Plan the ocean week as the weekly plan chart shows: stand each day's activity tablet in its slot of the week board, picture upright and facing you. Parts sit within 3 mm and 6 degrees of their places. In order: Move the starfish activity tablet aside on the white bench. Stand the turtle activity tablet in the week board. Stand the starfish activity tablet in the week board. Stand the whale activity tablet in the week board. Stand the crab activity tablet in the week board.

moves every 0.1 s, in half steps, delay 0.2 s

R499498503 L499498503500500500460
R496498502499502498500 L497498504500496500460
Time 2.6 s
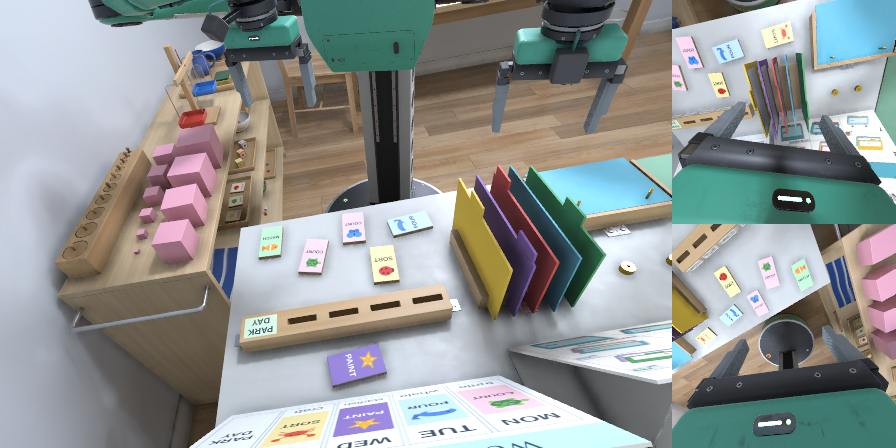C545 R465570397500600501403499525110e389529449 L563578365500600500597500475110e639536419

R492496502497506499500 L496498502499492503460
R480492504495510498500 L496496502498486505473
R466484504495510498500 L496496502498480505500
R452478503496510497500 L490498498500476504500
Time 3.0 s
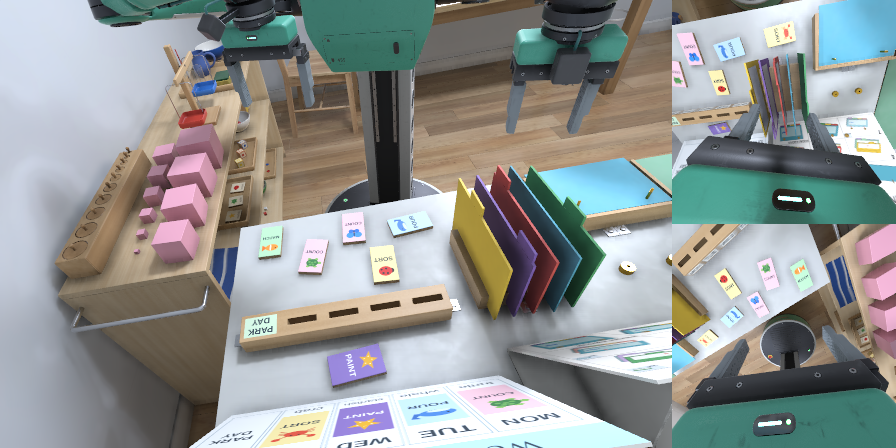C545 R462569397501600498405501530110e387529450 L563578365497600499599503483062e640536420

R440474502496512497500 L486500494499470507500
R433472502496512497500 L481504490500466509500
R429470503496510497500 L477506487500466509500
R432472504496510497500 L470510482501464511500
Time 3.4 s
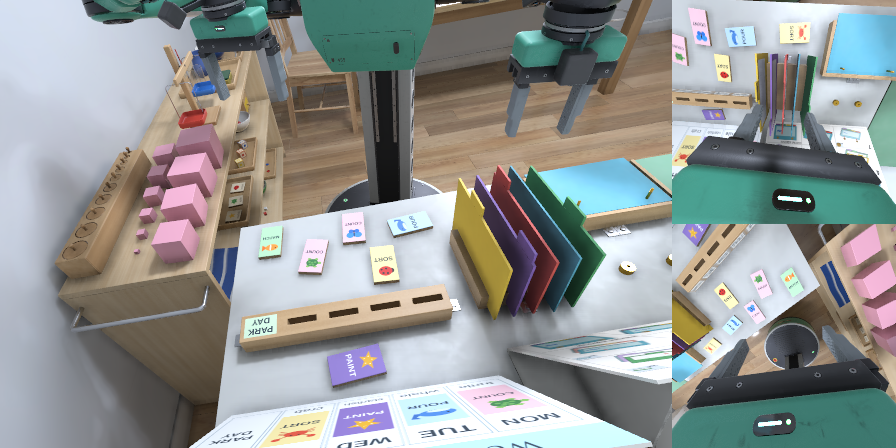C545 R451564397502600496407504537110e380529458 L560578363492600499600508504062e639537419

R443476503495510498500 L464512478501464511500
R456482503495510498500e480496526 L458518472501464511500e472500477
R471486502496508497500e487496518 L455522467503464510500
R483490502499506498500e494498510 L449526464504464512500
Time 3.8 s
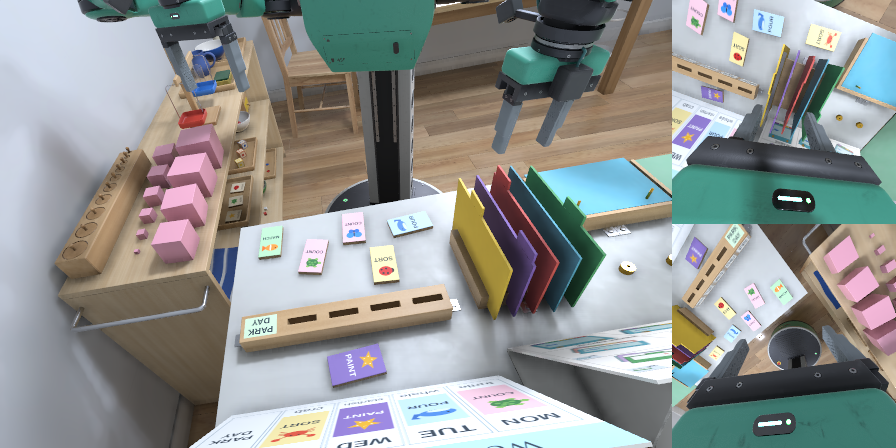C545 R438559398504600492411507544110e373529466 L551582357484599497593516534062e635538416

L443530460504466512500
L439534458504466512500
L438538456504466512500
L434542453504466512500
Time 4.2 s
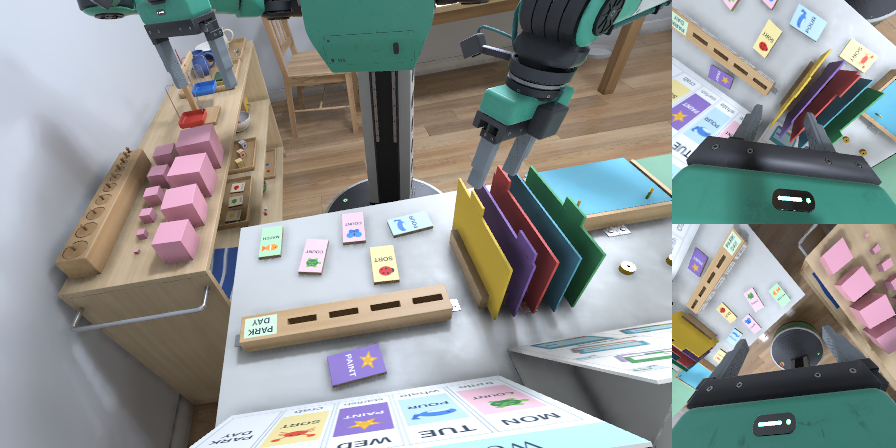C545 R436558398504600492412508546110e372528468 L540589349478597496581520556062e626540409

L432544452506464511500
L431546451507464512500
L431548451507466512500e430524467
L434550451507466512500
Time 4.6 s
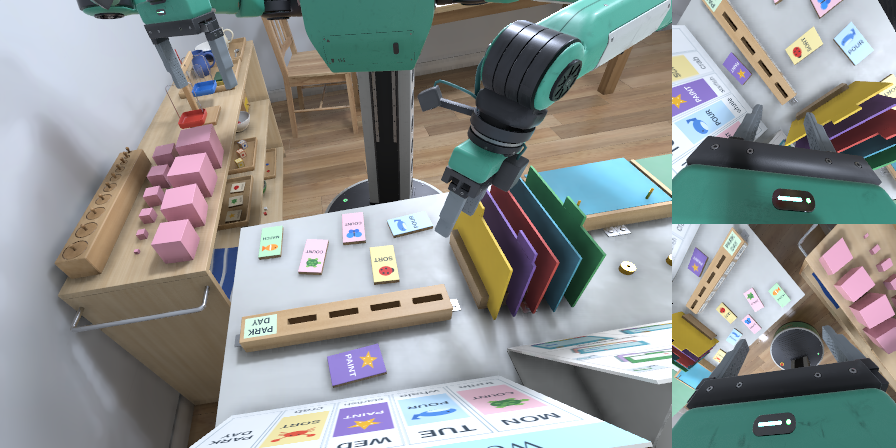C545 R436558398504600492411508546110e372528468 L522600337470595495558523579062e613546401

L434552453507466512500
L438550456508466511500
L439550458509466513500
L445548461509468513500
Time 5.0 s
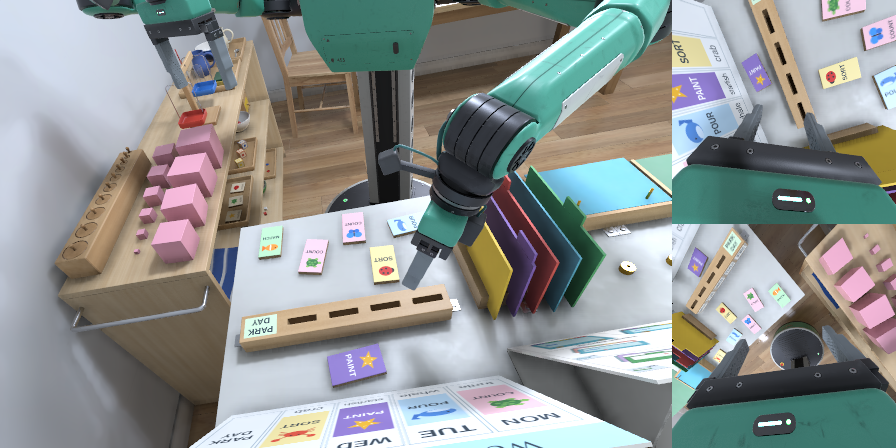C545 R436558398504600492411508546110e372528468 L509611327464593494536520591062e598552395

L452548464511468512500
L455546467511466512500
L460542471511466512500
L468536478511470512500
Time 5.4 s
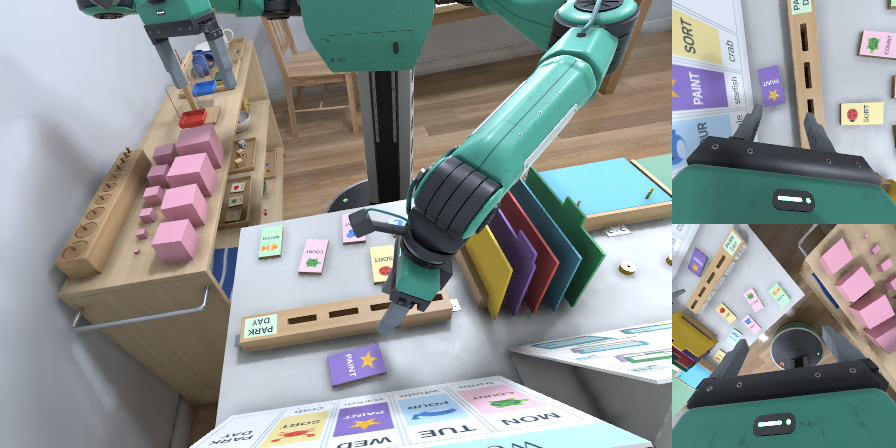C545 R436558398504600492411508546110e372528468 L497623318457590492507512599062e583560393

L475532484511472512500
L483526489510476511500
L486522491506480508500
L490518494506486506500
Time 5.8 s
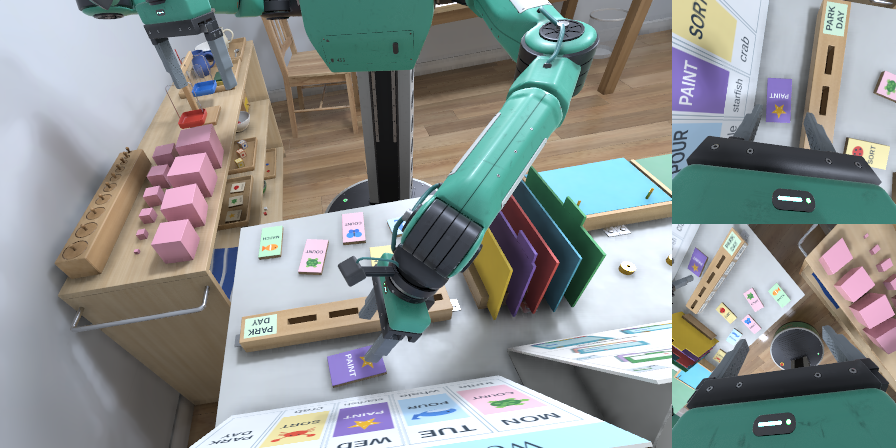C545 R436558398504600492411508546110e372528468 L491630315451587491488503599062e575567393

L495518498502492504500
L498514501501496502500
hold
L501500502
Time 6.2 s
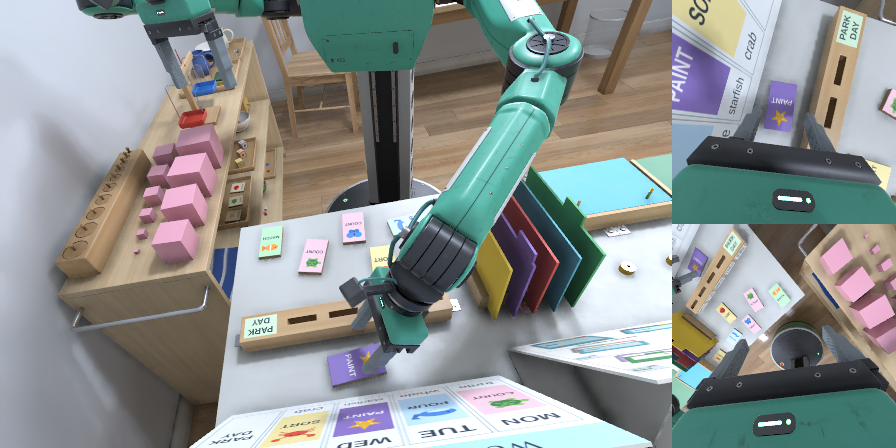C545 R436558398504600492411508546110e372528468 L490634313450586490480500598062e572570394

hold
hold
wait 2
L502496504
R502498504 L503494505
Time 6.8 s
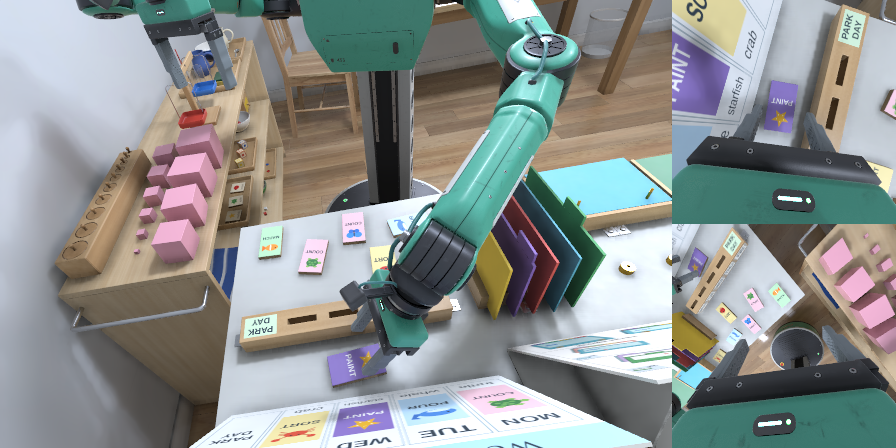C545 R436558398504600492411508546110e372528468 L490634313450586490480500598062e572570394

hold
R502496504 L503496505
hold
hold
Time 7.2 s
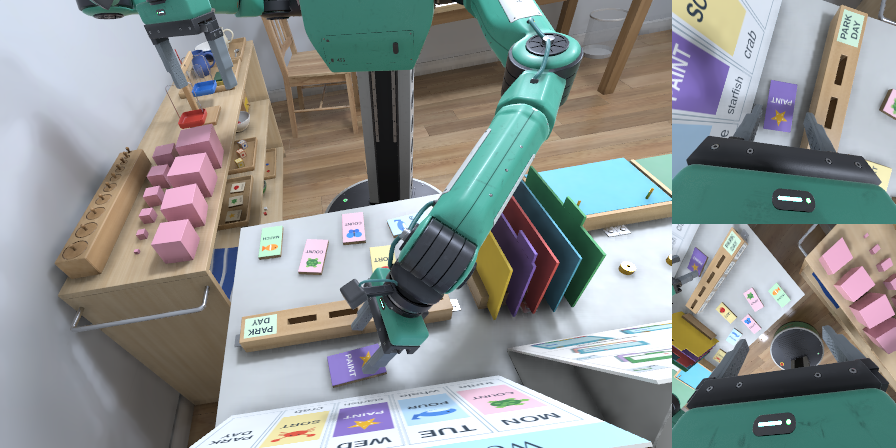C545 R436558398504600492411508546110e372528468 L490634314450586490480500598062e573570394

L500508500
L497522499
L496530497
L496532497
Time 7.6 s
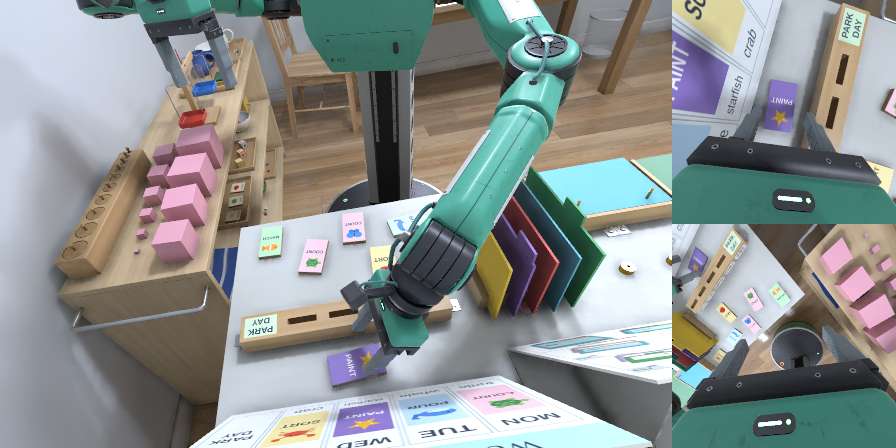C545 R436558398504600492411508546110e372528468 L489636313450586490481500598062e571571394

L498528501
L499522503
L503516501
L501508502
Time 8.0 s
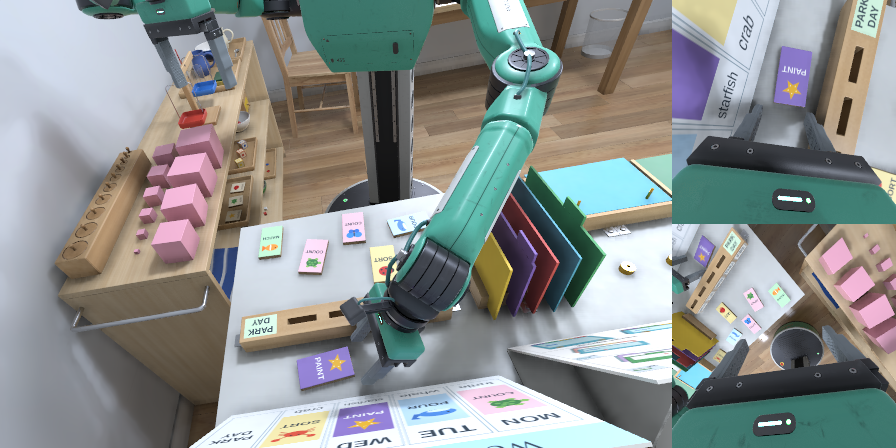C545 R436558398504600492411508546110e372528468 L489644312449586490480499598062e566575395

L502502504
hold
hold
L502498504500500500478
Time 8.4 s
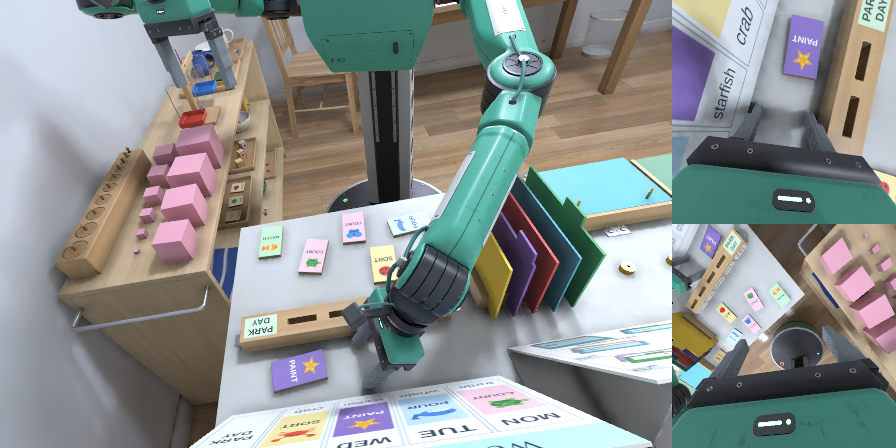C545 R436558398504600492411508546110e372528468 L489645312449586490480500598062e566576395

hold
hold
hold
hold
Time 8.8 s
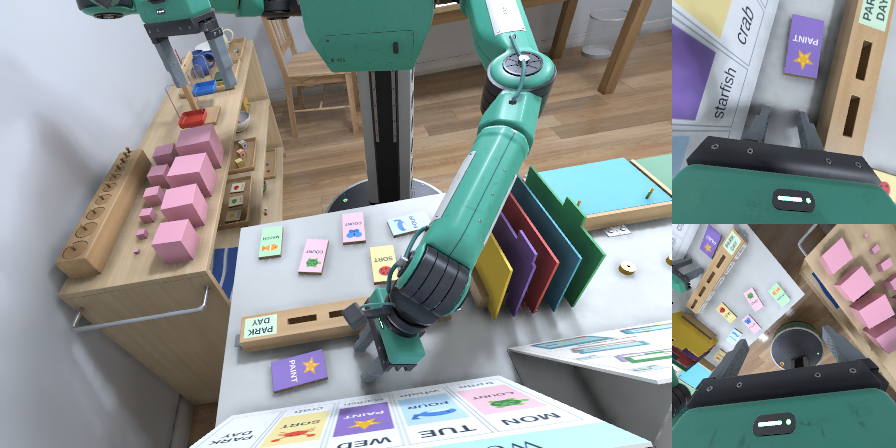C545 R436558398504600492411508546110e372528468 L489645312449586490480500598040e565576395

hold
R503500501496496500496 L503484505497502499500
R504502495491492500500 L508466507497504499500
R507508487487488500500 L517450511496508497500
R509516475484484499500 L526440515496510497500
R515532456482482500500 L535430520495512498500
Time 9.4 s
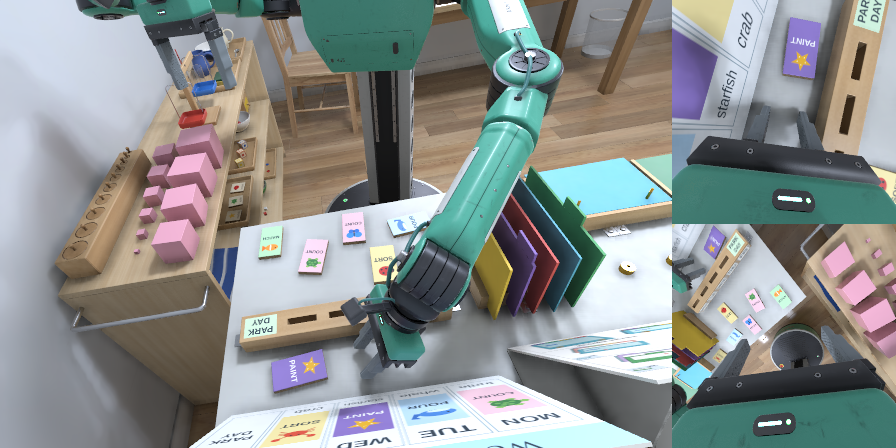C545 R437559396505599486409510540106e372529468 L490639313450586490484502599040e571572394

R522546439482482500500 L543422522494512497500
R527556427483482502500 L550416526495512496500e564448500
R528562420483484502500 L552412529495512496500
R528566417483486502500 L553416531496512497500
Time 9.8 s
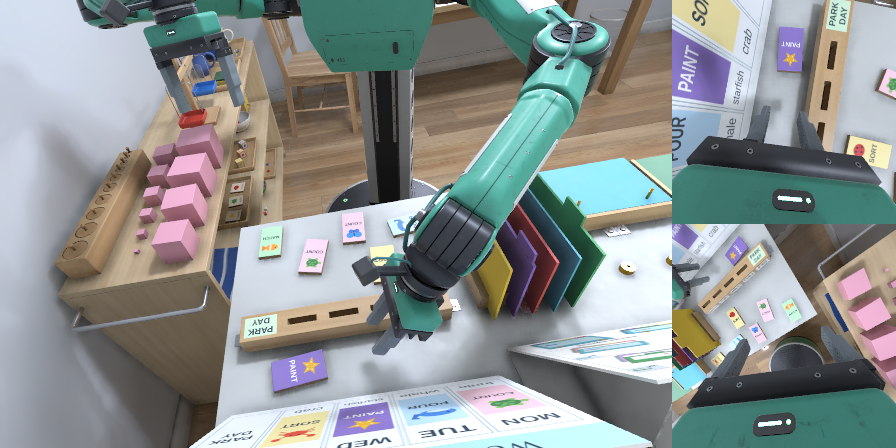C545 R440567385507597475405514527106e374535463 L498625317451587490491507599040e587562394

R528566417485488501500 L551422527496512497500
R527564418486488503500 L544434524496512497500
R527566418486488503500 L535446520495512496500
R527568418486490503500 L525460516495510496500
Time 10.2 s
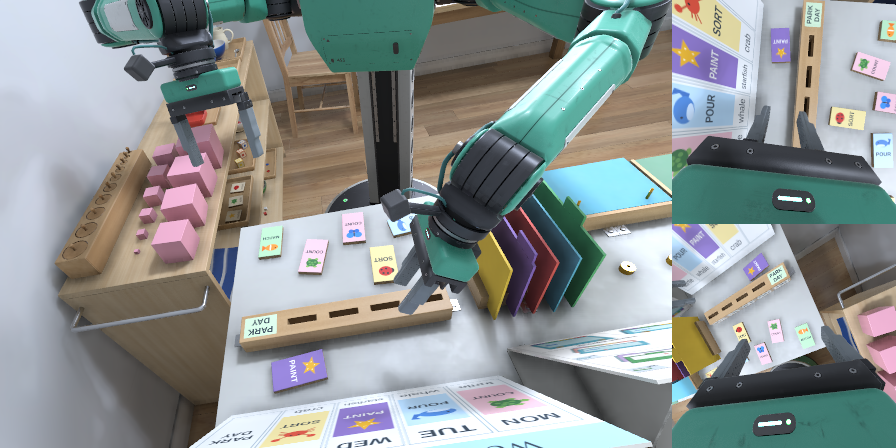C545 R446582366509594466402515516106e381543453 L509607322453588491500511599040e601553396

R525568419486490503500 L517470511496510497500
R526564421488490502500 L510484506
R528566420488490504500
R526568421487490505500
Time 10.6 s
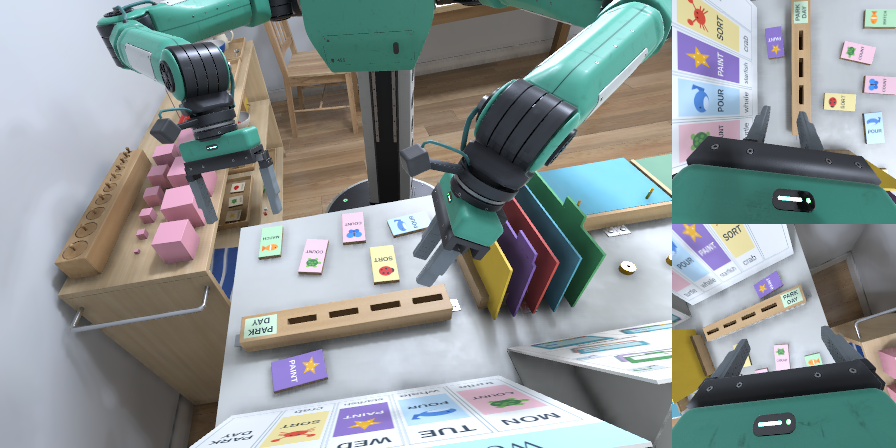C545 R451597347510590458401513506106e391552444 L515600325454588491508514599040e605550398

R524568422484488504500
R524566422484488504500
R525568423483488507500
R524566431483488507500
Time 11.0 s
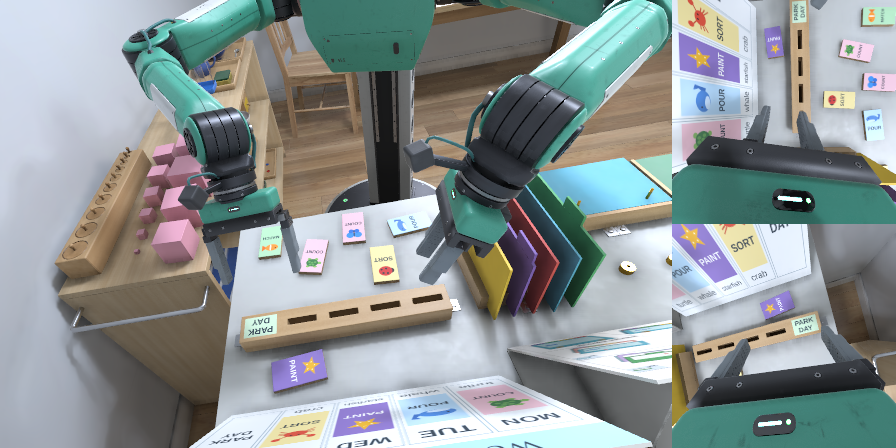C545 R457612329511586450401511496106e405561435 L515600325454588491508514599040e605550398

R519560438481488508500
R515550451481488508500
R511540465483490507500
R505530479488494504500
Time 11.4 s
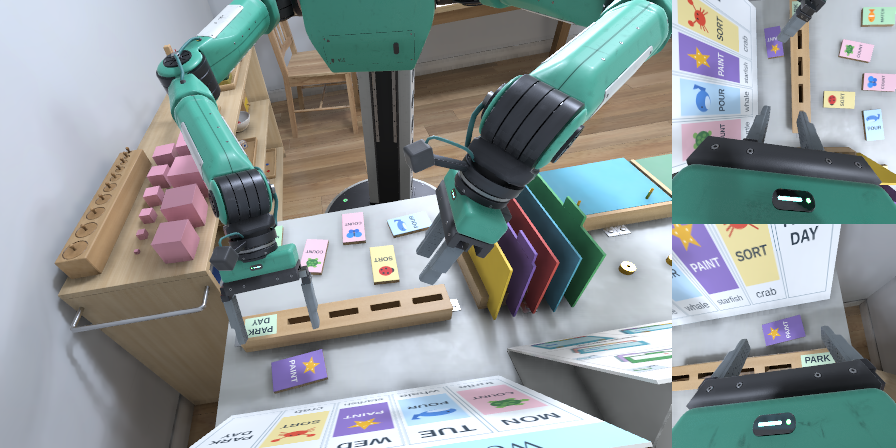C545 R462627313512580441401504485106e419570430 L515600325454588492508514599040e605550398

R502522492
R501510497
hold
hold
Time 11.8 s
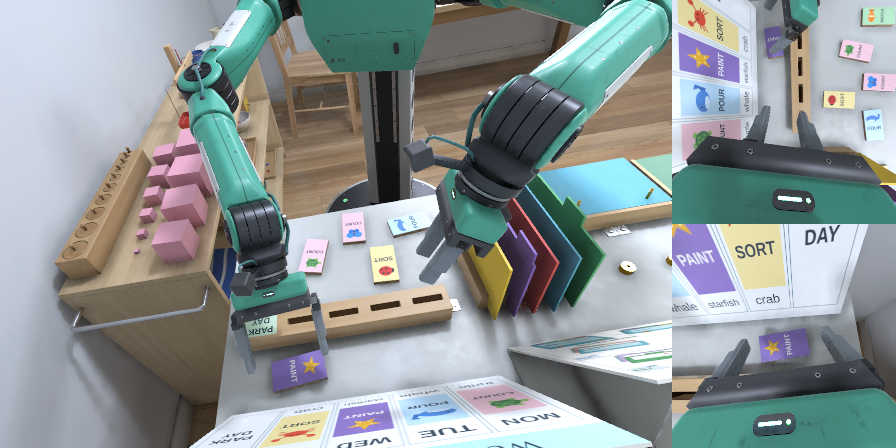C545 R463634308513577437402500481106e424574429 L515600325454588492508514599040e605550398

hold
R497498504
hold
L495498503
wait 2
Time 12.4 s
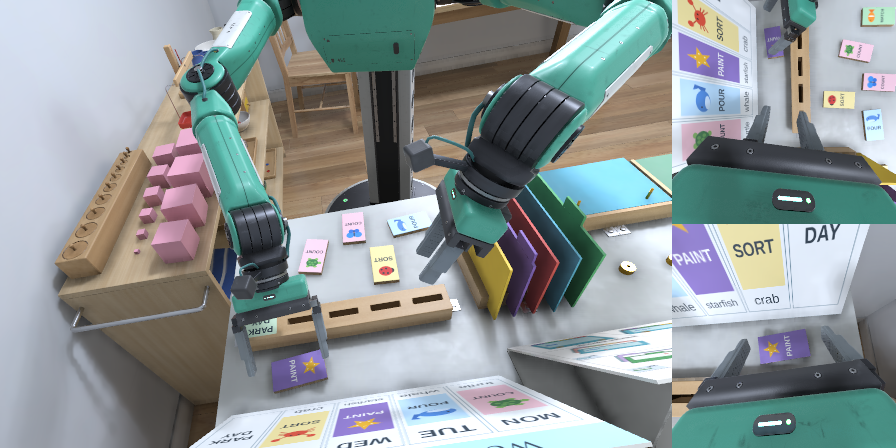C545 R463634308513577437402500481106e424574429 L515600325454588492508514599040e605550398

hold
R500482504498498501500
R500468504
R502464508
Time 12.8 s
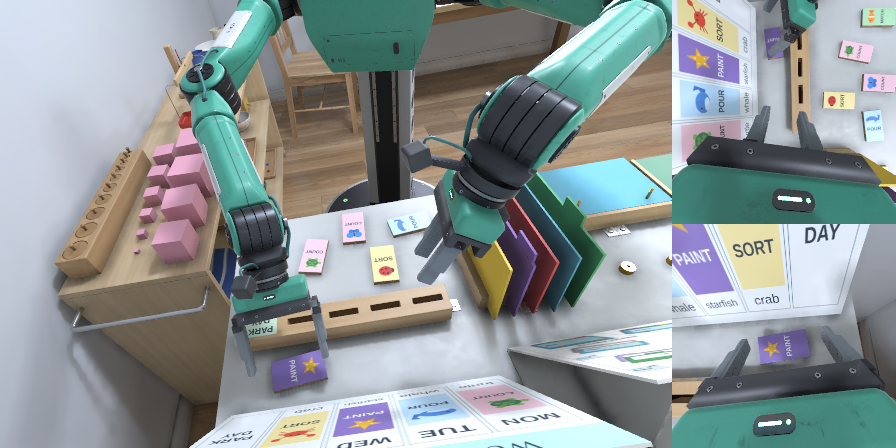C545 R463633308513576437402500481106e423573429 L514600325454588492508514599040e605550398

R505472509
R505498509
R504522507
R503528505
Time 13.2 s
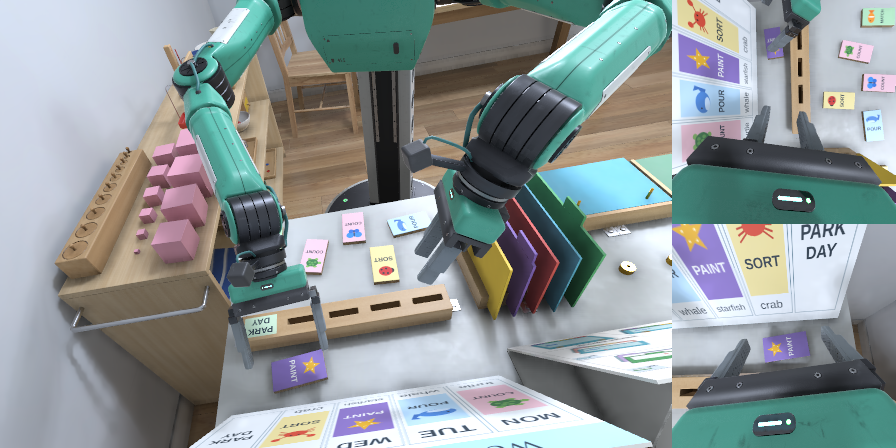C545 R464628309513576437402500480106e421571429 L514600325454588492508514599040e605550398

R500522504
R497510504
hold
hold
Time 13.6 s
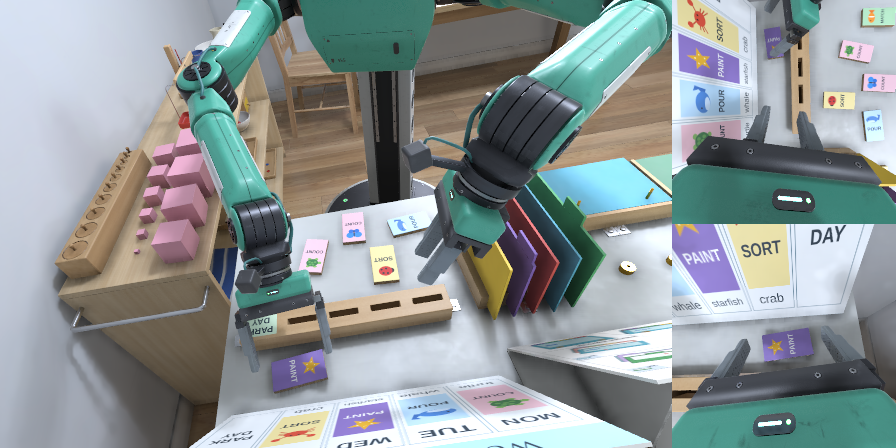C545 R464634309513576437402500480106e423574430 L514600325454588492508514599040e605550398

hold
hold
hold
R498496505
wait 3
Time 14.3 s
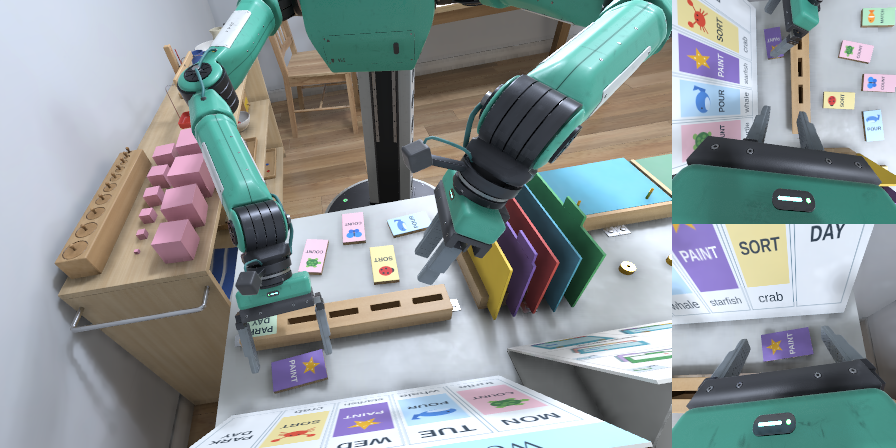C545 R464634310513576437402500480106e422574430 L514600325454588492508514599040e605550398

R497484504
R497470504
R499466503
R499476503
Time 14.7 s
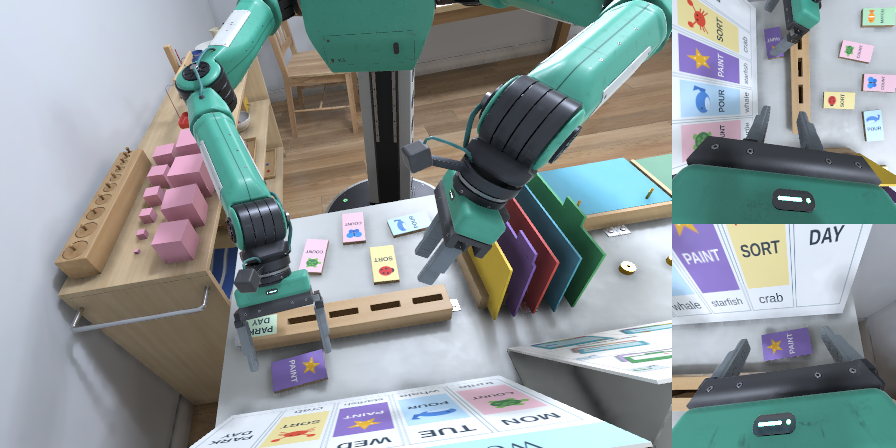C545 R464630309513576436402500480106e421572430 L514600325454588492508514599040e605550398

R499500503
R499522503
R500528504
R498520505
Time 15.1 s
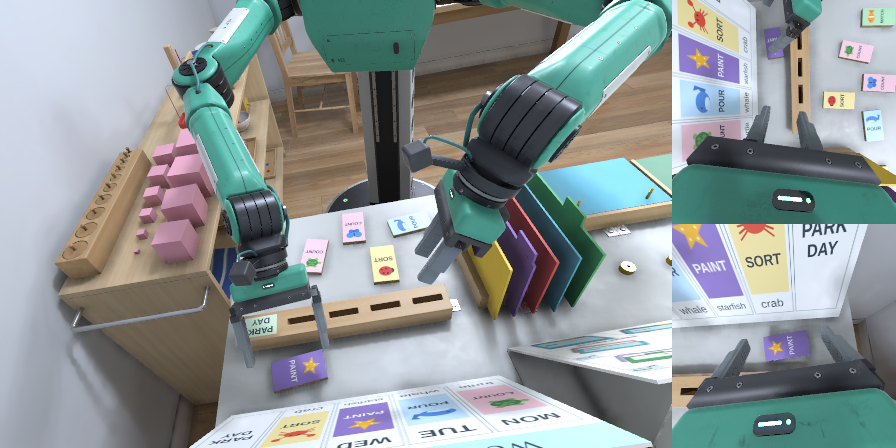C545 R464631309513576437402500480106e422572429 L514600325454588492508514599040e605550398

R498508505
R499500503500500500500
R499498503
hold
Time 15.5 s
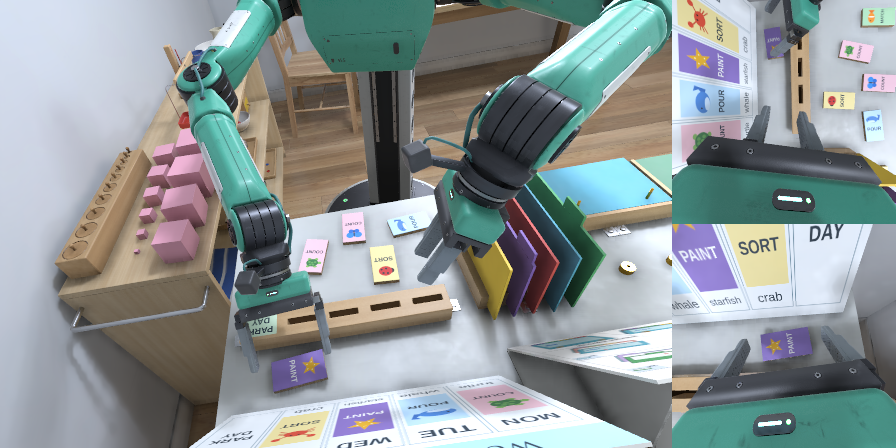C545 R464634309513576437402500480106e422574430 L514600325454588492508514599040e605550398

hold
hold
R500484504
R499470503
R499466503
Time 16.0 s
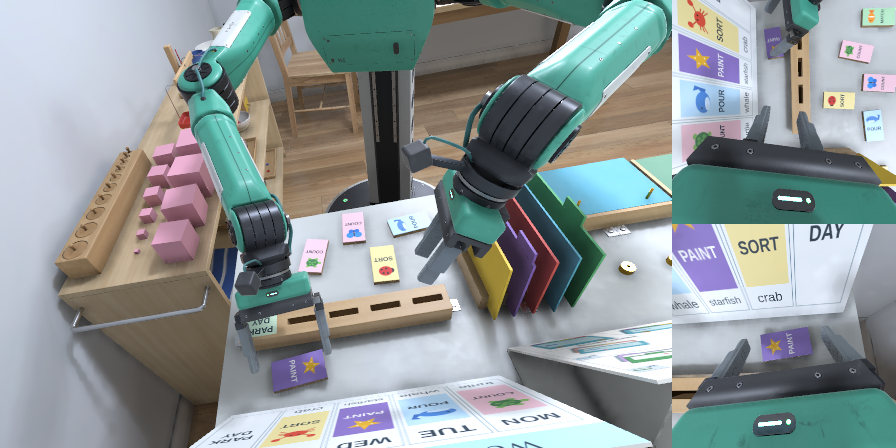C545 R464632309513576437402500480106e422573430 L514600325454588492508514599040e605550398

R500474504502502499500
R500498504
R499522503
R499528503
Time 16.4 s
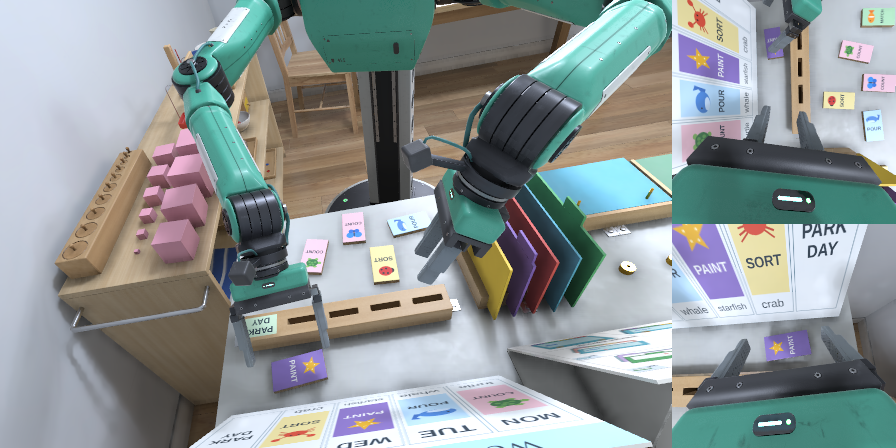C545 R464629309512577437402500481106e422571429 L514600325454588492508514599040e605550398

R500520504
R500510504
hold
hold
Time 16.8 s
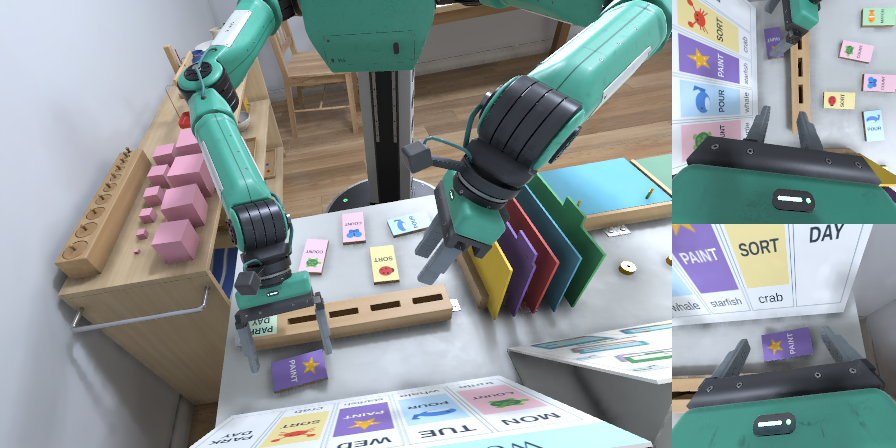C545 R464634309512577437402500481106e423573429 L514600325454588492508514599040e605550398

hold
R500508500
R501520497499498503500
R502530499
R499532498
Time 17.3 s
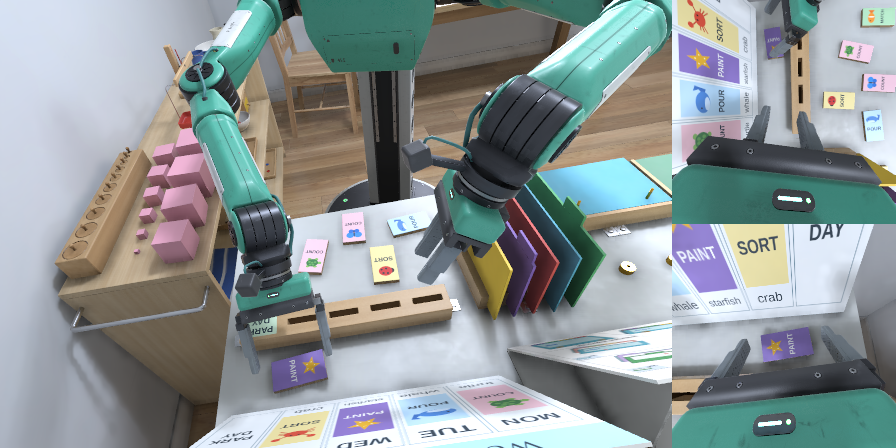C545 R465636308512577437402500480106e425575429 L514600325454588492508514599040e605550398

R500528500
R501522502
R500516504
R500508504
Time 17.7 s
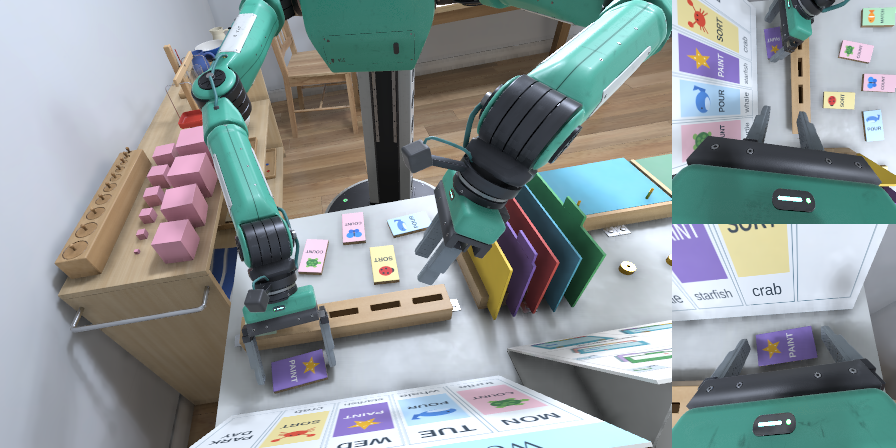C545 R465643307512577437402499480106e430579429 L514600325454588492508514599040e605550398

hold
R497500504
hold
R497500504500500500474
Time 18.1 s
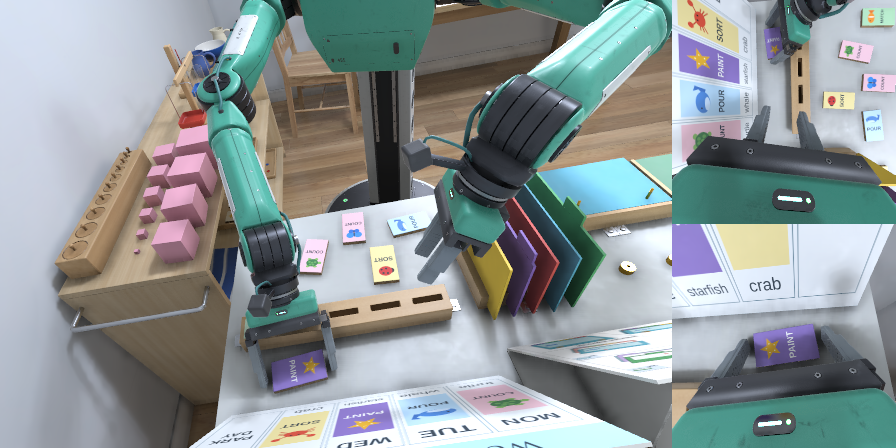C545 R465644307512577437402500480106e431579429 L514600325454588491508514599040e605550398

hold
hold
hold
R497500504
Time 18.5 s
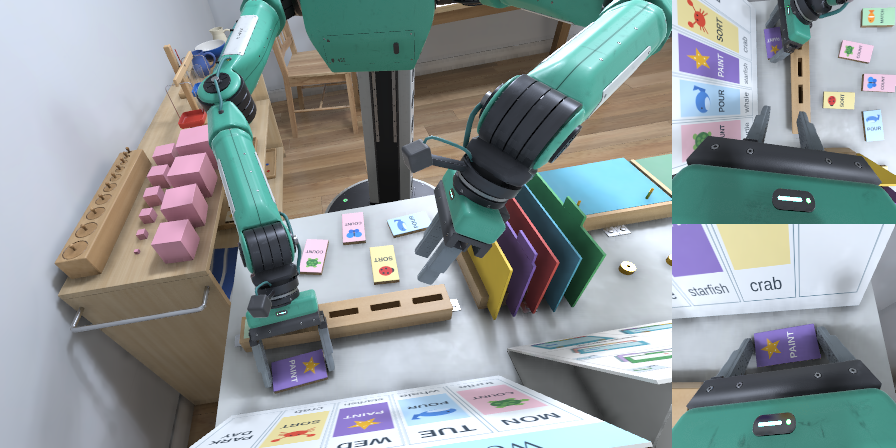C545 R465644307513577437402500480089e431580429 L514600325454588492508514599040e605550398

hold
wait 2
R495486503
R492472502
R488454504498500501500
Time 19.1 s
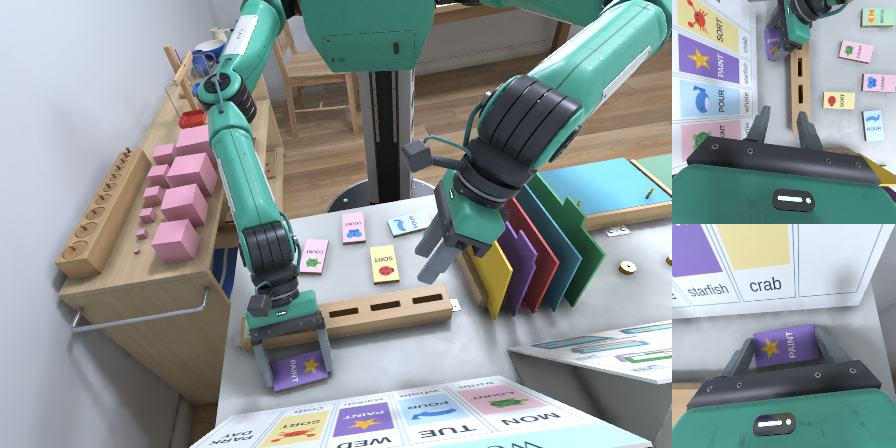C545 R465644307513577437402500480089e430579429 L514600325454588492508514599040e605550398

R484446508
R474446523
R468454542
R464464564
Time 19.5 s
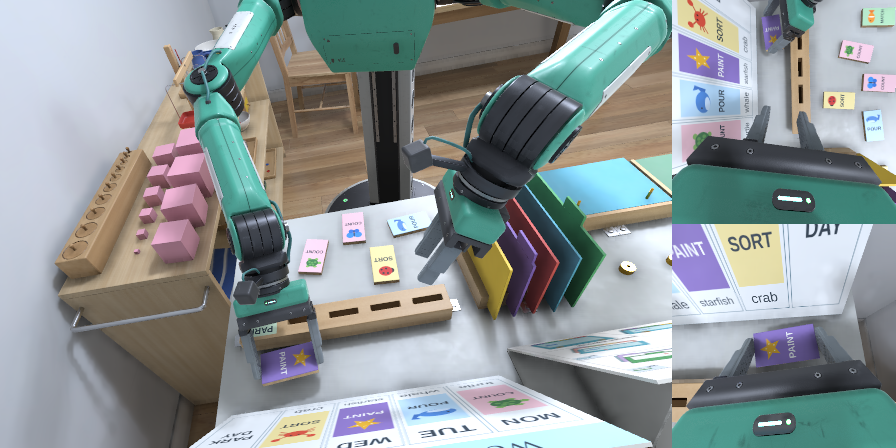C545 R460633310512576437402499480089e421573430 L514600325454588492508514599040e605550398

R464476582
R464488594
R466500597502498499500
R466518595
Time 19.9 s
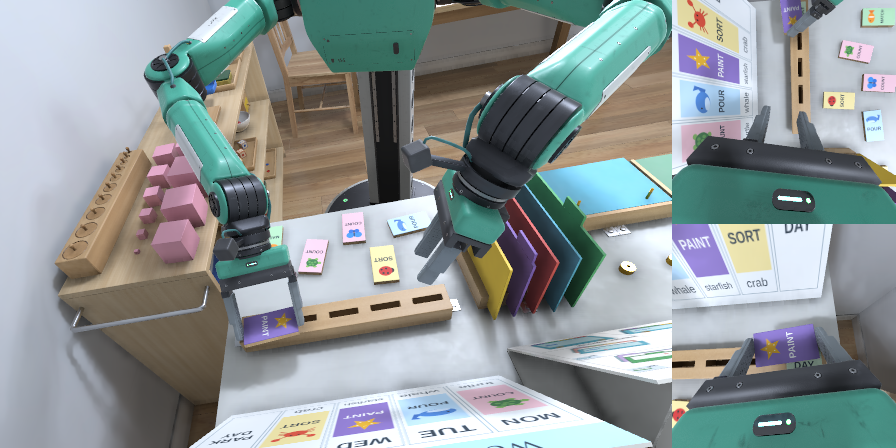C545 R453628326512576436402499480089e399568439 L514600325454588492508514599040e605550398

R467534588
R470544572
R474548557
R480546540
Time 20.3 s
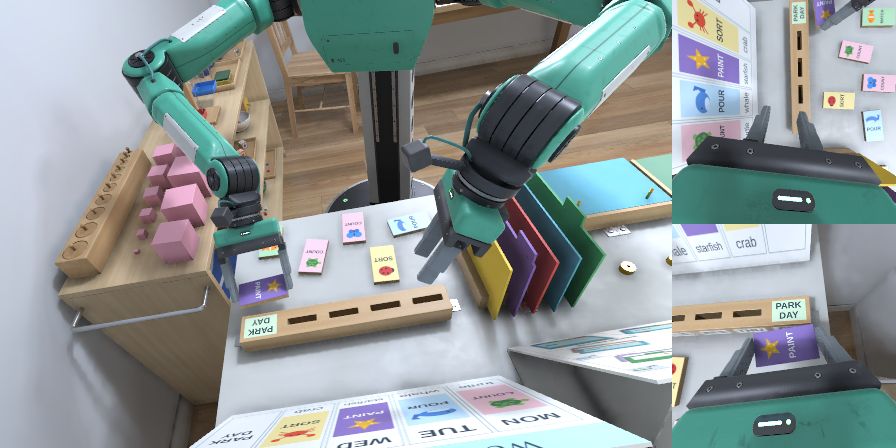C545 R446635344512577437402499480089e385570451 L514600325454588492508514599040e605550398

R486540525
R494530514
R497518506
hold
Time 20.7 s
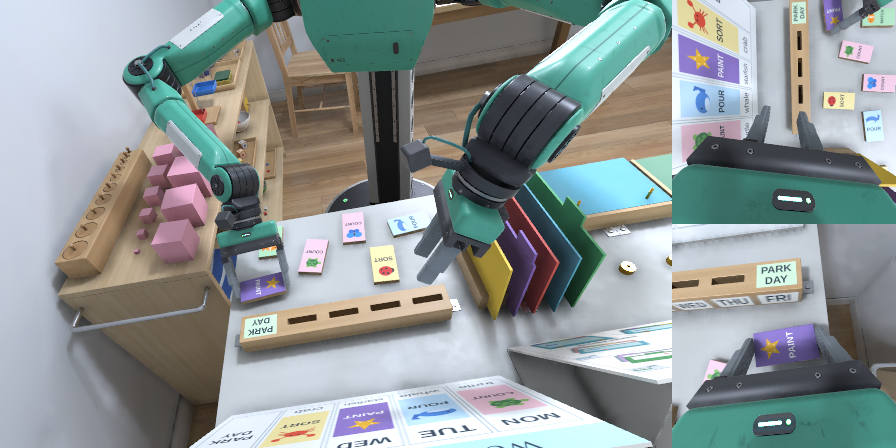C545 R443644350512577437402499480089e381575455 L514600325454588492508514599040e605550398

R499502503
hold
hold
R499502503498498501517
hold
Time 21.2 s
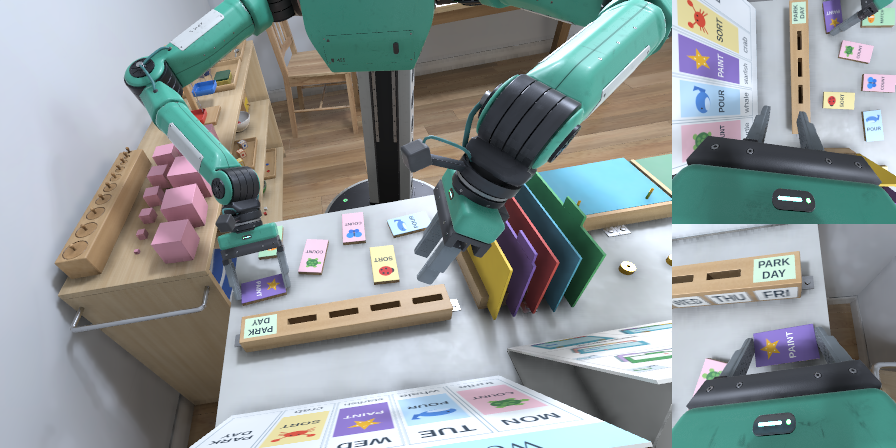C545 R443644350513577437402500480089e381575455 L514600325454588492508514599040e605550398

R504502503500500500500
hold
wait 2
R504494507 L506494503499500498500
R503482514 L517488507498500496500
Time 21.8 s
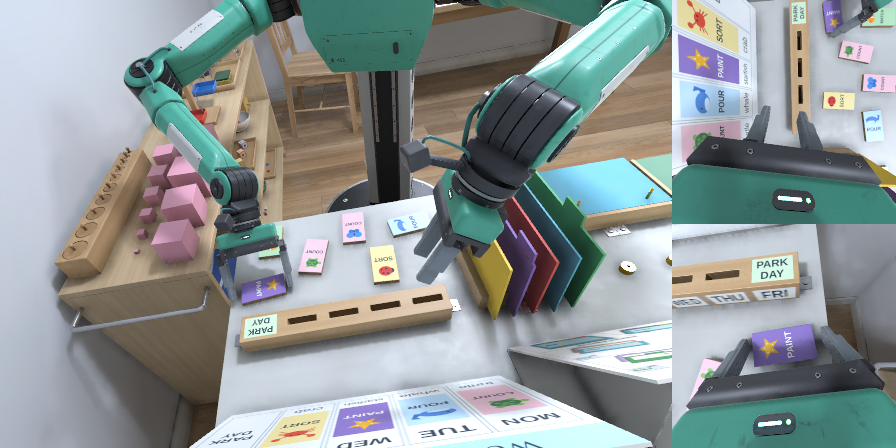C545 R442644350513576437402500480105e381576456 L514600325454588492508514599040e605550398

R501468520503500501500 L533478514495500496500
R503462523506500499500 L544470520
R507466521511502499500 L558462524496500497500
R512476519517504498500 L569456527498500496500
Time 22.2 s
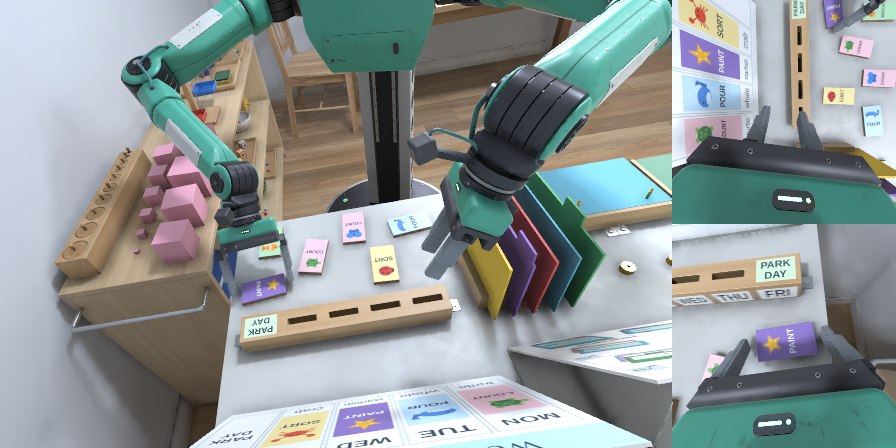C545 R443640353513577438402500479106e379572457 L519597327456589489509516598040e611548400

R514482518524504499464 L574452529498500496500e555474532
R516480517530506498500 L577452530498500496500
R521480518533508498500 L570456529498500496500
R528484519535508497500 L559462525498500496500
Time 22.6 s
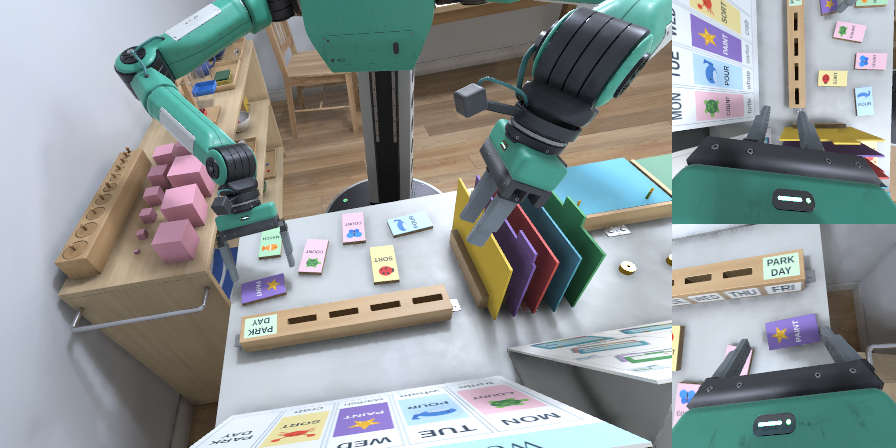C545 R446635358513587453402506484072e381567454 L537586333459590487509518598040e625542408

R531486515536508499500 L544472520498500496500
R532490513536508499500 L533478514498500496500
R533492512536508499500 L521486509498500496500
R535494511537510501500 L507492505
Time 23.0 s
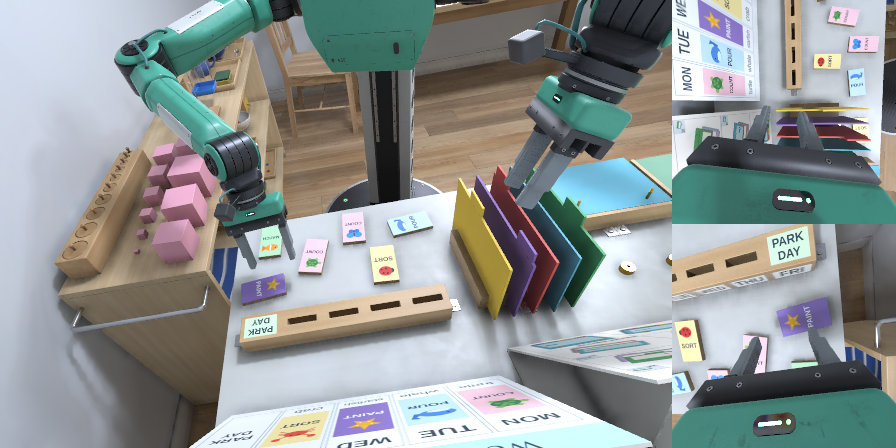C545 R453632361512597477401510492070e389563446 L548580337461591485509520598040e633541413

R533498512538510503500 L499496503
R531502511536510504500
R529504512536508504500
R526504511536508504500
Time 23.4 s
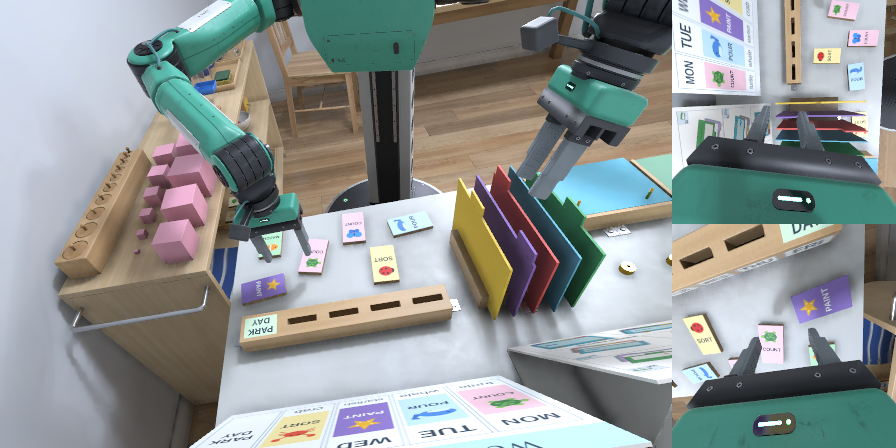C545 R461632363510599505401510502070e403563436 L549579337462591485509520597040e634540414

R521506509534510505500
R515508510531508506500
R510508511526506507500
R507508510522506504500
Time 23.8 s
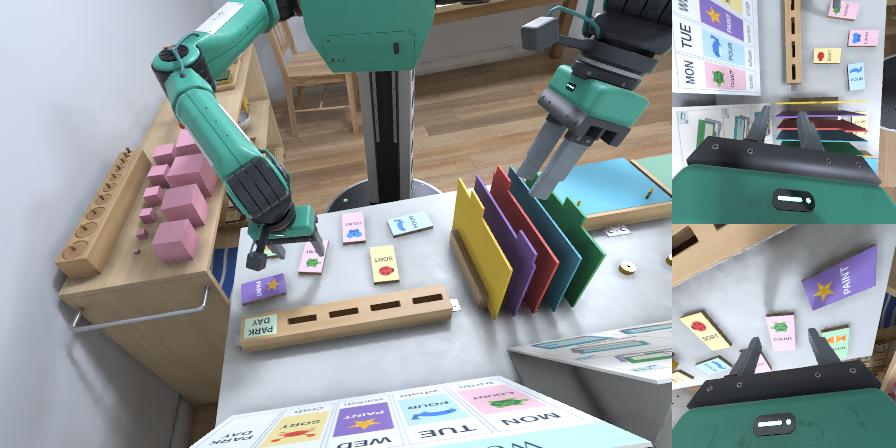C545 R465633364509596528401506510070e418566430 L549579337462591485509520597040e634540414

R504508507516504505500
R501510506509502504500
R500508504505500502500
R499504503
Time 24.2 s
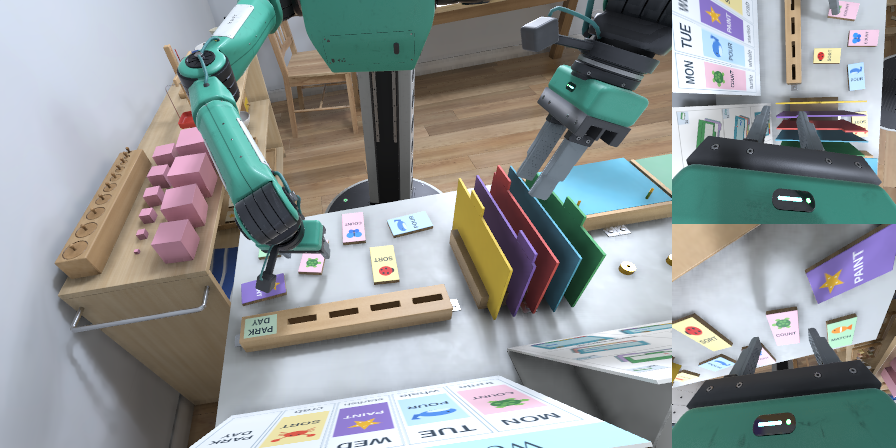C545 R467635365507591542401501514070e428568427 L549579337462591485509520597040e634540414

hold
hold
R498514508
R497528511498502501500
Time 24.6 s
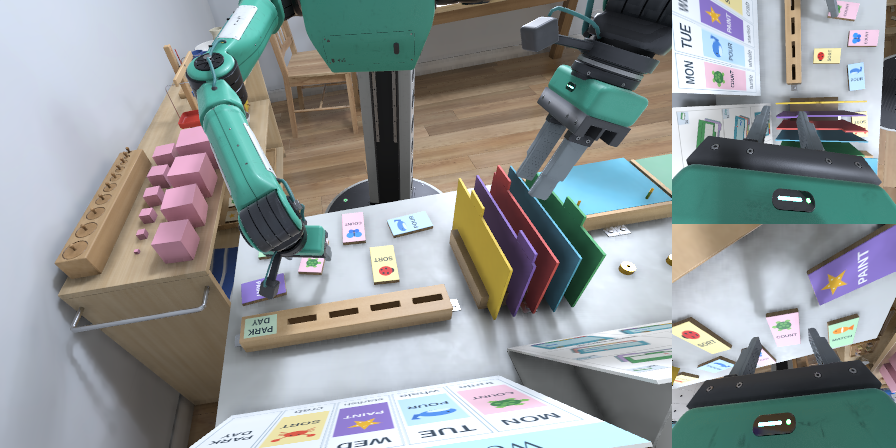C545 R467636365506590544401500514070e430569427 L549579337462591485509520597040e634540414

R496534509
R498530505
R500522504
R500514504
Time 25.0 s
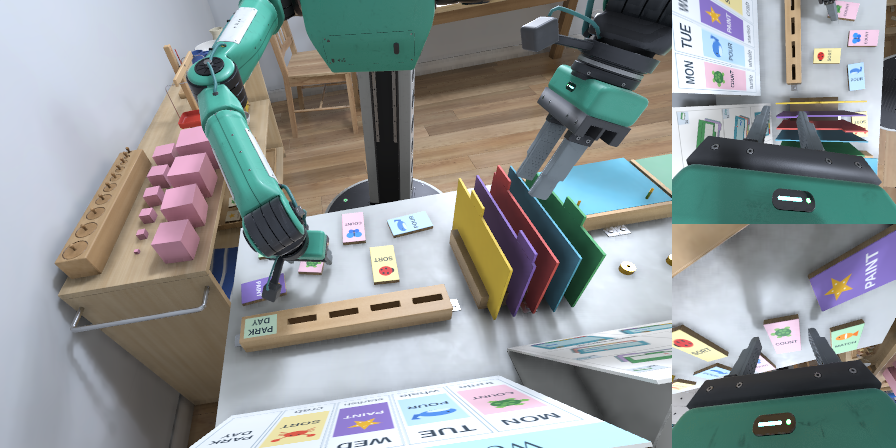C545 R467643366506590543401500515070e430573427 L549579337462591485509520597040e634540414

R498506505
hold
hold
R497504504500498500470
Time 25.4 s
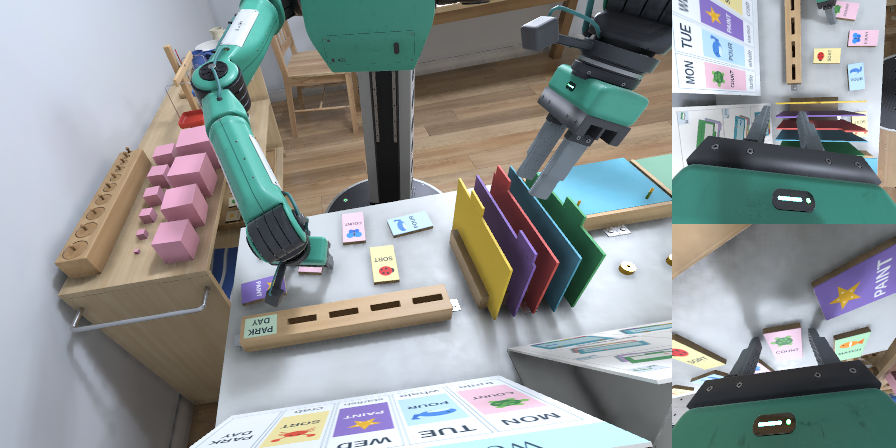C545 R467645366507590543401500515070e430573428 L549579337462591485509520597040e634540414

hold
R500504504500500500500
hold
hold
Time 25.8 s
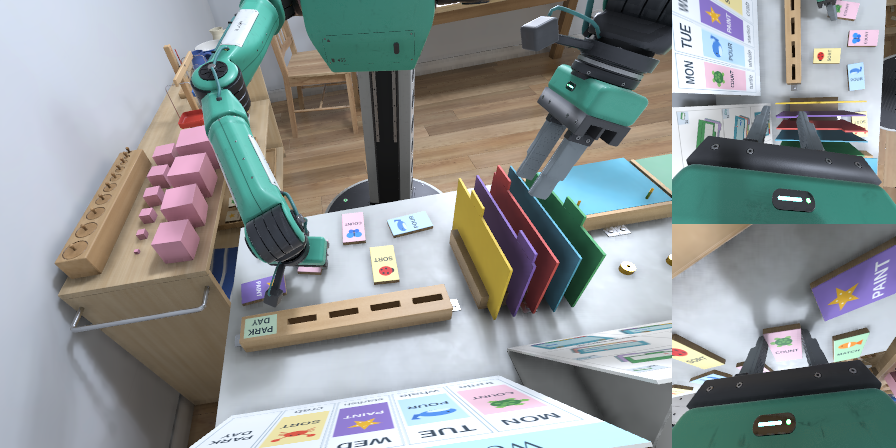C545 R467645366506590543401500515049e430574428 L549579337462591485509520597040e634540414

hold
R505492504
R508480502500498500500
R511470499495498498500
R513468495487498498500
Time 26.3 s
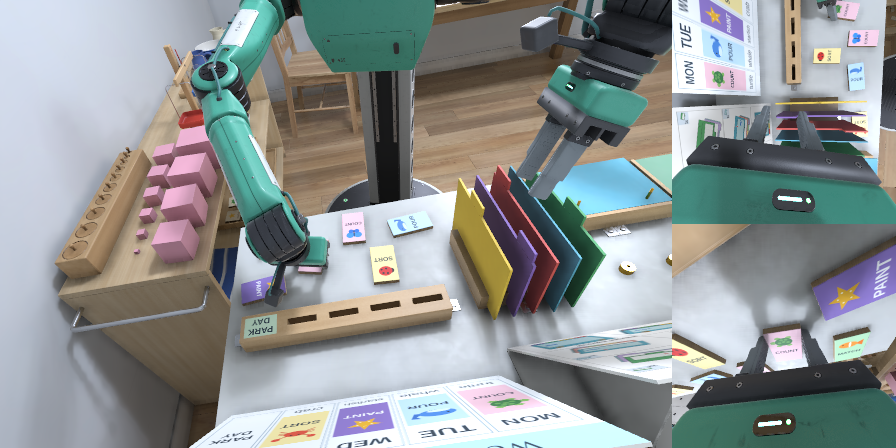C545 R468643366506590543401500514049e430573427 L549579337462591485509520598040e634541414

R514472493480498497500
R517474489476498497500
R524476485473498496500
R529474482469498496500
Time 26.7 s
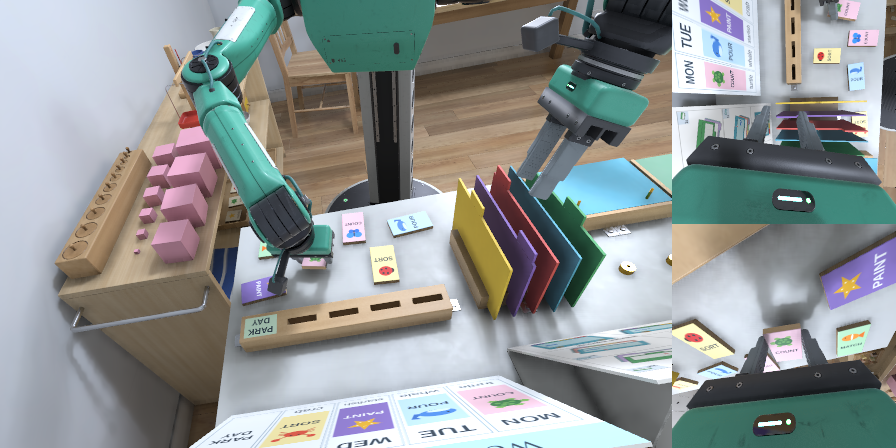C545 R471638364507594532401503512049e424568428 L549579337462591485509520597040e634540414

R534472480466496495500
R541470478465496494500
R546470476464496496500
R548470475465496498500
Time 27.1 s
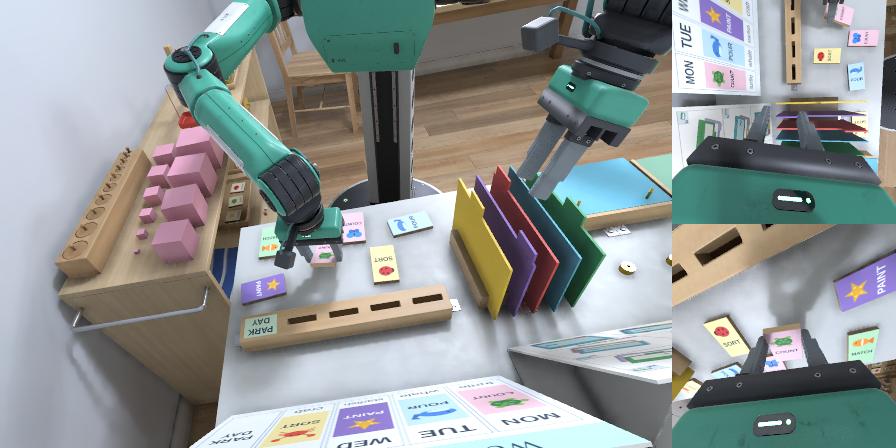C545 R478633360509599509401508509049e418564429 L549579337462591485509520597040e634540414

R554472474464496496500
R555472471464496496500e513482495
R553474472465496498500
R556474473463496499500
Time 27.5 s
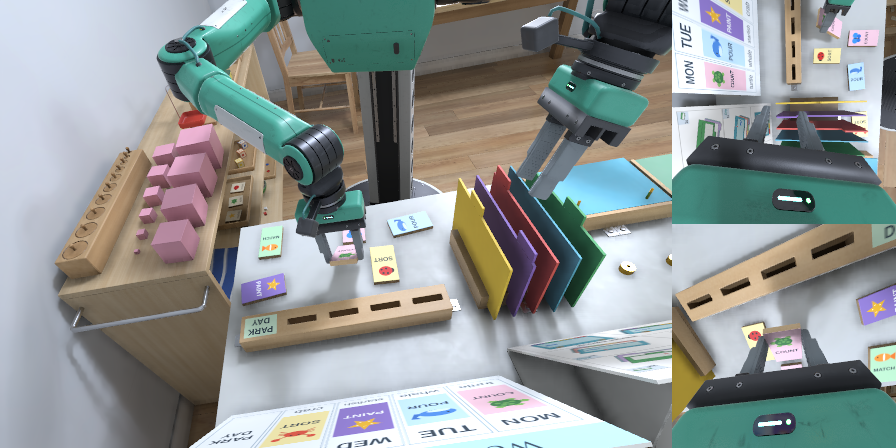C545 R491626352511597479401512503049e419559429 L549579337462591485509520598040e634540414

R557478475463496499500
R554476474464496501500
R550480476464496501500
R547482477464498501500
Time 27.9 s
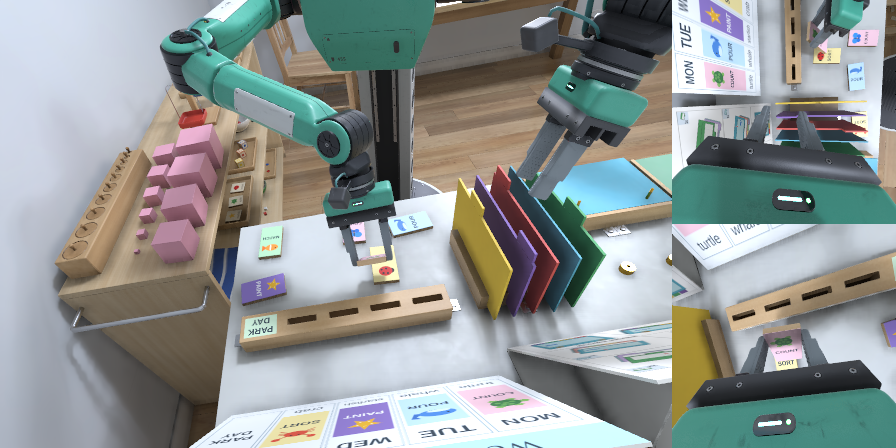C545 R502622346511589457401511497049e424556427 L549579337462591485509520598040e634540414

R543484479464498501500
R542484480464498501500
R536488483465498503500
R531490486465498503500
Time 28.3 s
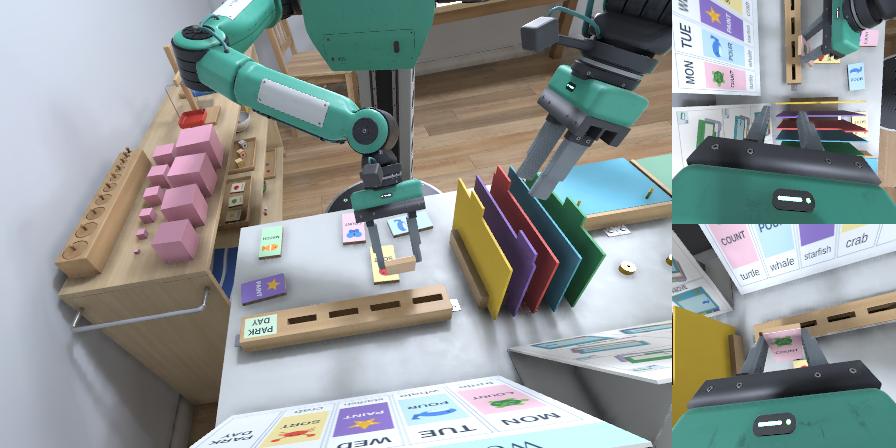C545 R514618340511572432401508492049e431557425 L549579337462591485509520597040e634540414

R524492490467498502500
R518494491470500502500
R512496493474500502500
R510498497480500501500
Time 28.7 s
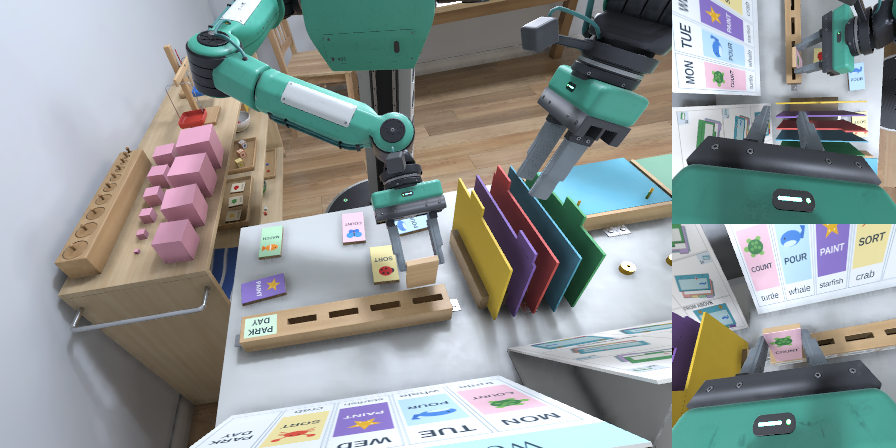C545 R519617337510556418401504490049e435561425 L549579337462591485509520597040e634540414

R506502499488500502500
R503504501494500501500
R500504500496500500500
hold
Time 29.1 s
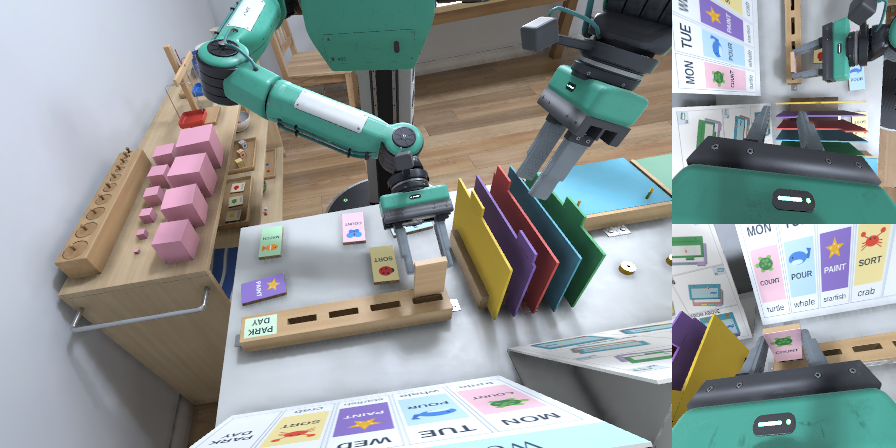C545 R521618335510545411401501490049e437564425 L549579337462591485509520597040e634540414

R499500503
hold
hold
hold
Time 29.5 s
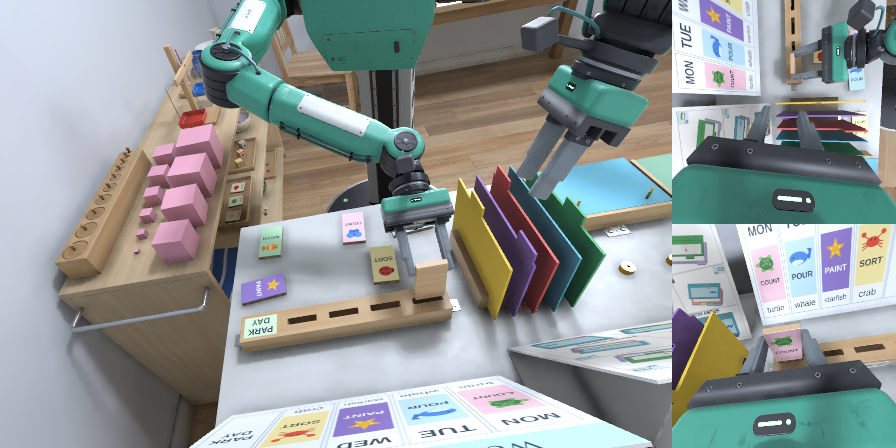C545 R521619335509544411401501490049e438565425 L549579337462591485509520597040e634540414

R498498501
R494502501498502501500
R494506501
R496508502
R497510504
R498510505
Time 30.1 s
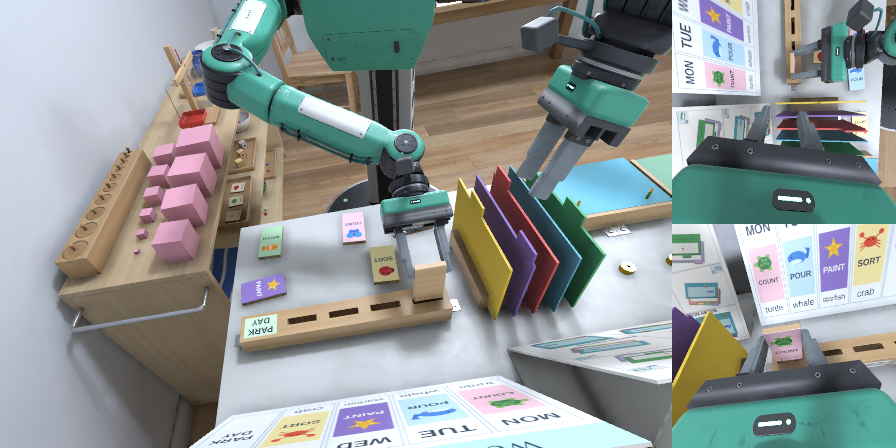C545 R521620335508544410400500491049e438566425 L549579337462591485509520597040e634540414

R499508503
R499510503
R499508503
R499508503
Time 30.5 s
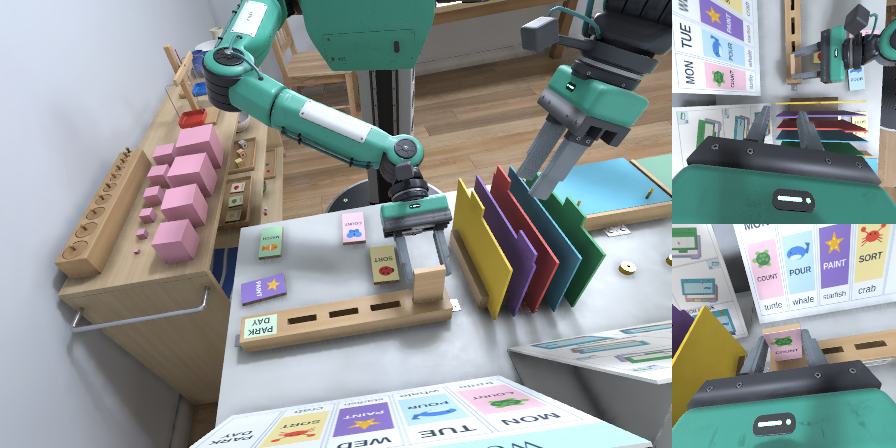C545 R521623335509543410400500491049e438568425 L549579337462591485509520597040e634540414

R497508504
R497508504
R499508503
R499506503
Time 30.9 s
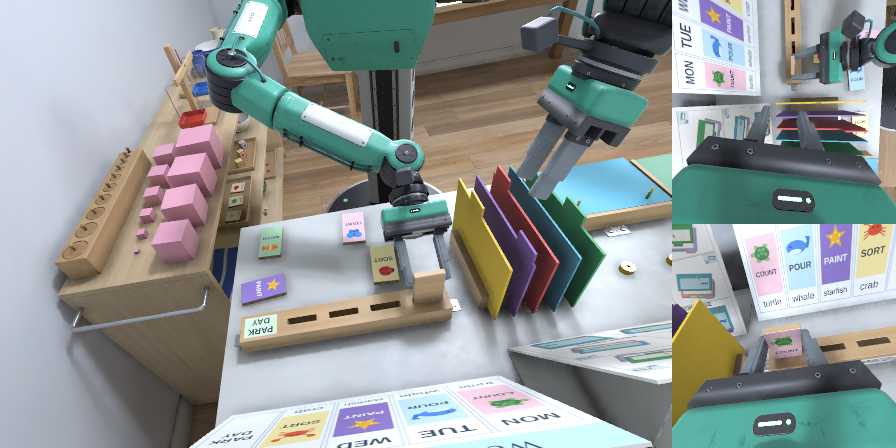C545 R521625335508543410400500491049e439567425 L549579337462591485509520597040e634540414

R499506503
hold
hold
hold
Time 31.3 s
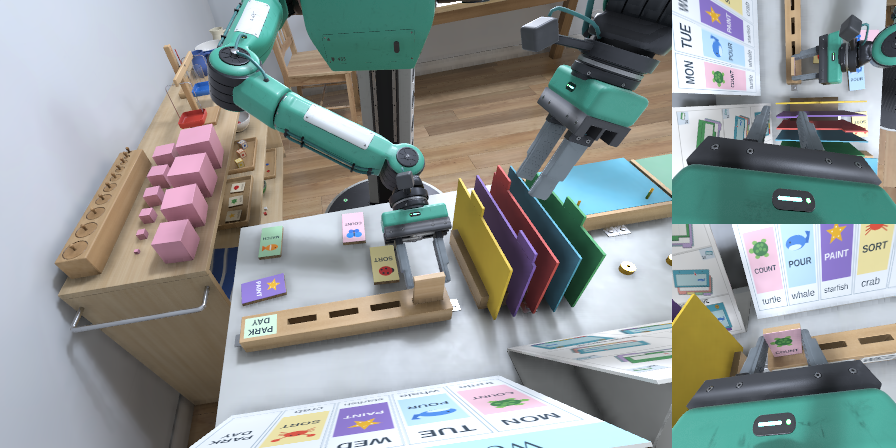C545 R521627335508543410400500491049e440567425 L549579337462591485509520597040e634540414

hold
R497500504
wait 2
R499500503501500502514
hold
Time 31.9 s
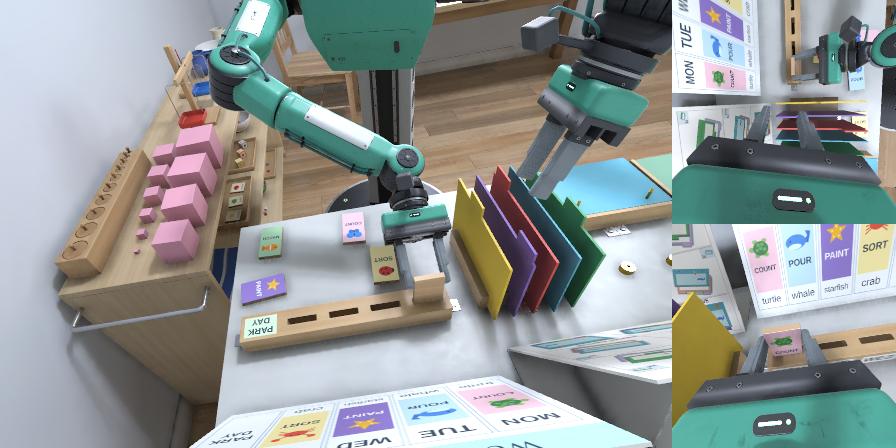C545 R521627335509543410400500491049e440567425 L549579337462591485509520597040e634540414

hold
hold
hold
hold
R497496504
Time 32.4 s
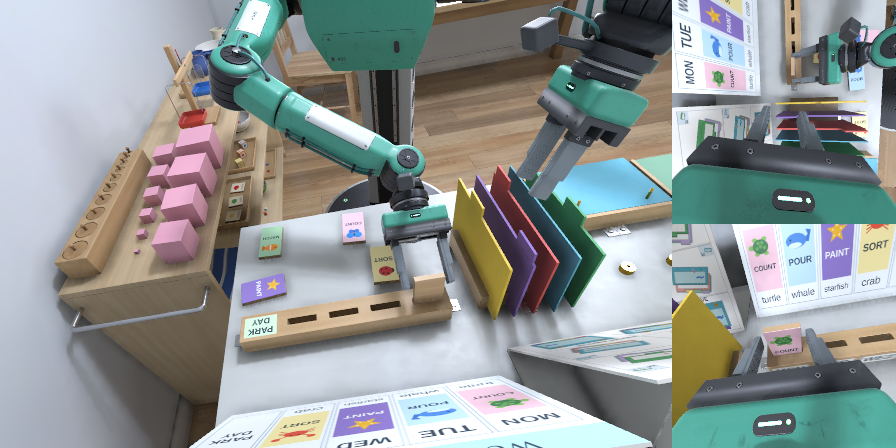C545 R521627335508544410400499491063e441566425 L549579337462591485509520597040e634540414

R494488514
R488480524
R479478529503504496500
R470480529507510496500
R466486525509514495500
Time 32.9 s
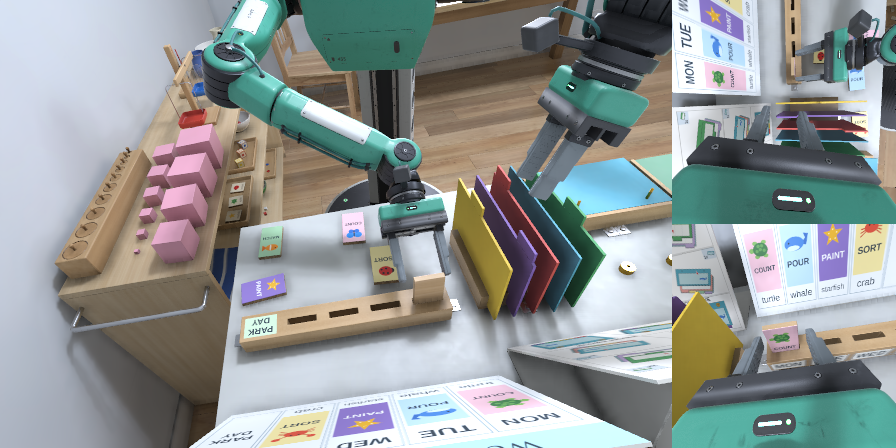C545 R518624339508544411400500492063e436564425 L549579337462591485509520597040e634540414

R463492520511520494507
R455494517514526493500
R447496519516530492500
R437498518516532492500
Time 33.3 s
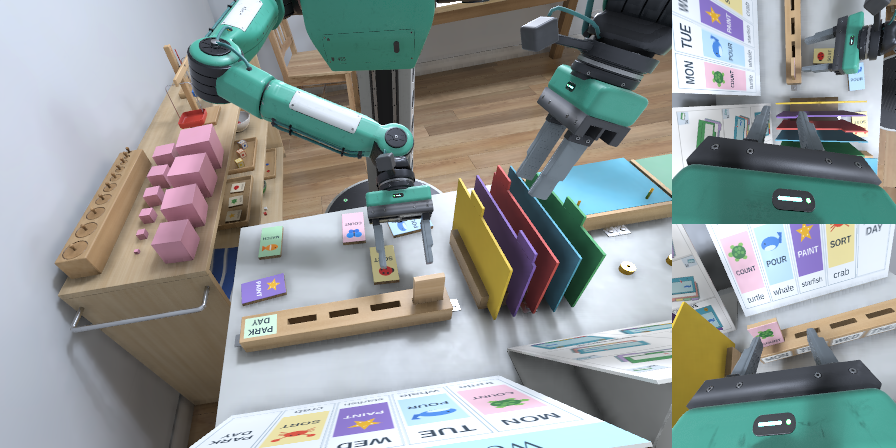C545 R510622344497552415400505507070e432562426 L549579337462591485509520597040e634540414

R430500517514534493500
R426502514512534493500
R421504513512534493500
R418506512513536495500
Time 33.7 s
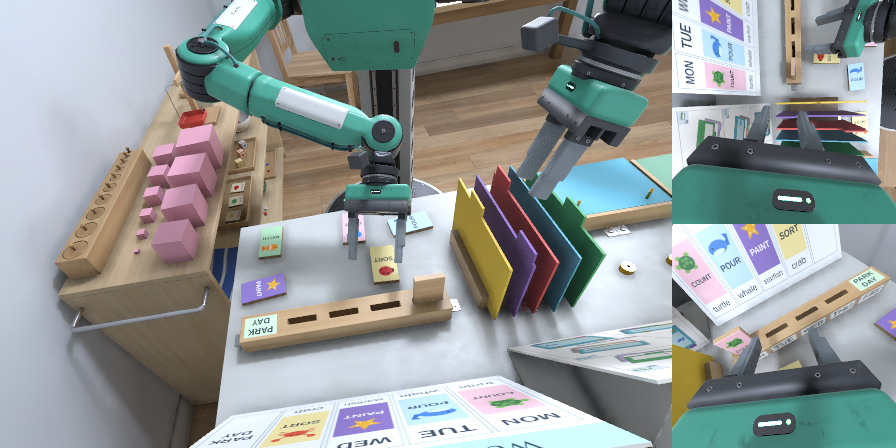C545 R495623347480562424406509532070e426561427 L549579337462591485509520597040e634540414

R418508512512536496500
R420510511509536495500
R417512510509536495500
R421512508510536497500
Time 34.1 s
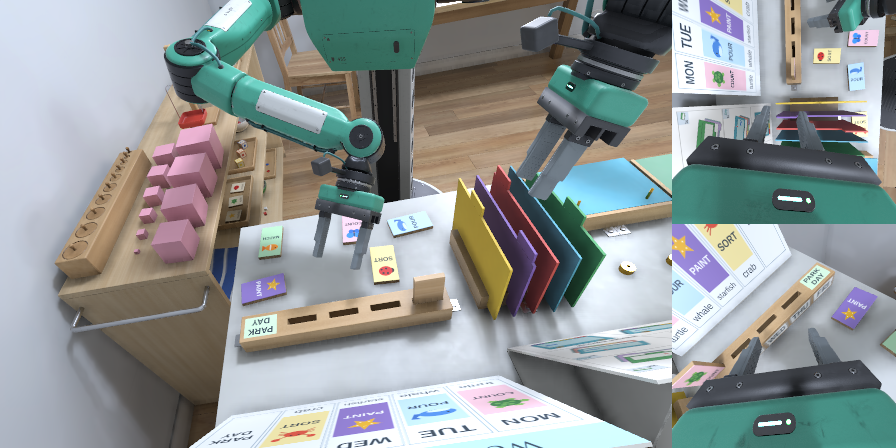C545 R477625350463569437419509557070e420562429 L549579337462591485509520597040e634540414

R423512509508538498500
R430514510507538501500
R435514510505536502500
R443514508504536503500
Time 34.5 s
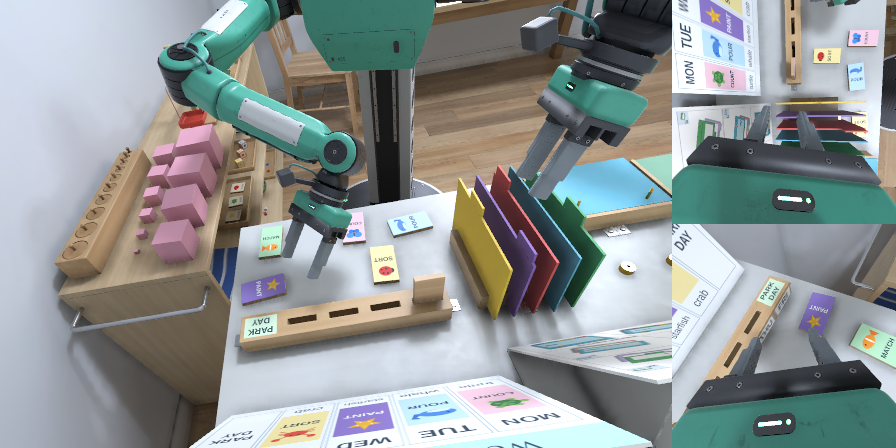C545 R459629352447573457441505580070e416564430 L549579337462591485509520597040e634540414

R450514508504538503500
R460512510504536503500
R469510510502532504500
R477510508500526504500
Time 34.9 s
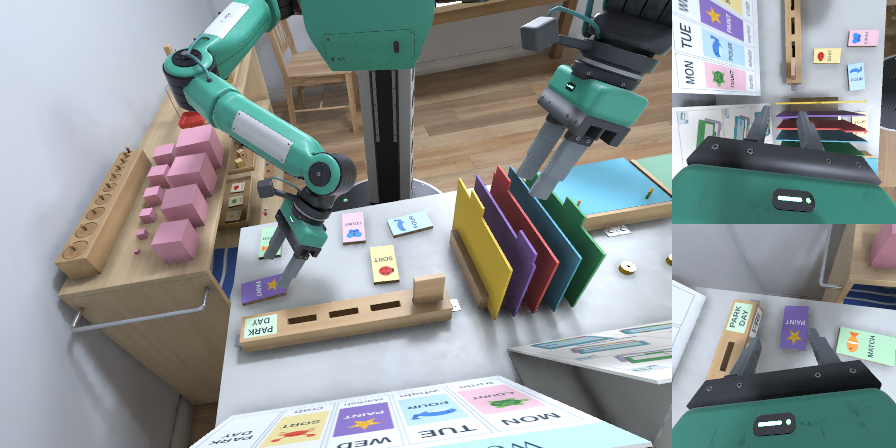C545 R450632353437573473462502593070e419567430 L549579337462591485509520597040e634540414

R483510507500520504500
R488510507502512504500
R491510505501506502500
R495508503
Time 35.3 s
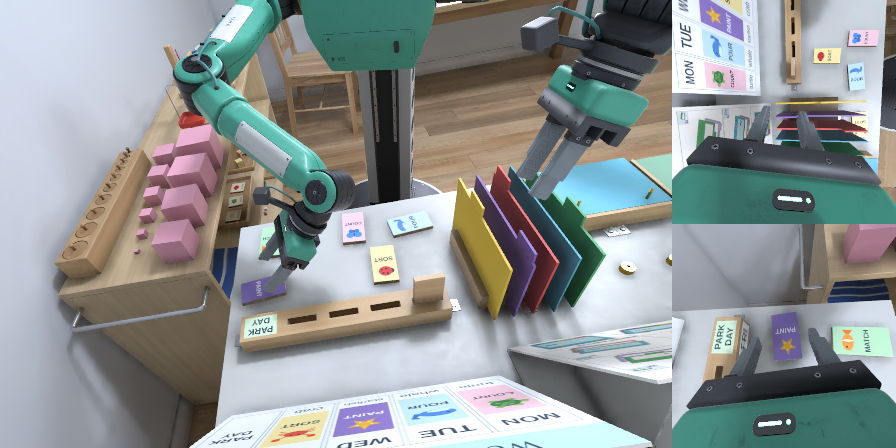C545 R446635354432571485478500598070e423570429 L549579337462591485509520597040e634540414

R496502502500502500500
hold
hold
R498512501498500501500
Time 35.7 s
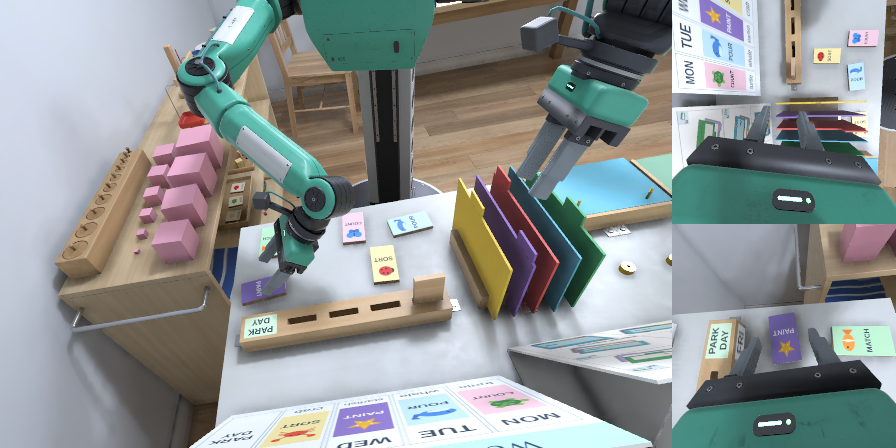C545 R445636354431571486479499598070e423571429 L549579337462591485509520597040e634540414

R496526497
R496532497
R496530500
R497522504
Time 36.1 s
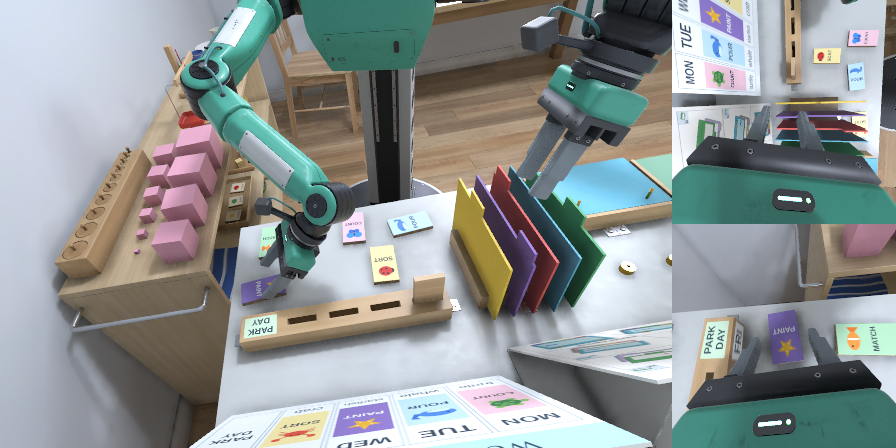C545 R445640353431571486479500598070e425573429 L549579337462591485509520597040e634540414

R499514503
R499506503
hold
R499498503500500500470
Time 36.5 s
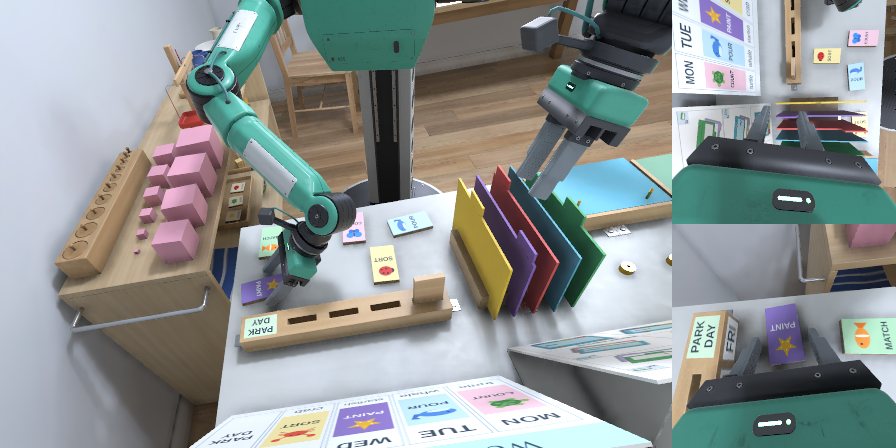C545 R445644353431571485479500598070e426575429 L549579337462591485509520597040e634540414

hold
hold
hold
hold
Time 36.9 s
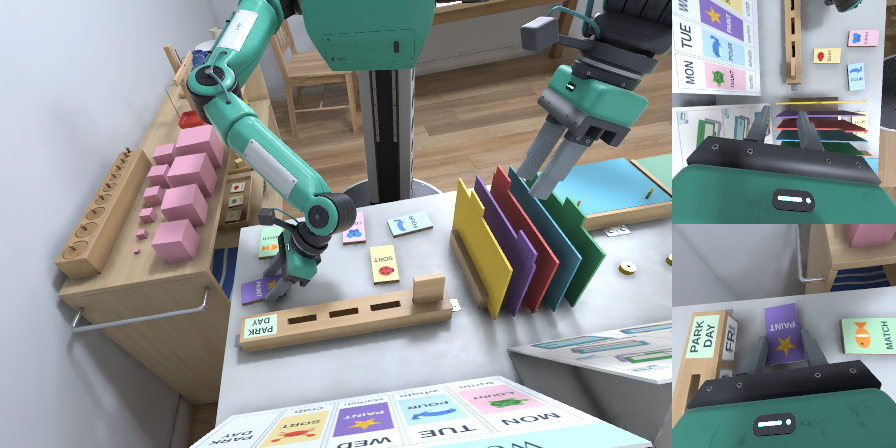C545 R445644353431571486479500598049e426575429 L549579337462591485509520597040e634540414

hold
R499482503
R500468500497502499500
R502464499494506497500
R505466497487506493500
R507468496482508491500
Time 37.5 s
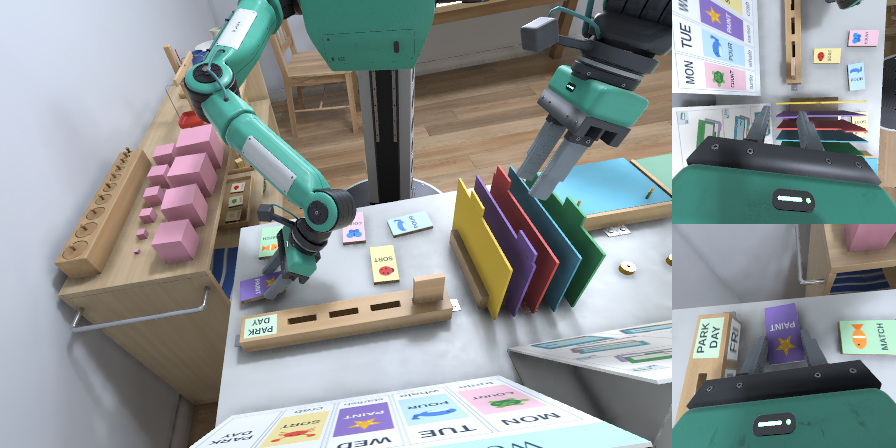C545 R445639353431571485481502598049e425573429 L549579337462591485509520597040e634540414

R509474495480510488500
R512474493476512485500
R512472493473514483500e484504504
R514472493472514481500
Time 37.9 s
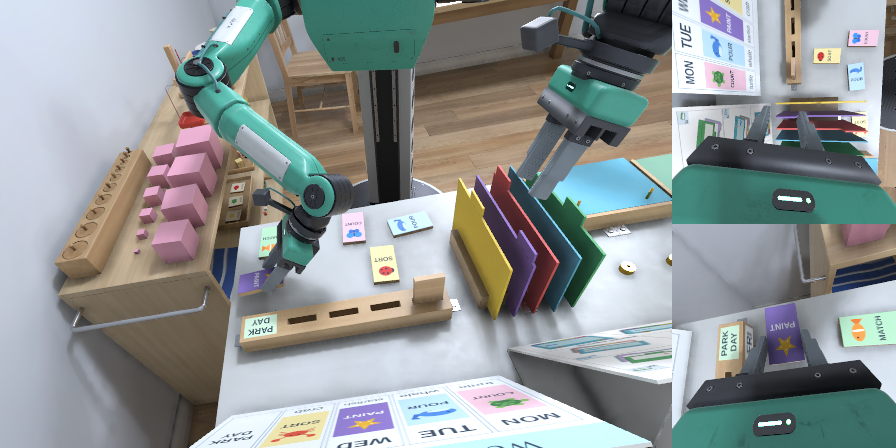C545 R448633351436574479490519598049e421570430 L549579337462591485509520597040e634540414

R518474491472514481500
R519472490474516480500
R521474489475516479500
R523474488475516479500
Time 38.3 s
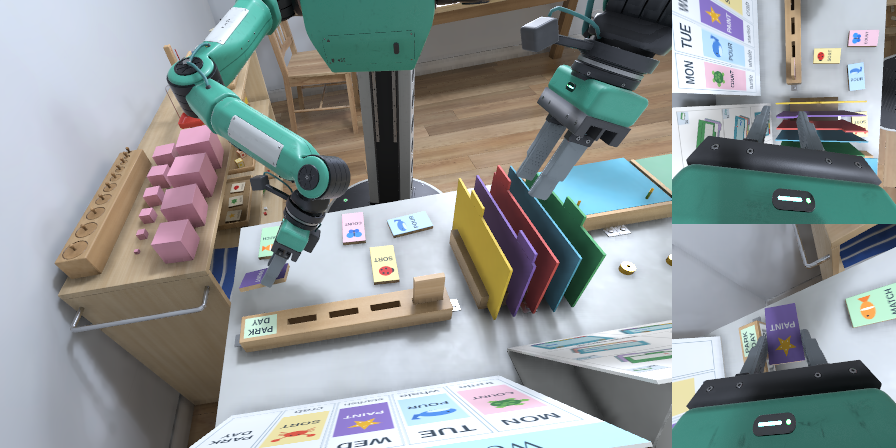C545 R452628349444577470505540592049e417571431 L549579337462591485509520597040e634540414

R524474490475516479500
R526476489474516477500
R525478487476516476500
R525480487478516475500
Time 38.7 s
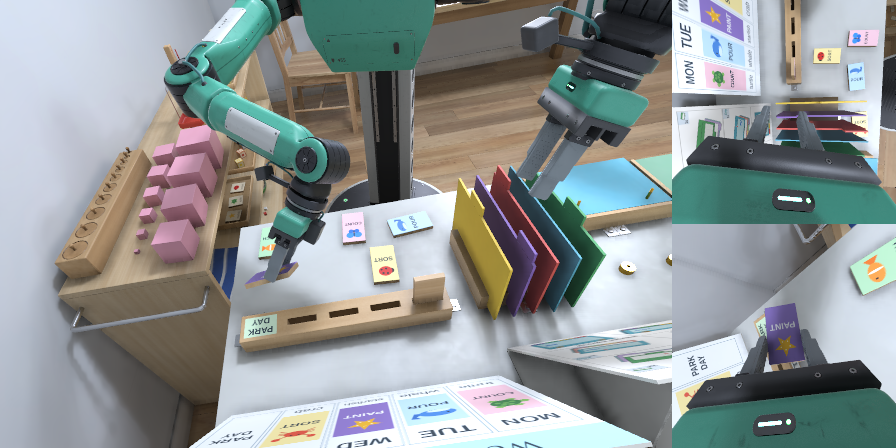C545 R458622346453579461524554581049e416571431 L549579337462591485509520597040e634540414

R527482488480516475500
R527482488480516475500
R527484486479516473500
R527486486481516472500
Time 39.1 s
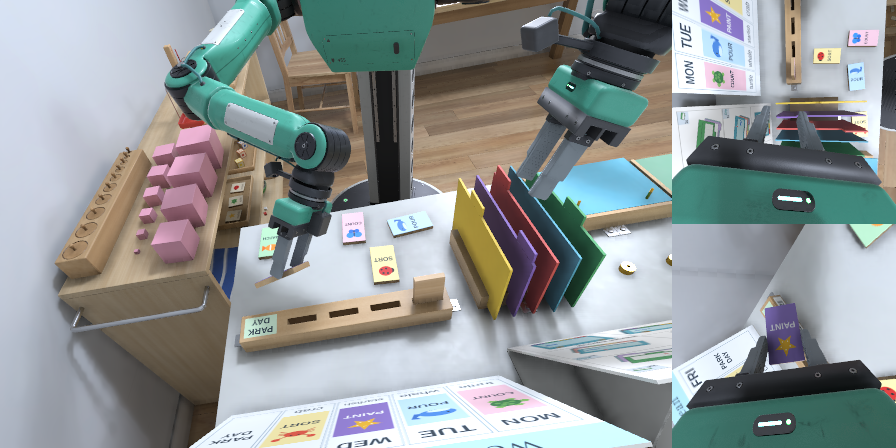C545 R464618342463580453545559567049e416573432 L549579337462591485509520597040e634540414

R527488488481518474500
R527490488481518474500
R527492488482516471500
R526494489484516470500
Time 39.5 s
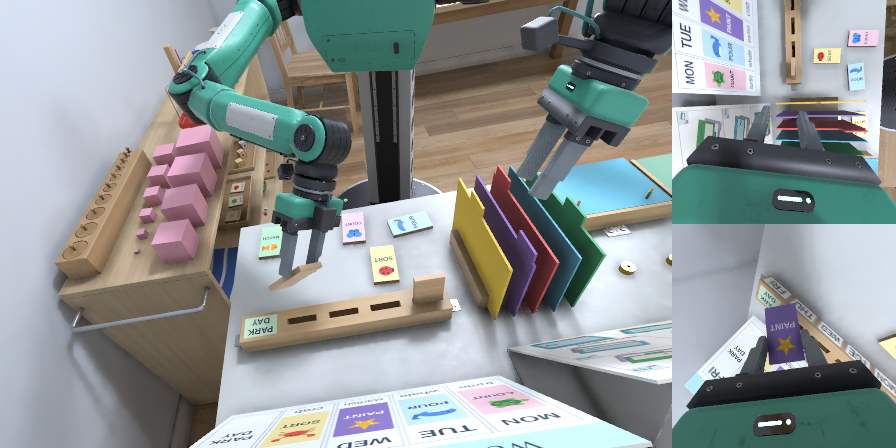C545 R469616339471580447563557553049e417576432 L549579337462591485509520597040e634540414

R524496490484516470500
R524496490486516469500
R522498491487514471500
R519500492487514471500
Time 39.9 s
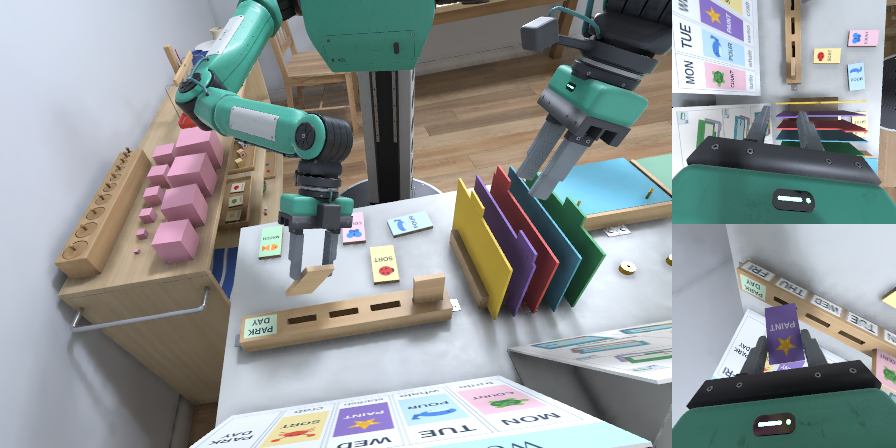C545 R475616336482578440581546537049e418581433 L549579337462591485509520597040e634540414

R518502495488516468500
R517504493489516467500
R515504494492514468500
R512504496493512470500
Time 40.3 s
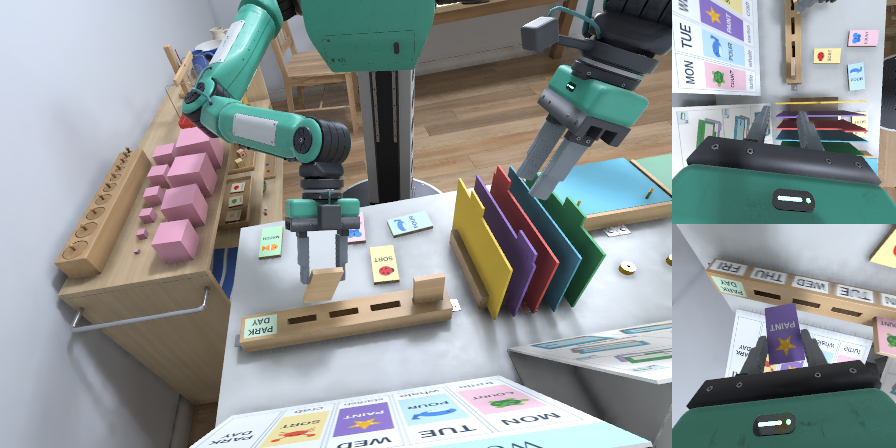C545 R480616333493575435593528523049e418588435 L549579337462591485509520597040e634540414

R510506497492512472500
R508506498494510476500
R506506499495508482500
R503508501496506488500
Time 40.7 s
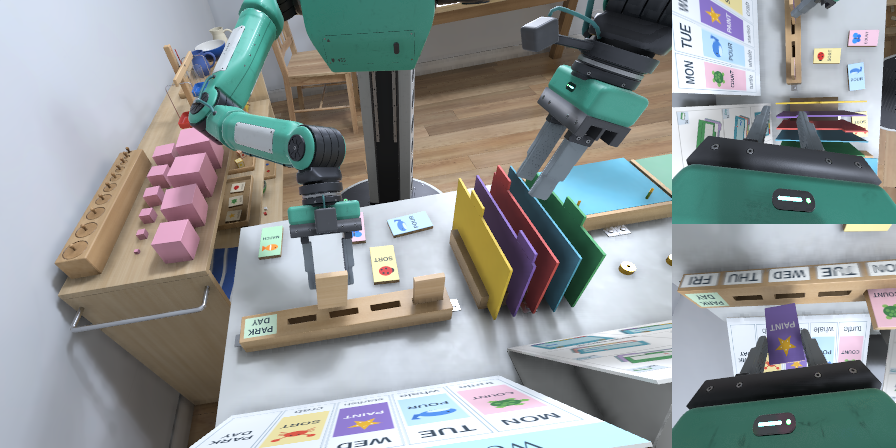C545 R483618332504572431599506512049e418594438 L549579337462591485509520597040e634540414

R503510501498502492500
R501506502
R499504503
hold
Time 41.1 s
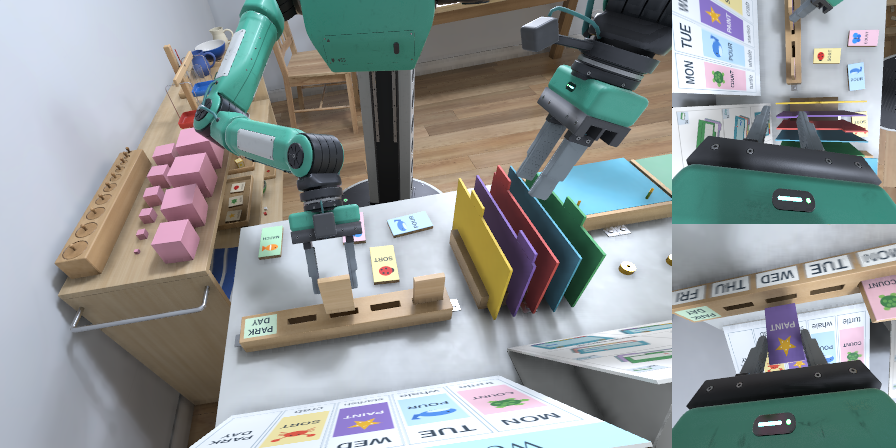C545 R484620331507570429600499509049e418596439 L549579337462591485509520597040e634540414

hold
hold
R500500504
R501504506500498500500
R501506506
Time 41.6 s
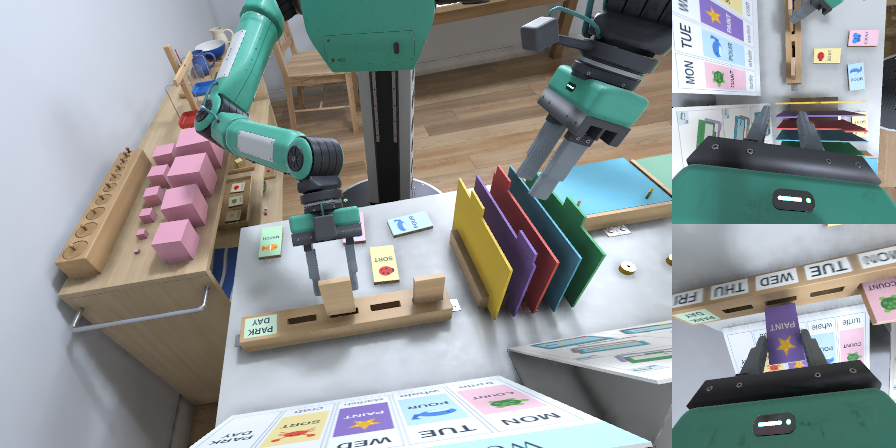C545 R484621332507570429600500509049e418597439 L549579337462591485509520597040e634540414

R500508504
R500508504
R499508503
R497508504
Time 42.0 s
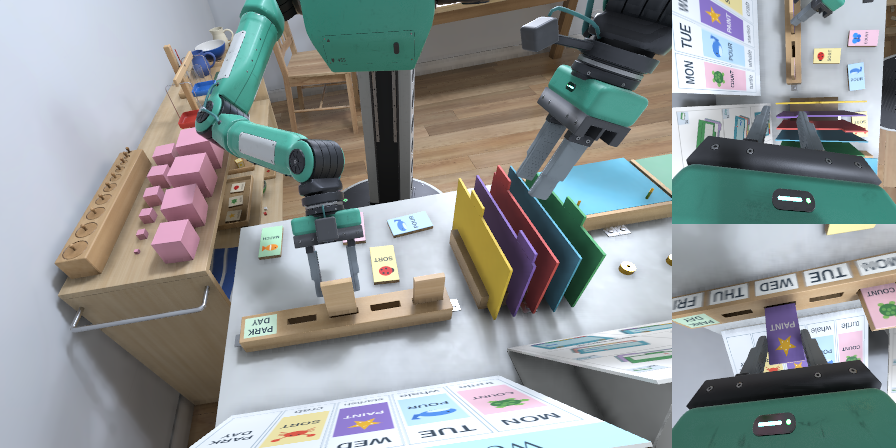C545 R484623332507571430599500510049e418598440 L549579337462591485509520597040e634540414

R497510504
R497510504
R499508503
R499508503
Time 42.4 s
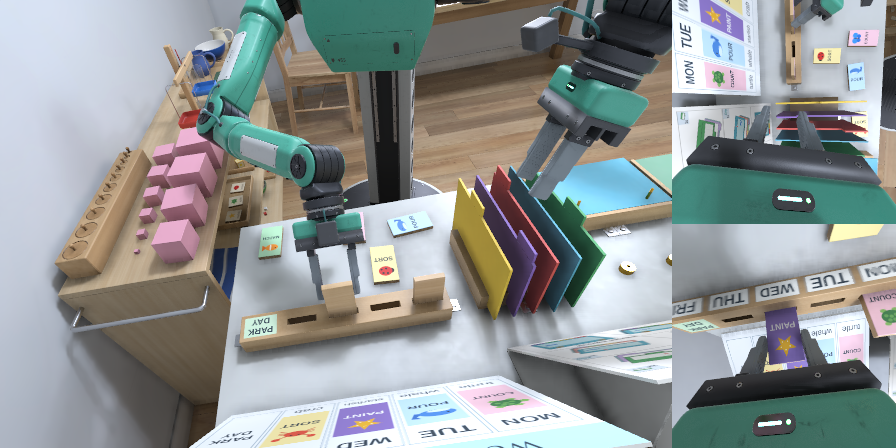C545 R484626332508570429599500510049e418599440 L549579337462591485509520597040e634540414

R499510503
R499510503
R499508503
R499504503
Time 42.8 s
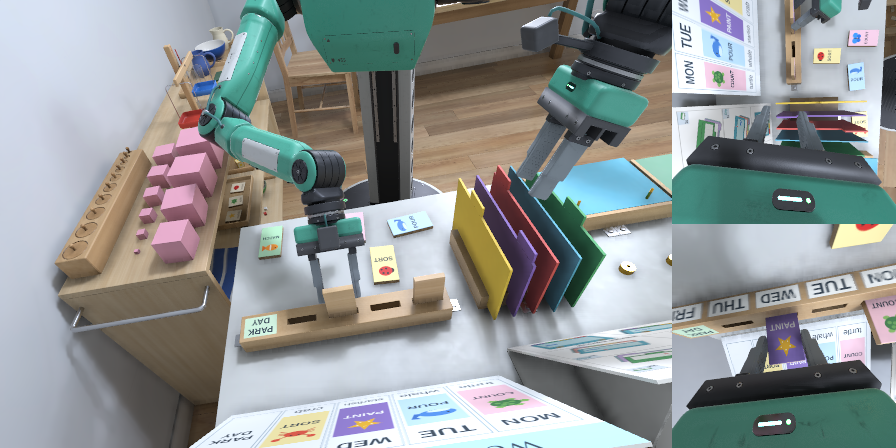C545 R484628332507570429599500510049e419600441 L549579337462591485509520597040e634540414

R499502503
hold
hold
R497498504500500500514
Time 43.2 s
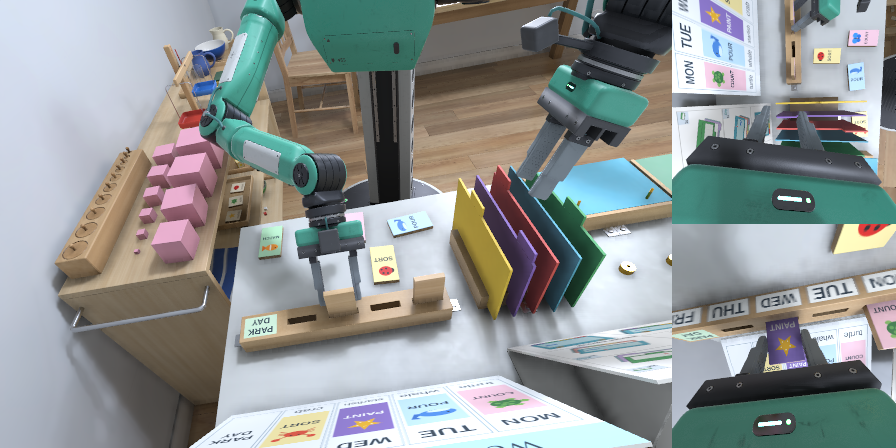C545 R484629332507570429599500510049e419600441 L549579337462591485509520597040e634540414

hold
hold
hold
hold
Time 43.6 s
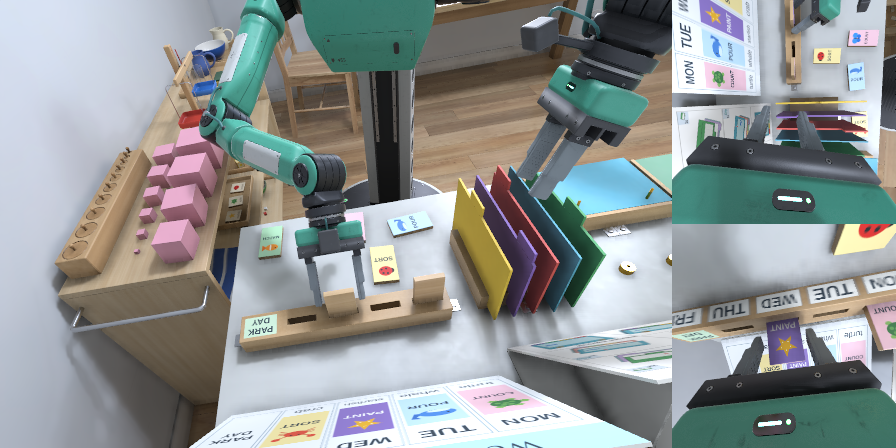C545 R484629332507571430599500510063e419600441 L549579337462591485509520597040e634540414

hold
R499496503
R498488510
R500476521
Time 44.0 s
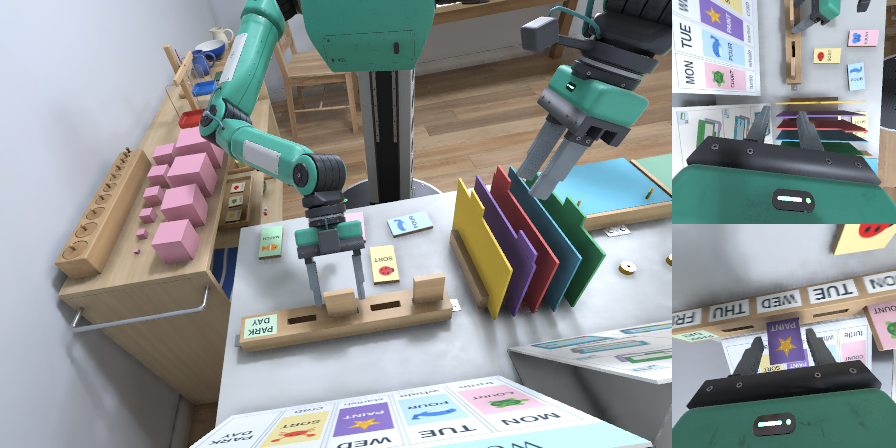C545 R484629332507571430599500510063e419600441 L549579337462591485509520597040e634540414

R502472529501496502500
R503474532503494501500
R508480532504488503500
R510486531507484505507
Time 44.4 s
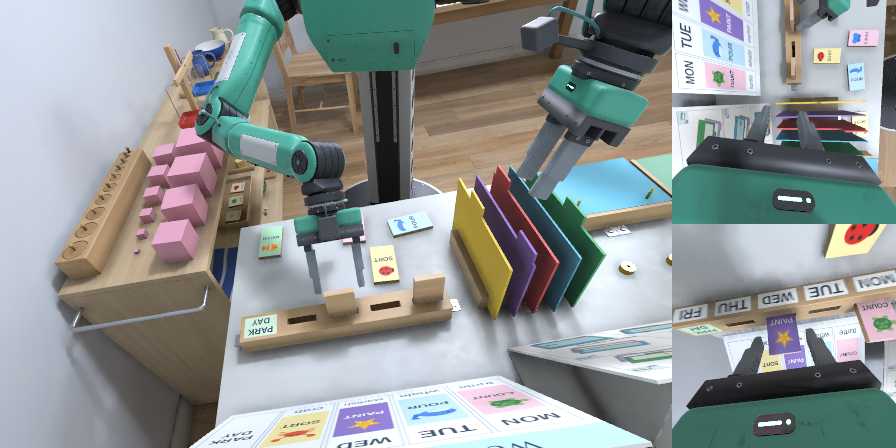C545 R485624337509571430599500512063e416599442 L549579337462591485509520597040e634540414

R511490530508478507500
R515490533510472506500
R517492536511468508500
R519494540511468508500
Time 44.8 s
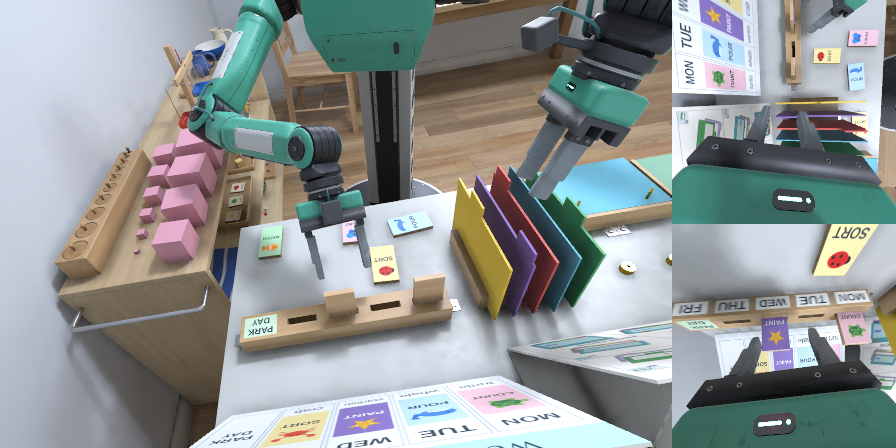C545 R488622345518577438595504532070e412597442 L549579337462591485509520597040e634540414

R521498543510466506500
R526498545509464504500
R527500547509464504500e498500501
R527502547509464504500
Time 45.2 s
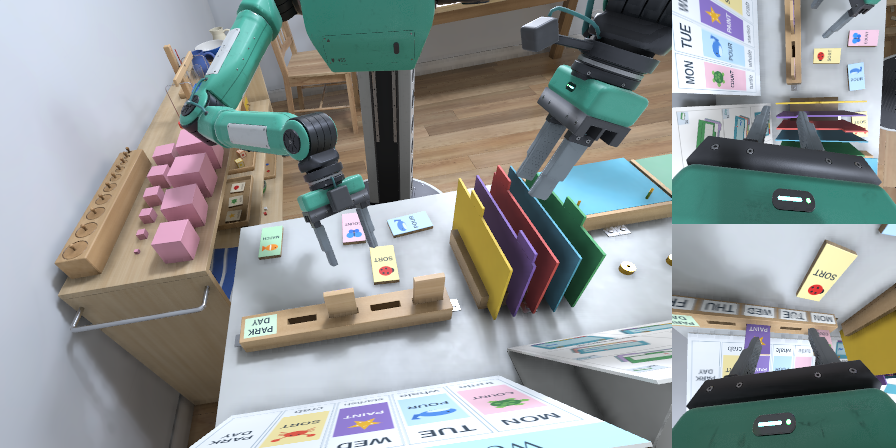C545 R493622353527581449585505553070e409594442 L549579337462591485509520597040e634540414

R527504547506466503500
R527506547505466502500
R529510546504464500500
R528510544504464500500
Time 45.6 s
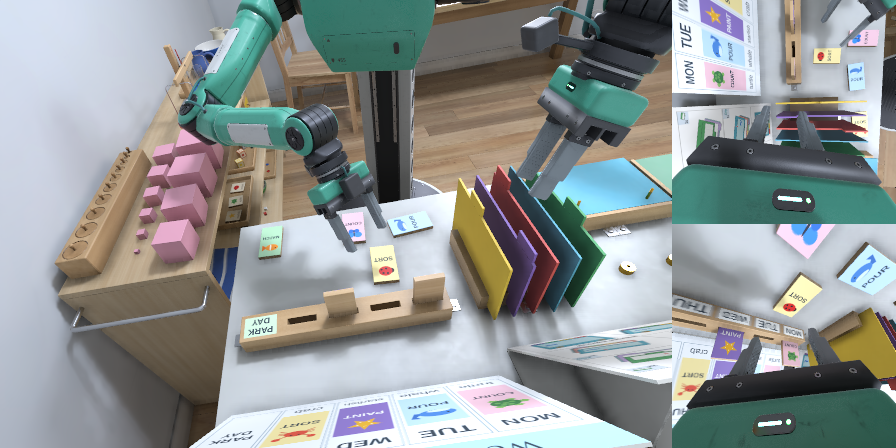C545 R499623363537585462567504574070e408594443 L549579337462591485509520597040e634540414

R528510544504464500500
R527510542504464498500
R526512541503464496500
R525514539503464494500
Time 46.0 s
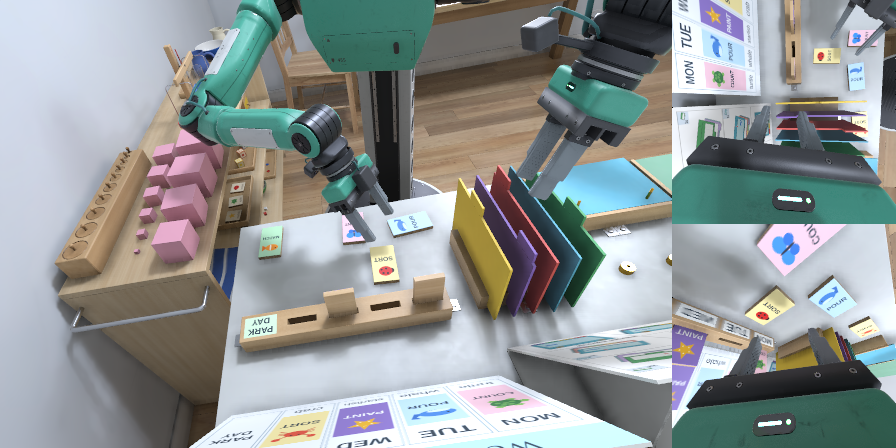C545 R507626373548585478540501591070e409595443 L549579337462591485509520597040e634540414

R521514536503464494500
R520514534502464495500
R519512531501464493500
R517512527500464491500
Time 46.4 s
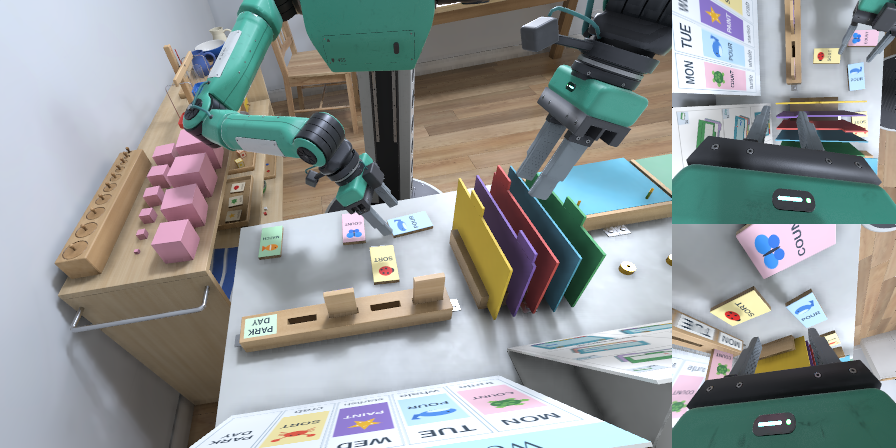C545 R511629380555583492517498599070e410598443 L549579337462591485509520597040e634540414

R512510523499468489500
R509510520499472489500
R507508517498476492500
R505508513499480494500
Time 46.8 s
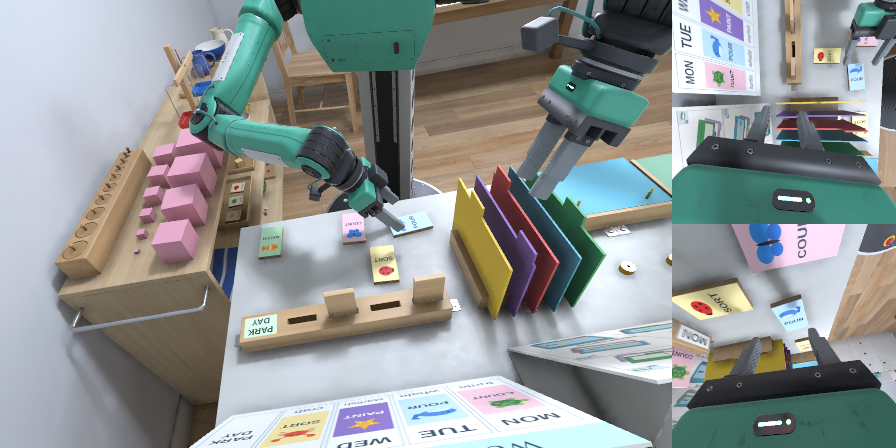C545 R515632385562578507489499599070e413601444 L549579337462591485509520597040e634540414

R503510510500486496500
R502510508501492497500
R500508504499496498500
hold
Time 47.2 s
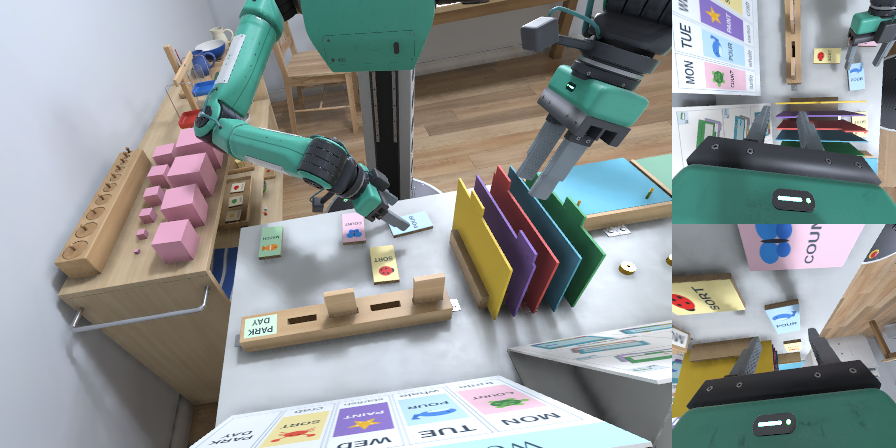C545 R516635387563577513480500598070e415602444 L549579337462591485509520597040e634540414

R499500503
R499498503
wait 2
R498512505
R499526507
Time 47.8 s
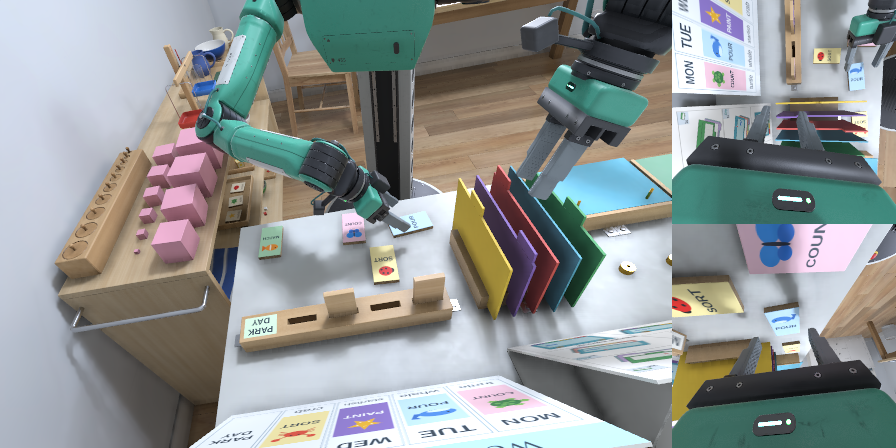C545 R516635387563577513480500598070e415603445 L549579337462591485509520597040e634540414

R498532505
R498530505
R498524505
R499514503
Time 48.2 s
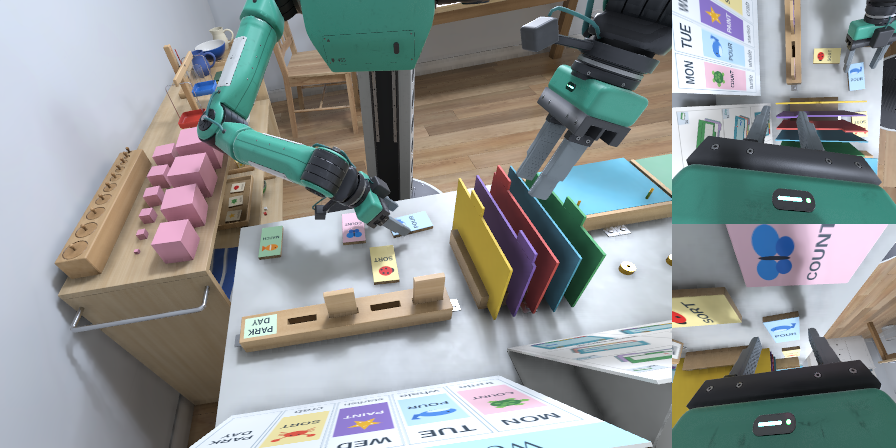C545 R516641388563576513480500598070e415606446 L549579337462591485509520597040e634540414

R498506501
hold
R499498503
R499498503500500500470
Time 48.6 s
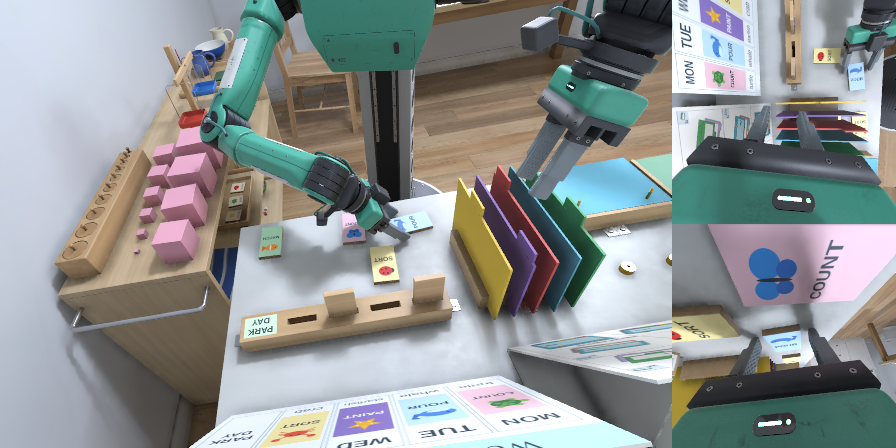C545 R516644388563577513480500598070e415607447 L549579337462591485509520597040e634540414

hold
hold
hold
hold
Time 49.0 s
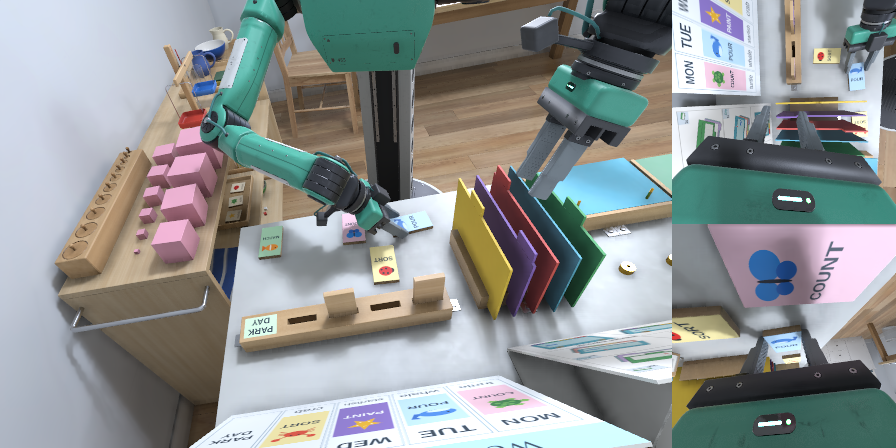C545 R516644388563577513480500598049e415607447 L549579337462591485509520597040e634540414

hold
R500484500
R499470498498498501500
R497468495494496501500
R497474490488494502500
R496478488481492503500
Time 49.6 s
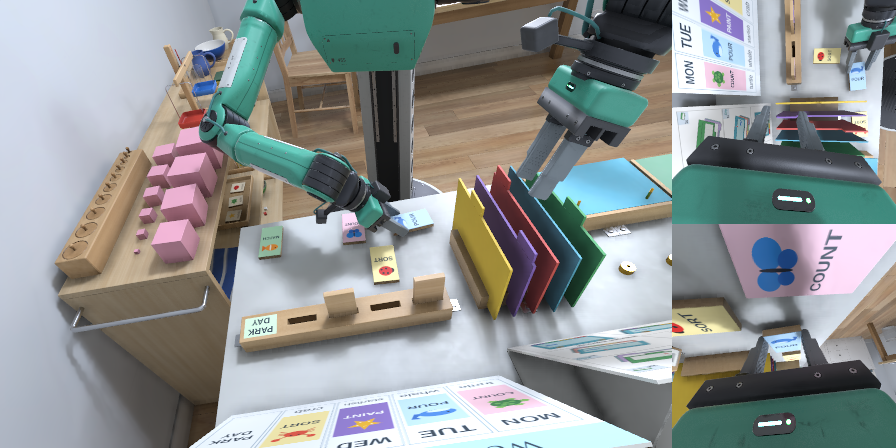C545 R516640387562577512478502598049e415604445 L549579337462591485509520597040e634540414

R495478487477492503500
R493478483472490503500
R493476479469486505500
R493476474467484506500
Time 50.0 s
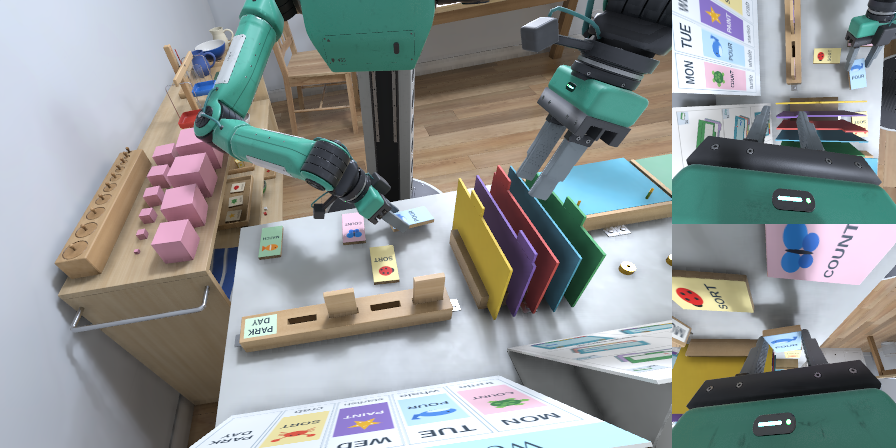C545 R515635383560580503471518594049e413601444 L549579337462591485509520597040e634540414

R493476470468484508500
R493476470467486511500
R492476468467486511500e502484490
R489476467467484511500
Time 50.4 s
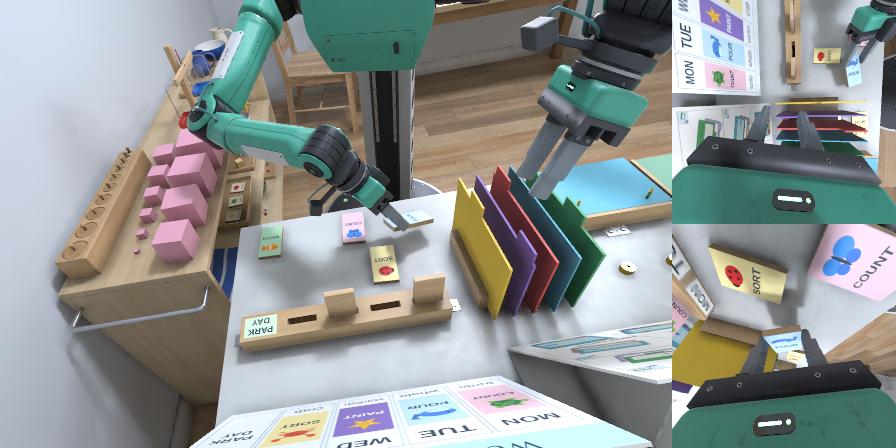C545 R514631377555583491460535585049e412596442 L549579337462591485509520597040e634540414

R489476463468484512500
R490476460469484514500
R491478462470484516500
R491480462470484516500
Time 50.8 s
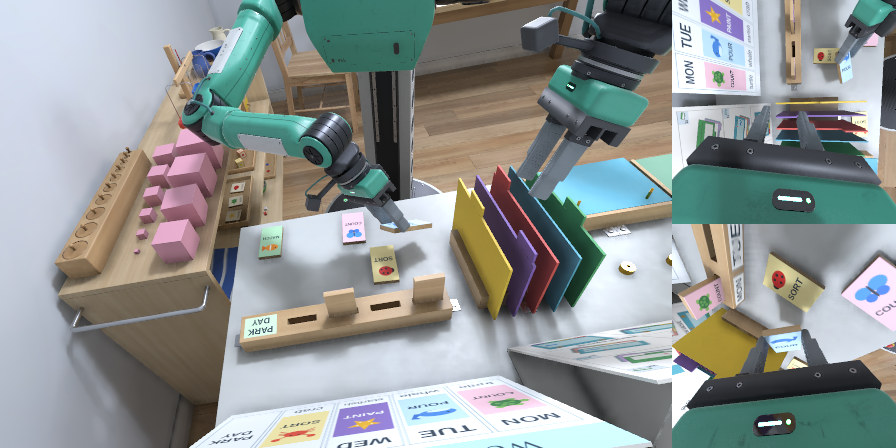C545 R512626369549584477447550568049e412591439 L549579337462591485509520597040e634540414

R488480461470486516500
R488480461471486518500
R490482460472484519500
R490482460473484521500
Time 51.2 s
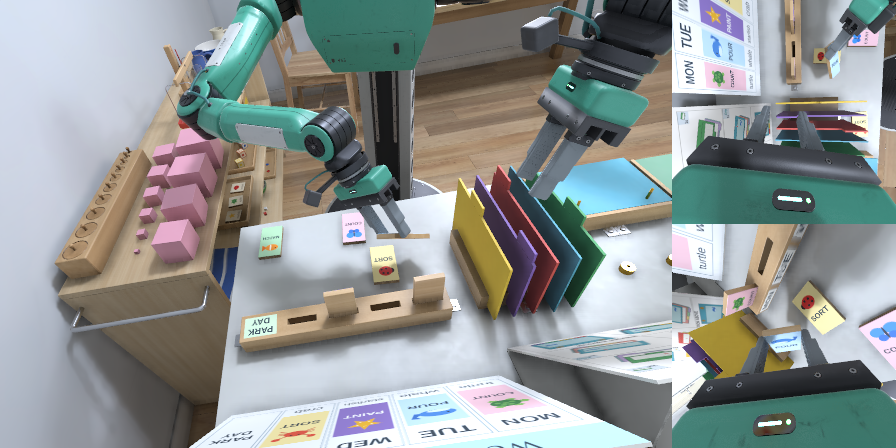C545 R510622360542583463433556549049e413585436 L549579337462591485509520597040e634540414

R489484463473486521500
R488484464473486521500
R488486465474486523500
R491488466475486525500
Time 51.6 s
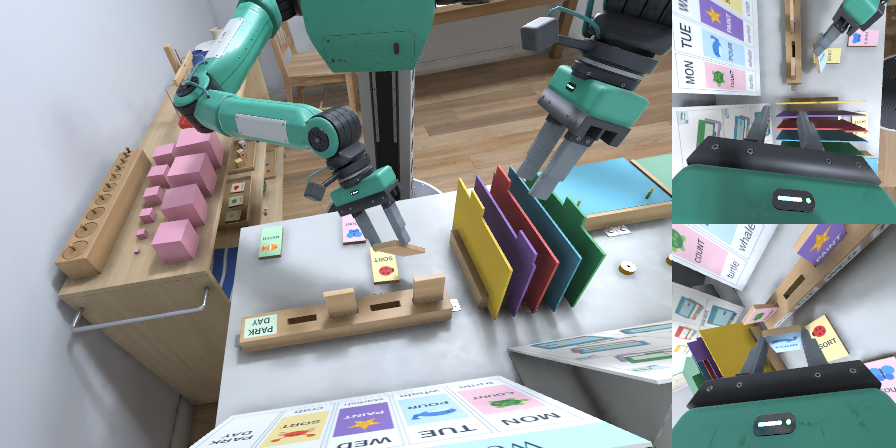C545 R508619350534580451419551529049e415580434 L549579337462591485509520597040e634540414

R490490469477486526500
R489490472477486526500
R491492475477488526500
R492494477478488527500
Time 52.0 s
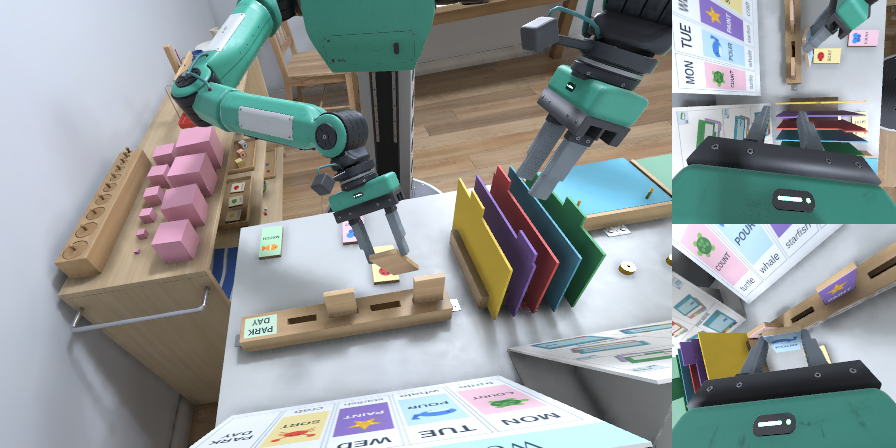C545 R505617342525576440408538510049e418575432 L549579337462591485509520597040e634540414

R491496480479488529500
R492496484480490526500
R494496489484490525500
R495500491486492521500
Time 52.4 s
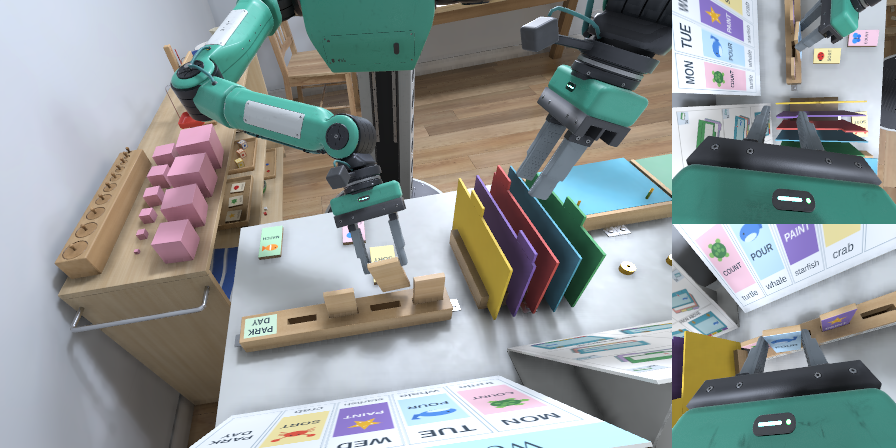C545 R504617337515570430402518497049e420571430 L549579337462591485509520597040e634540414

R496500493489494517500
R498504496492496511500
R496504497495498507500
R496504500
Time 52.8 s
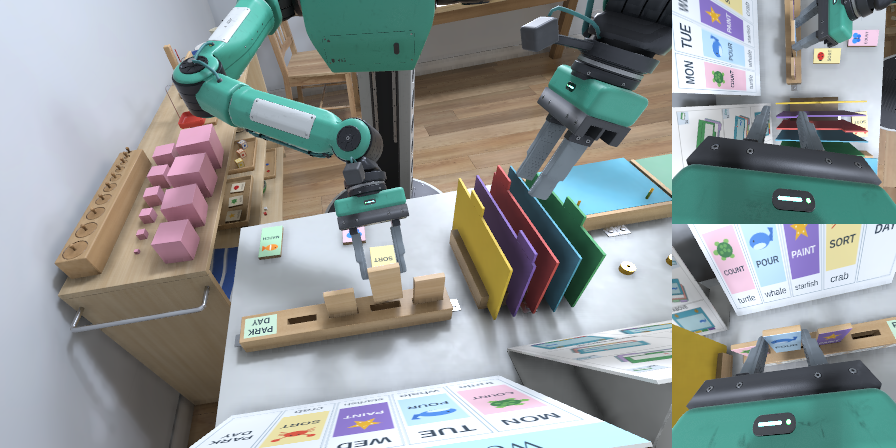C545 R503617334509565424401502490049e422570429 L549579337462591485509520597040e634540414

R498502501
hold
hold
hold
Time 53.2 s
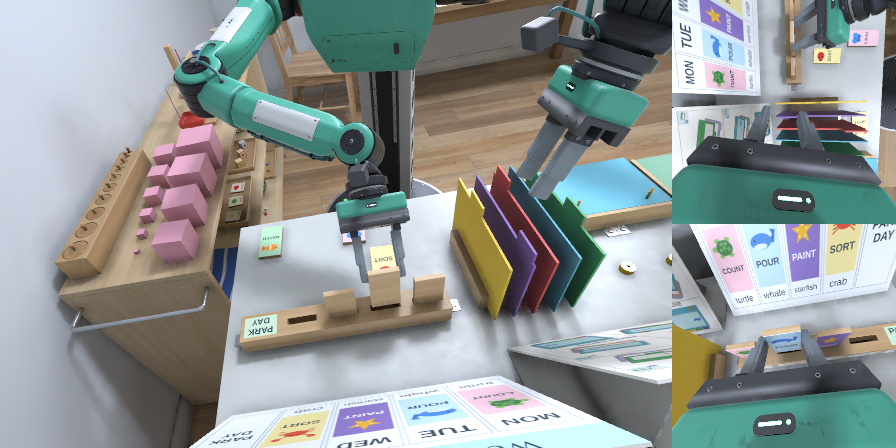C545 R503619334508564423401500490049e423570429 L549579337462591485509520597040e634540414

R497500504
R496504502503500501500
R496508500504500500500
R496508502
R499508503
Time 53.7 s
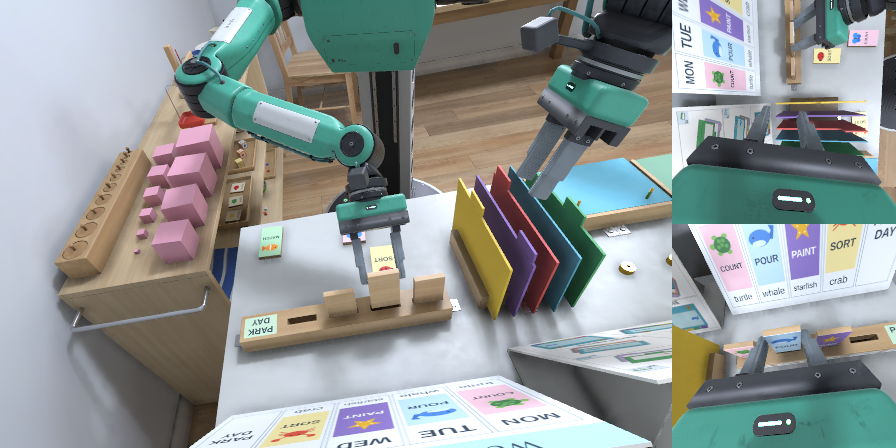C545 R502620334508565425401500489049e423571429 L549579337462591485509520597040e634540414

R499510503
R499510503
R497510504
R497508504
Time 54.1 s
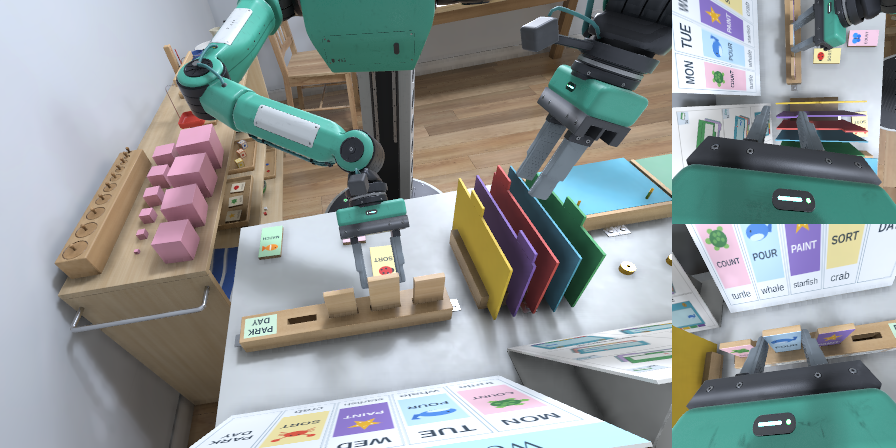C545 R502623334508565425401500489049e423572429 L549579337462591485509520597040e634540414

R497510504
R499510503
R499510503
R499506503
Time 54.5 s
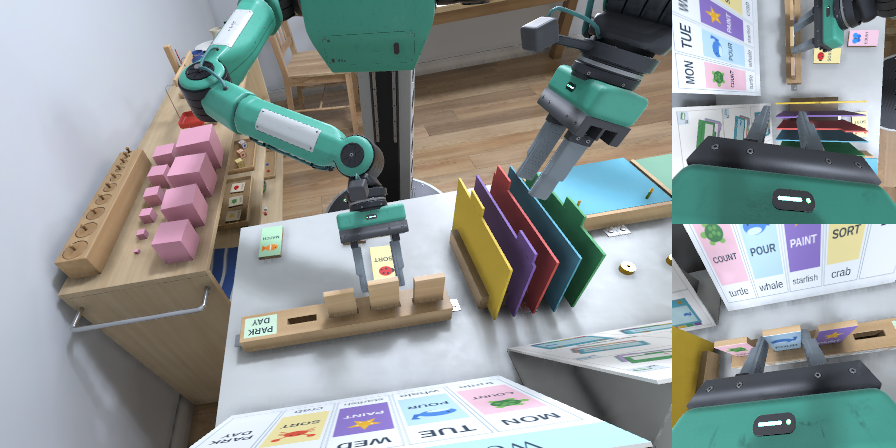C545 R502625334508565425401500490049e423574429 L549579337462591485509520597040e634540414

R499506503
R499506503
R499504503
hold
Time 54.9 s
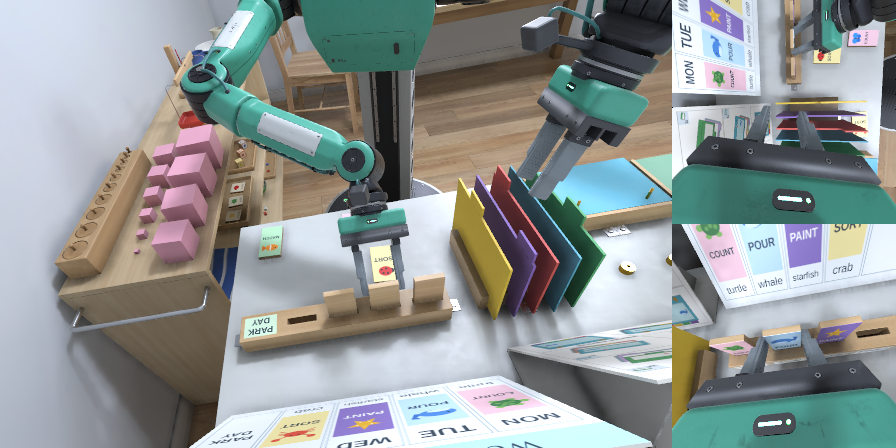C545 R502627334508565424401500490049e424574429 L549579337462591485509520597040e634540414

hold
R498498501500500500500
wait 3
R499498503500500500514
R499500503
R497502504
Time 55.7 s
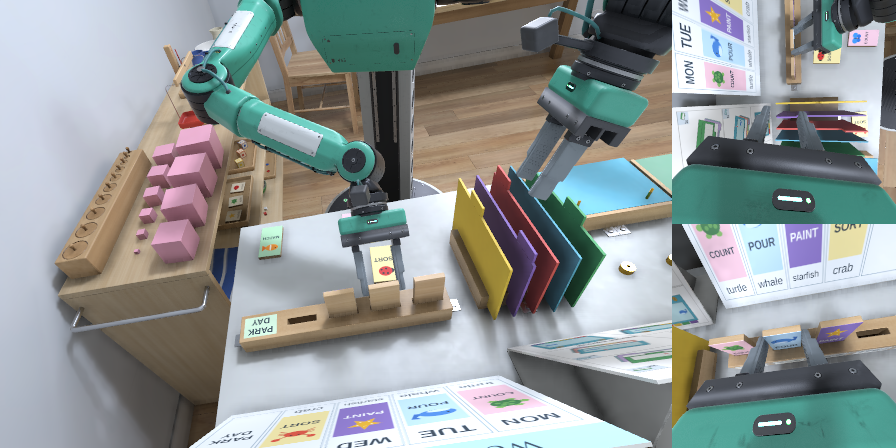C545 R502627334508565424401500490050e424574429 L549579337462591485509520597040e634540414

hold
R499498503
hold
R498494505 L501498506
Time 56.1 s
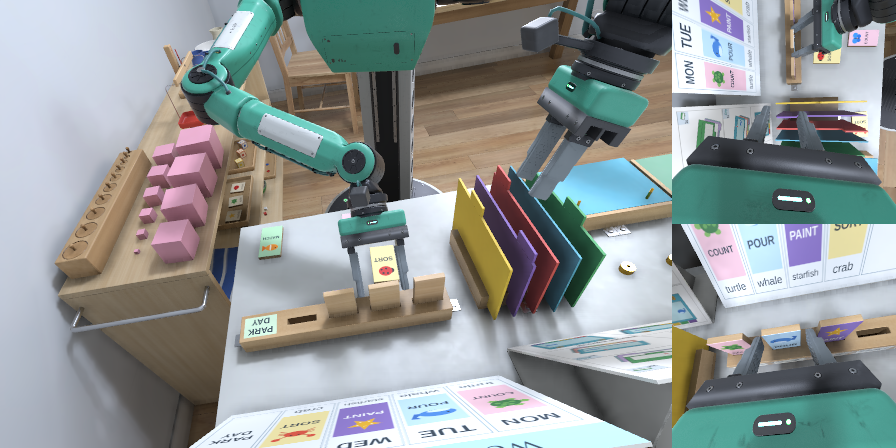C545 R502628334508565424401500489063e424575429 L549579337462591485509520597040e634540414

R495484512 L505500518
R492470520 L508502532502498504500
R485456528500502500500 L512502548504494507500
R477446530502504499500 L517504561506490508522
R466434534503506496500 L521508577508488511500
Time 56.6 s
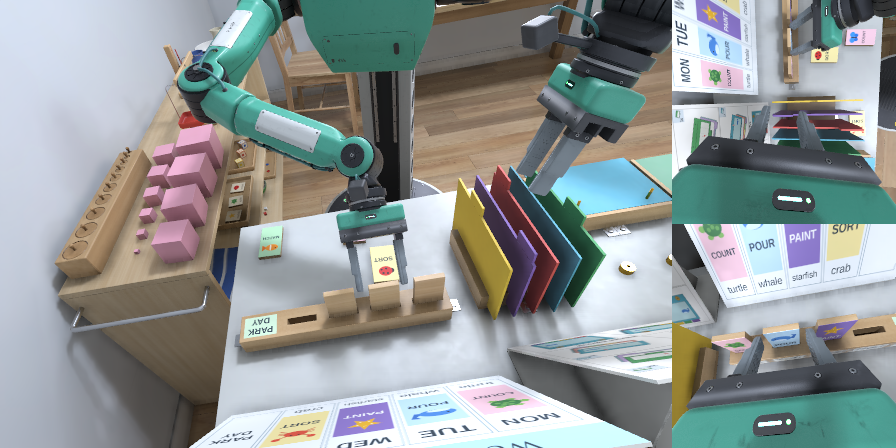C545 R501623336508565424401500490063e420572430 L551580341460591485508519598040e639542418

R454424533502508495500 L522510588509488513500
R447418533504508495500 L522512597509488513500
R443418530504510495500 L520514602510488511500e555516570
R441416529503510496500 L520518602510490511500e549514571
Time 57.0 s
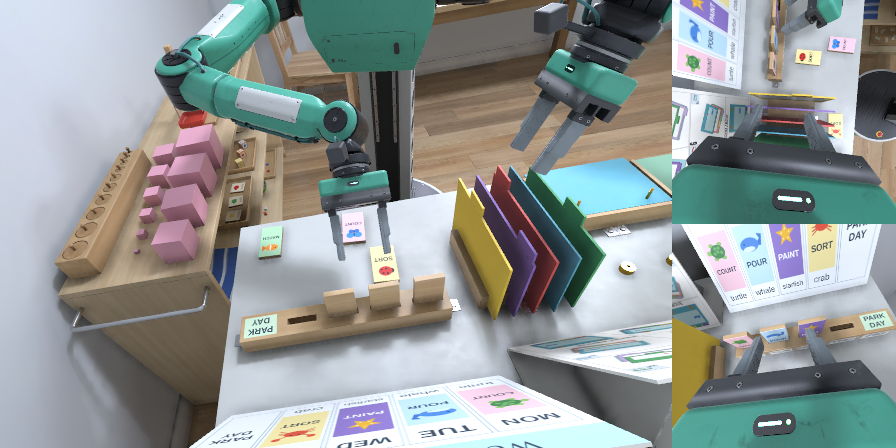C545 R492606345506566425400503495063e409563433 L557582361453587487496513599062e652546431

R437416527503510496500 L520522602511490512500e548518578
R436416525504508495500 L520528602511488512500
R435418523504508495500 L517534597510490511500
R433418524503510496500 L516546591508494507500
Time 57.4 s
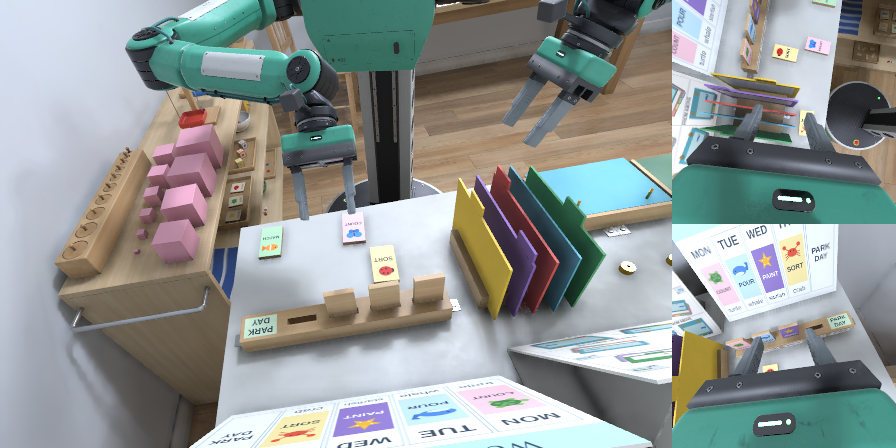C545 R480590350503568426400506502063e397553439 L561587381447584488487506599062e663550449

R433418522503510496500 L516560582505496504500
R432418520503510496500 L516574569
R434420521502510495500 L515584549
R435424519502510495500 L510594527
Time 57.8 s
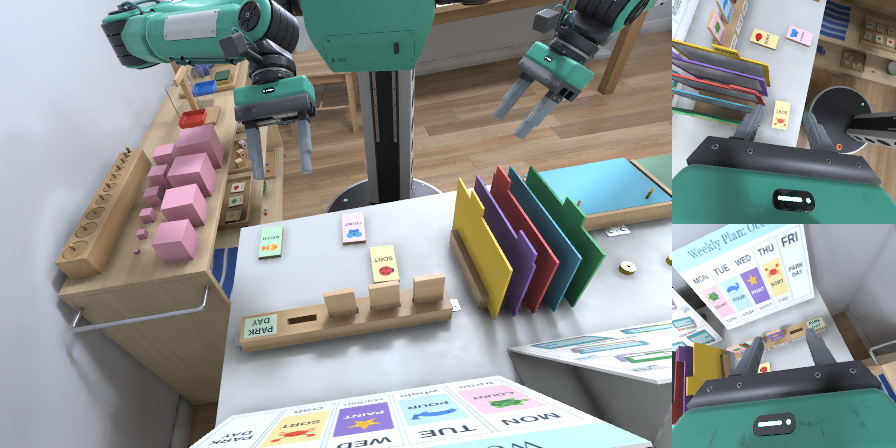C545 R464570356499569428401509510063e388544447 L566601401444582489482501598062e670554466

R440432516503510496500 L506594508
R448440514504512495500 L503588494
R458450515504512495500 L501580486
R468462512503510496500 L502564483
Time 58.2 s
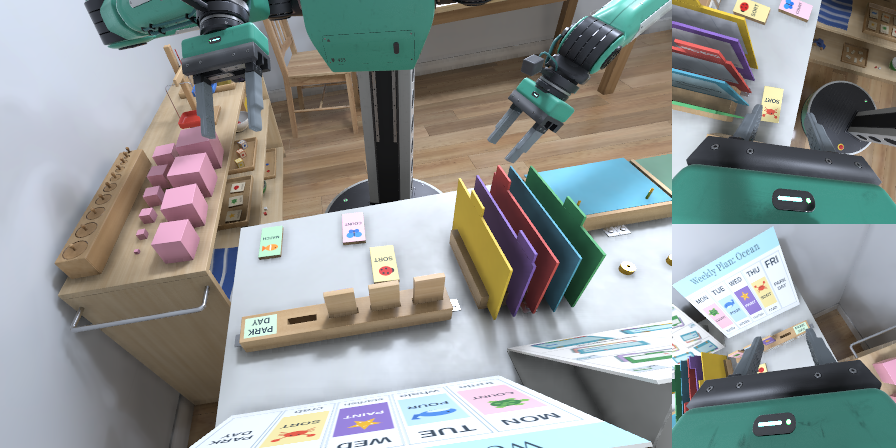C545 R453556359497571429402512516063e382538453 L568619404444582490482500598062e670555466

R476472510501508497500 L501548486
R488486507 L499530489
R495494503500502500500 L499520494
L499510498500500500500
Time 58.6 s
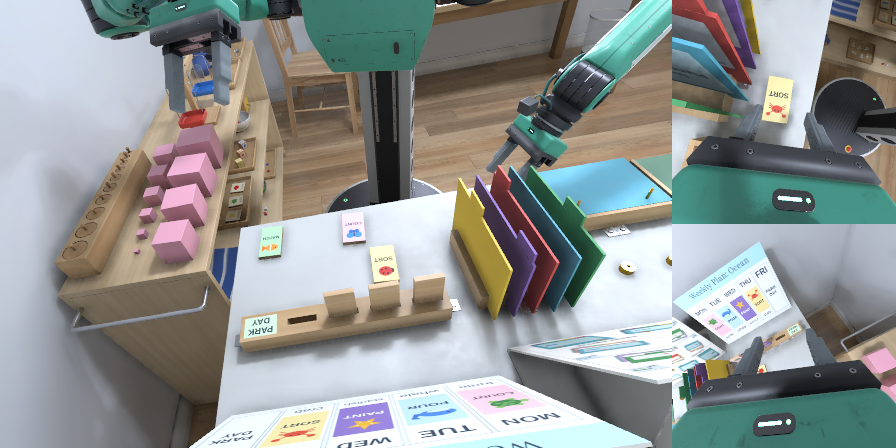C545 R447549361494572431404515523063e380535455 L568633400444582490482500598062e668556460

R499498503
hold
hold
hold
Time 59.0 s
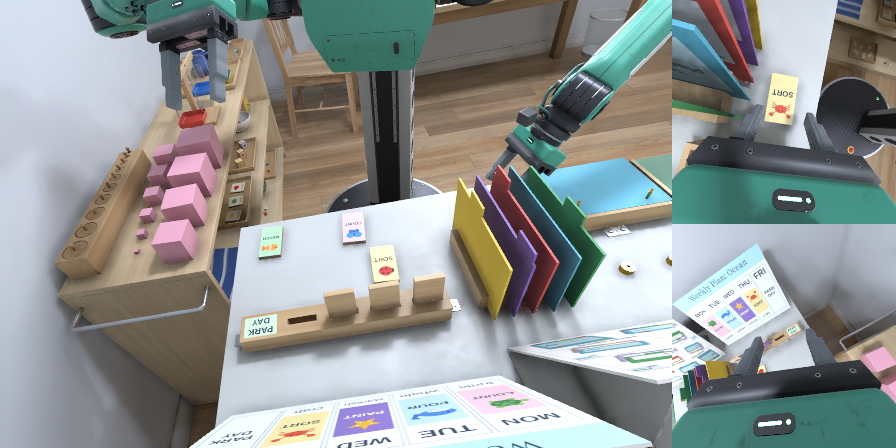C545 R447549361494572431404514524063e381535455 L568635399444582490482500598062e667556459

L498500501
L497508499
L496518497
L496524497
L496528497
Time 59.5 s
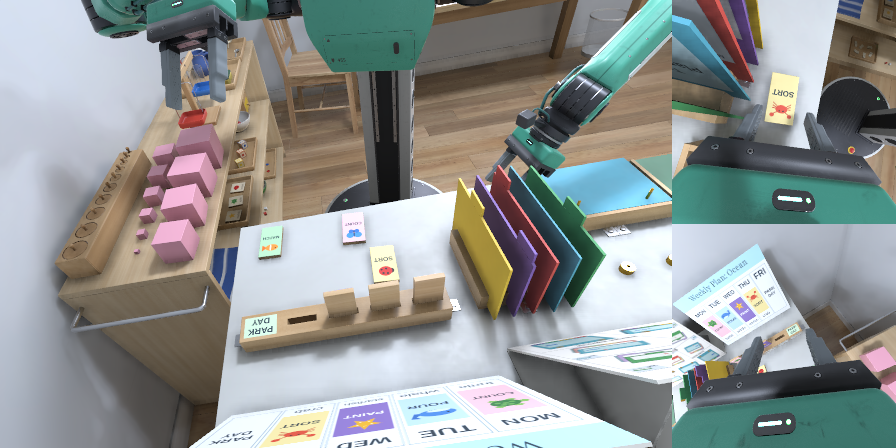C545 R447549361494572431404514524063e381535455 L567638399444582490482500598062e667557458

L499526498
L500520500
L499512503e498498488
L499506503
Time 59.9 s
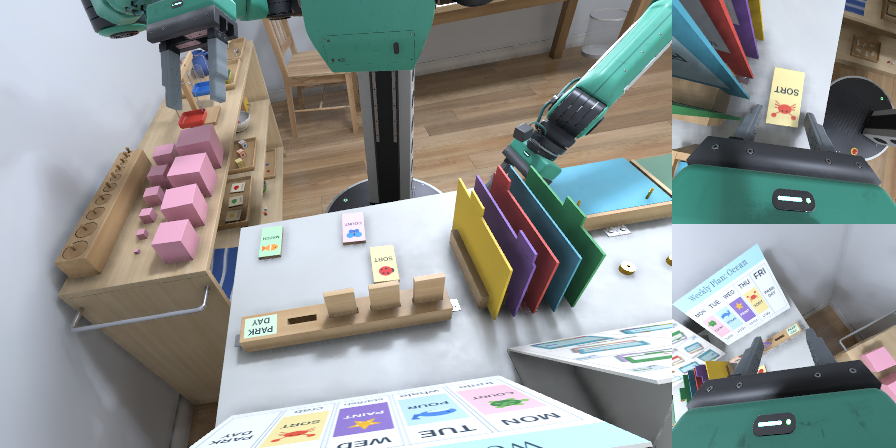C545 R447549361494572431404514524063e381535455 L567644398443582490482500598062e666558455

L498500501
hold
hold
L498498501500500500478
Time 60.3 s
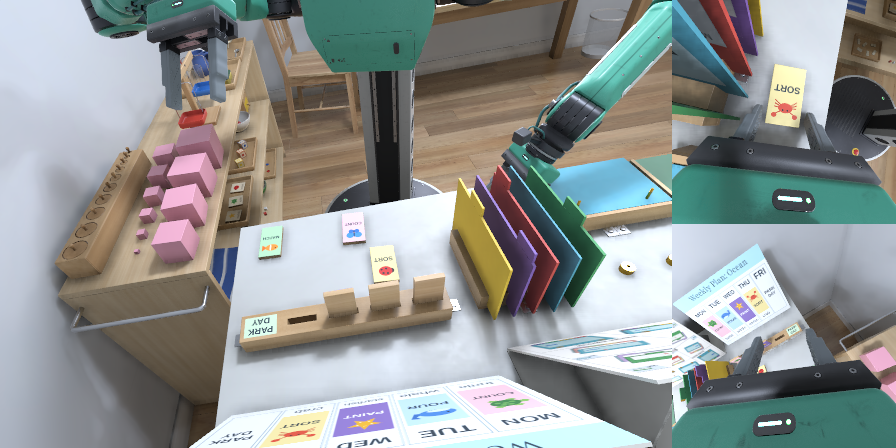C545 R447549361494572431404514524063e381535455 L567644398444582490482500598062e665558454

hold
hold
hold
hold
hold
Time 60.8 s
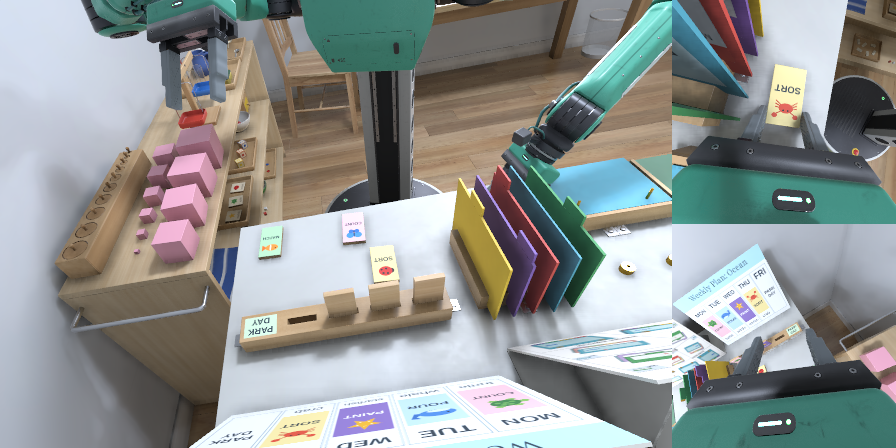C545 R447549361494572431404514524063e381535455 L567644398443582490482500598049e665558454

L496488509
L488478515499500498500
L469476519496502497500
L453478518494504497500
L449482511488508495500
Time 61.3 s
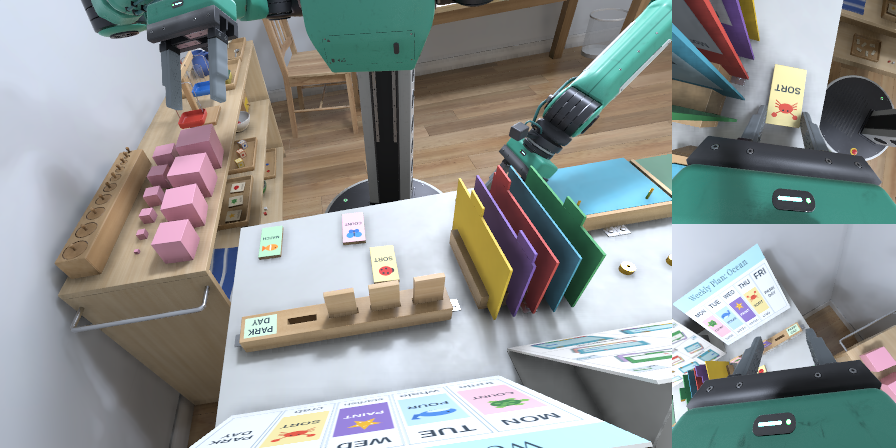C545 R447549361494572431404514524063e381535455 L563641401444582489483502599049e665558454

L452484503481512494500
L450484499477514490500
L448482496473516487500
L441480491469518485500e463502434
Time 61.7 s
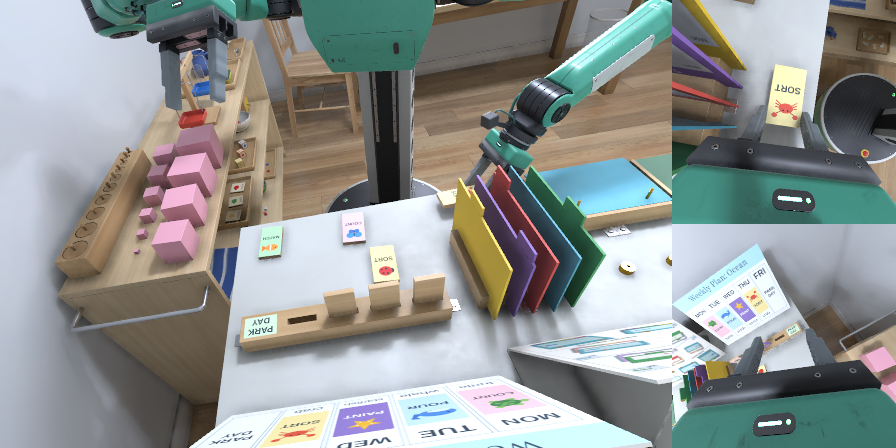C545 R447549361494572431404514524063e381535455 L552637401448584482493518598049e662559447

R497498504 L439478487471518484500
L434474483473518483500
L431474480475518482500
L428472475474518480500
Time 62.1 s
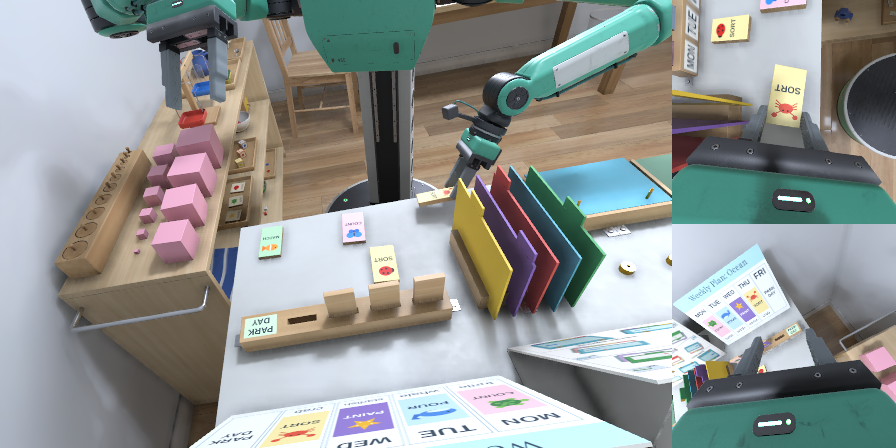C545 R446549361494572431404514524063e381535455 L540633399455584471508536593049e652560432

L428470470474518480500
L423468466474518480500e409486417
L424468463475518479500
L422468460476518476500
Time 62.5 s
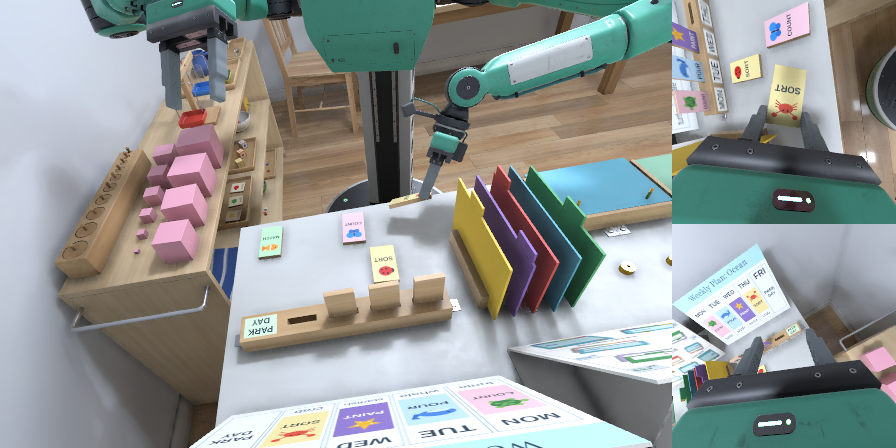C545 R446549361494572431404514524063e381535455 L523627392462584460527551582049e635559414

L423468457476518476500
L425468452476518476500
L427468448478518475500e398462457
L429470447480516475500
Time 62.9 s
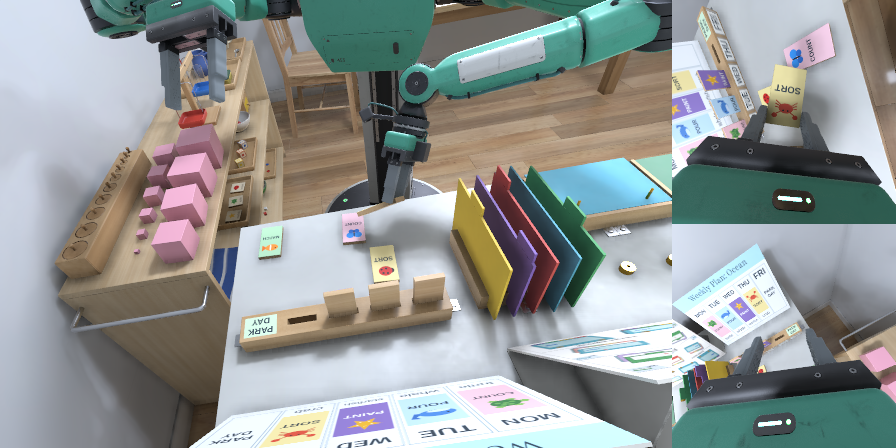C545 R446549361494572431404514524063e380535455 L506621382471581449548558566049e612553400

L432472443480516475500
L435476442481516474500
L440476441481516474500
L444478441482516471500
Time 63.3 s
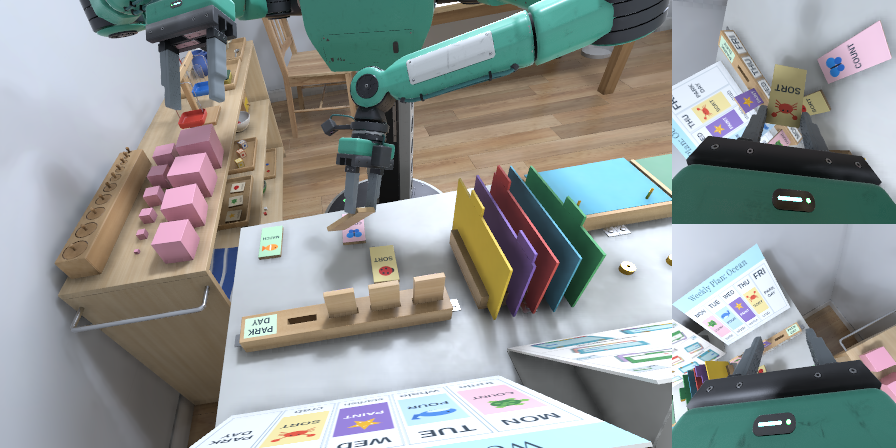C545 R446549361494572431404514524063e380535455 L490615369480578440567555550049e590545394

L449480441482516471500e412470497
L451484442482516471500e414476500
L456488442484514470500
L464492444486514469500
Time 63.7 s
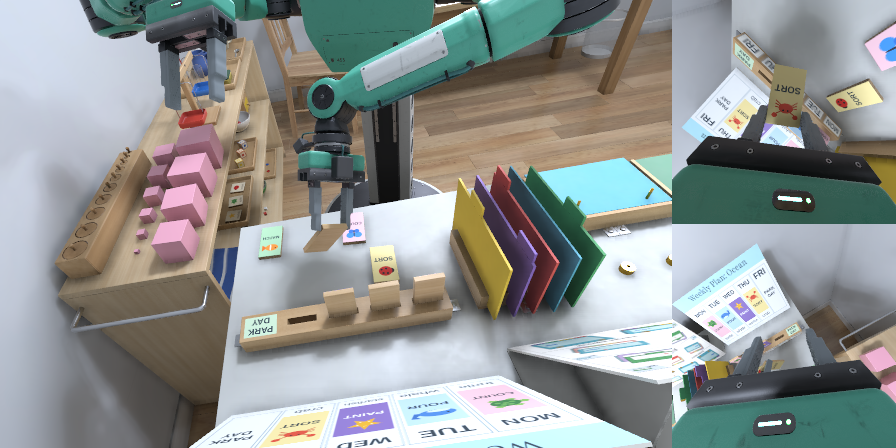C545 R446549361494572431404514524063e380535455 L478612356489572432583544533049e571539393

L467494447486514469500
L474496451488512468500
L478500455488512468500
L483502459489512470500
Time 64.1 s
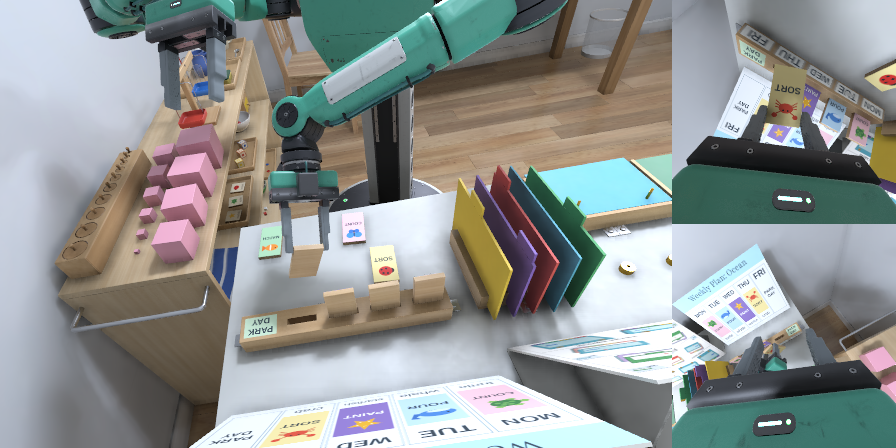C545 R446549361494572431404515524063e380535455 L470611344499566425595525521049e556538395

L488504465489510472500
L491506471492508477500
L494508476494506480500
L497512481496504488500
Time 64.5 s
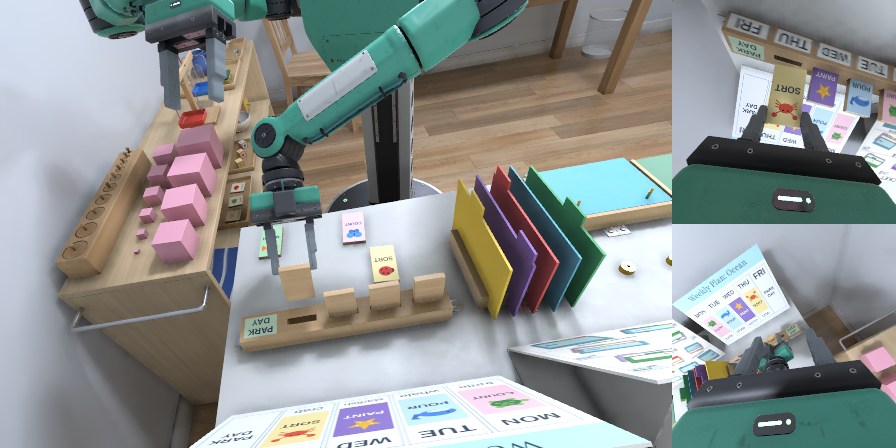C545 R446549361494572431404515524063e380535455 L466612335507559420599505512049e545539397

L498510488499502494500
L501506493
L502502499
L503500501
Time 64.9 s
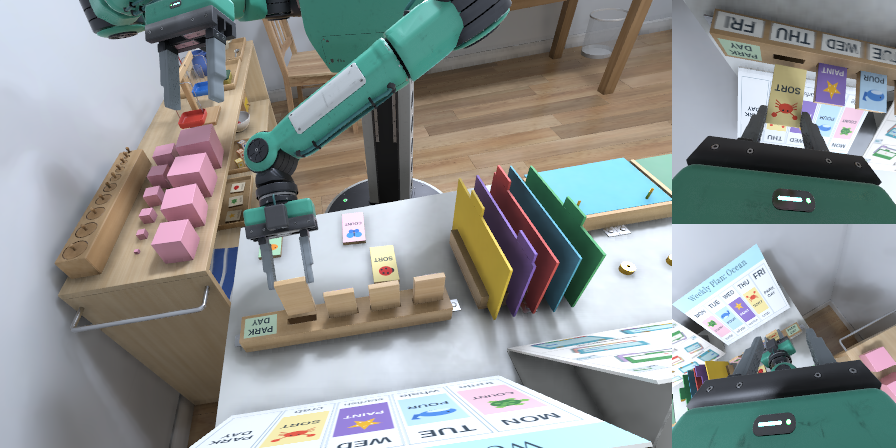C545 R446549361494572431404515524063e380535455 L465615332509558419599499510049e542542398

hold
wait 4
L505498502
hold
hold
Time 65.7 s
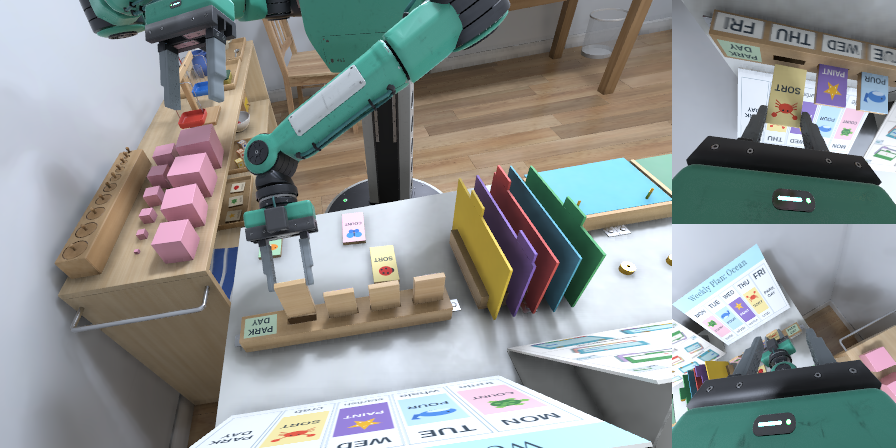C545 R446549361494572431404515524063e380535455 L465615332509558419599499510049e542542398

hold
L502500499
L501504497
L501506497499500503500
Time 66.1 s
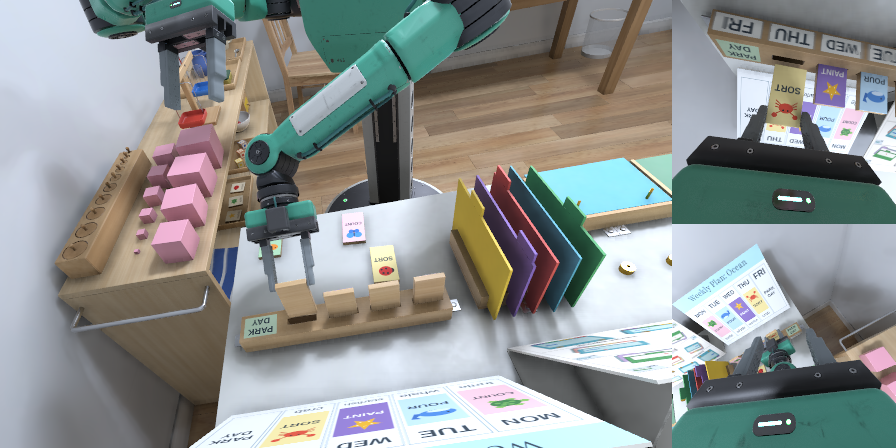C545 R446549361494572431404515524063e380535455 L465616331509558419599499510049e542542398

L500508500
L502508499499500503500
L502508499
L502508499
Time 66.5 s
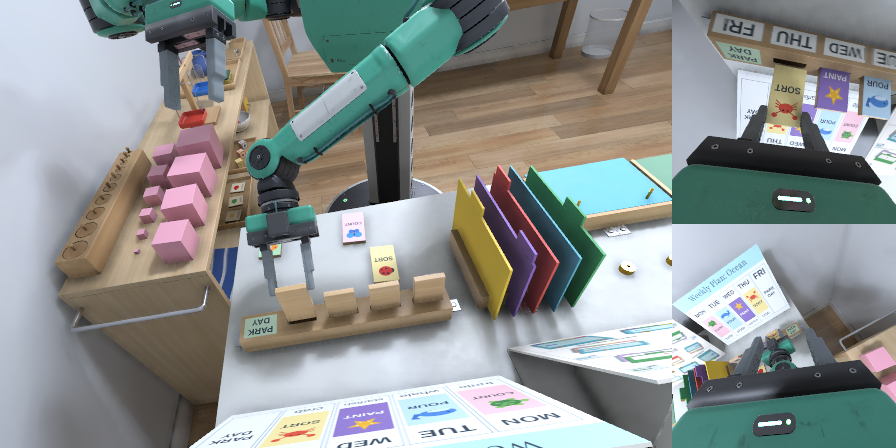C545 R446549361494572431404515524063e380535455 L465618330508558419599501510049e541544398

L501508502
L501508502
L503510501
L504514500
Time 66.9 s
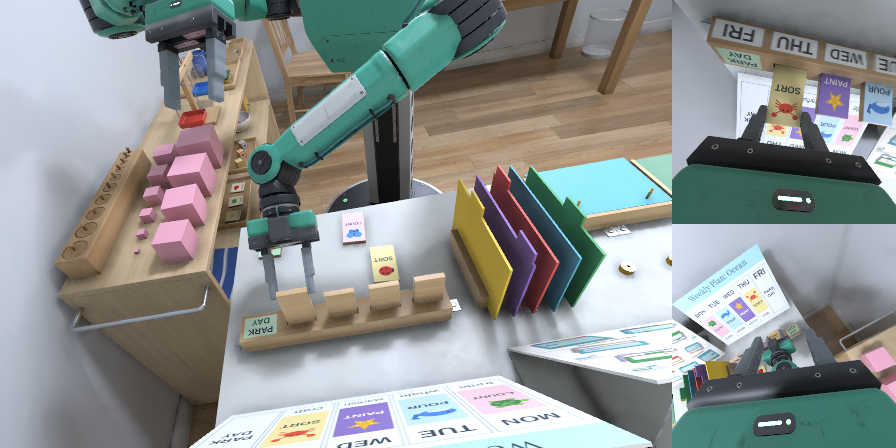C545 R446549361494572431404515524063e380535455 L464620330508557419599501510049e541545398

L504512500
L504508500
L503508501
L503508501
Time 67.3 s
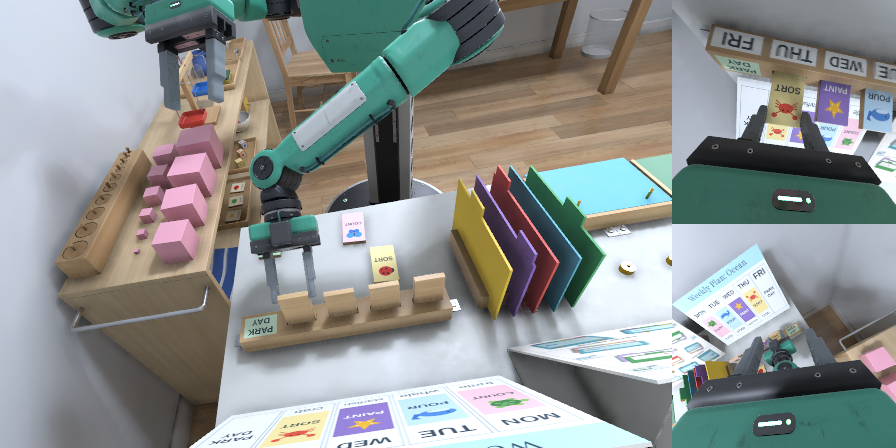C545 R446549361494572431404515524063e380535455 L464623330507558419600501510049e541547398

L504510500
L504508500
L504506500
hold
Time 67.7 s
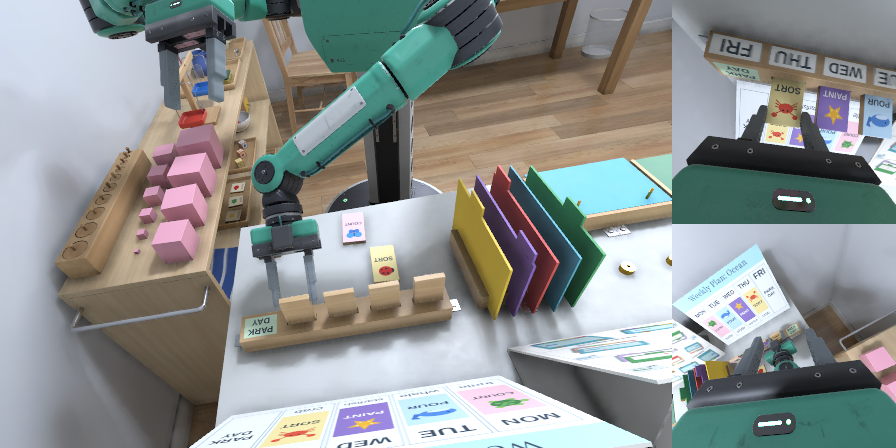C545 R446549361494572431404515524063e380535455 L464625330507558419600501510049e540549398

hold
L504500500500500500514
hold
hold
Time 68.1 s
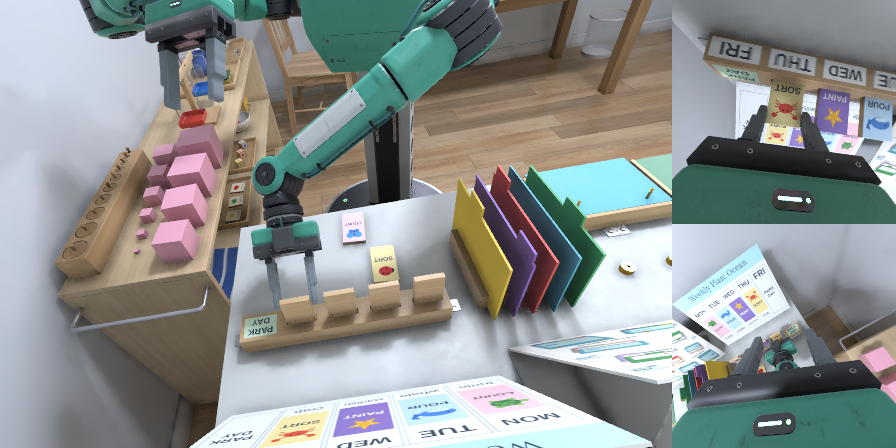C545 R446549361494572431404515524063e380535455 L465626330507558419600501510063e540549398

hold
hold
hold
L501496502
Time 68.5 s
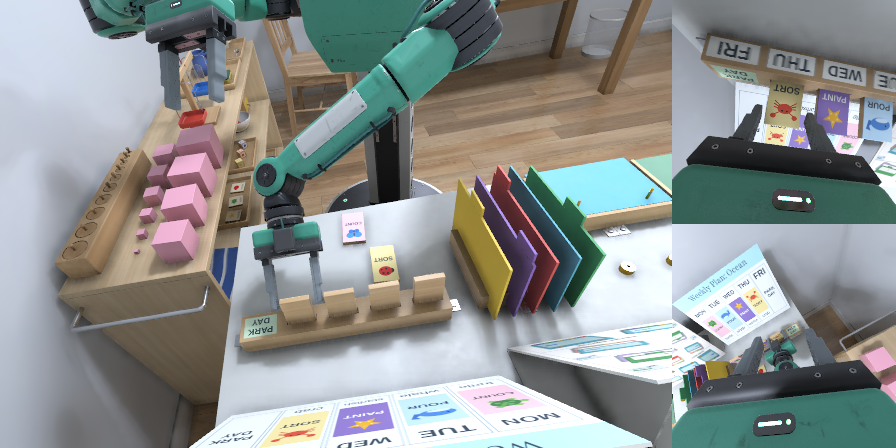C545 R446549361494572431404515524063e380535455 L465626330507558419600501510063e540549398

L500490509
L501480520
L499468532
L497458545
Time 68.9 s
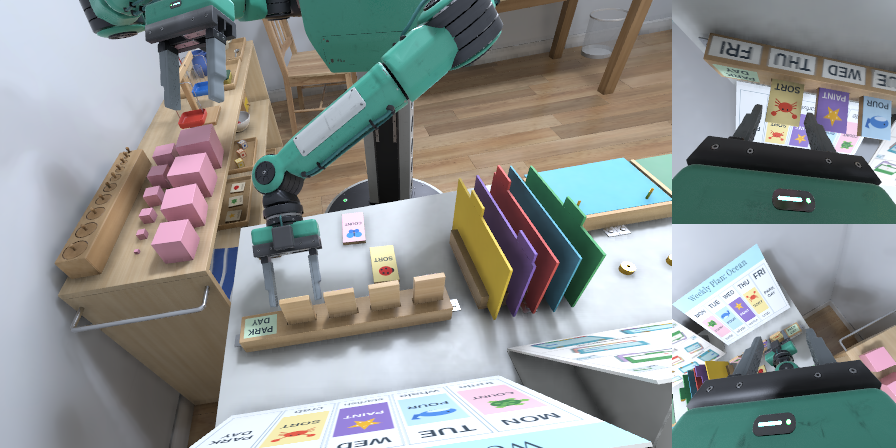C545 R446549361494572431404515524063e380535455 L464623333507558419600501510063e541547398

L496452556
L494448566500500500527
L493452565
L495458559
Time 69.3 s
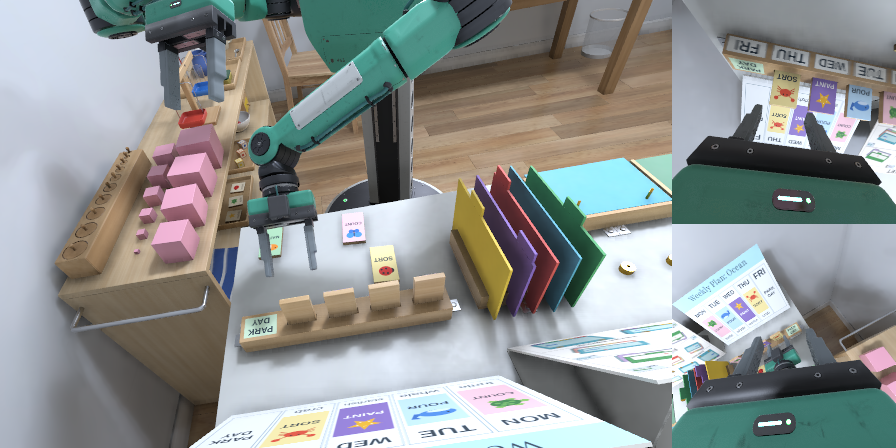C545 R446549361494572431404515524063e380535456 L463613346507558419600501509082e542539398

L498468547
L499478532
L500486518
L500492509
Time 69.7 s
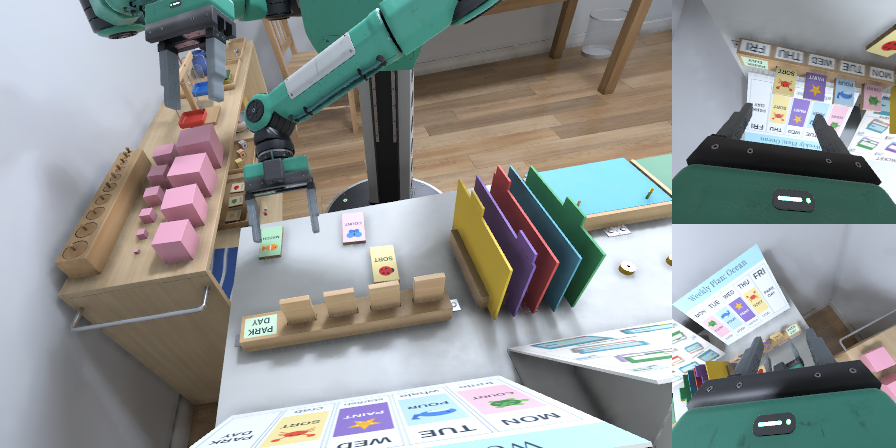C545 R446549361494572431404515524063e380535455 L462607354507558419600501510090e542533399

hold
hold
hold
hold
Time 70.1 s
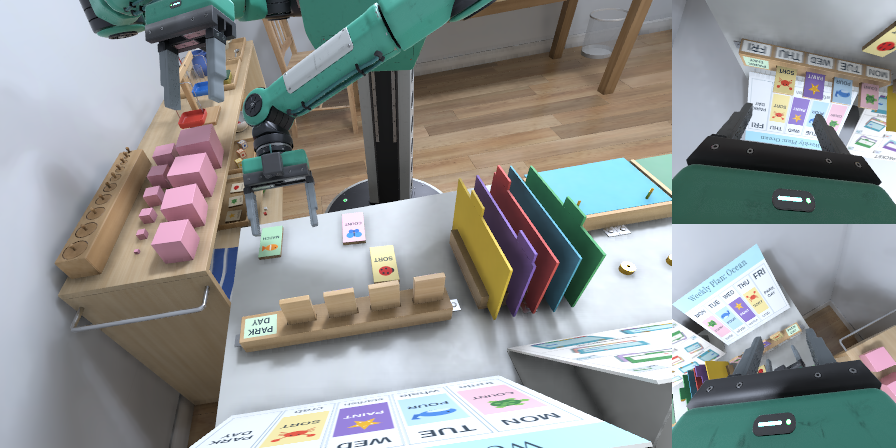C545 R446549361494572431404515524063e380535455 L462606355507558419600501510090e542532400

hold
hold
hold
hold
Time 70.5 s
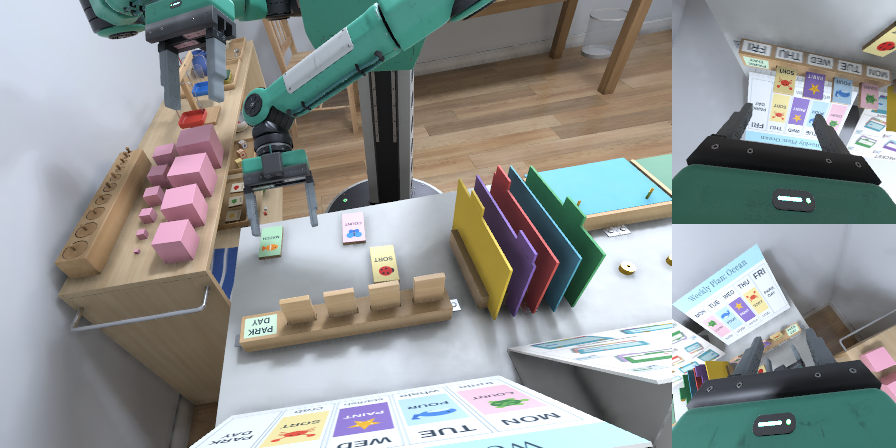C545 R446549361494572431404515524063e380535455 L462606355507558419600501510090e542532400

hold
hold
hold
hold
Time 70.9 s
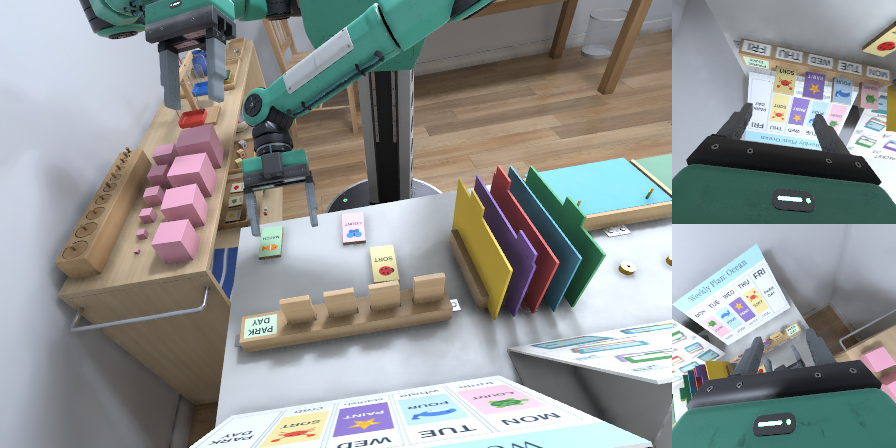C545 R446549361494572431404515524063e380535455 L462606355507558419600501510090e542532400

done
